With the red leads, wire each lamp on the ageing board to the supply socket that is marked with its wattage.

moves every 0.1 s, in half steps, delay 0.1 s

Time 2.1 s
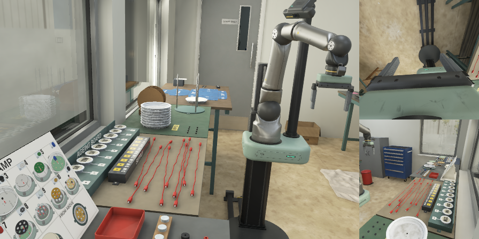C515 R646568543500600500401500513110e622500630

hold
B503500497
B511500491
B522501482
B533501473
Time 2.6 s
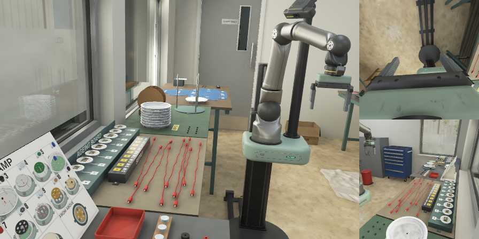C515 R644568540500600500401500515110e621500628

B542502464
B550504457
B556505453
B561508449
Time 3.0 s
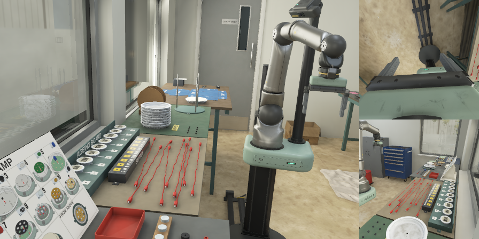C515 R626568515500600500404500528110e615500604

B564512446
B565514445
B563516446
B558518449
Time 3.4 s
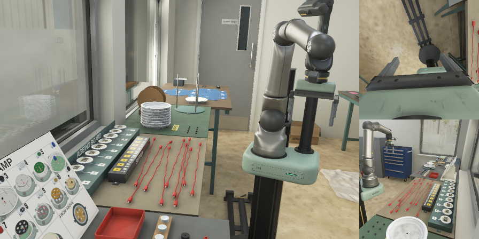C515 R603568487500600500410500544110e607500577

B552519454
B545518459
B537516466
B527513474
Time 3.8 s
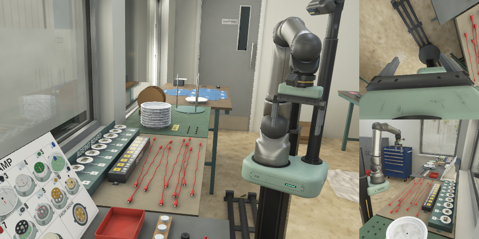C515 R586568467500600500417500555110e602500556

B518509482
B509505491
hold
hold
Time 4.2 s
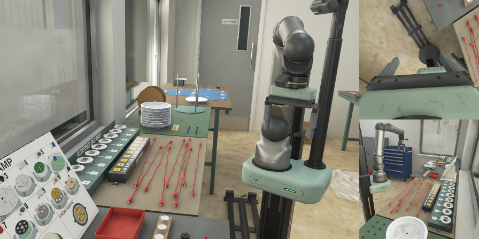C515 R582568462500600500419500558110e600500550

hold
hold
R471512513500508498460
R438524528501518496460
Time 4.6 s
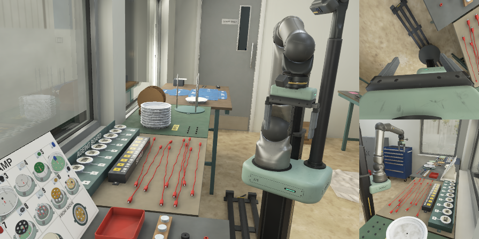C515 R581568463500600500419500558110e600500551

R412532540501530492460
R401538546504540489460
R392540549502550486461
R392542549501558484500
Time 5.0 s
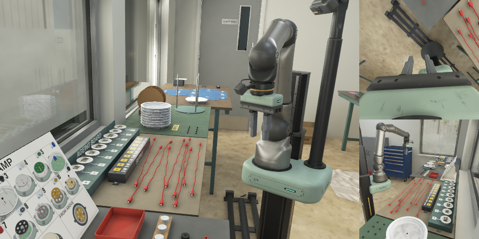C515 R558577473509600501441505581020e595501550

R394540549499562482500
R393540547497566479500
R395540547495572479500
R397540547494576477500
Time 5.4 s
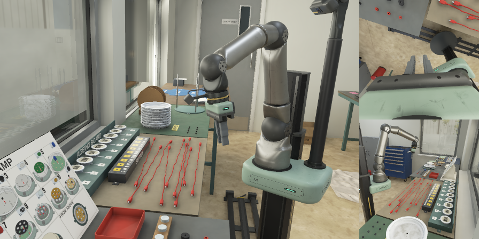C515 R537585482521597493482511598020e588502548

R399538546490576476500
R401538544488576476500
R403536542486578475500
R402536542484576477500
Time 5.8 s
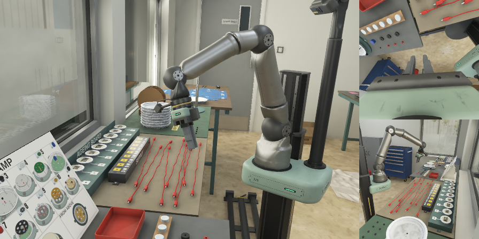C515 R513595493529590467549516586020e572507547

R402536542484576477500
R402538542482576477500
R399540544479576478500
R395544547479576480500
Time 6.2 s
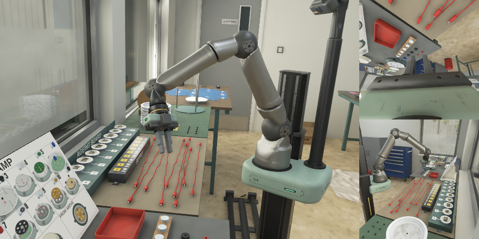C515 R490603502517579441590512542020e559513550

R397558543479570482500
R406576537480564484500
R429596522484550487500
R454606510489534492500
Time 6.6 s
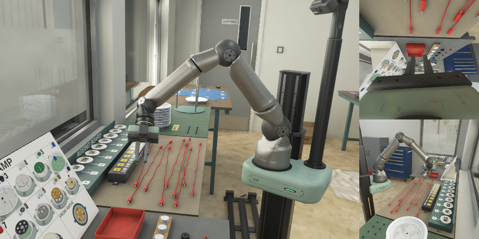C515 R470619510495569427600501494020e544523553

R478596500494516497500
R495572495
R501538494
R501512496
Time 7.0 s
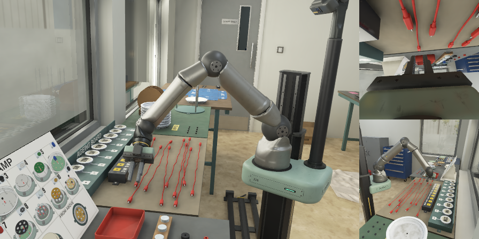C515 R467635510491567426599499487020e536531553

hold
hold
R499512482
R496524463
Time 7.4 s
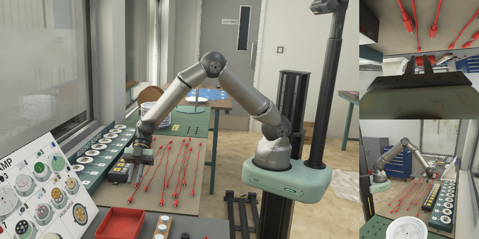C515 R467636508491567426599500487020e535532552

R494534452502502500500
R493534456
R496530467
R497524483
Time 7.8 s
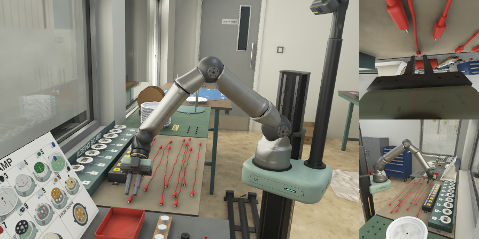C515 R466643500490567427599500487020e533536549

R499512494
R500504498500500500480
hold
hold
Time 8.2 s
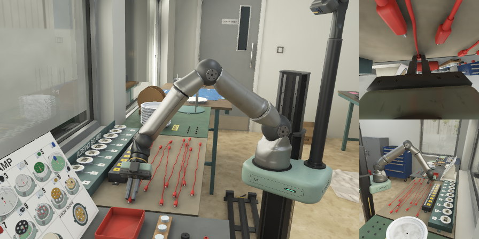C515 R466645498490567427599500487011e531538547

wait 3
R500468502507494505500
R499434506518486511500
R494412509535474522500
R484408513550464529500
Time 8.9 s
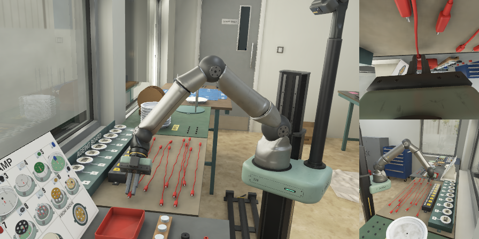C515 R466638499491571431600505492011e536533546

R471414515559460532500
R458428517561458535500
R446446519559456534500
R437458522559458534500
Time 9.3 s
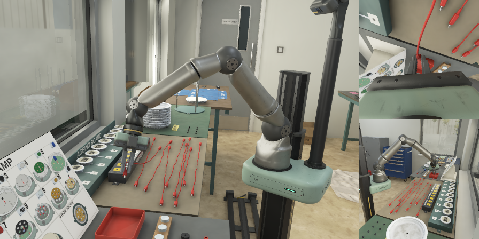C515 R460620502487591461593525527011e547525536

R431468523561458537500
R429476522561458537500
R425498522561458537500
R421520521559458536500
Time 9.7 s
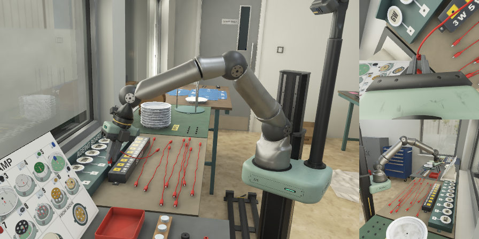C515 R443611508465594500567525570011e549532522

R424548517557458534500
R433570515553462531500
R448574507539474523500
R465562504522484514500
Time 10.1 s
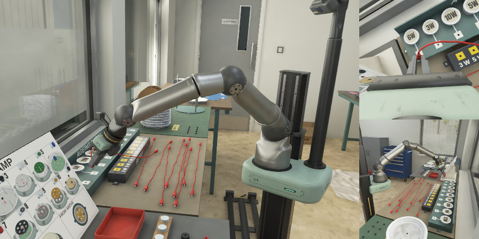C515 R428623511441578521539505592011e546546510

R483536503
R496514501
hold
hold
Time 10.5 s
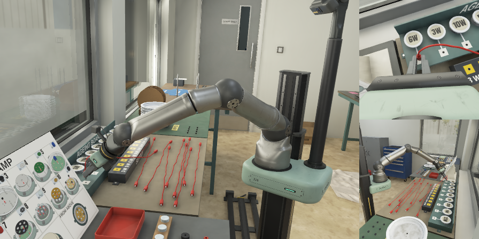C515 R425629511436574523535501594011e544550508

R500500500
hold
R500502500502500500500
R500506502
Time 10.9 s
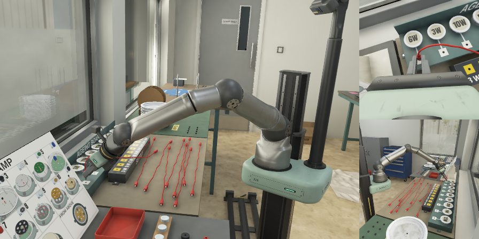C515 R424629511437574523535500594011e544550508

R500512502502498500500
R500514502
R500514500
R500514500
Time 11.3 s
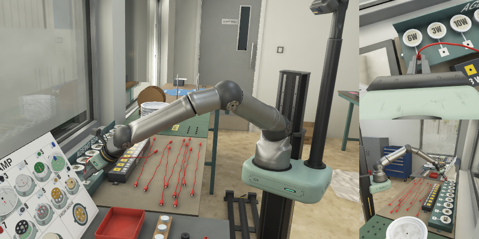C515 R424631512436573523534499594011e544551508

R500516500
R500520500
R500526500
R500530500
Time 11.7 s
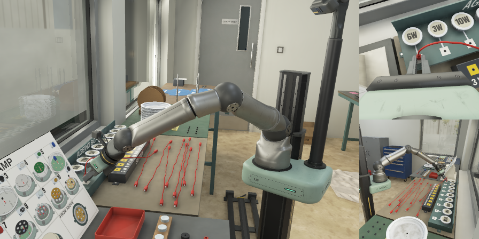C515 R424633512435573523534500594011e544553507

R500534500
R500530500499500496500
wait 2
R500516500
R500504500
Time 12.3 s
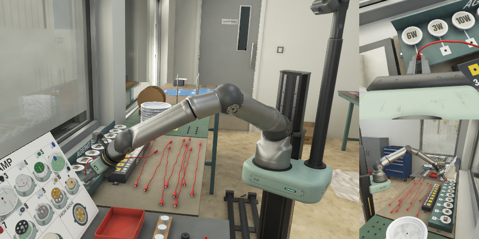C515 R424634512435572523534500594011e544554506

R500500500
R500500500498500498510
R500500500500500500509
hold
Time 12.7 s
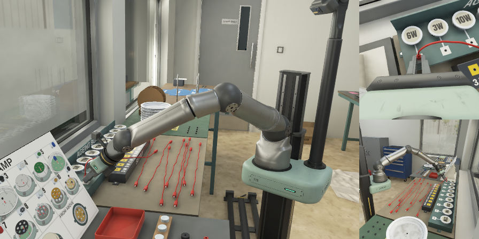C515 R424634512436574523534500594021e543553507

hold
R504494501
R517468497500500498500
R533438496501498496500
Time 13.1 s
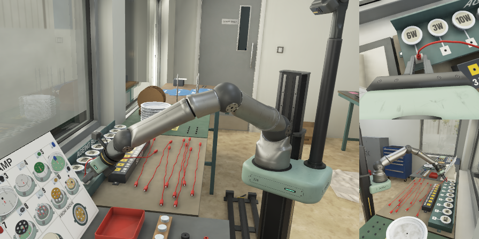C515 R425633512436574523534499594020e545551507

R551414509506490487500
R564410529513480474500
R568430564516472464500
R565458596520468457500
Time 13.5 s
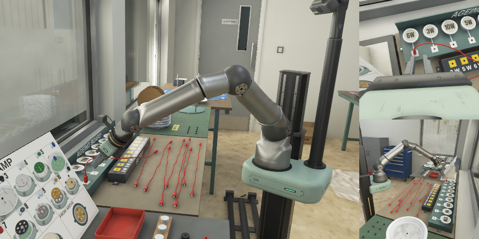C515 R435617514442579522526492596020e552536513

R559484618523464449500
R554502625526458446500
R553510631527454440500
R552510633529454438500
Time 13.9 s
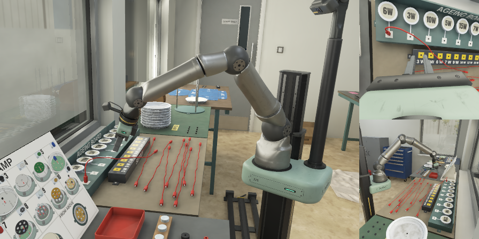C515 R449612541470592525486470594020e549524537

R552508633529452436500
R553508631529452436500
R552508633529454438500
R553510631529456440500
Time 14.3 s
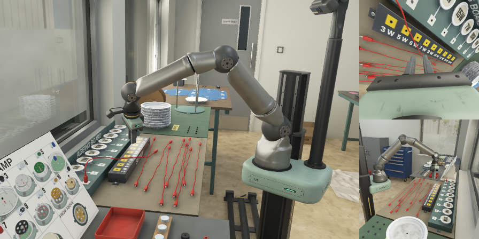C515 R459614567499592539444467577020e544526544

R551516628526458444500
R548528624523460449500
R541556604522466457500
R531578580518472465500
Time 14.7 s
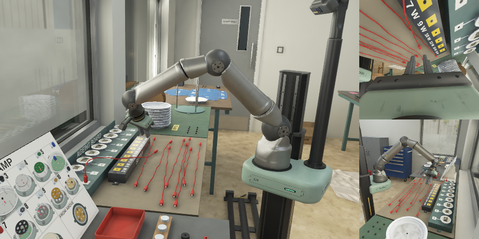C515 R471619598521576561411488545020e536531550

R518582548512482476500
R508568522506490487500
R501540504503494494500
hold
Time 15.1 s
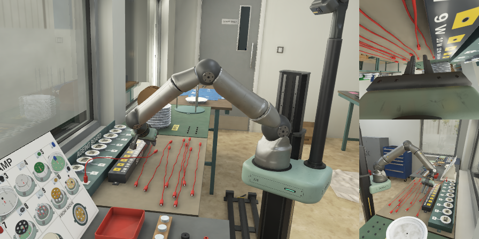C515 R475635607525567570406500533020e530540549

hold
hold
R507512517
R514524535502502500500
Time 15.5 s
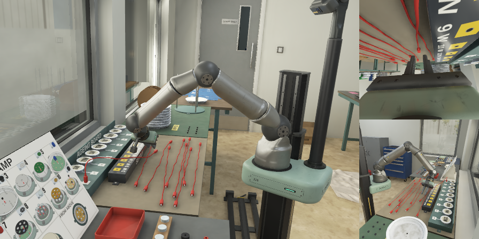C515 R475635607524567570405500532020e530540549

R517532543
R515534541
R513530531
R505522517
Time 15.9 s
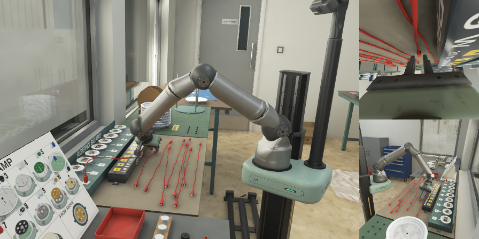C515 R478643616525567570406500534020e527543552

R501512506
R502504502500500500480
hold
hold
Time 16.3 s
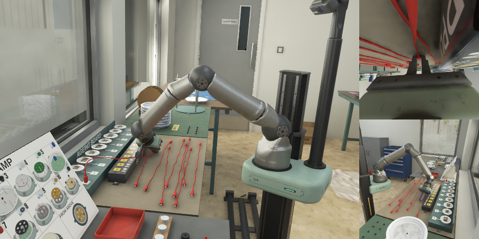C515 R479645618525567570406500533011e526544552

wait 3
R495472491495502505500
R492440478488506512500
R488416463476514522500
R482410450464520532500
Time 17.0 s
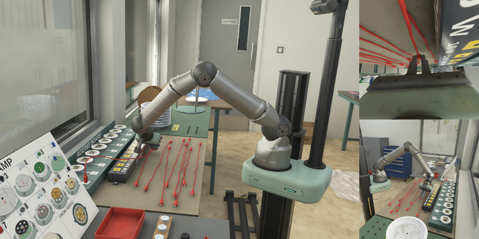C515 R478638615523571567406497535011e530538554

R477414435454524541500
R474426425448526546500
R470444416445528549500
R467458411445528549500
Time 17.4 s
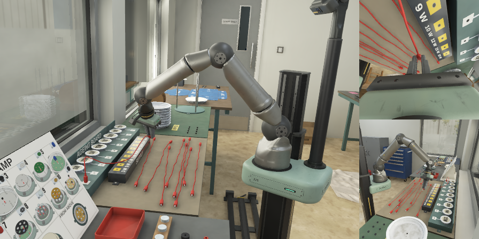C515 R472618599504595532419485556011e549518564

R465468407447528550500
R463474406445528549500
R456492403445526549500
R445512407447526548500
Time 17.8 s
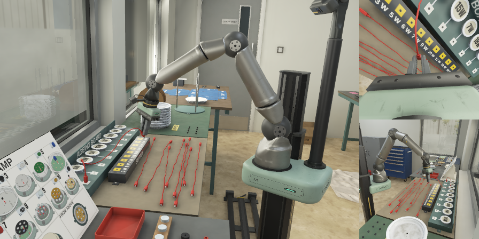C515 R465612579471596494439486578011e560511570

R444540436454522541500
R447562465464518532500e461536585
R454568486474514524500e455550598
R464562496485510514500e459554596
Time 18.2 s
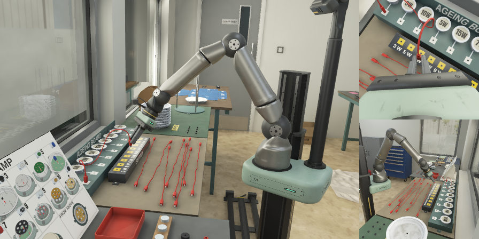C515 R454619567446580475453496588011e556515581

R477544504493506507500e471544572
R489522502
hold
hold
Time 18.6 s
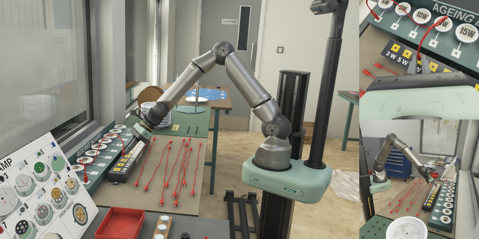C515 R449628567440575472458500591011e550523595

hold
hold
R500508500
R502514500
R502516502
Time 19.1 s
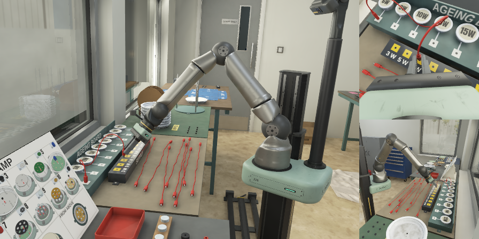C515 R449630567440575472458500591011e549524597

R500512500
R500514500
R500514498
R500518500498500500500
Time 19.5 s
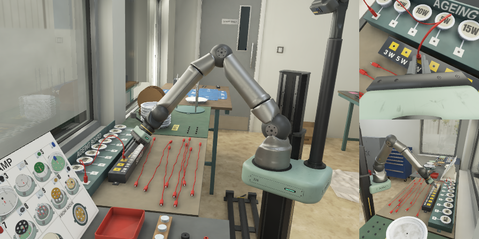C515 R449633567440575472458500591011e548527601

R500520500
R500524500
R500522500
R500524500
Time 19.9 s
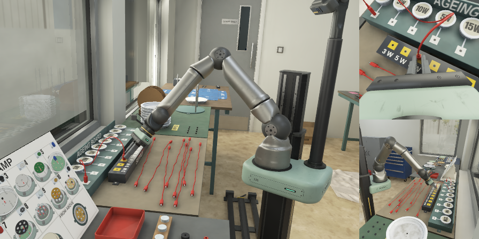C515 R449634567439574471458500591011e548529604

hold
hold
R500514500
R500504500
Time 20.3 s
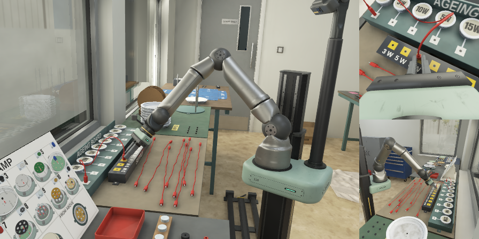C515 R449634567438573471457500590011e548530606

R500502500
R500500500502500498510
R500500500502500500509
R500500500500500500500
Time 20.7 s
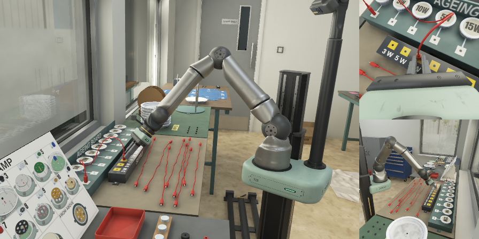C515 R449634567440574471457500591021e548528602

hold
R502494500
R516468503
R530442505505498497500
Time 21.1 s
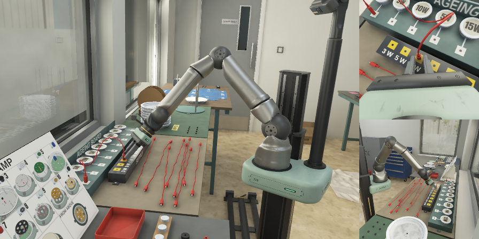C515 R449634567440574471457500591020e548528602

R539428519512492492500
R544422530518486487500e555434394
R545428558527480482500
R541444592537476474500
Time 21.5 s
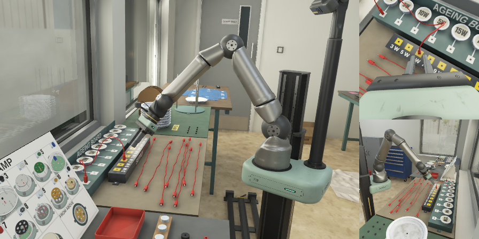C515 R459617572447581475450494587020e561512580

R536468622544470467500
R529488637551466464500
R522502642555462463500
R520504643560460459500
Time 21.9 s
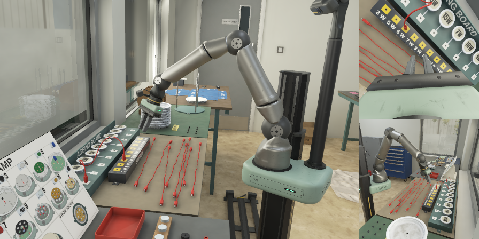C515 R465611595468594492432483571020e560512577

R522504646560460459500
R520504645560460459500
R518514641557462461500
R518532633553464464500
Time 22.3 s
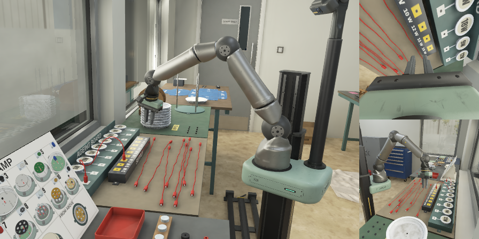C515 R470611630495594534408483534020e547520577

R515560612546468469500
R509590581539474474500
R504598547530480481500
R502586523520486487500
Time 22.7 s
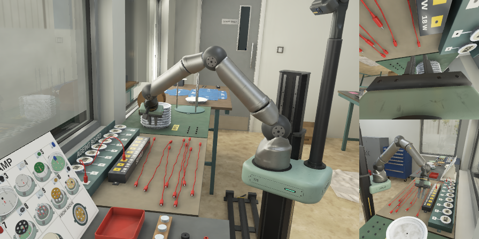C515 R472626651504579561401497510020e534532574

R501558508511492494500
R500528502
hold
hold
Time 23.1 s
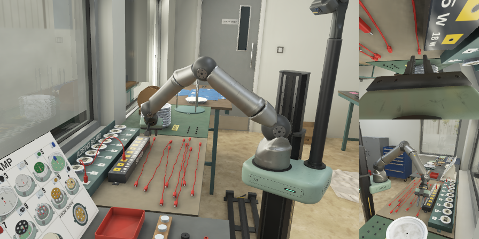C515 R473635653504574567400500505020e530537572

hold
R501512516500498500500
R500526536
R502534547
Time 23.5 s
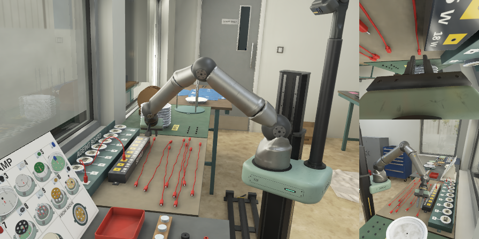C515 R473637656503574567400500504020e529538573

R501536543
R501530531
R501522516
R501510506
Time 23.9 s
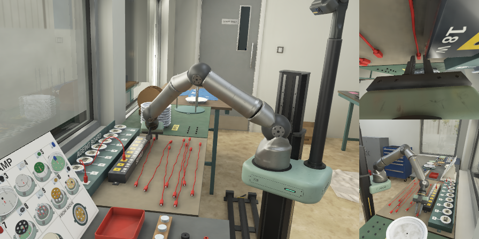C515 R473644664503574567400500504020e526544579

R500504502500498500480
hold
R500500500500500500500
R500500500
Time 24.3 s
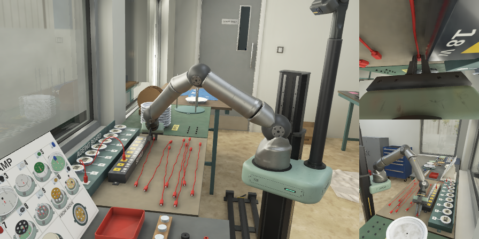C515 R473645664503574567400500504011e526545579

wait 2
R499466492491506507500
R499430482477514514500
R502406476459526527500
R498402473443536537500
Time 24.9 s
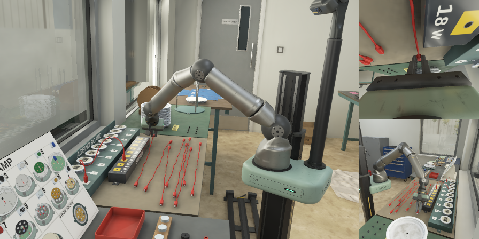C515 R473635661501582558401493512011e535534586

R495404469436538542500
R493414460434538543500
R490430450433540545500
R486446439433540545500
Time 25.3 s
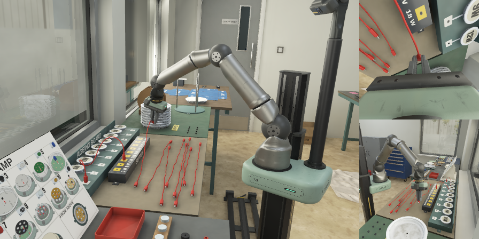C515 R472618655487597522412479542011e550524597

R478474429434540543500
R465506429434540543500
R454550449436538544500
R447580477440536541500
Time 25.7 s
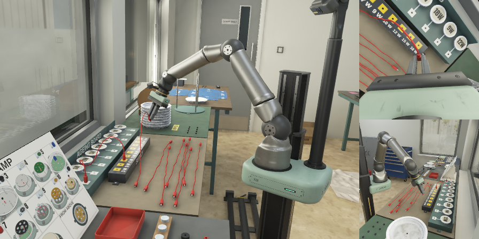C515 R467611640456588483437483576011e562520606

R454582496456528529500
R467566502475516518500
R482538501488508508500
R494516501
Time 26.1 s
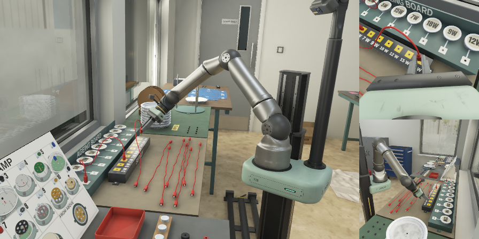C515 R457628638433567468456499590011e562535626

hold
hold
hold
hold
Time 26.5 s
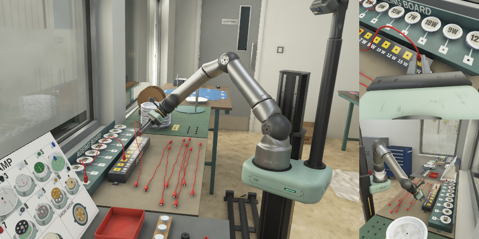C515 R457629638433567468457500590011e562535626

R500506500
R500512500
R500514500
R500512500
R500512500
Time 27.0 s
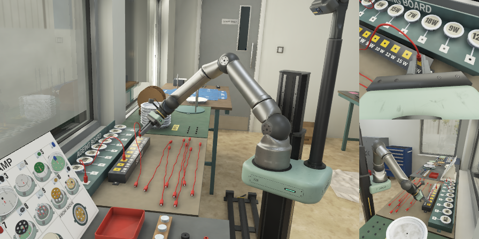C515 R457631638433567468457500590011e562536627

R500516500
R500520500
R500522500
R500526500
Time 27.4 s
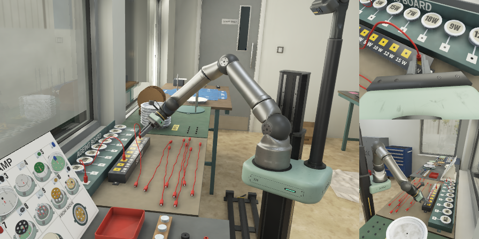C515 R457633638432566468457499590011e562538628

R500530498
R500524498
hold
hold
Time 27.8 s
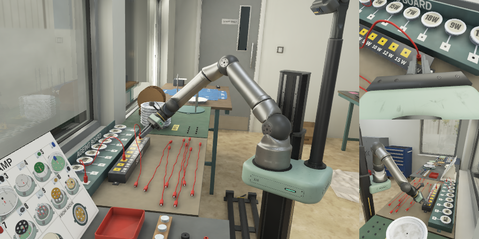C515 R457634638432566468457499590011e562539630

R500514498
R500504498
R500500498
R500500498500500498510
R500500498500500498509
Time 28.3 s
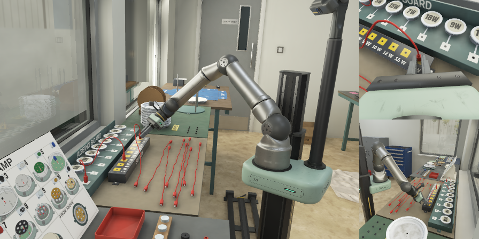C515 R457634638432567468457499590013e561538629

hold
hold
R502494502
R516466503498500500500
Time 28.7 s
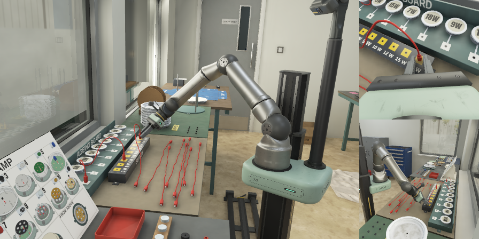C515 R457634638433567468457500590020e561538628

R533436499497504495500
R546414481489514484500
R546408455480526472500
R533432416474536461500
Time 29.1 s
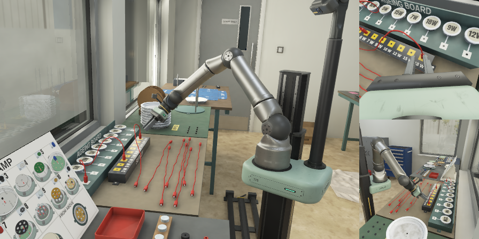C515 R463622637435569469462506592020e566527621

R518464385468544452500
R504490371463548445500
R500504370461552443500
R497510374461552443500
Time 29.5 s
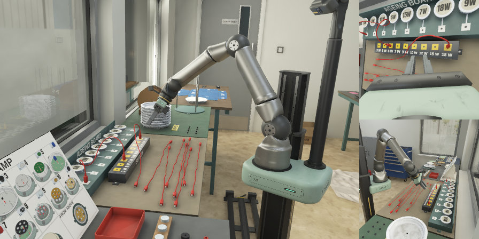C515 R468612611455583469506538592020e563514594

R497508378463552443500
R498508382461554443500
R496508382461554443500
R496506380461552443500
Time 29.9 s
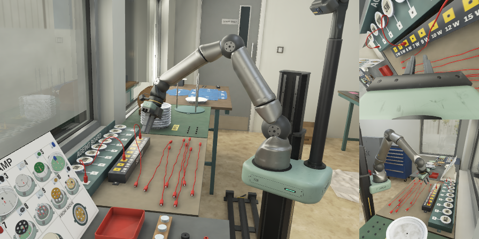C515 R468613587475588459552547571020e556516585

R497508376461552443500
R498514372461552445500
R496526371462550447500
R495552388468546452500
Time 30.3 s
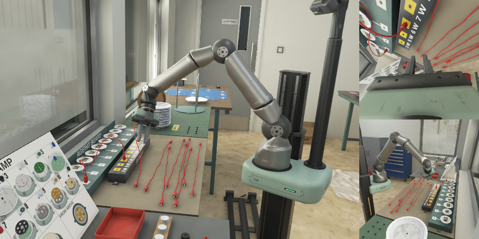C515 R468616560493580441590530530020e547521578

R497578412472538461500
R499582447480526472500
R500570478489516484500
R499542494
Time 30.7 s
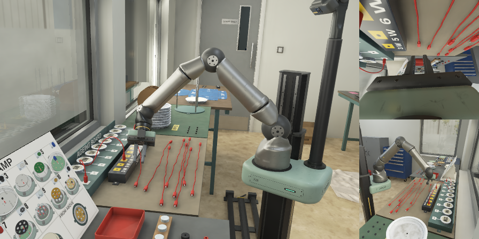C515 R467630540497568427600503499020e536530576

R500514500498502500500
hold
hold
hold
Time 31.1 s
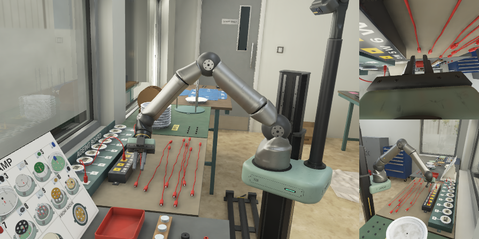C515 R467635539497567426600500496020e534533577

R499512482
R499524461
R498532453502500498500
R497532457
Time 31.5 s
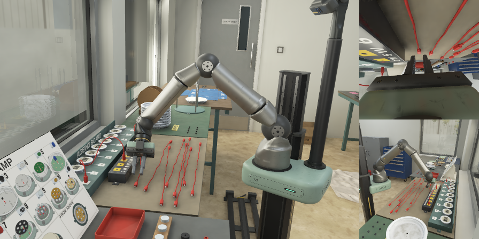C515 R467639534497567426600500496020e532535575

R498530467
R499522484
R501512494
R500504498500500500480
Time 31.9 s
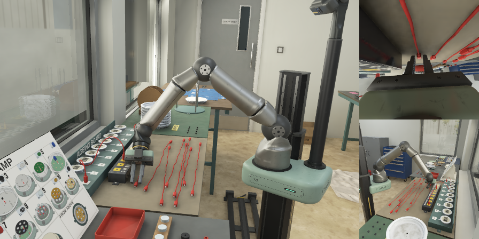C515 R467645528497567426600500496020e529538573

hold
hold
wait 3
R502468511502498500500
R502434525508496503500
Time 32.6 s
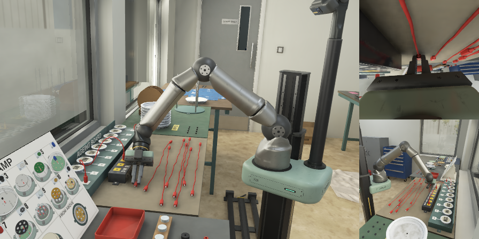C515 R467645528497567426600500496011e529538572

R500410545519492509500
R495404562528486513500
R491410586536482514500
R486430607544478518500
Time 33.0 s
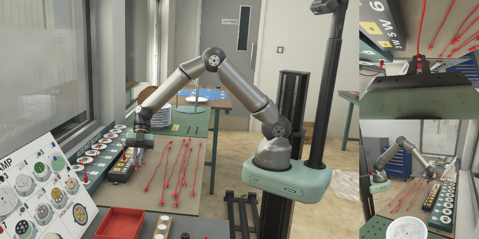C515 R466624539496578438600508504011e542524570

R481454623549476521500
R477472634553474523500
R474482640558472526500
R474484642562470527500e517486497
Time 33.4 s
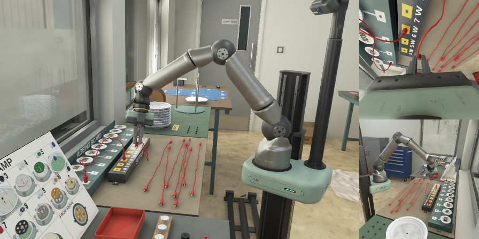C515 R462615567490595470594518528011e548519568

R474484642562470527500
R473484644562470527500
R474484642558470526500
R472486637557472524500
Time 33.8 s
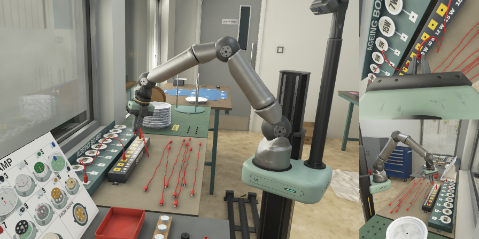C515 R456611598473596510581517556011e551517568

R467502634553476523500
R459522623545478520500
R451556597538482517500
R446582564532486514500
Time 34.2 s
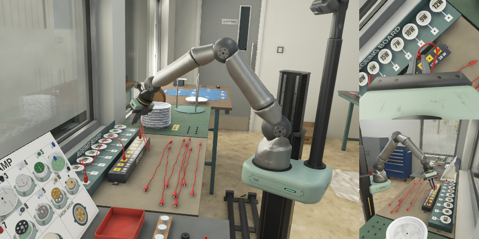C515 R448612626454581536567506574011e544522570

R452584532521490510500
R465568512
R483540503
hold
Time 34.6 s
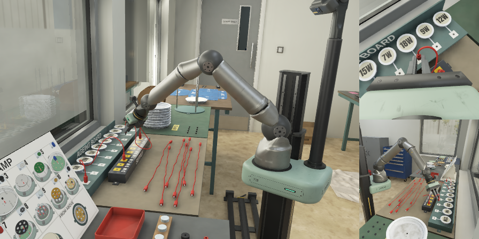C515 R439628632447574542563500578011e533533570

hold
hold
R498510500
R498516500
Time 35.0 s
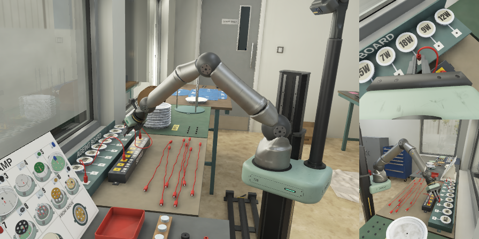C515 R438629632447574542563500578011e533534570

R498516500
R500514498
R500516498
R500518500
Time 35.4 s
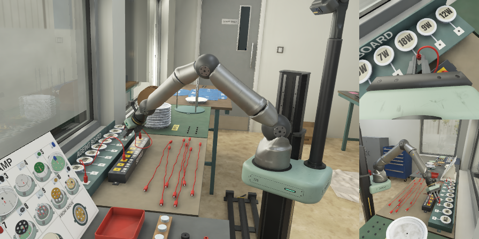C515 R438632632447574542563500578011e532535570

R500520500
R500524500500498498500
R500532500
R498534500498500498500
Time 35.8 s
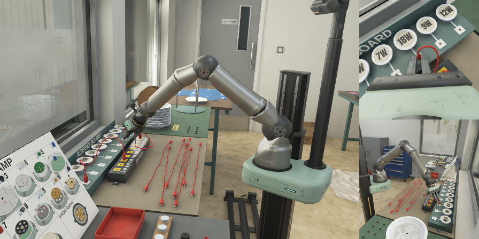C515 R438634632446573543562500578011e530537569

R500528498
hold
hold
R500516498
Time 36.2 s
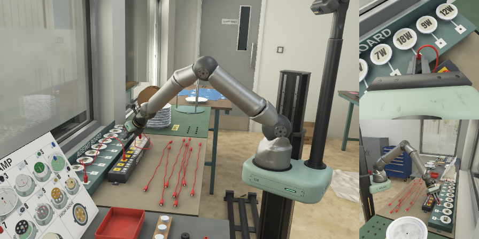C515 R438634632446572543562500578011e530537568

R500506498
R500502498
R500502498498500498510
R500502498498500498509
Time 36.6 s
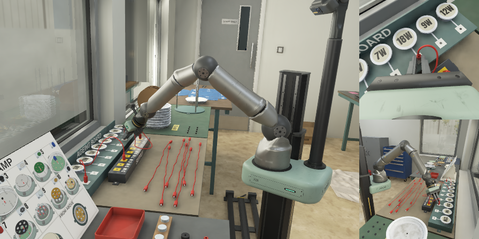C515 R438634632447573543562500578011e530536569

R500500500
hold
R502494500
R515468494
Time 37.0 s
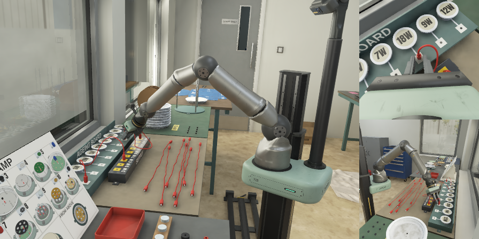C515 R438634632447574542563500578020e530536569

R531438483496502499500
R547416461483508493500
R557414441470516487500
R558438410458522483500
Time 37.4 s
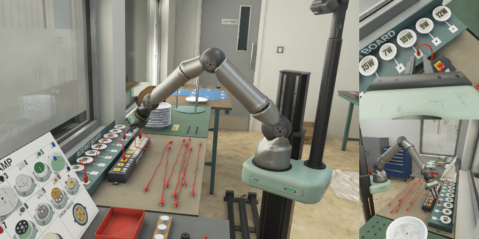C515 R444623628450577539564503576020e539526568

R555472382451526479500
R550500364441530478500
R547514358435534475500
R543522355432536472500
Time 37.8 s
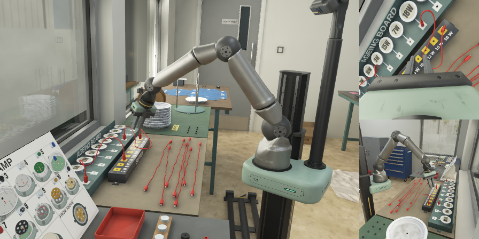C515 R457614604467593516579517559020e551517568

R543524353428536471500e494504521
R543522355428536471500e494506525
R543520357430536472500e492506523
R543522355435532475500
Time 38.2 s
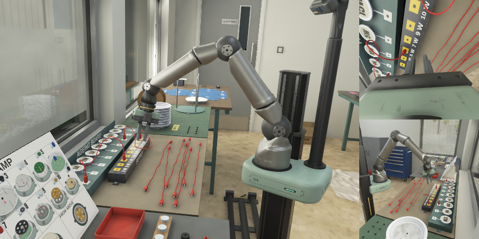C515 R468619569487594467596520520020e550517572

R542524361441530478500
R536536370448526481500
R530550385456522482500
R519560422470516487500
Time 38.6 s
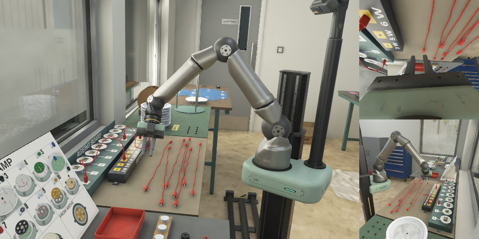C515 R476624543491577437600508496020e548519573

R507560459481510493500
R503538482
R501516494
hold
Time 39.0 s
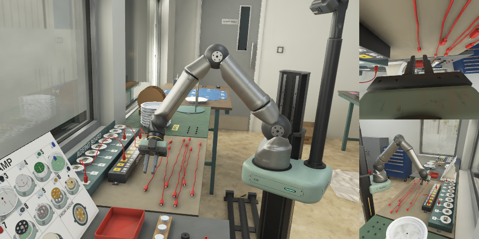C515 R478635532490567427599500487020e541525575

hold
hold
hold
R497510481498502500500
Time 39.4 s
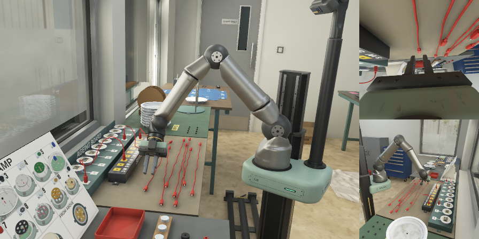C515 R478636532490567427599500487020e541525575

R494522462
R494532454
R495534457
R497530469
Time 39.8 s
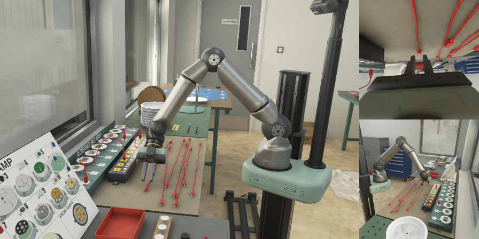C515 R477641524490567426599500486020e538528573

R497522481
R499512494
R500504498500502500480
hold
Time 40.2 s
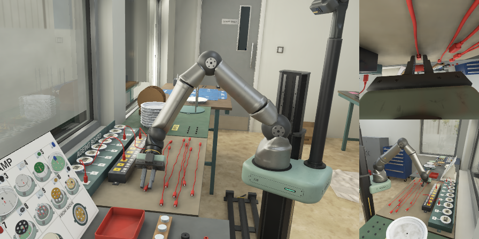C515 R477645520489567426599500486011e534532572

hold
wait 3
R500466510511492504500
R499432520527484511500
R493416527546476518500
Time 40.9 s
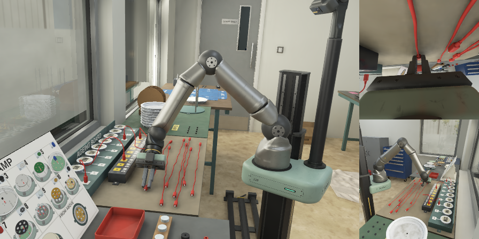C515 R477642521490569428599502488011e537529571

R482418533563468523500
R471424538571464526500
R463434538573462527500
R455444539573462527500
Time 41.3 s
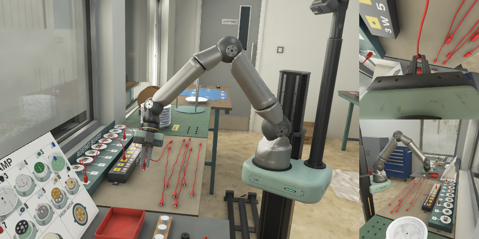C515 R472623529488593466596520520011e554515553

R449452538572462529500
R440470541572462529500
R432492539574462529500
R430530531572464529500
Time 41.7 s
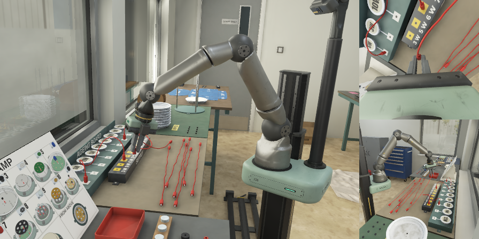C515 R461614538471595512581518556011e557517538

R433560521566466528500
R445570511550474519500
R463562504531484511500
R481538503513492506500
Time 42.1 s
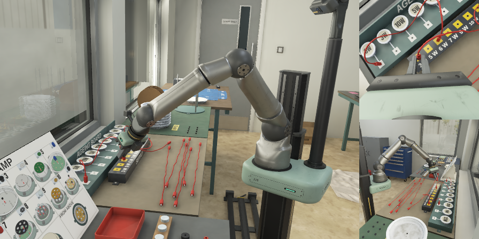C515 R448625542450577540564502577011e552532518

hold
hold
hold
R500502500
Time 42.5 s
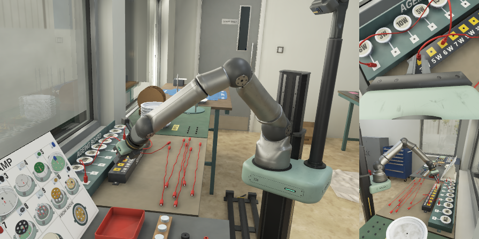C515 R446629542448575541562501578011e552534516

hold
R500502500
R500502502
hold
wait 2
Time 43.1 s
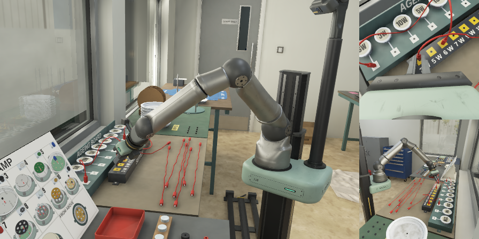C515 R446629542448575541562500578011e551534516

R500508498502500500500
R500514498502498500500
R500514498
R500510500
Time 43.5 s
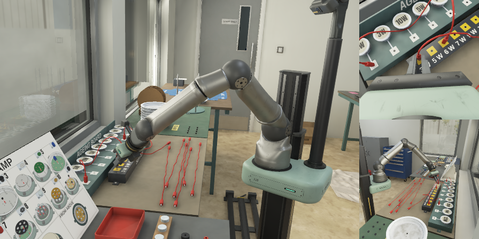C515 R446631542448574541562500579011e551535515

R500512500
R500516500
R500518500
R500522500
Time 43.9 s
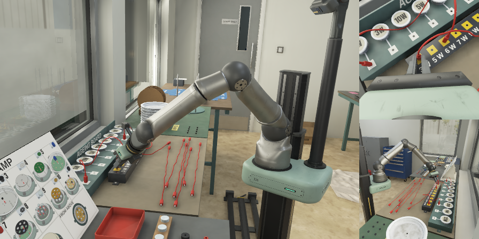C515 R446633542447574542562500579011e551536514

R500528500
R500530500
hold
R500526500
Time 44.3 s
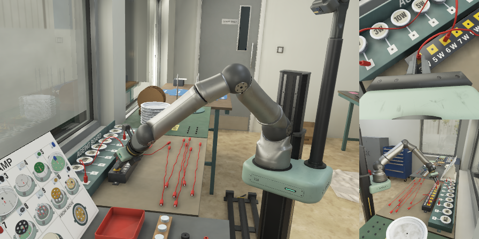C515 R446634542446573542562500579011e550538512

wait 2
R500514500
R500504500
R500500500
R500500500498500498510
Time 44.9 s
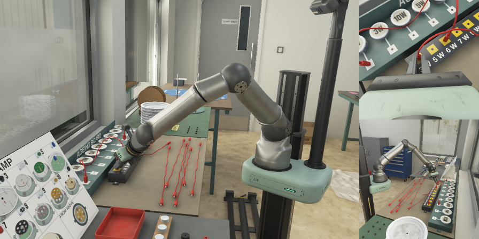C515 R446634542447574542562500579011e551538513

R500500500500500498509
hold
R500500500500500500500
R502494498
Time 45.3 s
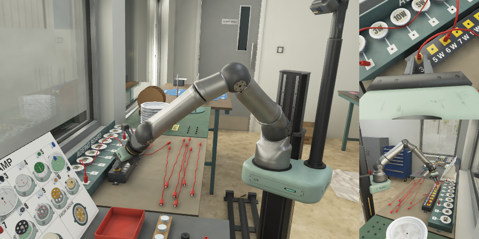C515 R446634542448574542562499579020e550537514

R515468494
R532438491501498496500e536448524
R548416504503488484500
R558410528507476471500
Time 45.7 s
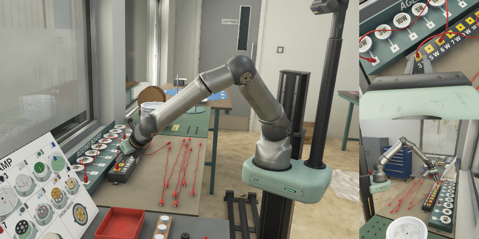C515 R451625541449576541560497580020e555531516

R560434567509468459500
R556468601512462451500
R548496622513456445500
R545510627512452439500
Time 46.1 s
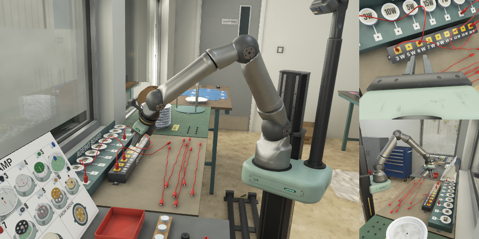C515 R464613558465586536533475591020e561515538

R539516626513450435500
R538516622515448436500
R538516620515448436500
R538516620515448436500
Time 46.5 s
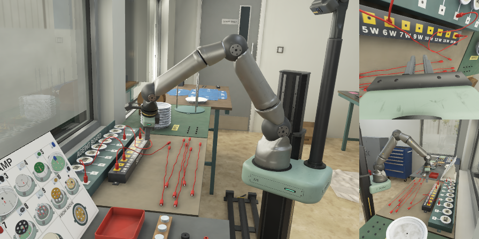C515 R473617589498592540475461589020e552516557

R538516624515448436500
R539514626515448436500
R541516629514450440500
R539520626514454444500
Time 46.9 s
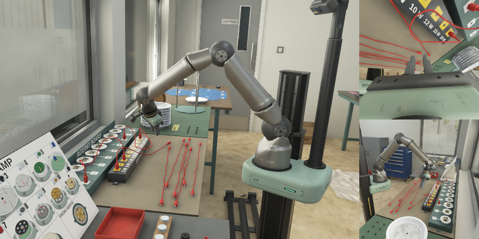C515 R482620617522582554428476565020e543523566

R537538618512460451500
R533554603511466459500
R523562569507476471500
R511560532505486485500
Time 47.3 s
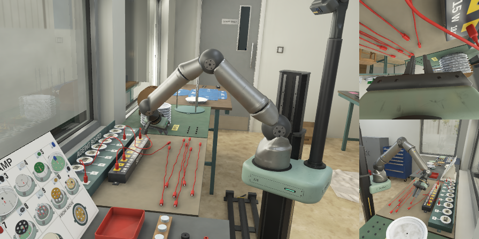C515 R488631638531569566410498544020e534532572

R504538511503494494500
hold
hold
hold
hold
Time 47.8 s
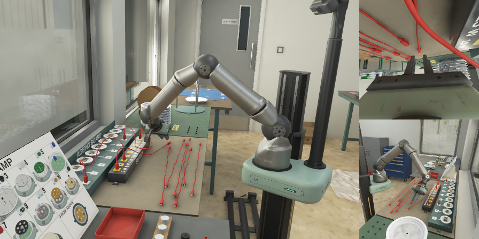C515 R489635640531567567409500541020e531535572

hold
hold
R500498500
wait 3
R507512517
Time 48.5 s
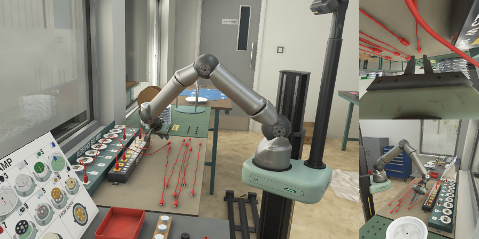C515 R489635640531567567409500541020e532535571

R514526535500498500500e494510521
R519534544e491516527
R520536540
R515532529
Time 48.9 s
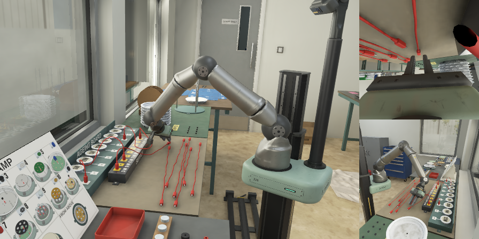C515 R492641647530567568409500541020e530537575

R507524515
R503512507
R502504502500500500480
hold
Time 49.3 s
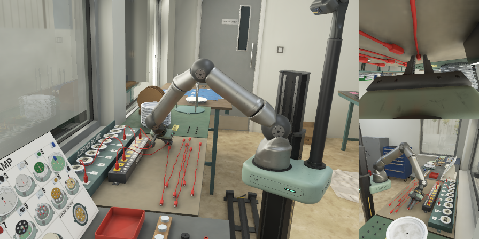C515 R494645650530567568409500541020e529540577

hold
hold
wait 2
R492466486500500502500
R485432469495502505500
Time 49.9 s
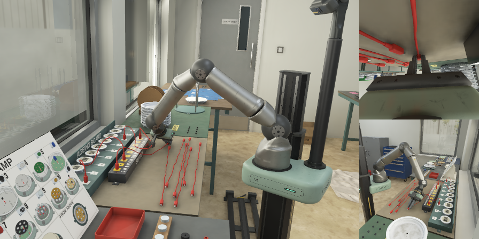C515 R494644650530567568409500541011e529540577

R472418438488506512500
R458424414481510517500
R449442392476512522500
R443460381471514527500
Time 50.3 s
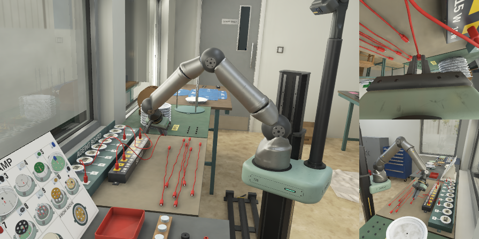C515 R485626631524579556412494547011e539527573

R438472374468516531500
R439476372464518534500
R437478370461520538500
R435476369458520542500
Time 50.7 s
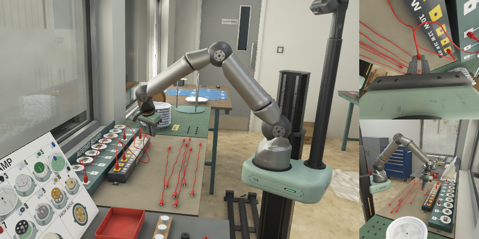C515 R472620603508595531422487560011e545521571

R435478369458520542500
R437476370458520542500
R435476367458520542500
R435476369458520542500
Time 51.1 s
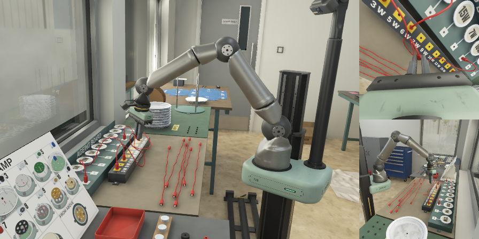C515 R458615574480598501436486576011e551517570

R435476369461518540500
R435478371463518536500
R432490377466516533500
R426510386471514529500
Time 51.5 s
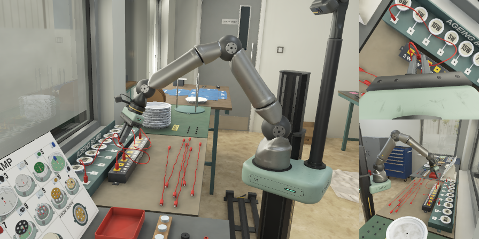C515 R446610549456588482449492585011e552516568

R423548414475512526500
R426578447480510521500
R439582479487506514500
R460570497
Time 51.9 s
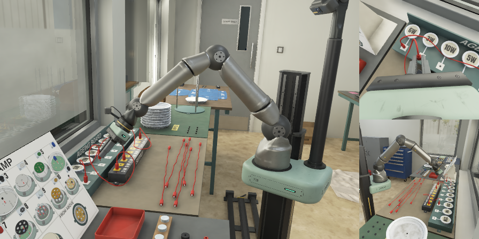C515 R430622532441576472456499590011e540526567

R479542505498502502500
hold
hold
hold
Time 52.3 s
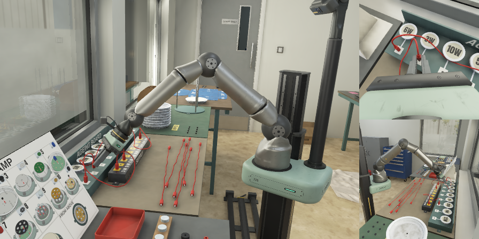C515 R426629532439574471457500590011e533533570

hold
hold
R502508498
R502514498
R500514500500500502500
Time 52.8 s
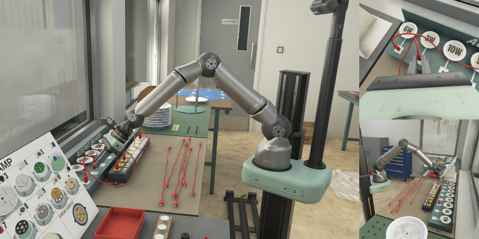C515 R427630532440574472457500590011e533534570

R500512502
R500514500
R500518500
R500520500
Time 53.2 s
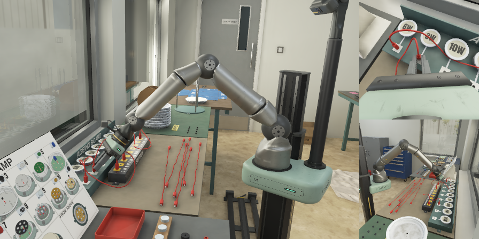C515 R427632532439574471457499590011e532535571

R500526500
R500530500
R500532500
R500530500501500496500
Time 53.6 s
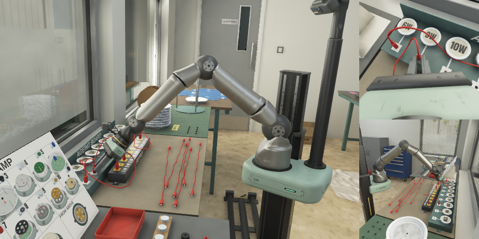C515 R427634532437572471457499590011e531536572

hold
hold
R500516500
R500504500
R500500500
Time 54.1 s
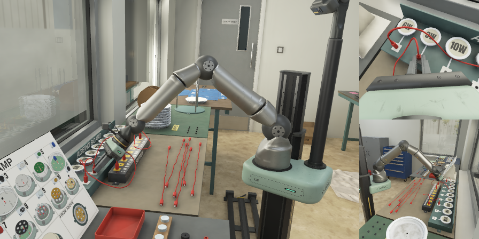C515 R427634532438573471457500590011e531536572

R500500500500500498510
R500500500500500498509
hold
hold
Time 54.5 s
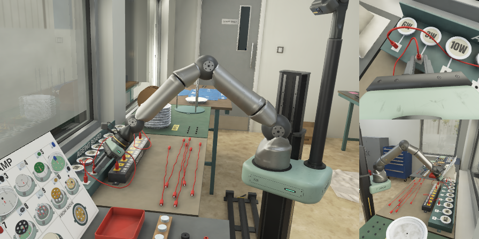C515 R427634532439574471457500590020e531536571

R504494501
R518466503
R533436508504498499500
R557418524516490491500
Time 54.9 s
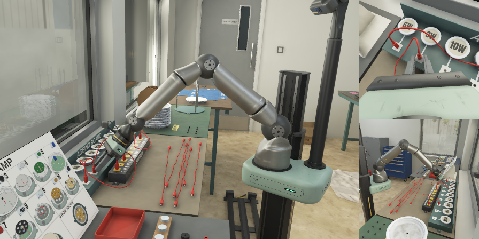C515 R428631532439574471457500590020e533533571

R574418543526484480500
R585440575535478474500
R588474600544472469500
R588504616553468464500
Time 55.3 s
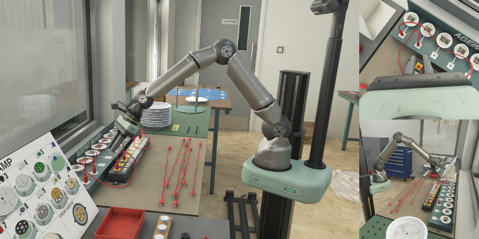C515 R443615542451585479447490584020e548519567

R586518624558466459500e511492496
R584526626560464456500
R583526630562462456500
R584526626562462456500
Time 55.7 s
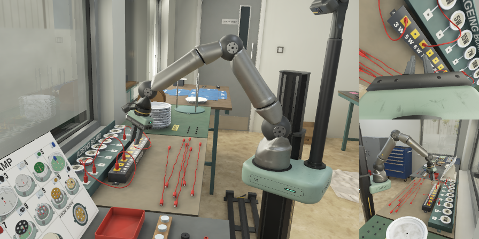C515 R462617569479597509423478560020e553515566

R584526626562464458500
R580526623557466461500
R579526619553468462500
R575532616546472467500
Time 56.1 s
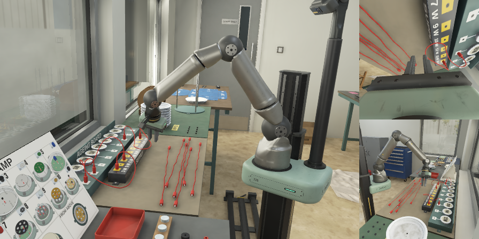C515 R479623596500587549405484527020e551516562

R567540607539478474500
R547550579527484482500
R526554547516490489500
R510536522
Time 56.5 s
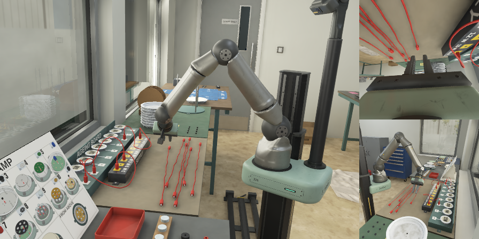C515 R493631618504570571400498508020e546521559

hold
hold
hold
R503512519502500498500
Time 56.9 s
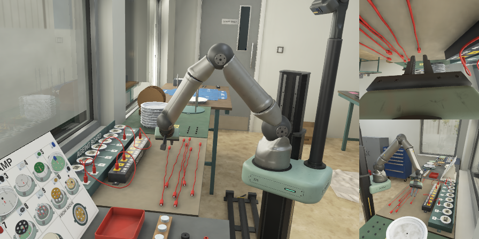C515 R494635621505567574400500506020e543524558

R503524539
R502534547e474522522
R502534545
R501530533
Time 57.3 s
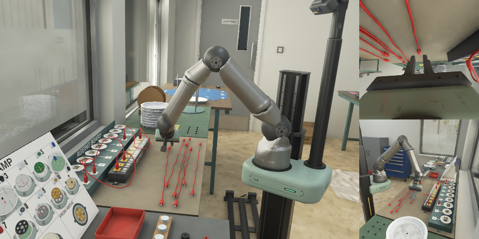C515 R495641629505567574400501506020e537528562

R501522516
R501512506
R502504502500500500480
hold
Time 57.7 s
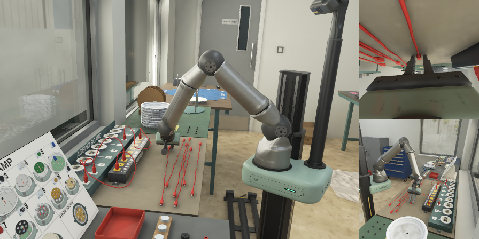C515 R495645632505567574400501506020e535531562

hold
hold
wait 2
R498472489493504505500
R492444476484510511500
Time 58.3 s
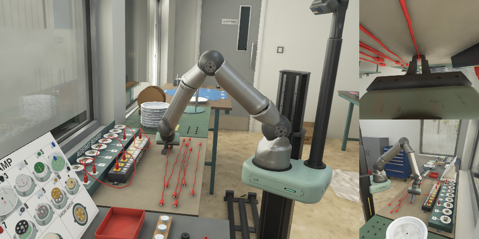C515 R495645632505567574400501506011e535531562

R482426462468520523500
R465424453454528531500
R455430452447532536500
R450442451445534539500
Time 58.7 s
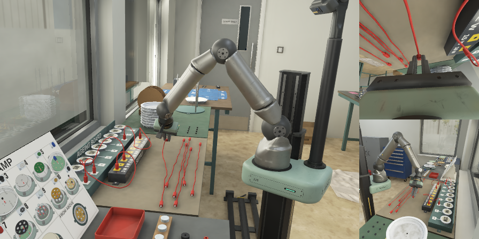C515 R490628623501585553404486525011e553515573

R447452452443534539500
R447456454441534539500
R443460454441536539500
R439464453442536541500
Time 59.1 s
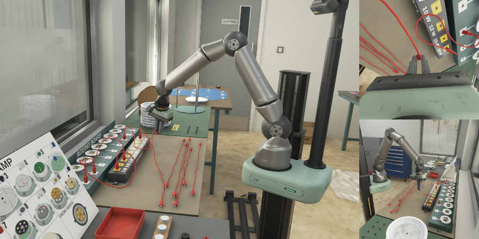C515 R478618613484598514420478557011e562512583

R430482456442534541500
R426504461443534539500
R424538471445532537500
R432564484452530534500
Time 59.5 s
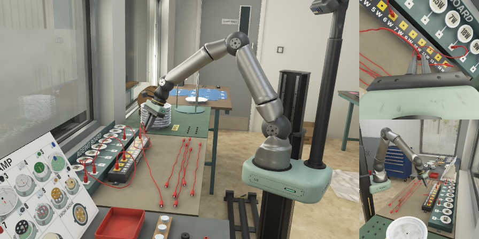C515 R463616603456588482444489582011e561516597

R447566499467522525500
R467554504482512513500
R484532501
R496514501498502502500
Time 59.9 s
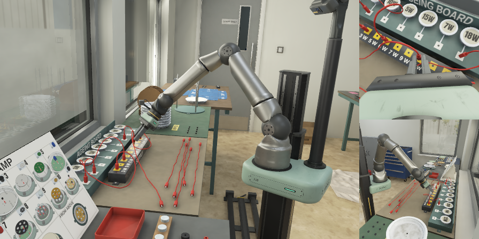C515 R454627602441575471456499590011e558525611

hold
hold
hold
R500500500
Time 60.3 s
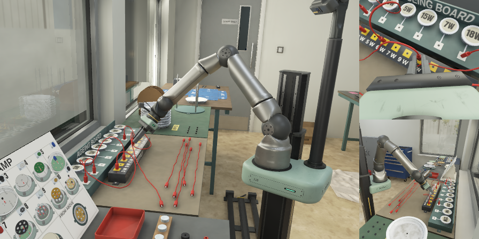C515 R453629602440575471457500590011e558527613

hold
R500504500
R500510502
R498514502
R498512500
R500510500
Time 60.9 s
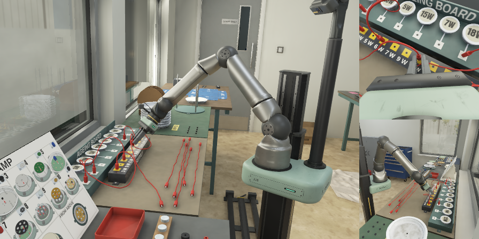C515 R453631603440575471457500590011e557528614

R502512500
R500516502
R500518502
R500520502
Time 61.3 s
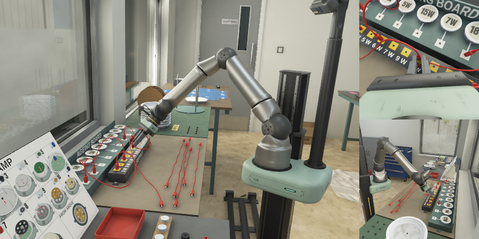C515 R453633602440574471456500590011e556530617

R500524500
R500522500
hold
hold
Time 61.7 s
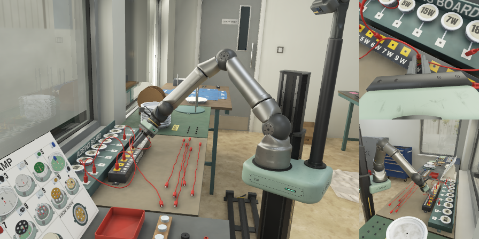C515 R453634602439574471456500590011e557531618

R500512500
R500502500
R500500500
R500500500500500498510
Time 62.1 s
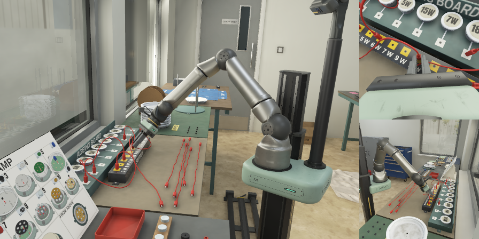C515 R453634602440574471457500590011e557531617

R500500500500500500509
hold
hold
R502494500
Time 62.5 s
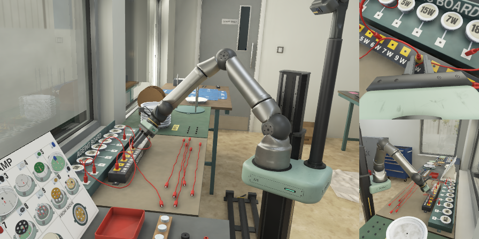C515 R453634602440574471457500590021e556531617

R514468502500500498500
R530440501499504496500
R549420488493514485500
R558416467484524473500
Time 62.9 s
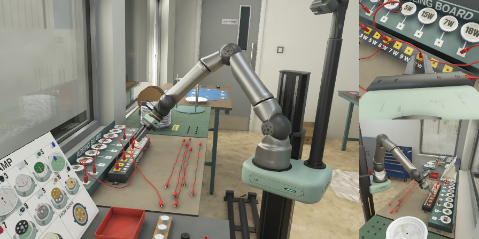C515 R458625603441576472459502591020e560525613

R557436429480534462500
R552470399476540453500
R541498381473546447500
R535514380471550444500
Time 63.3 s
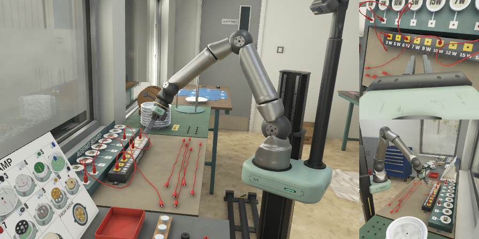C515 R470614586458587472489526596020e566511589

R530522381471550442500
R530522385471550442500
R529520387469552442500e462518475
R529518389469552444500
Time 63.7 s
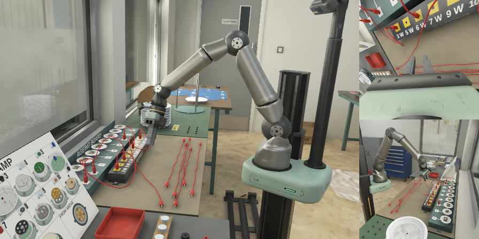C515 R478619557489592461546539580020e558512575

R529518387469552444500
R530520381471550444500
R529520377471550444500
R529522375471548446500
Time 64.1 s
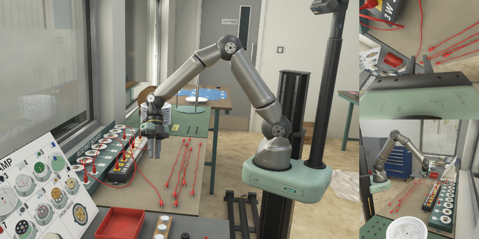C515 R485623531508582443585525546020e550517570

R531530379473542455500
R527540391480534462500
R519548422486524473500
R510550455490514486500
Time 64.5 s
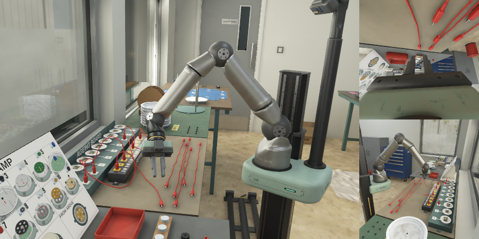C515 R491631508513569428598502520020e542524565

R503530482495506495500
R501510496
hold
hold
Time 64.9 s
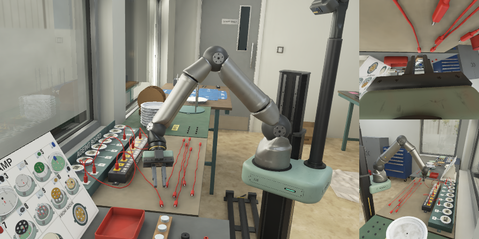C515 R491635506513567426598500517020e539527565

R503512482500502500500
R506524463
R508534453502500500500
R507534457502500500500
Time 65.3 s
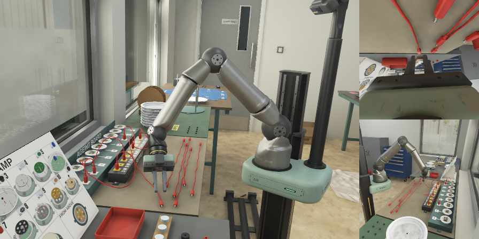C515 R492639500512567426599500516020e538528564

R505530468
R503522482
R501512492
R500504498500500500480
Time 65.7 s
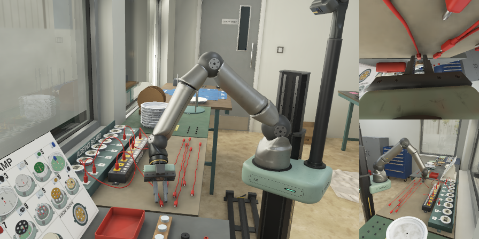C515 R493645494512567427599500517020e534532560

hold
hold
hold
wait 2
R496468513506498503500
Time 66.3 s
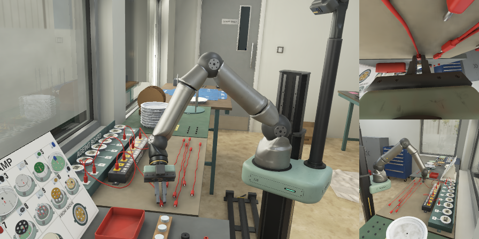C515 R493645494512567427599500517011e534532560

R487436530513496508500
R467422553526490515500
R443424571539484521500
R425434585550478529500
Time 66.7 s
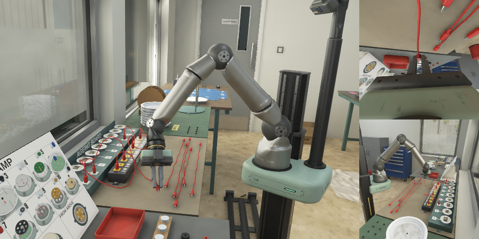C515 R486630505509580441597507524011e545521557

R413446591559476534500
R407456594567474538500
R405458593570472540500
R403458593572472541500
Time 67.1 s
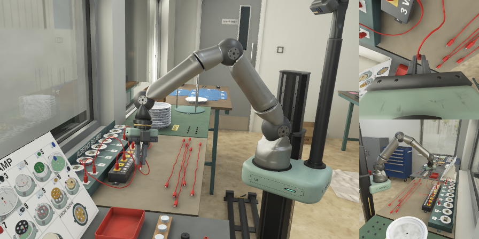C515 R466619525491598484586515548011e550519548

R403460595570472540500e504510452
R397474594568472540500e492522454
R391494589565474537500
R397534568555478532500
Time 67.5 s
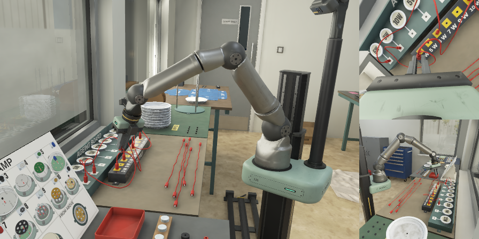C515 R447613543465591523572510569011e550521540

R413566544544482526500
R437576524528488517500
R460564509513492508500
R479538503506496503500
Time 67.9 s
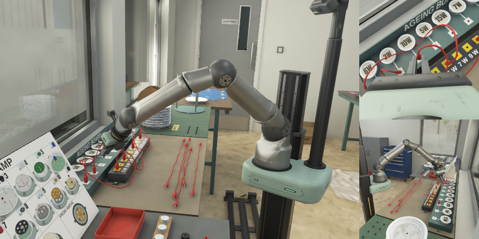C515 R430627552448575541563501578011e539539526

hold
hold
hold
hold
hold
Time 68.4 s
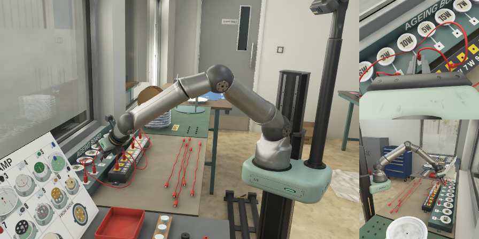C515 R429629552447574542562500578011e538541525

R502508500
R502516500
R500516500
R500514500
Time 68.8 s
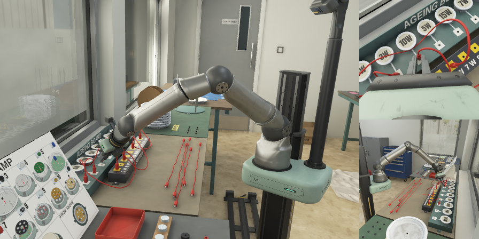C515 R429631552448574542562500578011e538541525

R500514500
R500516500
R500520500
R500526500
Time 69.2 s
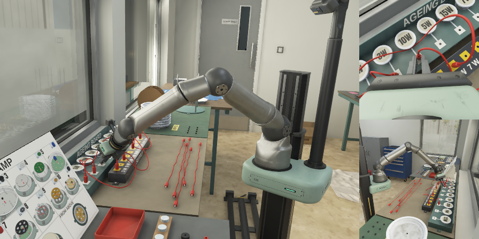C515 R429633552447573542562500578011e538543523

R500532500
R500536502
hold
hold
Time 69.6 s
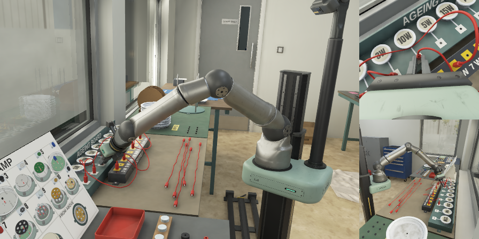C515 R429634552446573542562500578011e537545522

R500516500
R500504500
R500502500
R502500500498500498510
R502500500500500500509
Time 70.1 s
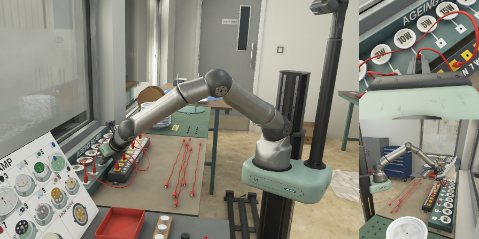C515 R429634552447574542562500578011e537544523

R500500502500500500500
hold
R502496500
R515470494496502497500
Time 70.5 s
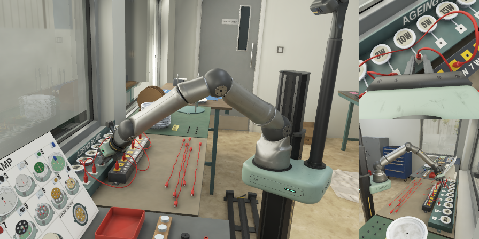C515 R429634552447574542562500578020e537544523

R530444489490506496500
R551424484473514489500
R573424478454524482500
R590442483441530478500
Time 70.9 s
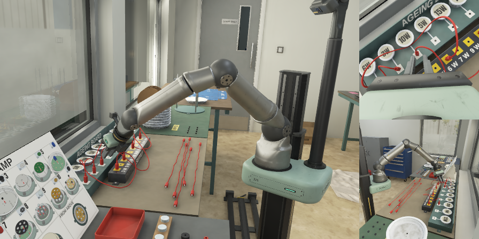C515 R438621549455582534568507573020e545528534

R600470483436532473500
R600496487434534472500
R597512488432536472500
R595522490432536472500
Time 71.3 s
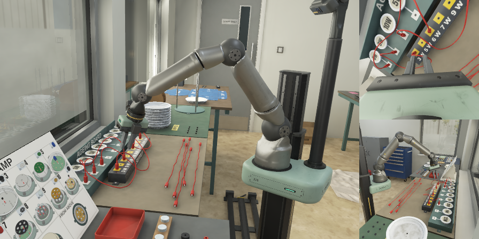C515 R459616546476597499586521546020e553516553

R595526490432534472500
R597530490432534472500
R599532491432534472500
R599540489435532475500
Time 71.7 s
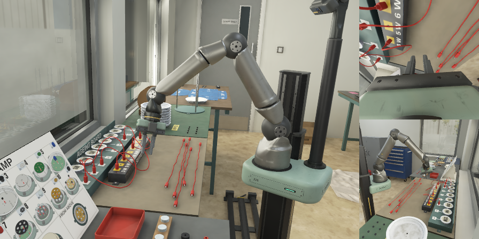C515 R477621544489591461597518515020e556513566

R593550488443530478500
R565556487460522483500
R533552487475512490500
R512532490
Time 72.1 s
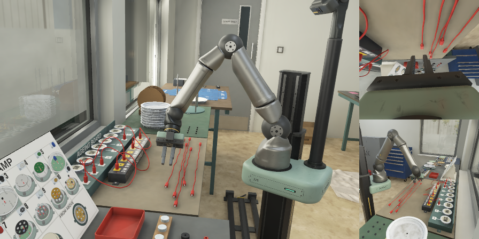C515 R497633541490569428599502488020e551518580

R503512496496502497500
R500502500
R500500502
hold
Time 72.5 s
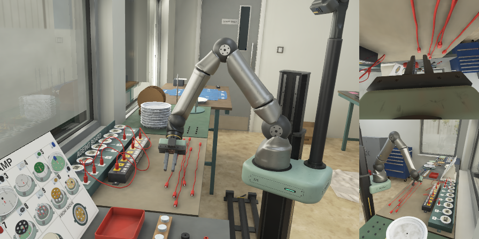C515 R497636540490567426599500487020e550519580

hold
R497512481e491508503
R494524462500498500500
R494532454
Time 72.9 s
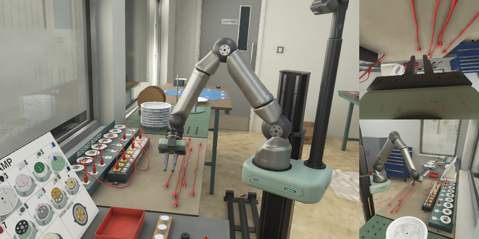C515 R497636539490567426599500487020e549519581

R496534455
R498530467502500502500
R499522482
R499512494
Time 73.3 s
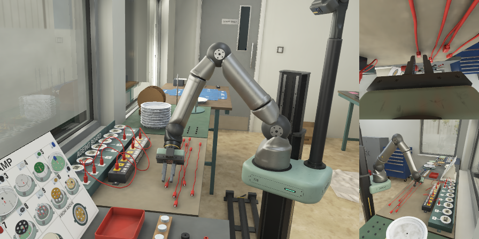C515 R496644529491567427599501488020e543524579

R498504500500500500480
hold
hold
hold
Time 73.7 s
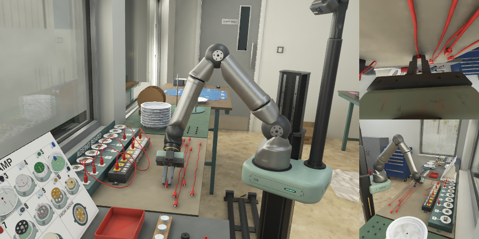C515 R496645529491567427599501488011e542525579

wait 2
R500470512506496501500
R497440528515492505500
R484424548532484514500
R465422565549474521500
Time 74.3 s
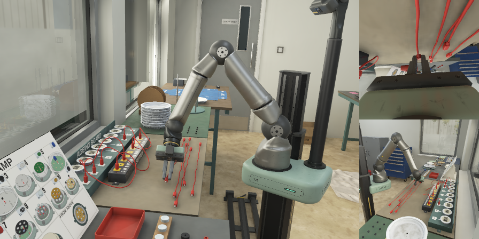C515 R496638532491571430600503491011e548519576

R451430575561468523500
R442444577567466526500
R438454577567466526500
R439458575569466526500
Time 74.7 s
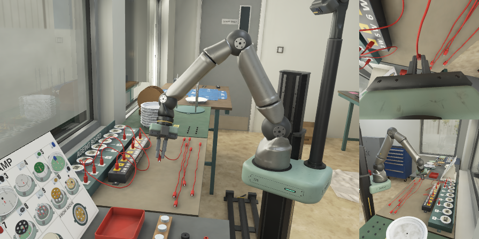C515 R484622550488594468595520522011e562510564

R437460574568466528500
R435464574568464528500
R428480577568464528500
R420500574569466526500
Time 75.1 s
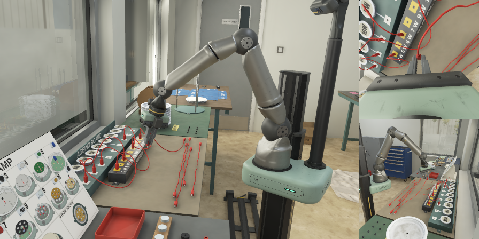C515 R473614564473596506583519552011e564509558

R419534559563470525500
R424564540553472521500
R442570520536480514500
R462558508519490507500
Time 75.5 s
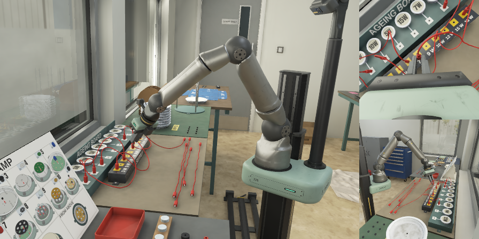C515 R456621577452579538566504575011e554519540

R481534503508496503500
hold
hold
R502502500
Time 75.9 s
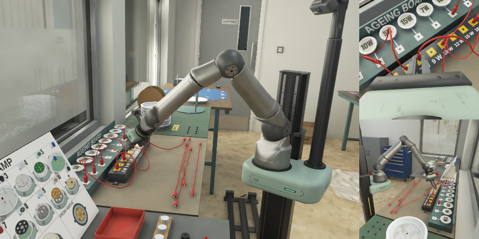C515 R450628578447574542562500578011e548528530

R500504500
R500510498
R500516498498502500500
R502516500
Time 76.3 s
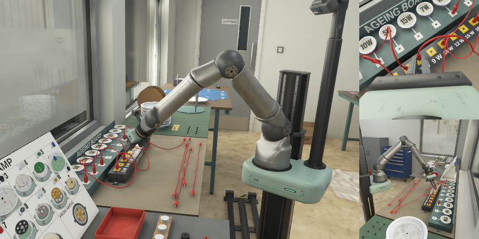C515 R450629578447574542562500578011e547528530

R502514500
R500514500
R500516498
R500518498
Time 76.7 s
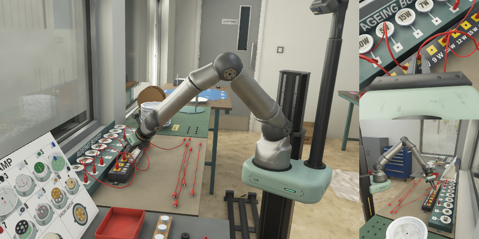C515 R451633578448574542563500578011e546531528

R500522498
R500526498
R500526500
hold
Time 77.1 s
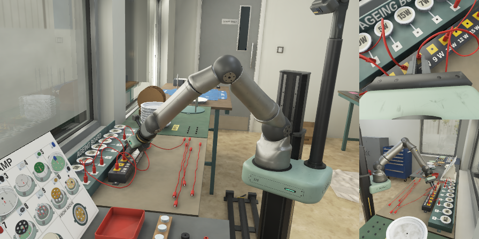C515 R451634578447573543563500578011e545533526

R500526498
hold
hold
R500516500
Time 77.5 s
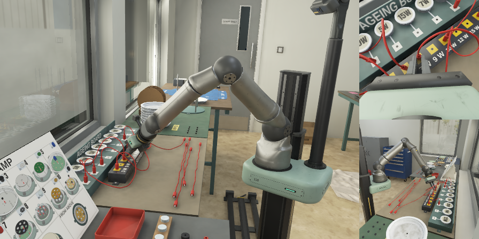C515 R451634578446573543563500578011e545533526

R500506500
R500504500
R500502498498498498510
R500502498498498498509
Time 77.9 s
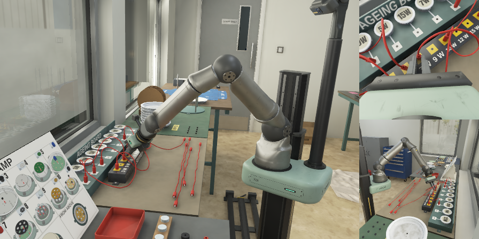C515 R451634578447574542563500578011e545532527

R502502500500500500500
hold
R502496498
R513468496500498498500
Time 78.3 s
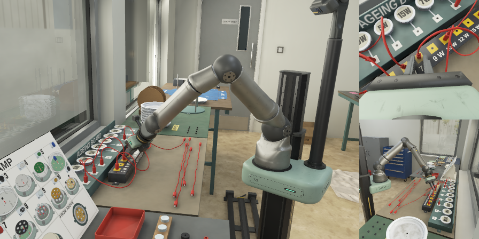C515 R451634578447574542563500578020e545532527

R530438491501496494500
R553416499507484481500e566414574
R570414518512470466500e574406612
R578438556516458454500e562426622
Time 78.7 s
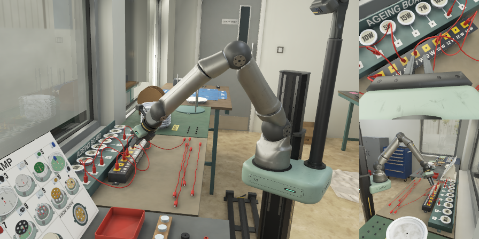C515 R459620577451577541555491583020e554520535

R580472581521450447500e542454609
R573500594522446443500
R567514597522446441500
R561520594522446441500
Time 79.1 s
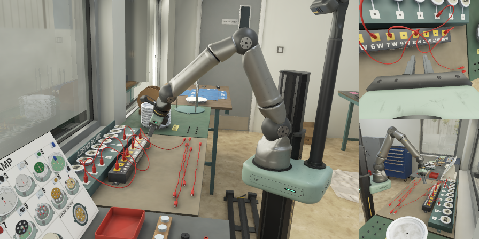C515 R477616598472588539505460592020e564509562

R558520589522446441500
R558520589522446441500
R556520589525446439500
R557518591524446441500
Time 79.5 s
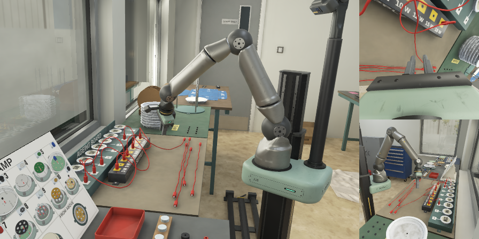C515 R489620615492588546456455578020e561510568

R559518593522446441500
R564520598522446441500
R564522602524446443500
R563530604521452449500
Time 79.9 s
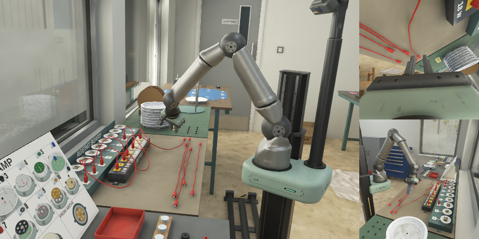C515 R502624637507578562414474543020e556513572

R558540597518458456500e463528524
R541548570513470470500
R522550540507482483500
R507532517503492492500
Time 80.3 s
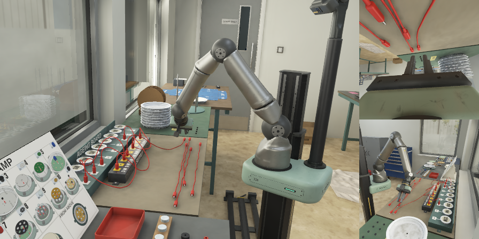C515 R513633655510568573401498515020e548519577

R501510504
hold
hold
R501512518
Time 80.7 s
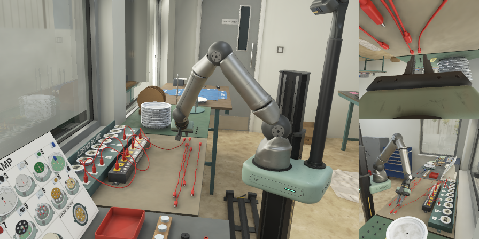C515 R513636656510567574401500513020e545522577

R503524539500500500500
R506532548
R505532543
R503528531
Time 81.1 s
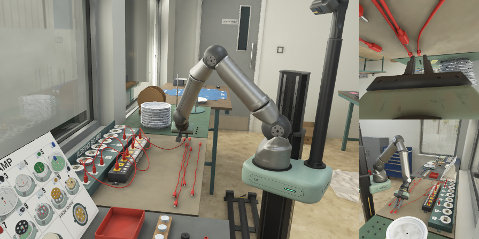C515 R514642665510567574401500513020e539528582

R503522519
R501512506
R500504502500498500480
hold
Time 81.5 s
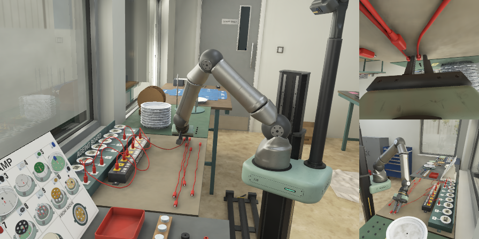C515 R514645668510567574401500513020e537531583

hold
hold
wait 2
R496470487498502502500
R487440471491506507500
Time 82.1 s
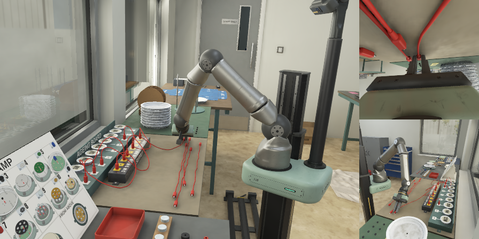C515 R514642667510567573401500513011e539528582

R465426453481512515500
R443428442470518521500
R423440430461524528500
R408452423454528533500
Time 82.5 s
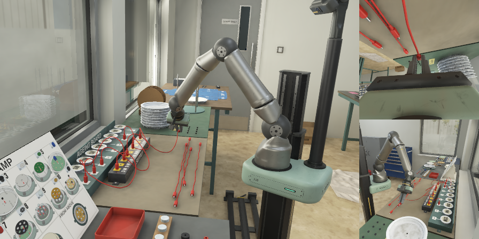C515 R502627654506582557404489527011e554517585

R396460421447530538500
R394464421442532543500
R394466421442534545500
R394466421440534544500e514510549
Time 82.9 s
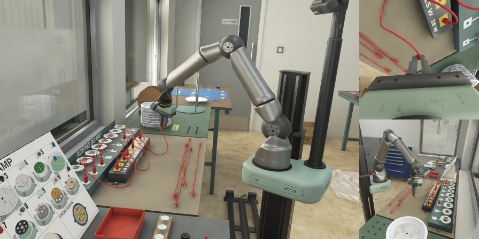C515 R483620639491597524417480552011e558516591

R394464421440534544500e510514550
R391466423442534543500e502518547
R387484426446532542500
R387510436449530536500
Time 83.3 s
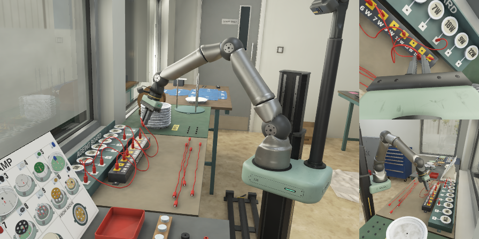C515 R456612619459590485442487581011e558520602

R398544456456526531500
R415572475467520525500
R440576494481514515500
R461564501491506507500
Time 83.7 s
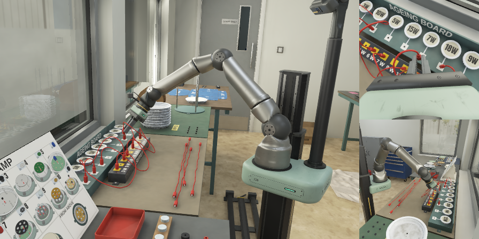C515 R438624612441576472456499590011e550534614

R483538503495502503500
hold
R500502500
hold
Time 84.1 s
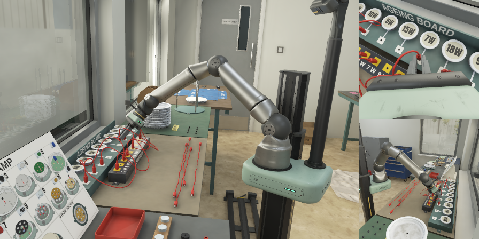C515 R436629613440574471457501590011e548539617

R500502500
hold
hold
R502508500502500500500
R502514500
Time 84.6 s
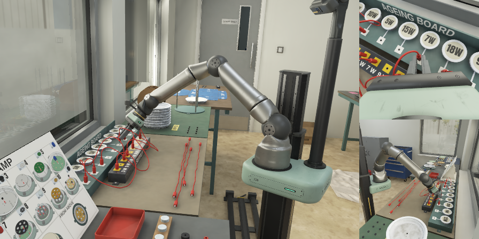C515 R436629613440574471457501590011e548539617

R500514500
R500510500500498500500
R500512500
R500516500
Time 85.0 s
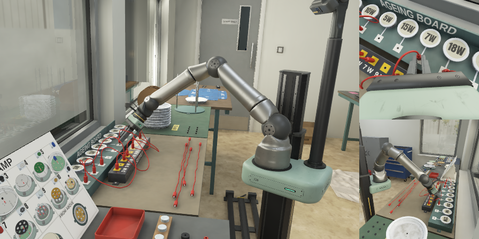C515 R436632613440574471456500590011e547541618

R502520500
R502524500
R502528500
R502534500
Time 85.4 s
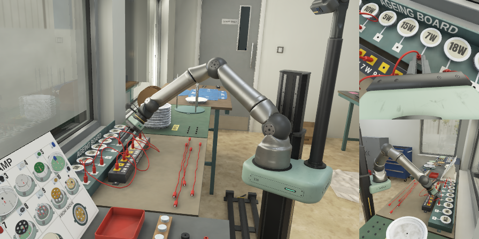C515 R436633613439573471456499590011e547542620

R502530500
hold
hold
R502514500
R502504500
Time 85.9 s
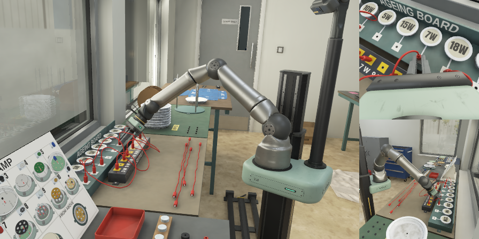C515 R436634613438573470456499590011e547542620

R502500500
R502500500500500498510
R502498500500500498509
hold
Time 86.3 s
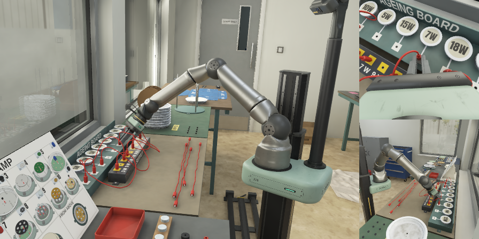C515 R436634613440574471456500590021e547542619

hold
R502496500
R516472503500502500500
R532442501497504495500
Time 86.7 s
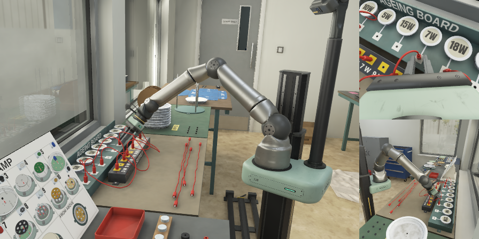C515 R437633613440575471456500590020e548539618

R554418495491516484500
R572416480483528471500
R587438454475540459500
R595468431470548452500
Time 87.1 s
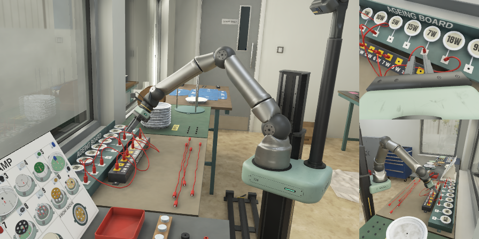C515 R450616610447580473472514595020e557522604

R591496418466550448500
R585512417467552446500
R579522420467552446500
R577520420467552446500
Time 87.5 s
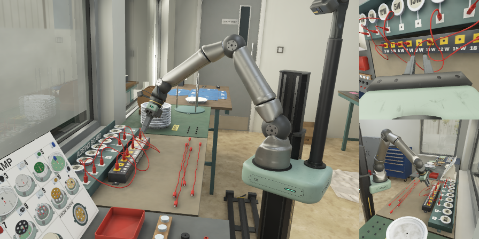C515 R469616593469590468519539590020e561514590

R574520423465554445500
R572520421465554445500
R574520421467552446500
R577520420467550446500
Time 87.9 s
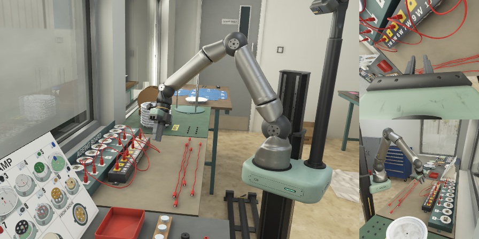C515 R484619578488588455563542565020e561513586

R582520415466550448500e504500499
R584524411466550448500
R580530410470546452500
R571540415474538461500
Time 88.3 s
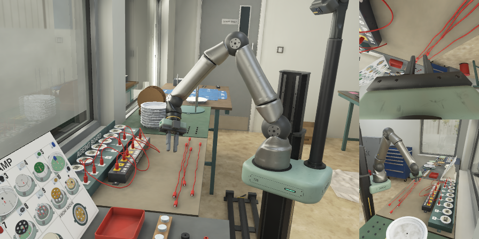C515 R504625557501575434596517521020e561512584

R551548438482526473500
R526550464491516484500
R509532483
hold
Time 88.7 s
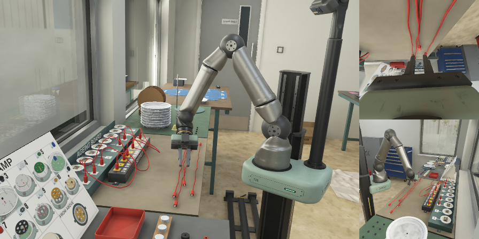C515 R513635545501567426600500502020e555516586

R500500500500500500500
hold
R498502498
R499512484
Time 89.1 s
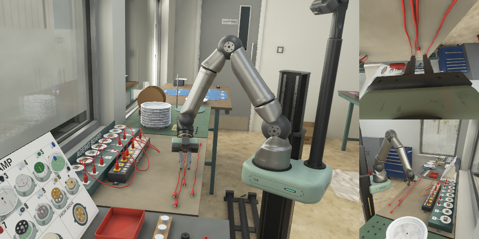C515 R513635545501567426600500501020e555516585

R498522465500498500500
R500528455
R499532457
R499528469
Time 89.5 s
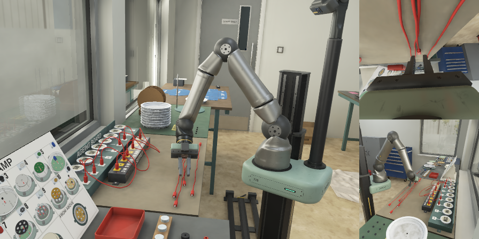C515 R513641536502567426600500502020e549520584

R499520484
R501512492
R500504498500500500480
hold
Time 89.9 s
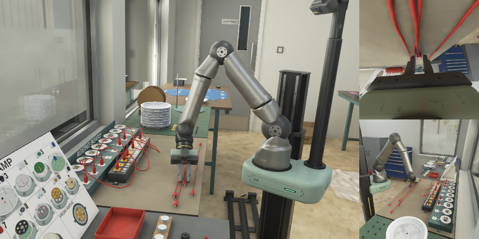C515 R513644534502567426600500502012e547522584

hold
hold
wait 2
R498470514506498503500
R489438531513494506500
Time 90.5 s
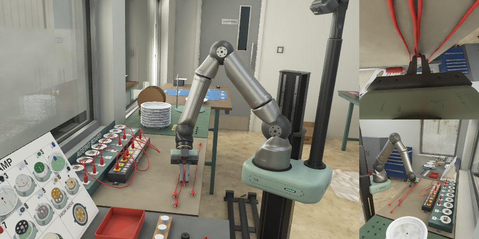C515 R513644534502567426600500503011e547522584

R471424552526486513500
R447426572541480519500
R429436583554474526500
R416448589564470531500
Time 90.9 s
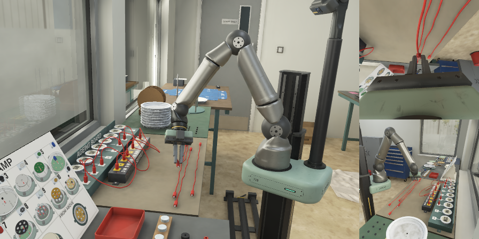C515 R502626550499586449597512519011e564509574

R411456590570468532500
R414458589571468535500
R412460586571468535500
R410462586569468534500
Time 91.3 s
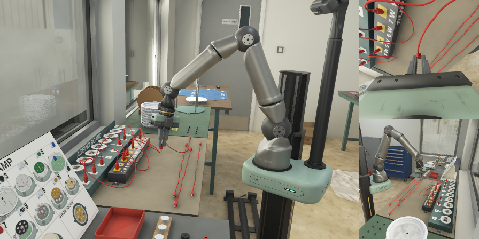C515 R486618567485598490587518546011e568507568

R402476589569468534500e477510466
R398496586567470534500
R401536566558474528500
R414568542547478522500
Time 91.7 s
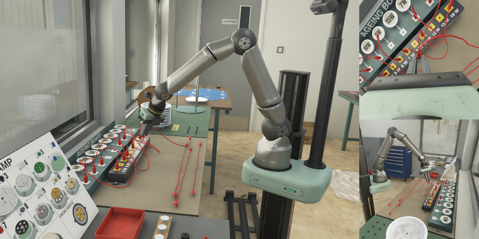C515 R462616587457584534569506572011e559512556

R435574521530484515500
R460562507515490509500
R483536503
hold
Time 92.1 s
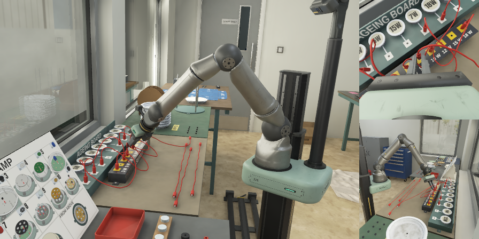C515 R453628590448575541563500578011e547523542

R500502500
R500504500
hold
hold
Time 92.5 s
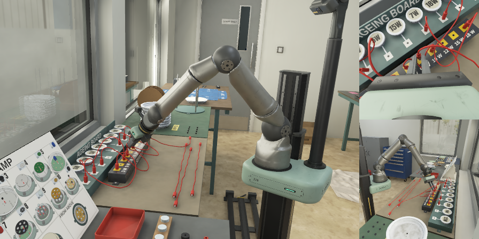C515 R452629589448575541562500578011e546525540

hold
R500508500502500500500
R500514500
R500516500
R500512502
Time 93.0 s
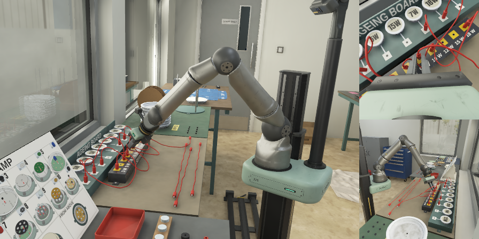C515 R452631589448574542562500578011e545527537

R500514500
R500516500
R500520500
R500524500
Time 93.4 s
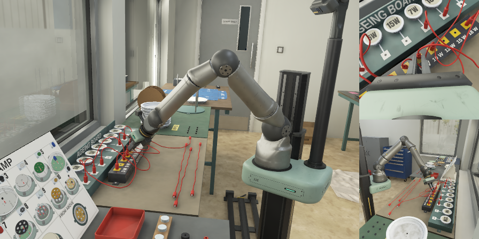C515 R452633589447574542562500578011e544529535

R500528500
R500532500
hold
R500524500
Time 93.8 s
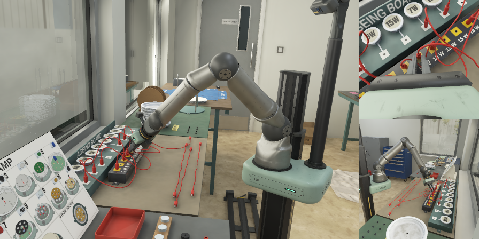C515 R452634589446573543562500578011e543531533

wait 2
R500514500
R500504500
R500502500499498496500
R500500500499498496510
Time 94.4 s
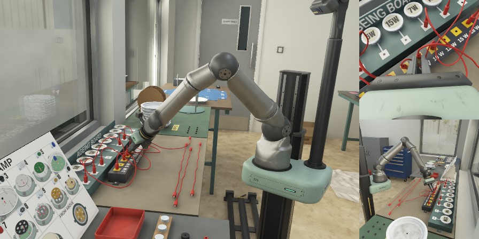C515 R452634589447574542562500578011e543530535

R500500500500500498509
hold
hold
R502496500
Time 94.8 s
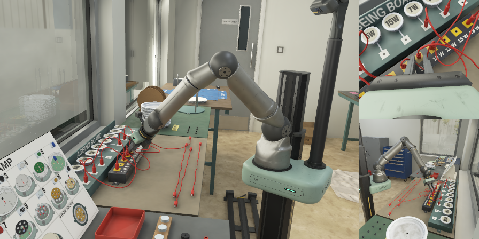C515 R452634589447574542562500578020e543530535

R515470494500498498500
R532440491501494494500
R555418501507482481500
R574414519516468466500
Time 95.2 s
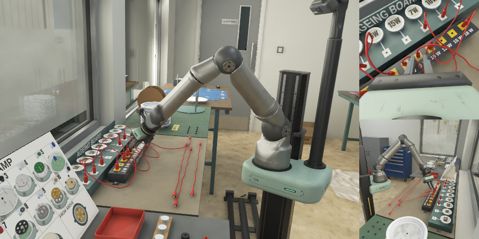C515 R457625588449575541559496581020e553518544

R585438549522456455500
R589472574525448447500
R582500589526444442500
R574514590526444442500
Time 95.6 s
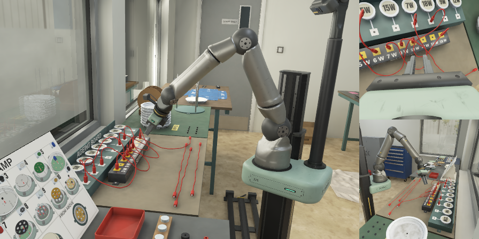C515 R473614598460583540528470591020e565508561

R568520587526444442500
R567520582526444442500
R565520582526444442500
R563520582526442442500
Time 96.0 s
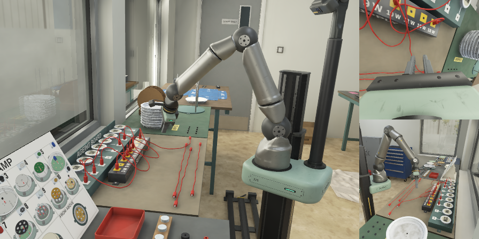C515 R491618620483587546465451580020e566508572

R565518584528442442500
R568516587528444444500e488508522
R572520589528444444500
R575522596526446444500
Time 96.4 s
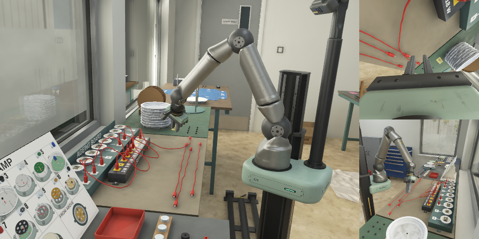C515 R503622636496582557422462549020e564509576

R573530598525450447500
R567540593522456455500
R547550567516468468500
R523552541509482483500e455534525
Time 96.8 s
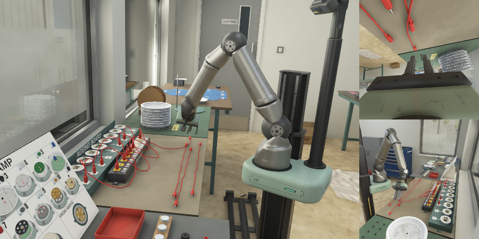C515 R520630659501569572400495507020e554516581

R509532518503492492500
R503510507
hold
R498500500
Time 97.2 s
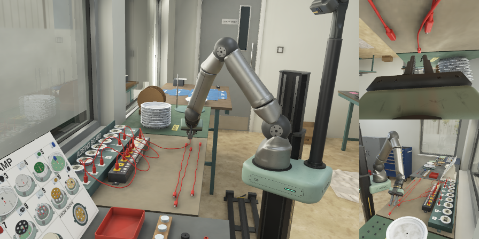C515 R522636663501567574400500500020e551518584

R500502502
R499510518
R500522536
R500532547502500500500
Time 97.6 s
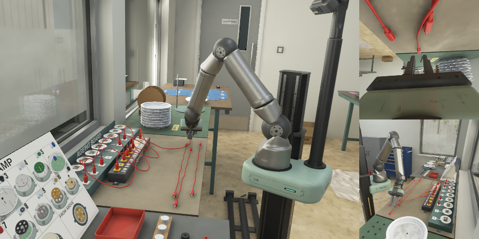C515 R522636665500567574400500501020e550519585

R500534545
R501530531
R499522516
R499512506
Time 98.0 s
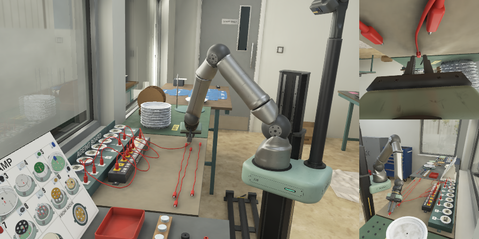C515 R522644674501567575400500501020e544527591

R500502502500500502480
hold
R500500500
hold
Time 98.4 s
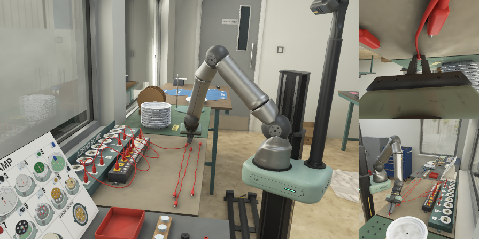C515 R522645674500567575400499501011e544527592

hold
hold
R496470489496502501500
R489442480491506505500e543456475
R474436473484512511500e565448497
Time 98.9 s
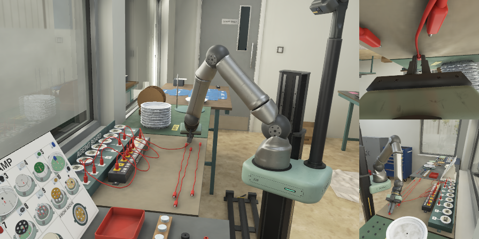C515 R521640673500568573400498502011e548522589

R456440474475516516500e577454525
R438442473468520521500e572468539
R418450472459526525500e555488548
R403458473452530530500e533504556
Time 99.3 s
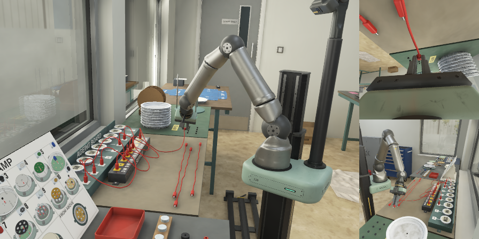C515 R510627667499581558402487517011e563515596

R395464472445532535500
R393466474443534537500
R391468473441536539500
R393468474441536539500
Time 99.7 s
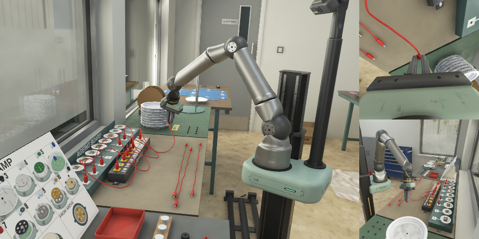C515 R487619661486596523416477548011e565520610

R393468476443536539500
R389476475443536537500
R382496478443536535500
R383522484448534534500
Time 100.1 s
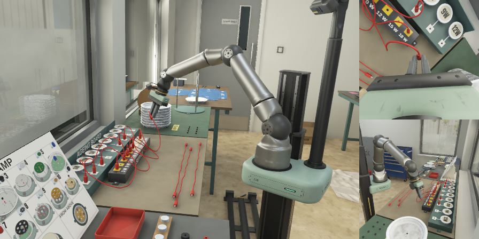C515 R463612655461591488439484577011e561532623

R400554491456528529500
R421574497468522523500
R447576501480514513500
R469560501491506505500
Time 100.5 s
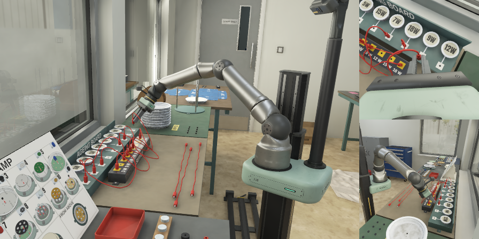C515 R445621653442577473455498589011e555546631

R486534500
hold
hold
hold
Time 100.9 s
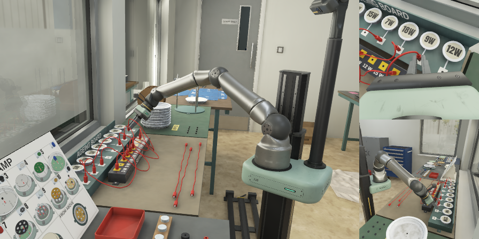C515 R440628653440575471457500590011e552553633

hold
R502510500
R502516500
R500516500
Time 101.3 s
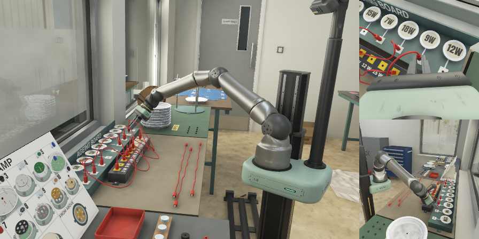C515 R441630653440575471457500590011e552554634

R500514498
R500516498
R502518500
R502522500
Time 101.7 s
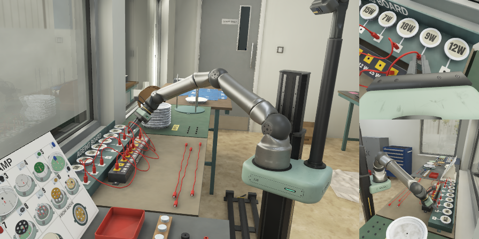C515 R440632653439574471457500590011e552555635

R500526500
R500532500
R500538500
R500536500
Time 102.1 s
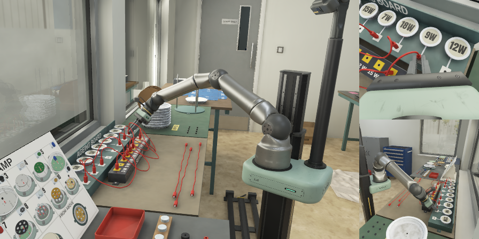C515 R440634653439573471457500590011e552557635

hold
hold
R500518500
R500506500
R500502500
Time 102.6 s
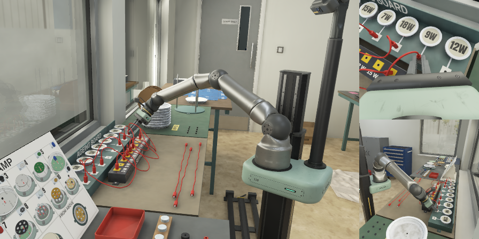C515 R440634653439574471457500590011e552557635

R502502500500500498510
R502502500500500500509
hold
hold
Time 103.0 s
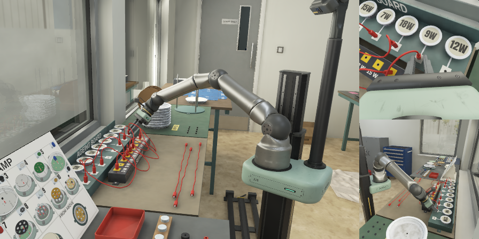C515 R441634653439574471457500590020e552556635

R502494500
R516468501
R533436499498502498500
R551412486495508493500
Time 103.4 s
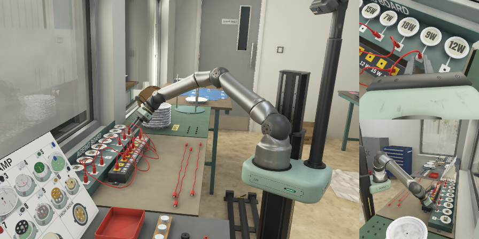C515 R444627653440575471458501591020e556550634

R563410464490516486500
R567436428485522479500e546402445
R562468399480526472500e532412432
R553494379477532468500e513426423
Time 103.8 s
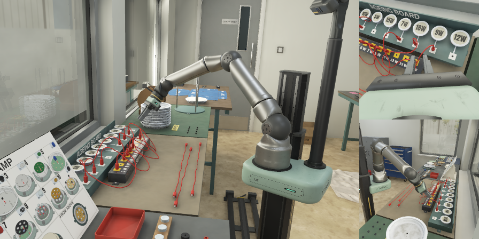C515 R458613639447580473474515595020e565529623

R548508372475536465500
R546516372472538463500
R546516372470540460500
R546516372471544458500
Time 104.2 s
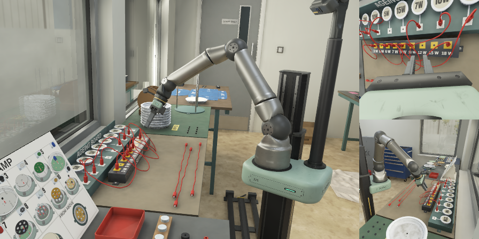C515 R469616611461587469509537592020e565518606

R549516370469546458500
R547516370467546456500
R546514372467548456500
R547514370467548456500
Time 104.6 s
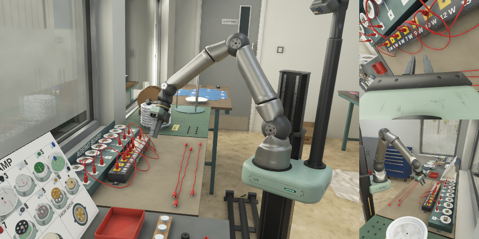C515 R478618586476589461548546575020e564514595

R549514370467546456500
R546514372469546456500e494496477
R546514372469546458500
R547514370470542460500
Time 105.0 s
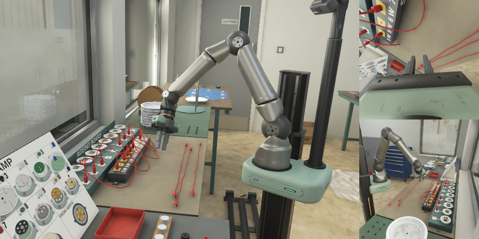C515 R489622557488584447584537540020e563512587

R547514370472540463500
R546514372474538465500
R544514376477534470500
R541524379480528474500
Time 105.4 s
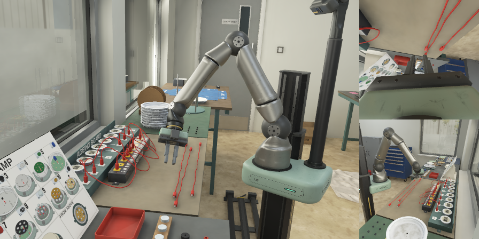C515 R501625526492573432599513503020e560512581

R537534389482524477500e460524499
R526544417487518484500e447536511
R512548451493510491500e446540517
R504532478496504497500e465528512
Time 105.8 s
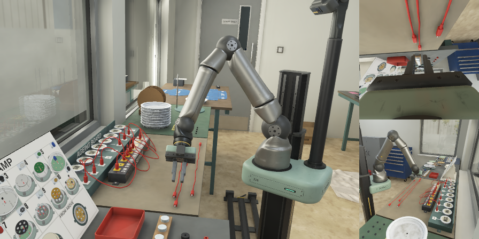C515 R507634507492567427599500488020e550519582

Re489510504
hold
hold
hold
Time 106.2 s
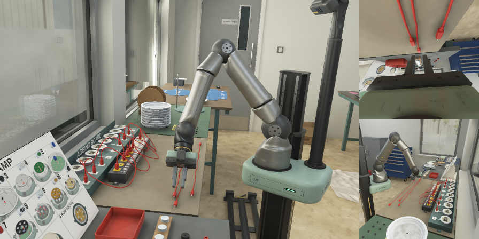C515 R507636506491567426599500488020e548520582

hold
R497512481
R494524462
R494532454
R495532459
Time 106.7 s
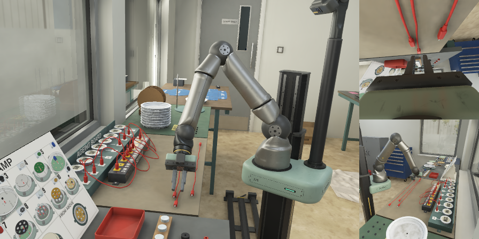C515 R506638502491567426599500488020e545523582

R495528469
R497522483
R499512494
R500504498500502500480
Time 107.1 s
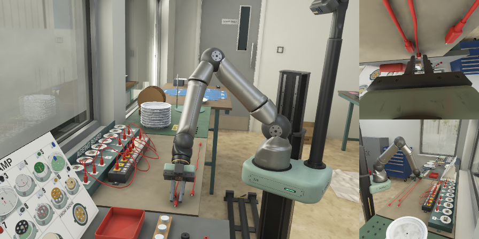C515 R506645495491567426599500488020e537530581

hold
hold
hold
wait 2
R497466516506496503500
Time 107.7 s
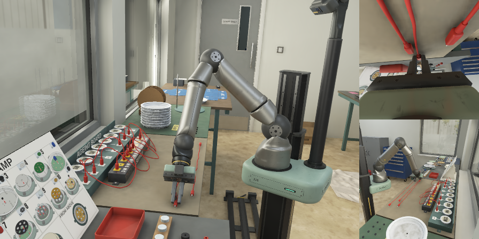C515 R506645495491567426599500487011e537530581

R492436533515492507500
R475424553529484511500
R452426569540478515500
R437436585554472519500
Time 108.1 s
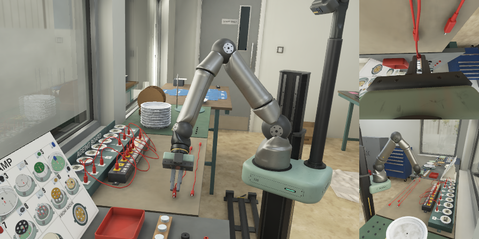C515 R503634502491574434600506494011e550517573

R423448592565468525500
R415458593571464526500
R415460593572464529500
R413460595574464529500
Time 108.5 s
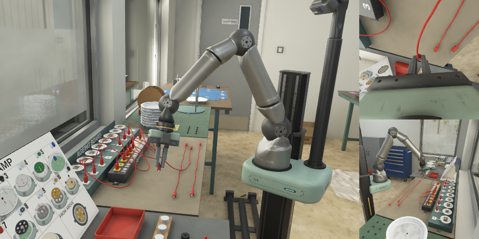C515 R487621521488594469595520524011e562510559

R411460592574462529500
R405472593574462529500
R399488594572464529500
R400524576563468525500
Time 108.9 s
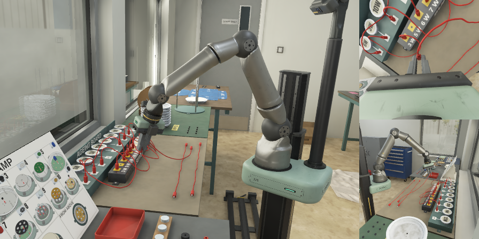C515 R465613544465591521577515562011e560513546

R407562555551472521500
R430578531536480514500
R455570513519488507500
R477546504508494503500
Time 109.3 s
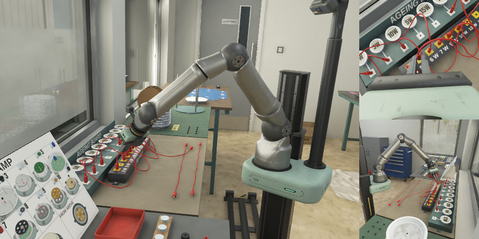C515 R447625554449575541563501577011e548527531

hold
hold
hold
hold
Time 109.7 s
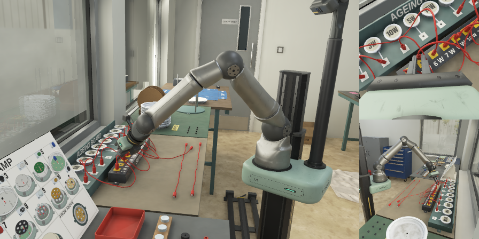C515 R445628555447574542562500578011e547529530

hold
hold
R498508498
R498516498502500500500
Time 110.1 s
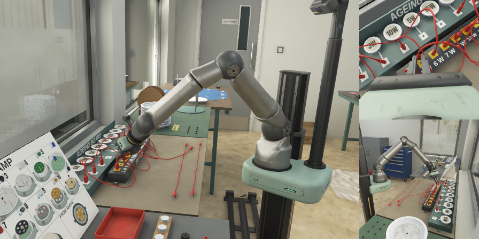C515 R445629555448574541562500578011e547529530

R498516500
R500514500
R500514498
R500516498
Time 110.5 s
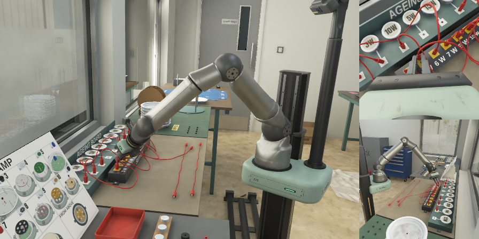C515 R445632554447574542562500578011e546531527

R500524498
R500530498
R500538498
R500544500
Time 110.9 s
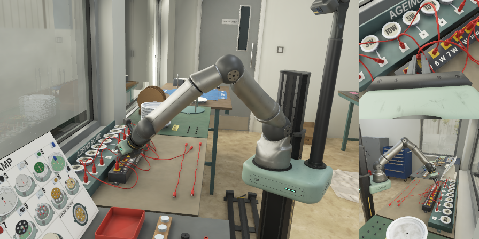C515 R445632554446572543562500578011e546532525

hold
R500544500
R500544500
hold
R500540500
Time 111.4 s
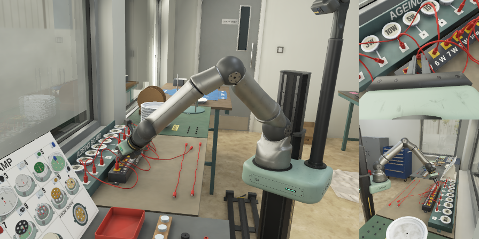C515 R445632554445571544562500578011e547533523

R500522500
R500504500
R502500498
hold
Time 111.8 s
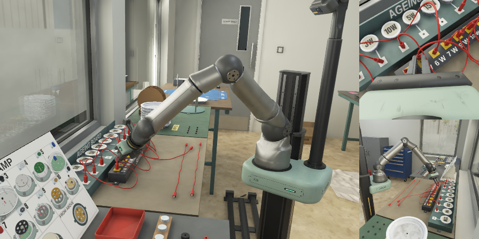C515 R445632554447574542562500578011e546531527

hold
R500504500
R500510500
R500516500
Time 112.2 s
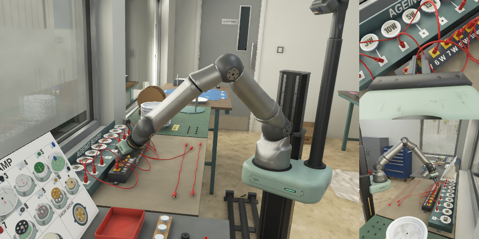C515 R445632554447574542562500578011e546531527

R500524500
R500532500
R500538500
R500544500
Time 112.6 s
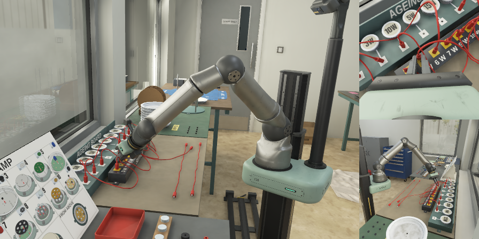C515 R445632554445572543562500578011e547533524

R500546500
hold
hold
hold
R498522502
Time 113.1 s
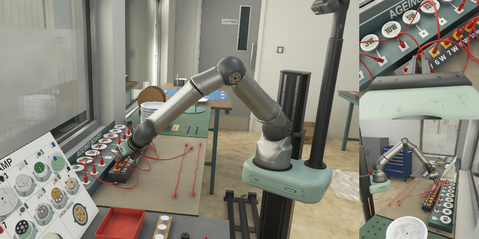C515 R446632554445571544562500578011e547533523

R498504502
R498500500
hold
R500502500
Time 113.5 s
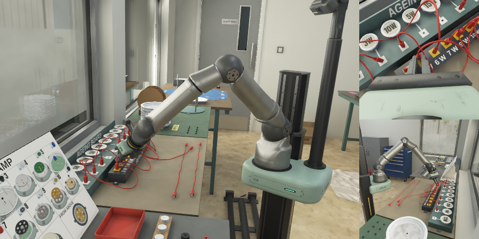C515 R445632554447574542562500578011e546532527

R500504502
R500510500
R500518500
R500524500
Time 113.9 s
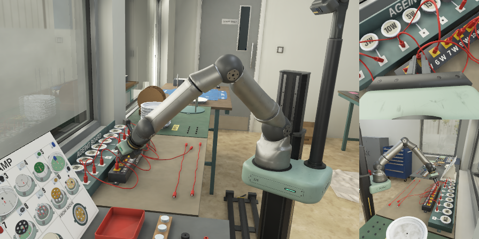C515 R445632554447573542562500578011e546532525

R500532500
R500538502
R500544502
R500546502
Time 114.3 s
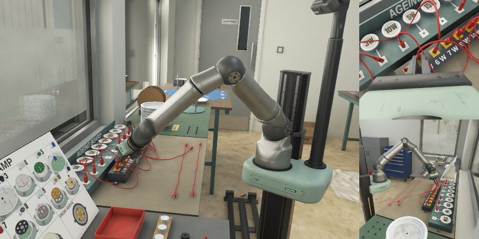C515 R445632554445572543562500578011e547533523

hold
hold
hold
R500524502
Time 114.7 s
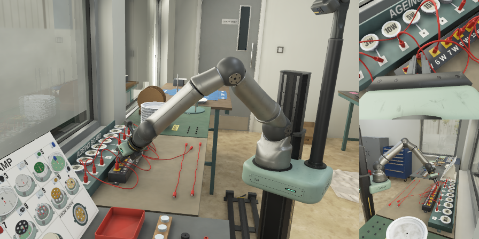C515 R445633554445571543562500578011e547534522

R500506502e490486535
R500496502
R500490502
R498484500
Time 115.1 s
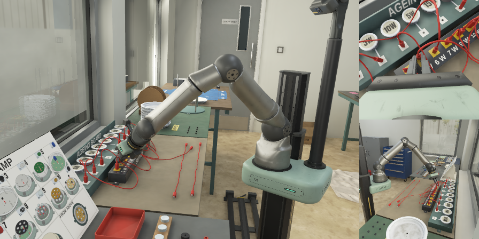C515 R445632554448574542562499578011e546531528

R498484498
R500490500
hold
R500500500
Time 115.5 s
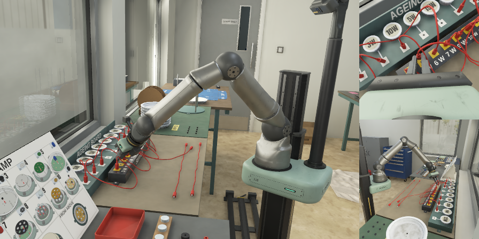C515 R445630554447574542562500578011e547530528

hold
R500502500
R500510500496502497500
R500516500494502497500
R500514500496500497500
R500512498
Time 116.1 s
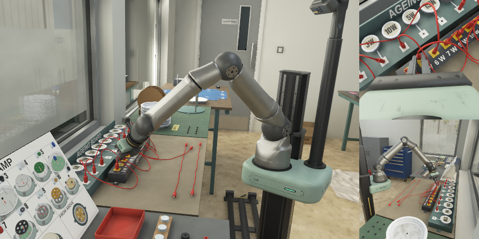C515 R445632554449576541563500578011e545530530

R500514500
R500518502
R500522500
R500528500
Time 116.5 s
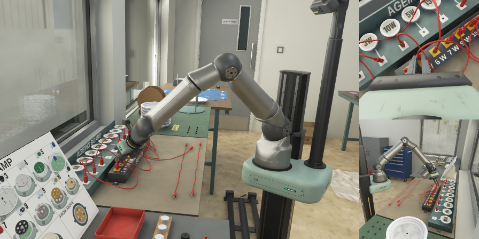C515 R445633554448575541563501578011e545531528

R500536500
R500542500
hold
R500544500
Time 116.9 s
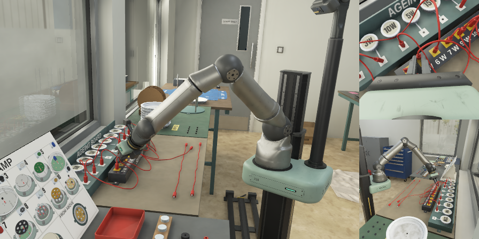C515 R445633554447574542563501578011e546532526

hold
hold
R500522502
R500504502
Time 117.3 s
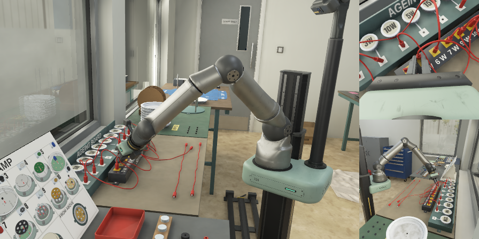C515 R445633554447574542563501578011e546532527

R500496502
R500488502
R500482500
R500484498
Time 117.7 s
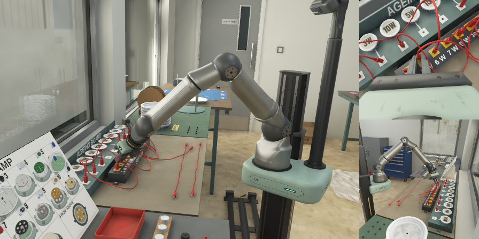C515 R445632554449576540563500578011e545530530

R500492500
hold
hold
R500500500
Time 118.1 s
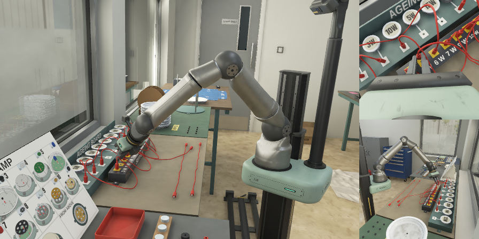C515 R445630554449576540562500578011e546529531

R500502500
R500508500
R498514502500500498500
R498516502
R500516502
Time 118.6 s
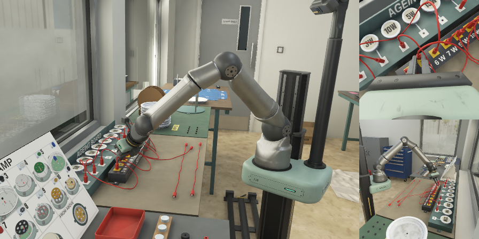C515 R445632554450576540563500578011e545530530

R502514500
R500516500
R500522498
R500528498
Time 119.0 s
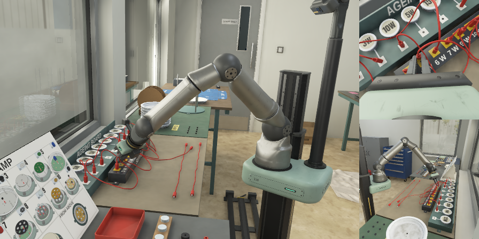C515 R445633554449576541563500578011e545531529

R500536500
R500542500
R500544500
hold
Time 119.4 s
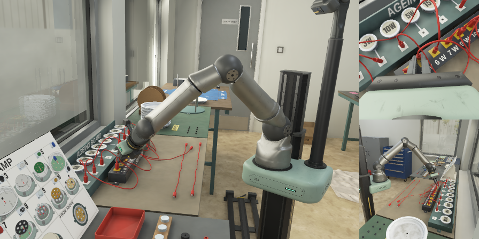C515 R445633554447574542563501578011e545532526

hold
hold
R500522500
R500504500
R502496500
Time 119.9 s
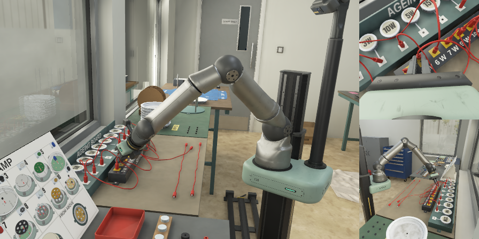C515 R445633554448575542563500578011e545531528

R504488499
R509484497
R515488496
R511494498
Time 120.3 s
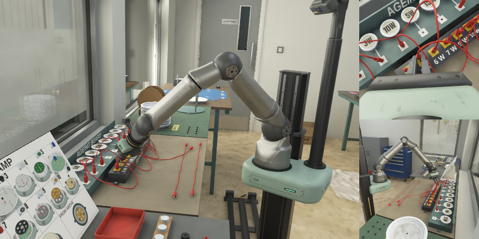C515 R447631554450576540563500578011e547529530

hold
hold
R500506502
R500514502
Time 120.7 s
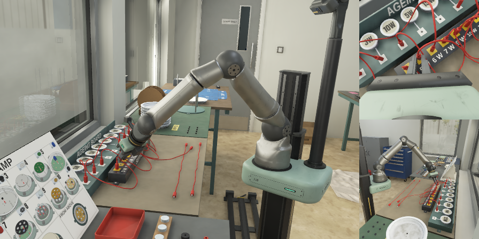C515 R448631554450576540563500578011e547529530

R500514500e493506503
R500512500e495504503
R502514500498500500500
R500516498
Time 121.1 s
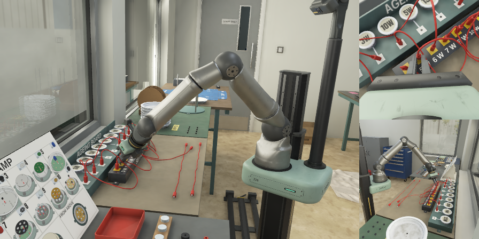C515 R448633554450576540563500578011e546530530

R500518500
R500522500
R500528500
R500532500
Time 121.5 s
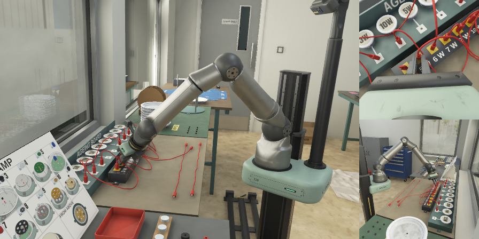C515 R448635554449576540563501578011e546531528

hold
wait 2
R500514500
R500502500
R500500500
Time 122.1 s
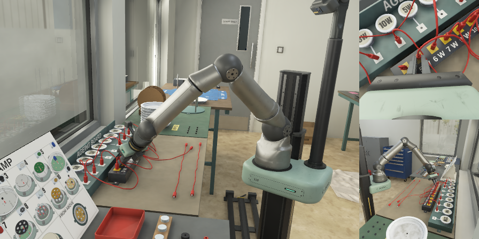C515 R448635554449576540563500578011e546531528

R500500500500500500510
R500498500500500500500
hold
hold
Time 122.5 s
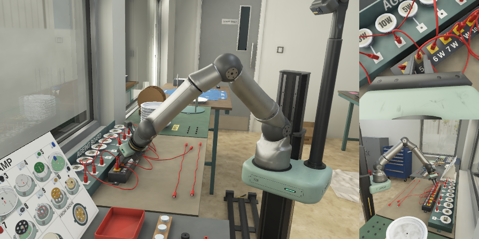C515 R448635554450577540562500578021e546531529

R502496498
R514472492
R528442491501496496500
R549420496505484483500
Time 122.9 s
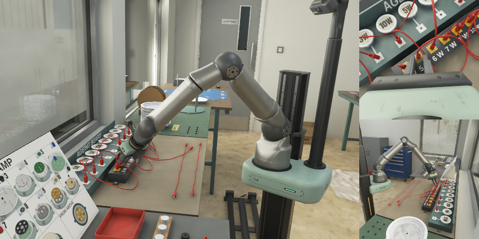C515 R450631553450577540562500578021e550526531

R569416512510474467500
R584436541514464456500
R590466568515454448500
R585496584516450442500
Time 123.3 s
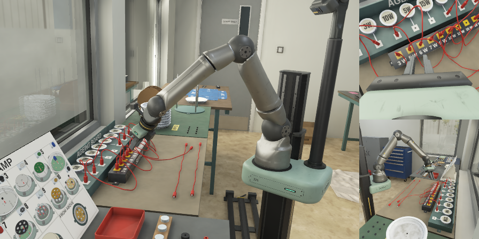C515 R465615559462585537540479589021e562512549

R581512587516448440500
R575520586516448440500
R573520583516448440500
R569520581518448440500
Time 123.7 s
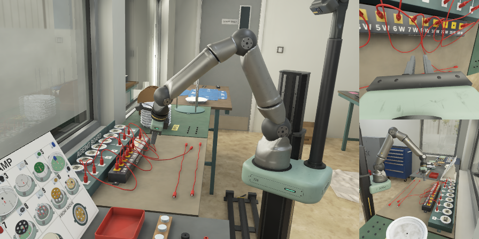C515 R481617575484591537496462592021e563510558

R567518581518448440500
R571518583518448440500
R573518585518448440500e482508523
R576518590518450440500
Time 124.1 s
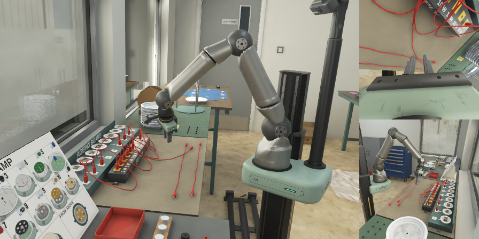C515 R498622596510586550439465571021e559511565

R577522594516452442500
R576530592515456450500
R569540585513462458500
R546548561509474471500
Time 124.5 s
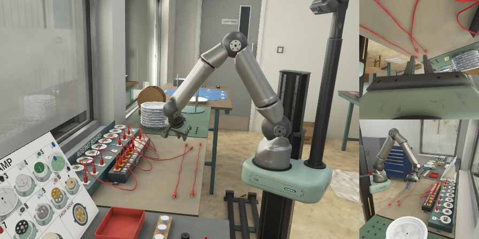C515 R514627616522572566409491541021e554514568

R524548537505486483500
R511530516503494492500
hold
hold
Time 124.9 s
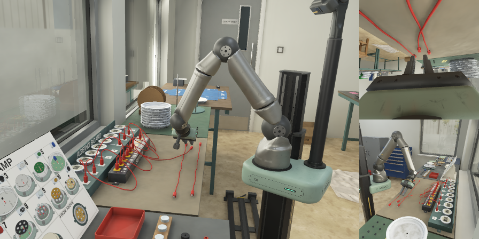C515 R520635624523566571405500531021e549518569

hold
R505512517
R510524536498498502500
R513532545
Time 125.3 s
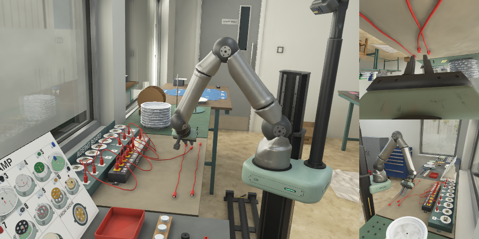C515 R520637626523567571405500531021e547519570

R515534541
R511530530
R505522517
R501512506
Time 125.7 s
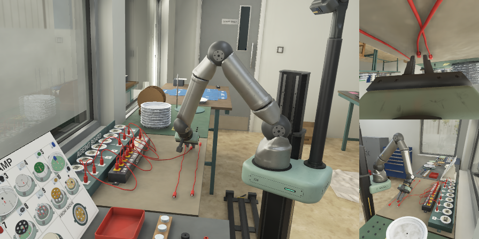C515 R523643633522567570405500530021e544522572

R500504502500500500479
hold
hold
hold
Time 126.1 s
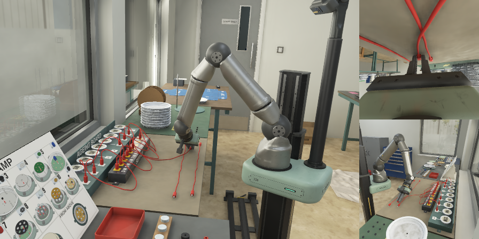C515 R523645634522567571405500530011e542523573

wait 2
R494470489498500502500e530478505
R484440473495502505500
R465428455485508514500
R437432441476512520500
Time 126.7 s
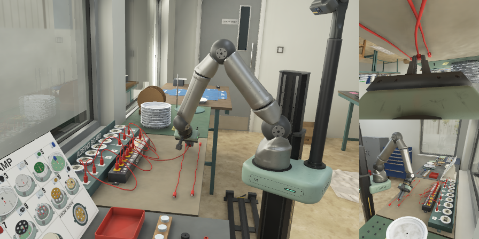C515 R521638632521569569405499531011e549519573

R416442433469516525500
R405456427464520530500
R397466426459522536500
R395468425457522539500
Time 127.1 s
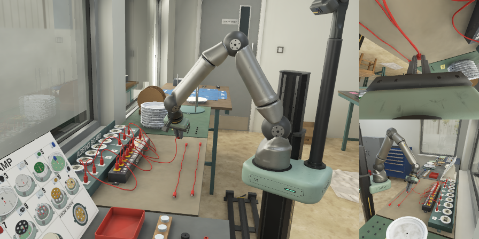C515 R502625615512588546412488546011e560511574

R391470423454524541500
R390470420450526544500
R390470422449526546500
R390468422450526544500e498506536
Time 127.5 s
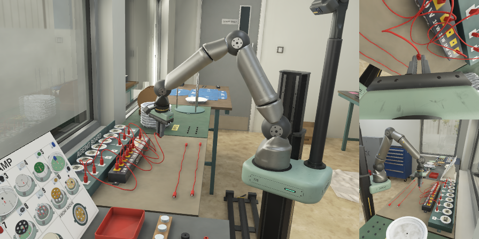C515 R478618597488598512427483566011e561511579

R388470422450526542500
R389474424452526541500
R388492430459522538500
R388516440464520534500
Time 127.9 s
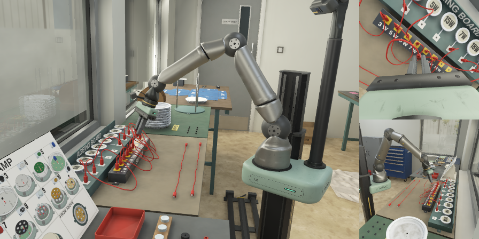C515 R454611580458589483446490583011e556515586

R400550458469516529500
R418574480476514522500
R442576494484510513500
R465564500493504507500
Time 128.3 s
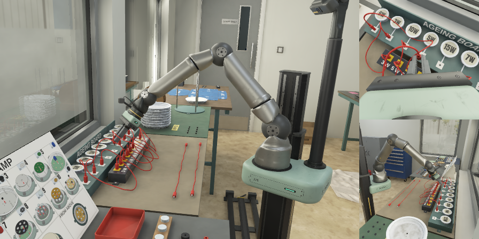C515 R434622572441575472456499590011e543530597

R483538503
hold
hold
hold
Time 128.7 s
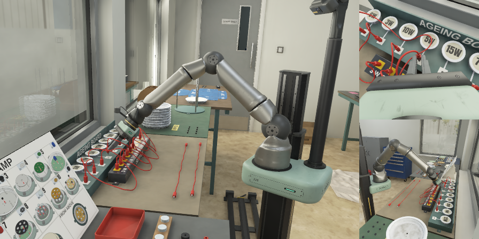C515 R431628573439574471457500590011e541534600

hold
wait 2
R500508498
R500516498
R500518498
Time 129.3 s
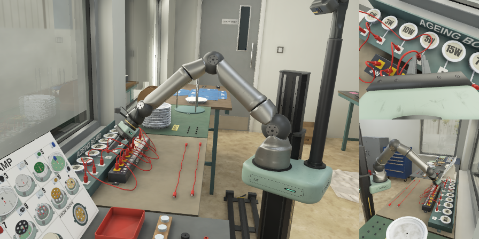C515 R431629573439574471457500590011e540534600

R500514500
R500512500
R500516498
R500520498
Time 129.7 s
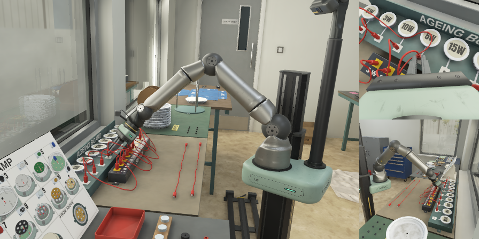C515 R431632572439574471457500590011e539536601

R500524500
R500528500
R500530498
hold
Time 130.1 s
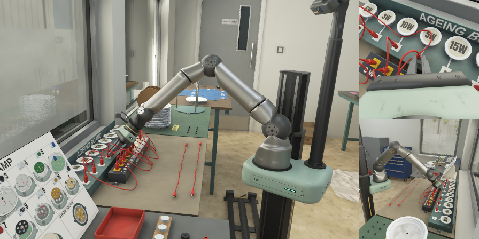C515 R431634572438573471457500590011e539537603

hold
R500516498
R500506498
R500502498
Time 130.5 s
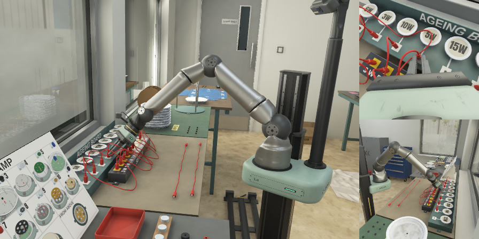C515 R431634572438573471457499590011e539537603

R500500498501500496510
R500500498500500498509
hold
hold
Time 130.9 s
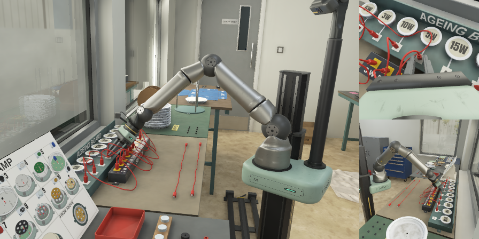C515 R431634572439574471457500590020e539537601

R502496502
R516470503500500498500
R534442506503498496500
R556422516514492490500
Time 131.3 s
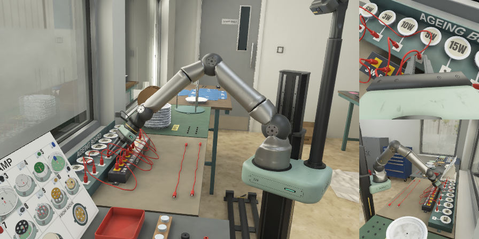C515 R433631573439574471457500590020e540534601

R574418531525484482500
R592438546537478474500
R606468567544474467500
R610496580551470462500
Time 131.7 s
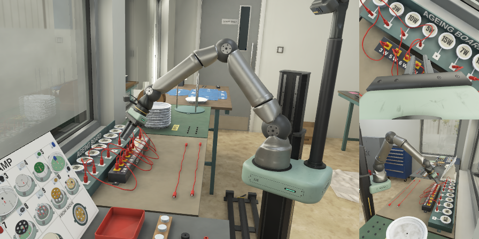C515 R448616579451585480447490584020e554518589

R613516586558466457500
R611526588560464456500
R611526588560464456500
R611526588560464456500
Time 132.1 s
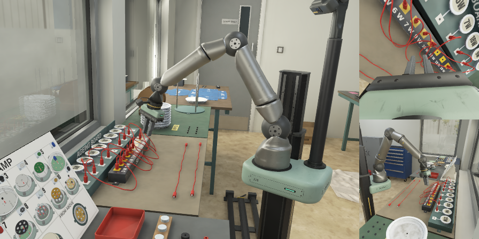C515 R472617597480597510424478561020e560512580

R609526588560464456500e499498471
R609524588558468459500e496500475
R605524587553470462500e492502478
R598532582546474467500
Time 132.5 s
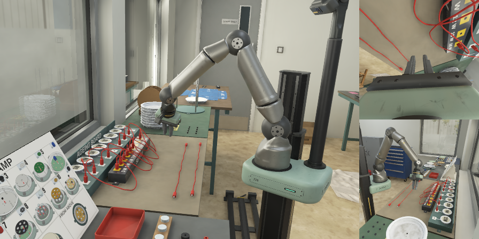C515 R499623619503585553405486527020e560511572

R587544574537478474500
R560550555526484480500
R531550534514490488500
R512534514507496495500
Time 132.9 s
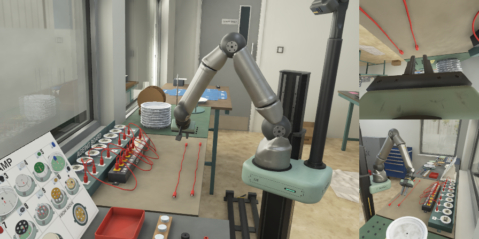C515 R515633633507568573401499511020e552516570

hold
hold
hold
R503512521
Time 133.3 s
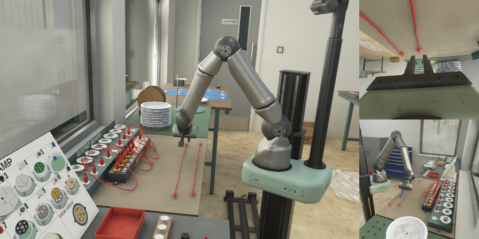C515 R515635634507567574401500510020e550517570

R503524541500500498500
R504532549500498498500
R504532545
R504530533
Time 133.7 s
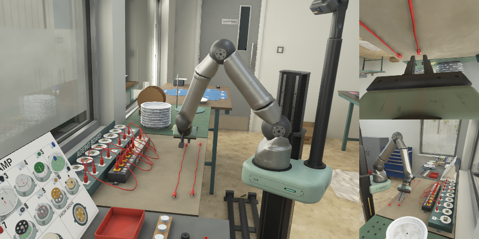C515 R516641643507567574400501509020e544522574

R503524517
R501512506
R500502502500500500480
R500500500
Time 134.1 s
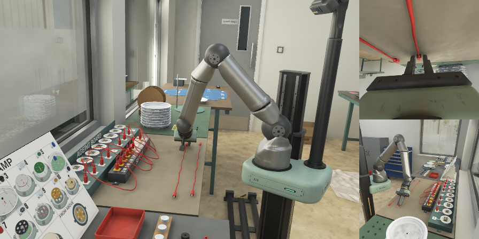C515 R517645646507567574400500509019e542525575

hold
R500500500
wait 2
R496470489495504505500
R488440478486510510500
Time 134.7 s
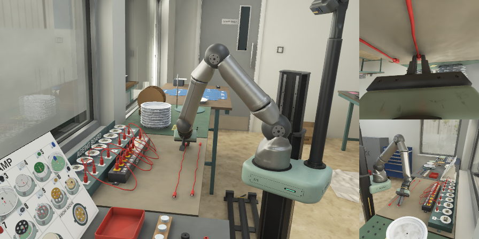C515 R517645646507567574400500509011e542525575

R469424468470518519500
R441422464456526529500
R425430465447532538500
R416444467442534541500
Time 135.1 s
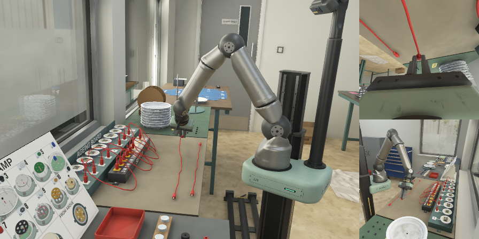C515 R510630640505581558403490524011e558513578

R412454471442534543500
R411458473442534543500e528504562
R411462475442534543500
R411466475440536542500
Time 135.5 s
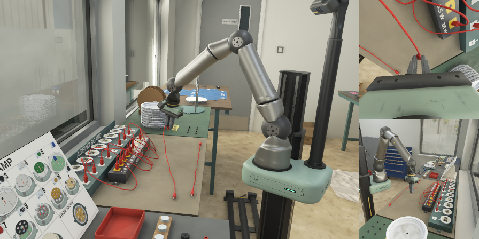C515 R489618632484598515421479558011e567512593

R405480474440536542500
R398502479442534543500
R403536487447532540500
R416564496453528535500
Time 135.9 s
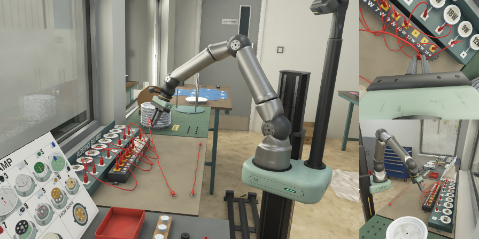C515 R471614627458590484442487581011e567517604

R439572502468520523500
R463560504484512513500
R482536499493504505500
hold
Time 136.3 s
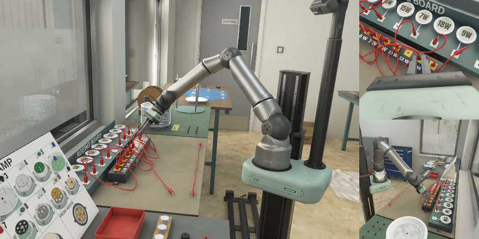C515 R456628626440575471457500590011e562532623

hold
hold
hold
hold
R508502501
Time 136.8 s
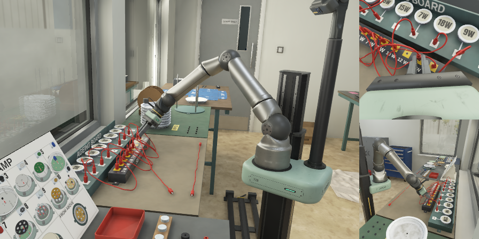C515 R456629626440575471457500590011e562532623

R514504502
R510508502
R502514500
R492510499
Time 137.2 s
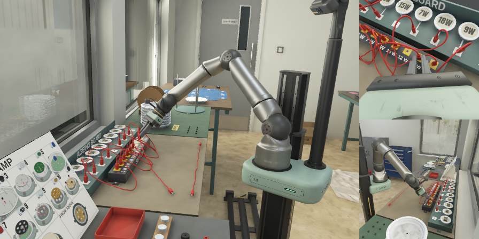C515 R458630627440575471457500590011e563533624

R488502498
R490500496
hold
hold
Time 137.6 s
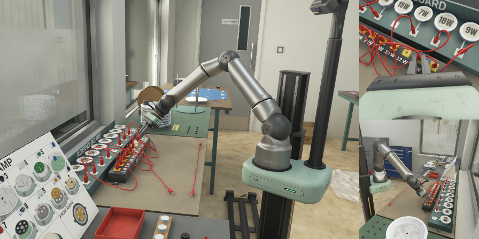C515 R456631626440575471457500590011e561533624

hold
R511500504
R521502508
R525500508
R521500506
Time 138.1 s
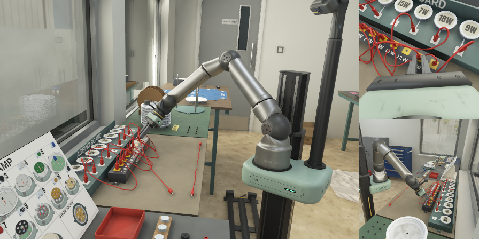C515 R459631627440575471457500590011e564532625

R514500502
hold
hold
R488500498
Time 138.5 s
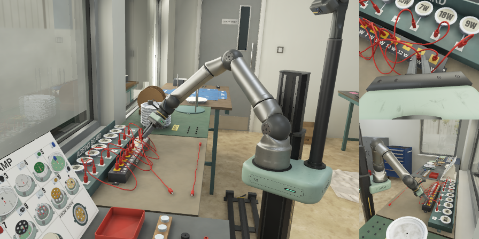C515 R461631628440575471457500590011e565532626

R477500494
R475500492
R481500493
R488500498
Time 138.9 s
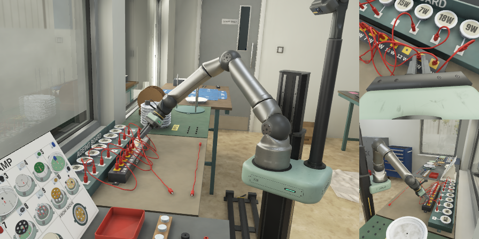C515 R457631627440575471457500590011e562533624

hold
R500500500
hold
hold
R500500500500500502500
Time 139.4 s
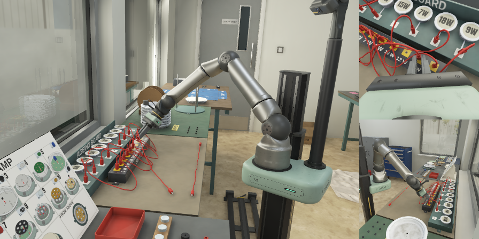C515 R456631626440575471457500590011e561534624

R500502500
R500504500
R498504498
R498508500
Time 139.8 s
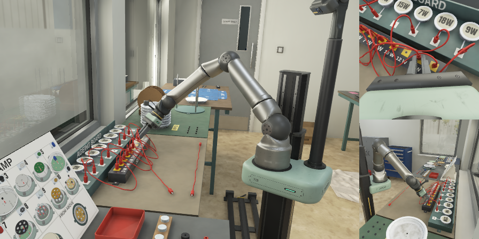C515 R456632626439574471457500590011e562534625

R500514500
R500518500
R500522500
R500526500
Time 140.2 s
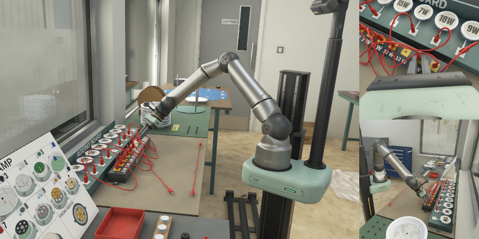C515 R456633626439574471456500590011e562535626

R500526500
R500524500
hold
hold
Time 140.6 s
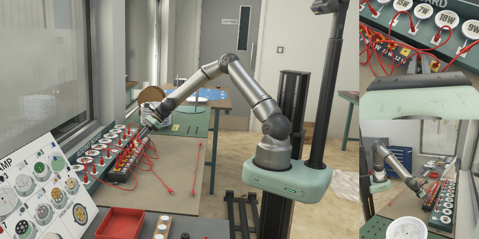C515 R456634626438573470456500590011e562536627

R500512500
R500504500
R500500500
R500500500500500498510
R500500500500500500509
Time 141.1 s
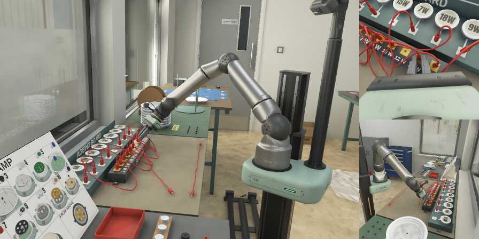C515 R456634626439574471457500590011e561536626

hold
hold
R502494500
R514470502500500498500
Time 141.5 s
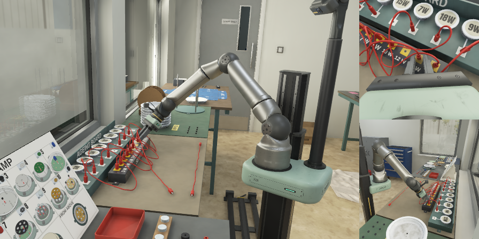C515 R456634626439574471457500590020e562535626

R530442501499502496500
R547420488494512487500
R558414469490520474500
R556434433486528461500
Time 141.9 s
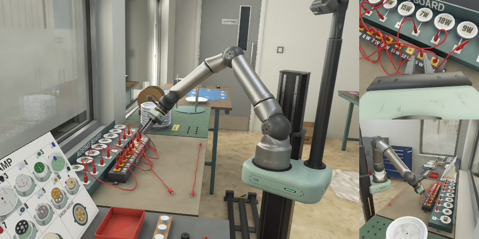C515 R462623626442576472460504592020e567526619

R551468403483534455500
R542496383480538448500
R537514379477542443500
R533522376478546439500
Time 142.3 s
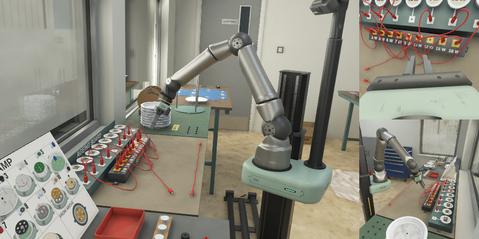C515 R475615603466590473493526596020e565512592

R533522378478546437500
R533520380476546437500
R531522379476548437500
R533520378476548437500e450526481
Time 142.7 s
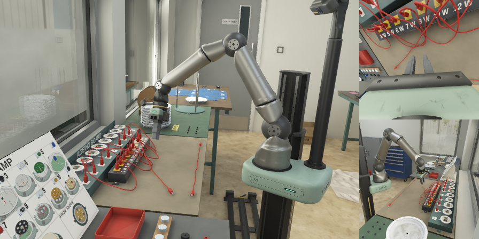C515 R481619580494594465535534587020e558514584

R533520376476546439500e454528486
R533520376477544443500e456528482
R532524374479540448500e459528481
R531530379481534454500e460528483
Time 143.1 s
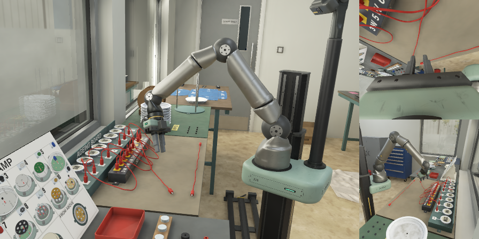C515 R490624549523581445579518559020e546521578

R528540393486530461500
R521546424490520474500
R511548457492512486500
R505530483497506495500
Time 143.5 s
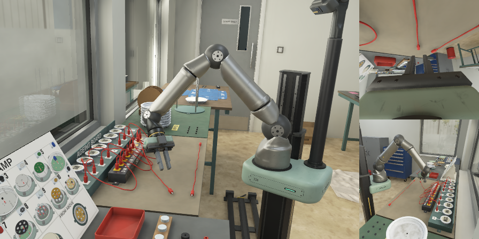C515 R495631530530569434590502543020e540526575

hold
R500500500500500500500
hold
R500502498
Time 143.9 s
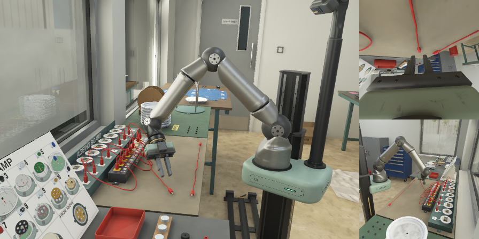C515 R496635528530567432591500541020e538528575

R509512483
R516524468
R517532458
R515534460
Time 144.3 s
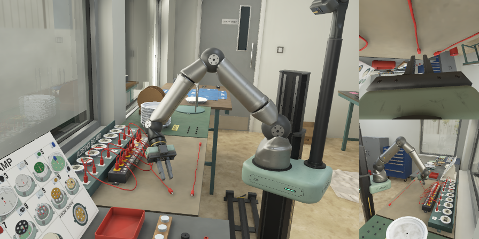C515 R498638524530567432591500541020e537529574

R513530472
R507522485
R503512492
R500504498500502500480
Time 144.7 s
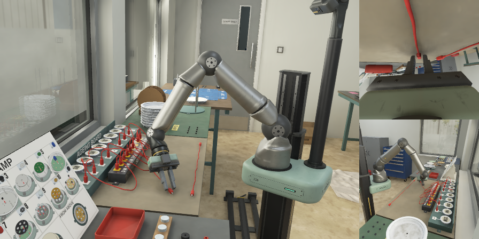C515 R500645518530567432591500541020e534532572

R500500500
R500500502500500500500
R500500500
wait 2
R494470513502498502500
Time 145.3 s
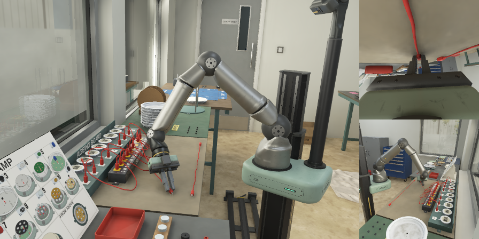C515 R500645517530567432592500540011e534532572

R485440530507498505500
R469426553518496513500
R449428572529490521500
R434438588538488527500
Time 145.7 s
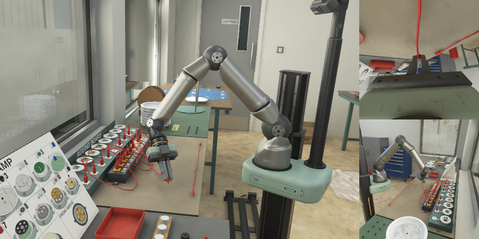C515 R497634524527573437591502542011e541525571

R426452599543486532500
R419462606550486539500
R417464607556484542500
R416464609560482543500e524484476
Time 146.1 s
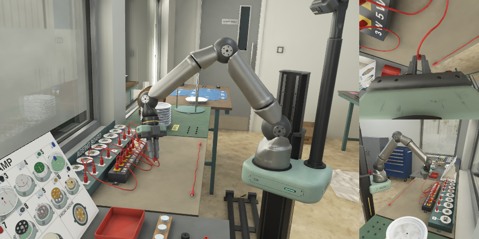C515 R481623545511593466585509552011e549518567

R414464611559482545500
R412464611557484544500
R412466609557484544500
R409484604554484540500
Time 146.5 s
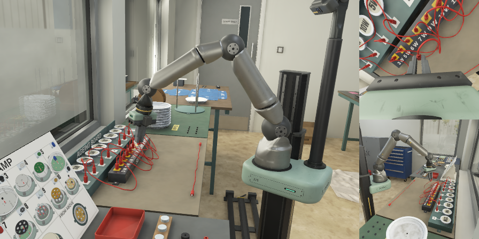C515 R462615569481598508574509567011e553515561

R407506596547486536500
R413544572540488529500
R425572546532490524500
R442576520520494516500
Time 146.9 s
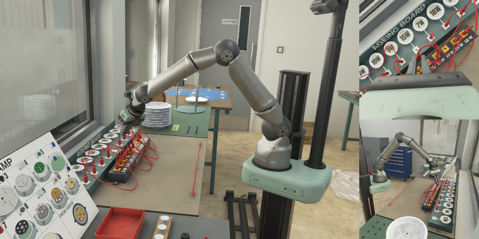C515 R442616589455582536565503576011e545522553

R462564508509496508500
R483538503
hold
hold
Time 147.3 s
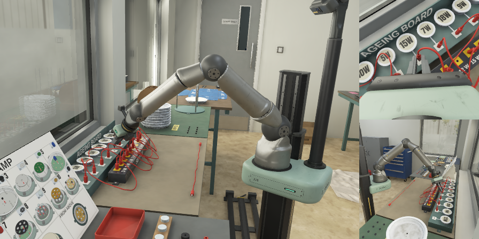C515 R433628592448574542562500578011e535534545

hold
R500502500
hold
R500502500
R500502500
hold
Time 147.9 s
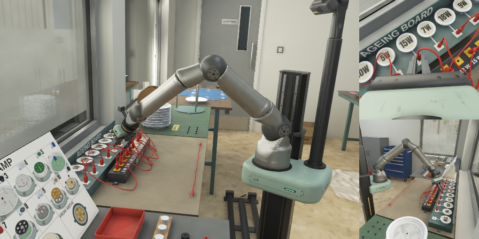C515 R433629592448574542562500578011e535534545

hold
R502506500
R502512500
R500514498
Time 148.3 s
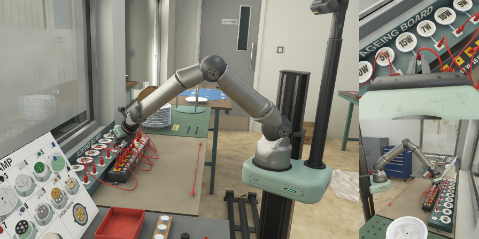C515 R434630592448574542562500578011e535534545

R500512498
R500512500
R502516502
R502518500
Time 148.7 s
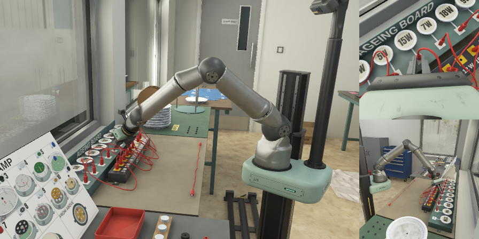C515 R433633592447574541562501578011e534536544

R502522500
R502528500500500498500
R502528500
hold
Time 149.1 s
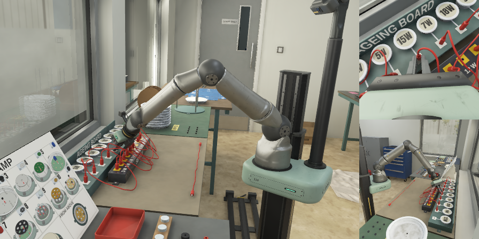C515 R433634592446573542562501578011e533538542

hold
R502514500
R502504500
R502500502
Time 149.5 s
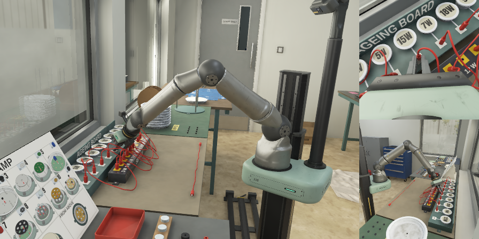C515 R433634592446573542562500578011e533538542

R502500502498500498510
R502500500500500498509
hold
hold
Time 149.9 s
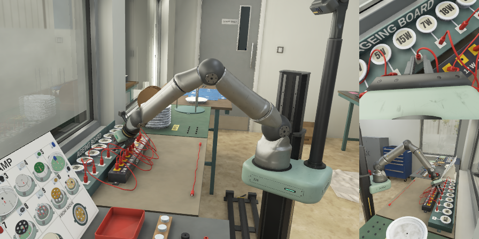C515 R434634592447574542562500578020e533537543

R502494500
R515468494498502500500
R531438485494502497500
R554418471483508493500
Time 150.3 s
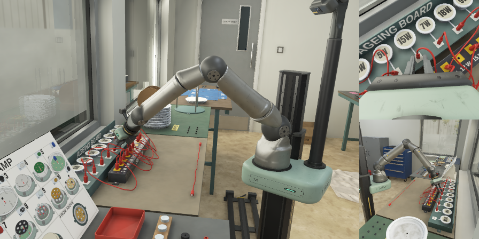C515 R437627590448575541563501578020e538531544

R576416458471516489500
R595440441458522483500e583422561
R609472423449526479500e575438560
R614500416441530476500
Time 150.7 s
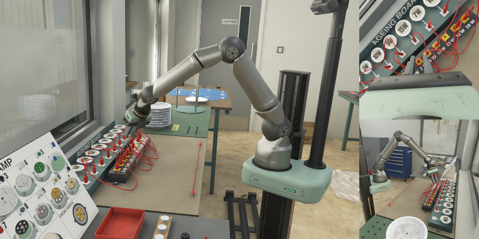C515 R457614578463590524575514565020e555514556

R617518408436532473500
R615526408432534470500
R617526408430536470500
R615524408430536470500
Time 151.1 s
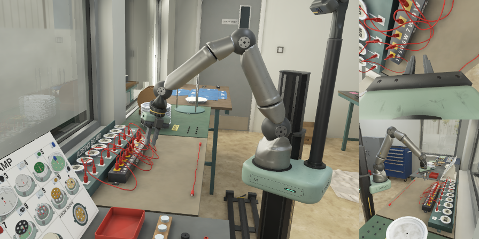C515 R483619559484597484591521534020e565508565

R613524410432534472500
R611524411435532475500
R610524413441530476500
R604532416451526479500
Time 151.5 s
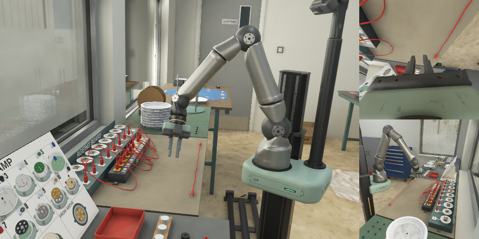C515 R504623542492584447599513506020e569506570

R592542422458522483500
R562552444470514487500e449526526
R530552465481508491500
R511534482
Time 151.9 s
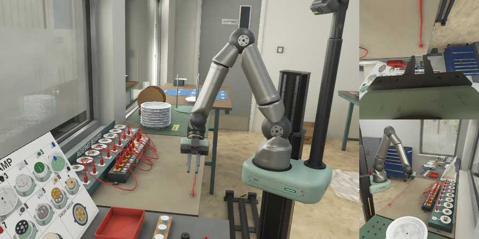C515 R521634527492568427599500490020e561511575

hold
R502502500
hold
R500502498
R497512481
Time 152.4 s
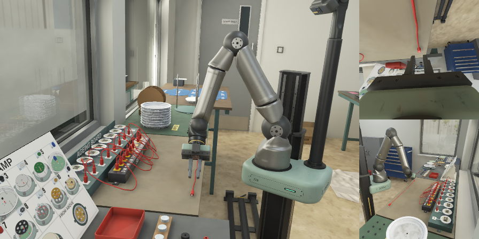C515 R522635526492567426599500489020e559512575

R496524465500502500500
R495532457
R495534457
R495530469
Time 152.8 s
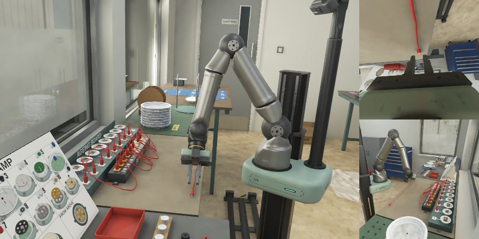C515 R521641518492567426599500489020e551517573

R499522484
R499510494
R498504498500500500480
R500500500
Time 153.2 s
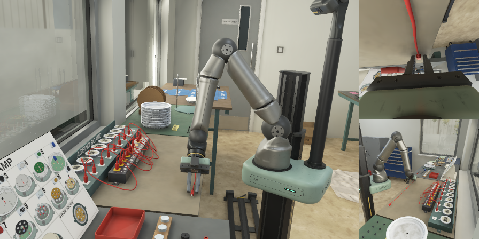C515 R520645515492567426599500489017e548519573

hold
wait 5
R500498500
hold
hold
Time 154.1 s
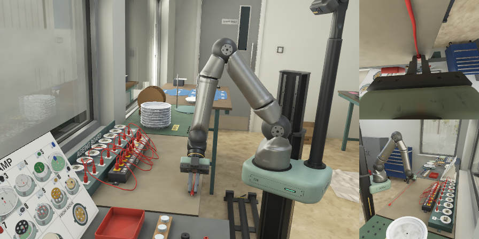C515 R520645515492567426599500489011e548519572

hold
R500468514502498502500
R494436534508496503500
R481426564519490507500
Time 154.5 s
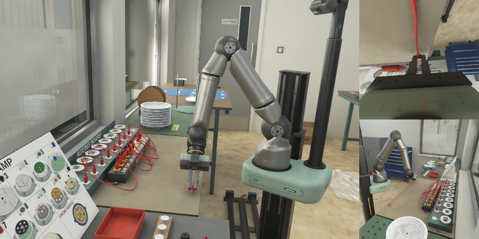C515 R520640517492568427599501490011e551517572

R461432587529484511500
R448444605536480514500
R438458613544478518500
R431468618551474521500
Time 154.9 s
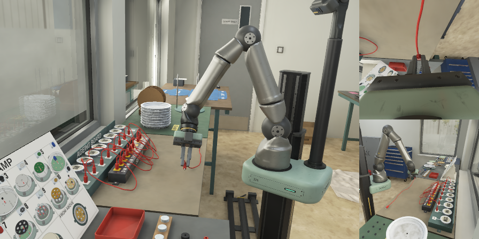C515 R511626537492582443599511503011e569506570

R429472620557472522500
R426472623559470524500
R426470625561468525500
R426470625563468525500
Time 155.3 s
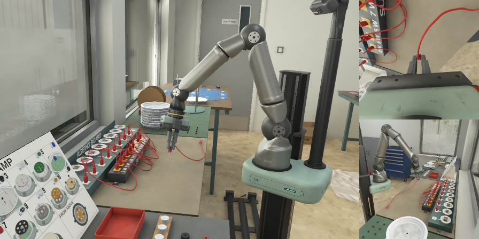C515 R496619563485597479592521532011e573505568

R426470623563468525500
R426468623561470525500
R424472623559470524500
R421488618553472521500e457518493
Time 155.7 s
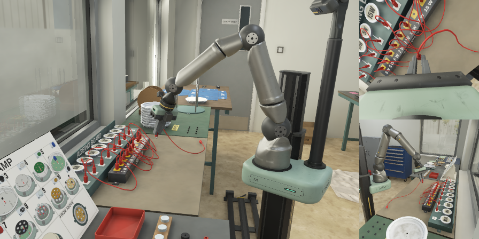C515 R479612590467593517578516560011e572505566

R419508608547476520500e435530487
R419544583540480517500
R424576554532484514500
R442580529521490508500
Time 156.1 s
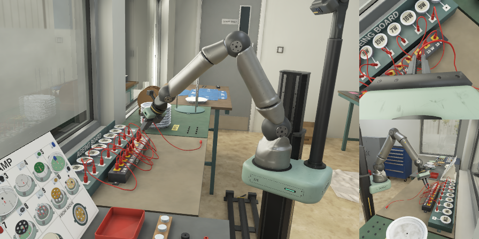C515 R460620612450577539564503577011e552516559

R462564510510494504500
R481538503
hold
hold
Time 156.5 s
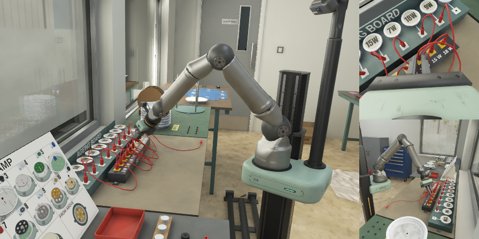C515 R455628614447574541562501578011e543524554

hold
hold
R500508500
R500516500502498498500
R500516500
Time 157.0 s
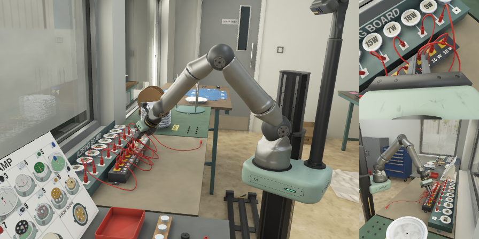C515 R455629614447574541562500578011e542525553

R500514500500500500500
R500514498
R500516498
R502518498
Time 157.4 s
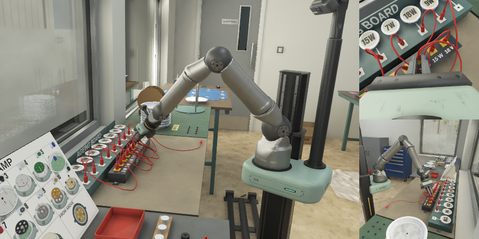C515 R455632614447574542562500579011e540527552

R502520500
R502524500
R502524498
R502524498
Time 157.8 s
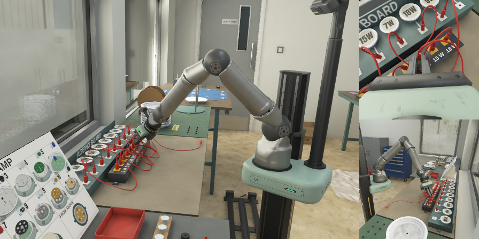C515 R455634614446573542562500579011e539529550

hold
hold
R502514500
R502504500
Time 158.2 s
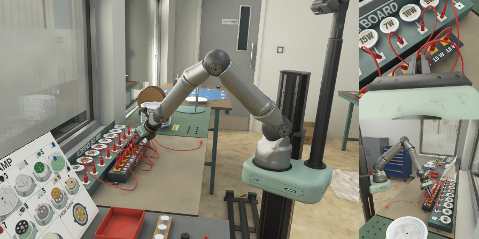C515 R455634614446573542562500579011e538529549

R502502500
R502500498498500498510
R502500498500500498509
hold
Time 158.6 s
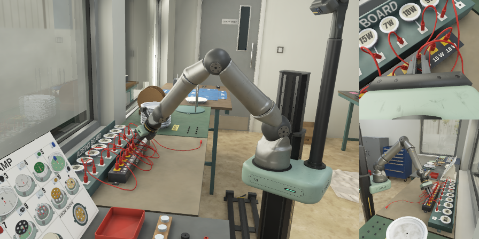C515 R455634614447574541562500579021e539528551

hold
R502496500
R513472494500498498500
R530444491501494494500
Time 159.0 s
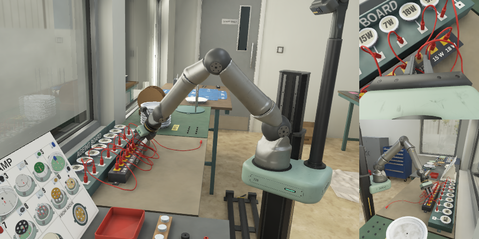C515 R455633613448574542561499579020e541526551

R554424491508480479500
R571420498517464462500
R589436513521454451500
R597464527524450445500
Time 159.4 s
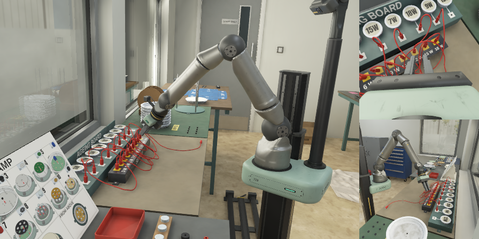C515 R468617612455580539543481588020e561510566

R593492536524446443500
R587510537522446443500
R582520540522448443500
R580520540524448443500
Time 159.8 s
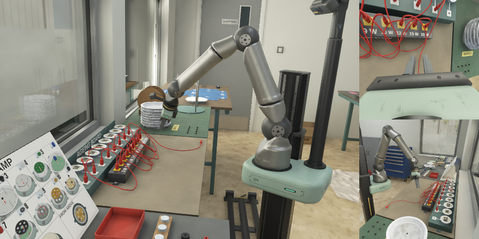C515 R488615620475588540493457590020e569507574

R578520540524448443500
R576520539524448445500
R578520540524448445500
R582518542524448443500
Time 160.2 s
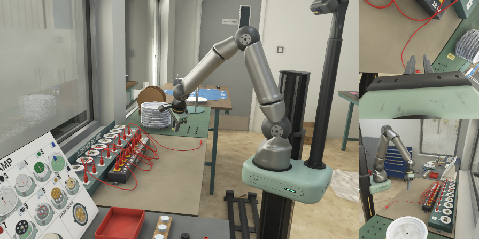C515 R506620629494586551441456568020e570507575

R586520545524448443500
R588524545524448445500
R591532550523450449500e484508511
R587542551520456455500e471516517
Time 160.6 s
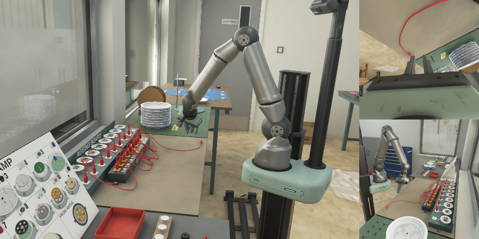C515 R525625640505575566407480530020e568508577

R560550541514470466500e454526519
R530550525510482479500e448530518
R510532512506490491500e465520512
Re487506504
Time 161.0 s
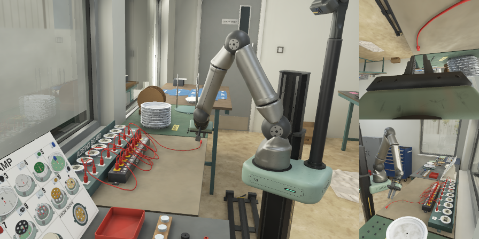C515 R536635648506567574400500508020e559513580

hold
R500500500
R501502504
R503512521
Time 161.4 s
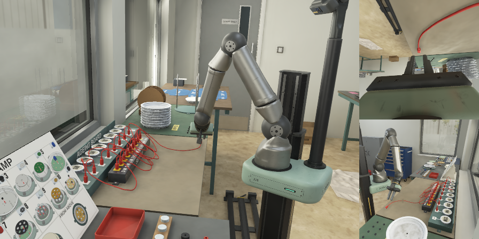C515 R536636648506567574400500508020e558513580

R502522537
R502530545
R505534543
R502530533
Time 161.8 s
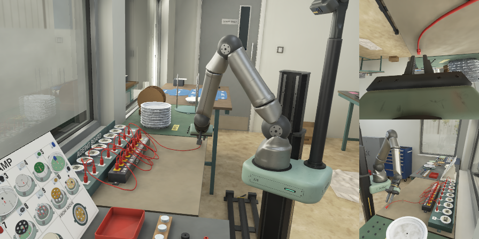C515 R537641656506567574400500508020e552518586

R501522518
R501512506
R500504500498500500480
hold
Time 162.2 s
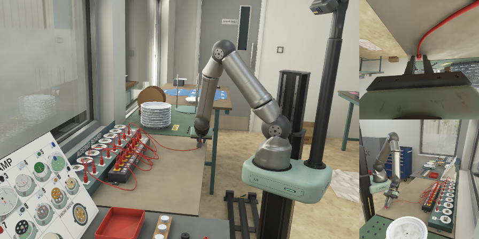C515 R537645659506567574400500508020e550521588

hold
hold
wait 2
R494466501497504504500
R485434504492508509500
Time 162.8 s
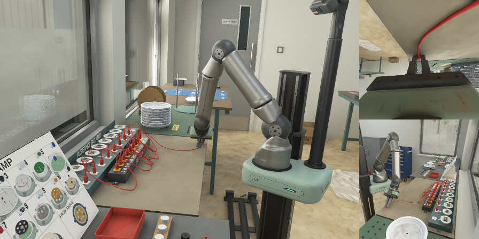C515 R537644659506568573400500508011e552519587

R458426507483516517500e579452501
R427430514476522524500e582464532
R408442517466528531500e561484549
R396454517461532536500e533502554
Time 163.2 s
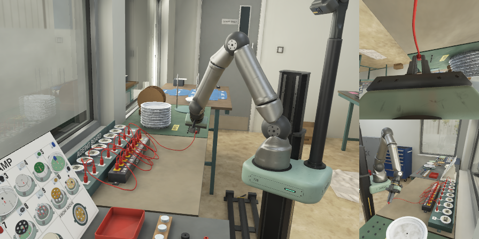C515 R527630661505576565403490520011e565512589

R385464519456536541500e514516561
R381468518451540546500e506526572
R379468518449544550500e503534578
R379468518448544552500e500542581
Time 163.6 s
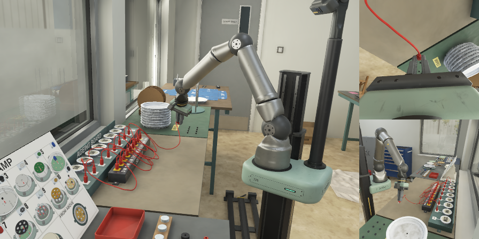C515 R500620665491594533422473556011e569516607

R379470518449544550500e496552581
R377470520449546550500
R373480521449544548500
R369498520451542546500
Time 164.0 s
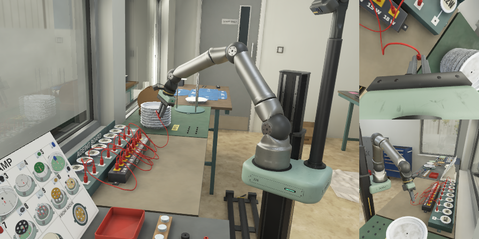C515 R473612669461592504456478587011e566529623

R377532520458538542500
R394566514466530535500
R421582509476522524500
R449578503486512512500
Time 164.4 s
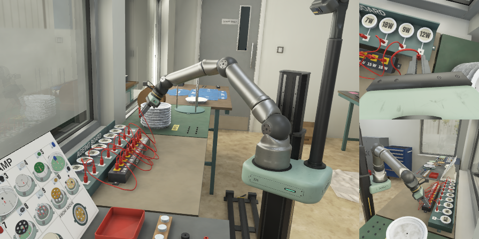C515 R450617672438578492481495598011e560544633

R474554498495504505500
R490528496
R500508498
hold
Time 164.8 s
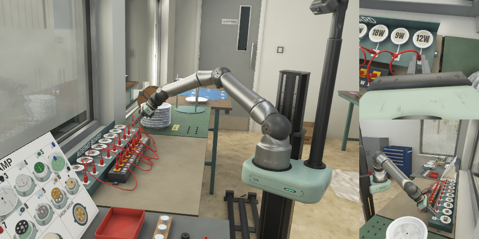C515 R443628673433573491487500599011e556554637

hold
hold
hold
R500504498
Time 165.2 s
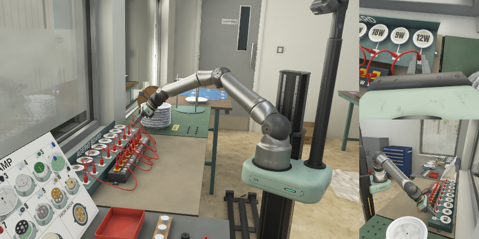C515 R443628673433574491487500599011e556554636

hold
hold
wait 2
R500506500
R500512500
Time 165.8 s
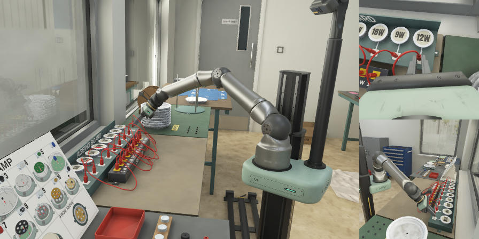C515 R443629673433574491487500599011e556554636

R500514500
R500512500
R500514500
R500516500
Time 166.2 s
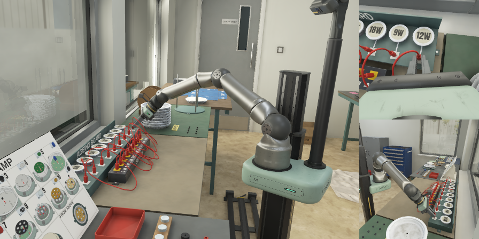C515 R443632673433574491487500599011e556555637

R502520500
R502524500
R500530500
R500532500
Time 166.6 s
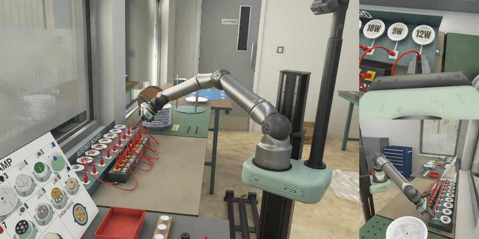C515 R443634673432573491487500599011e556557638

hold
hold
R500516500
R500504500
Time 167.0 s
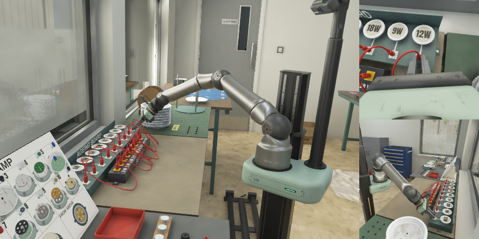C515 R443634673432572491487500599011e556557638

R500500500
R502500500501500496510
R502500500500500498509
hold
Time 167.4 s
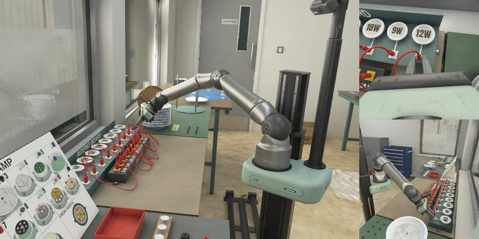C515 R443634673433574491487500599020e555557637

hold
R502494500
R514470500
R531442499
R547416500
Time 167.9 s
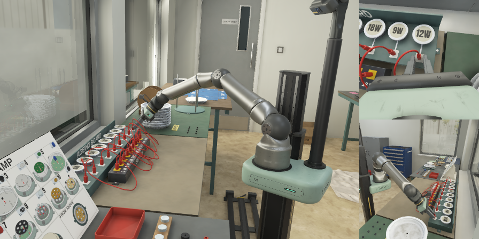C515 R445630673433574491487500599020e559551637

R559406498
R574404494
R585412492500500500540
R593422490500500500540
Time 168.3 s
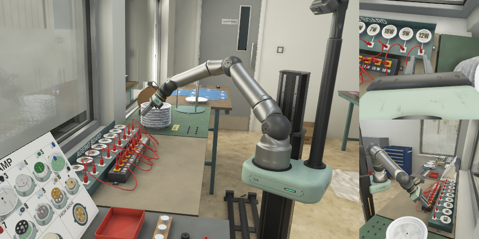C515 R460609672433574491487500599021e574534632

R599430489498500500540
R602436487498498500540
R597442488500498500536e567442451
R579454489e540450444
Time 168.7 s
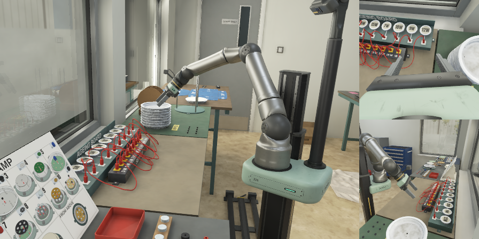C515 R479596670433574491487500599100e587522626

R558466492e517462450
R531482497
hold
hold
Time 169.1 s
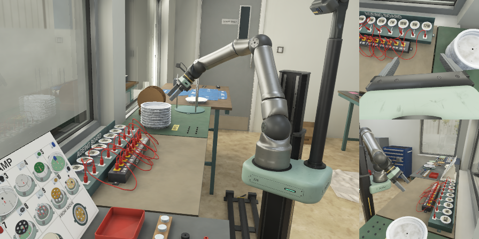C515 R492588669433574492487500599110e594514616

R498500500
hold
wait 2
R500498502
hold
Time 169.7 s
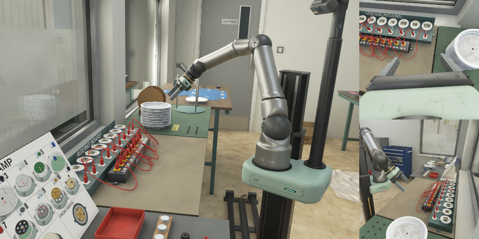C515 R492588669433574491487500599110e593514616

hold
hold
hold
hold
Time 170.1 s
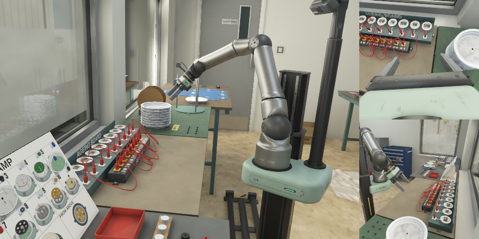C515 R492588669433574491487500599110e593514616

hold
hold
hold
hold
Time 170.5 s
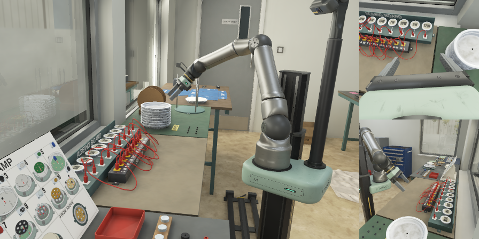C515 R492588669433574491487500599110e593514616

done
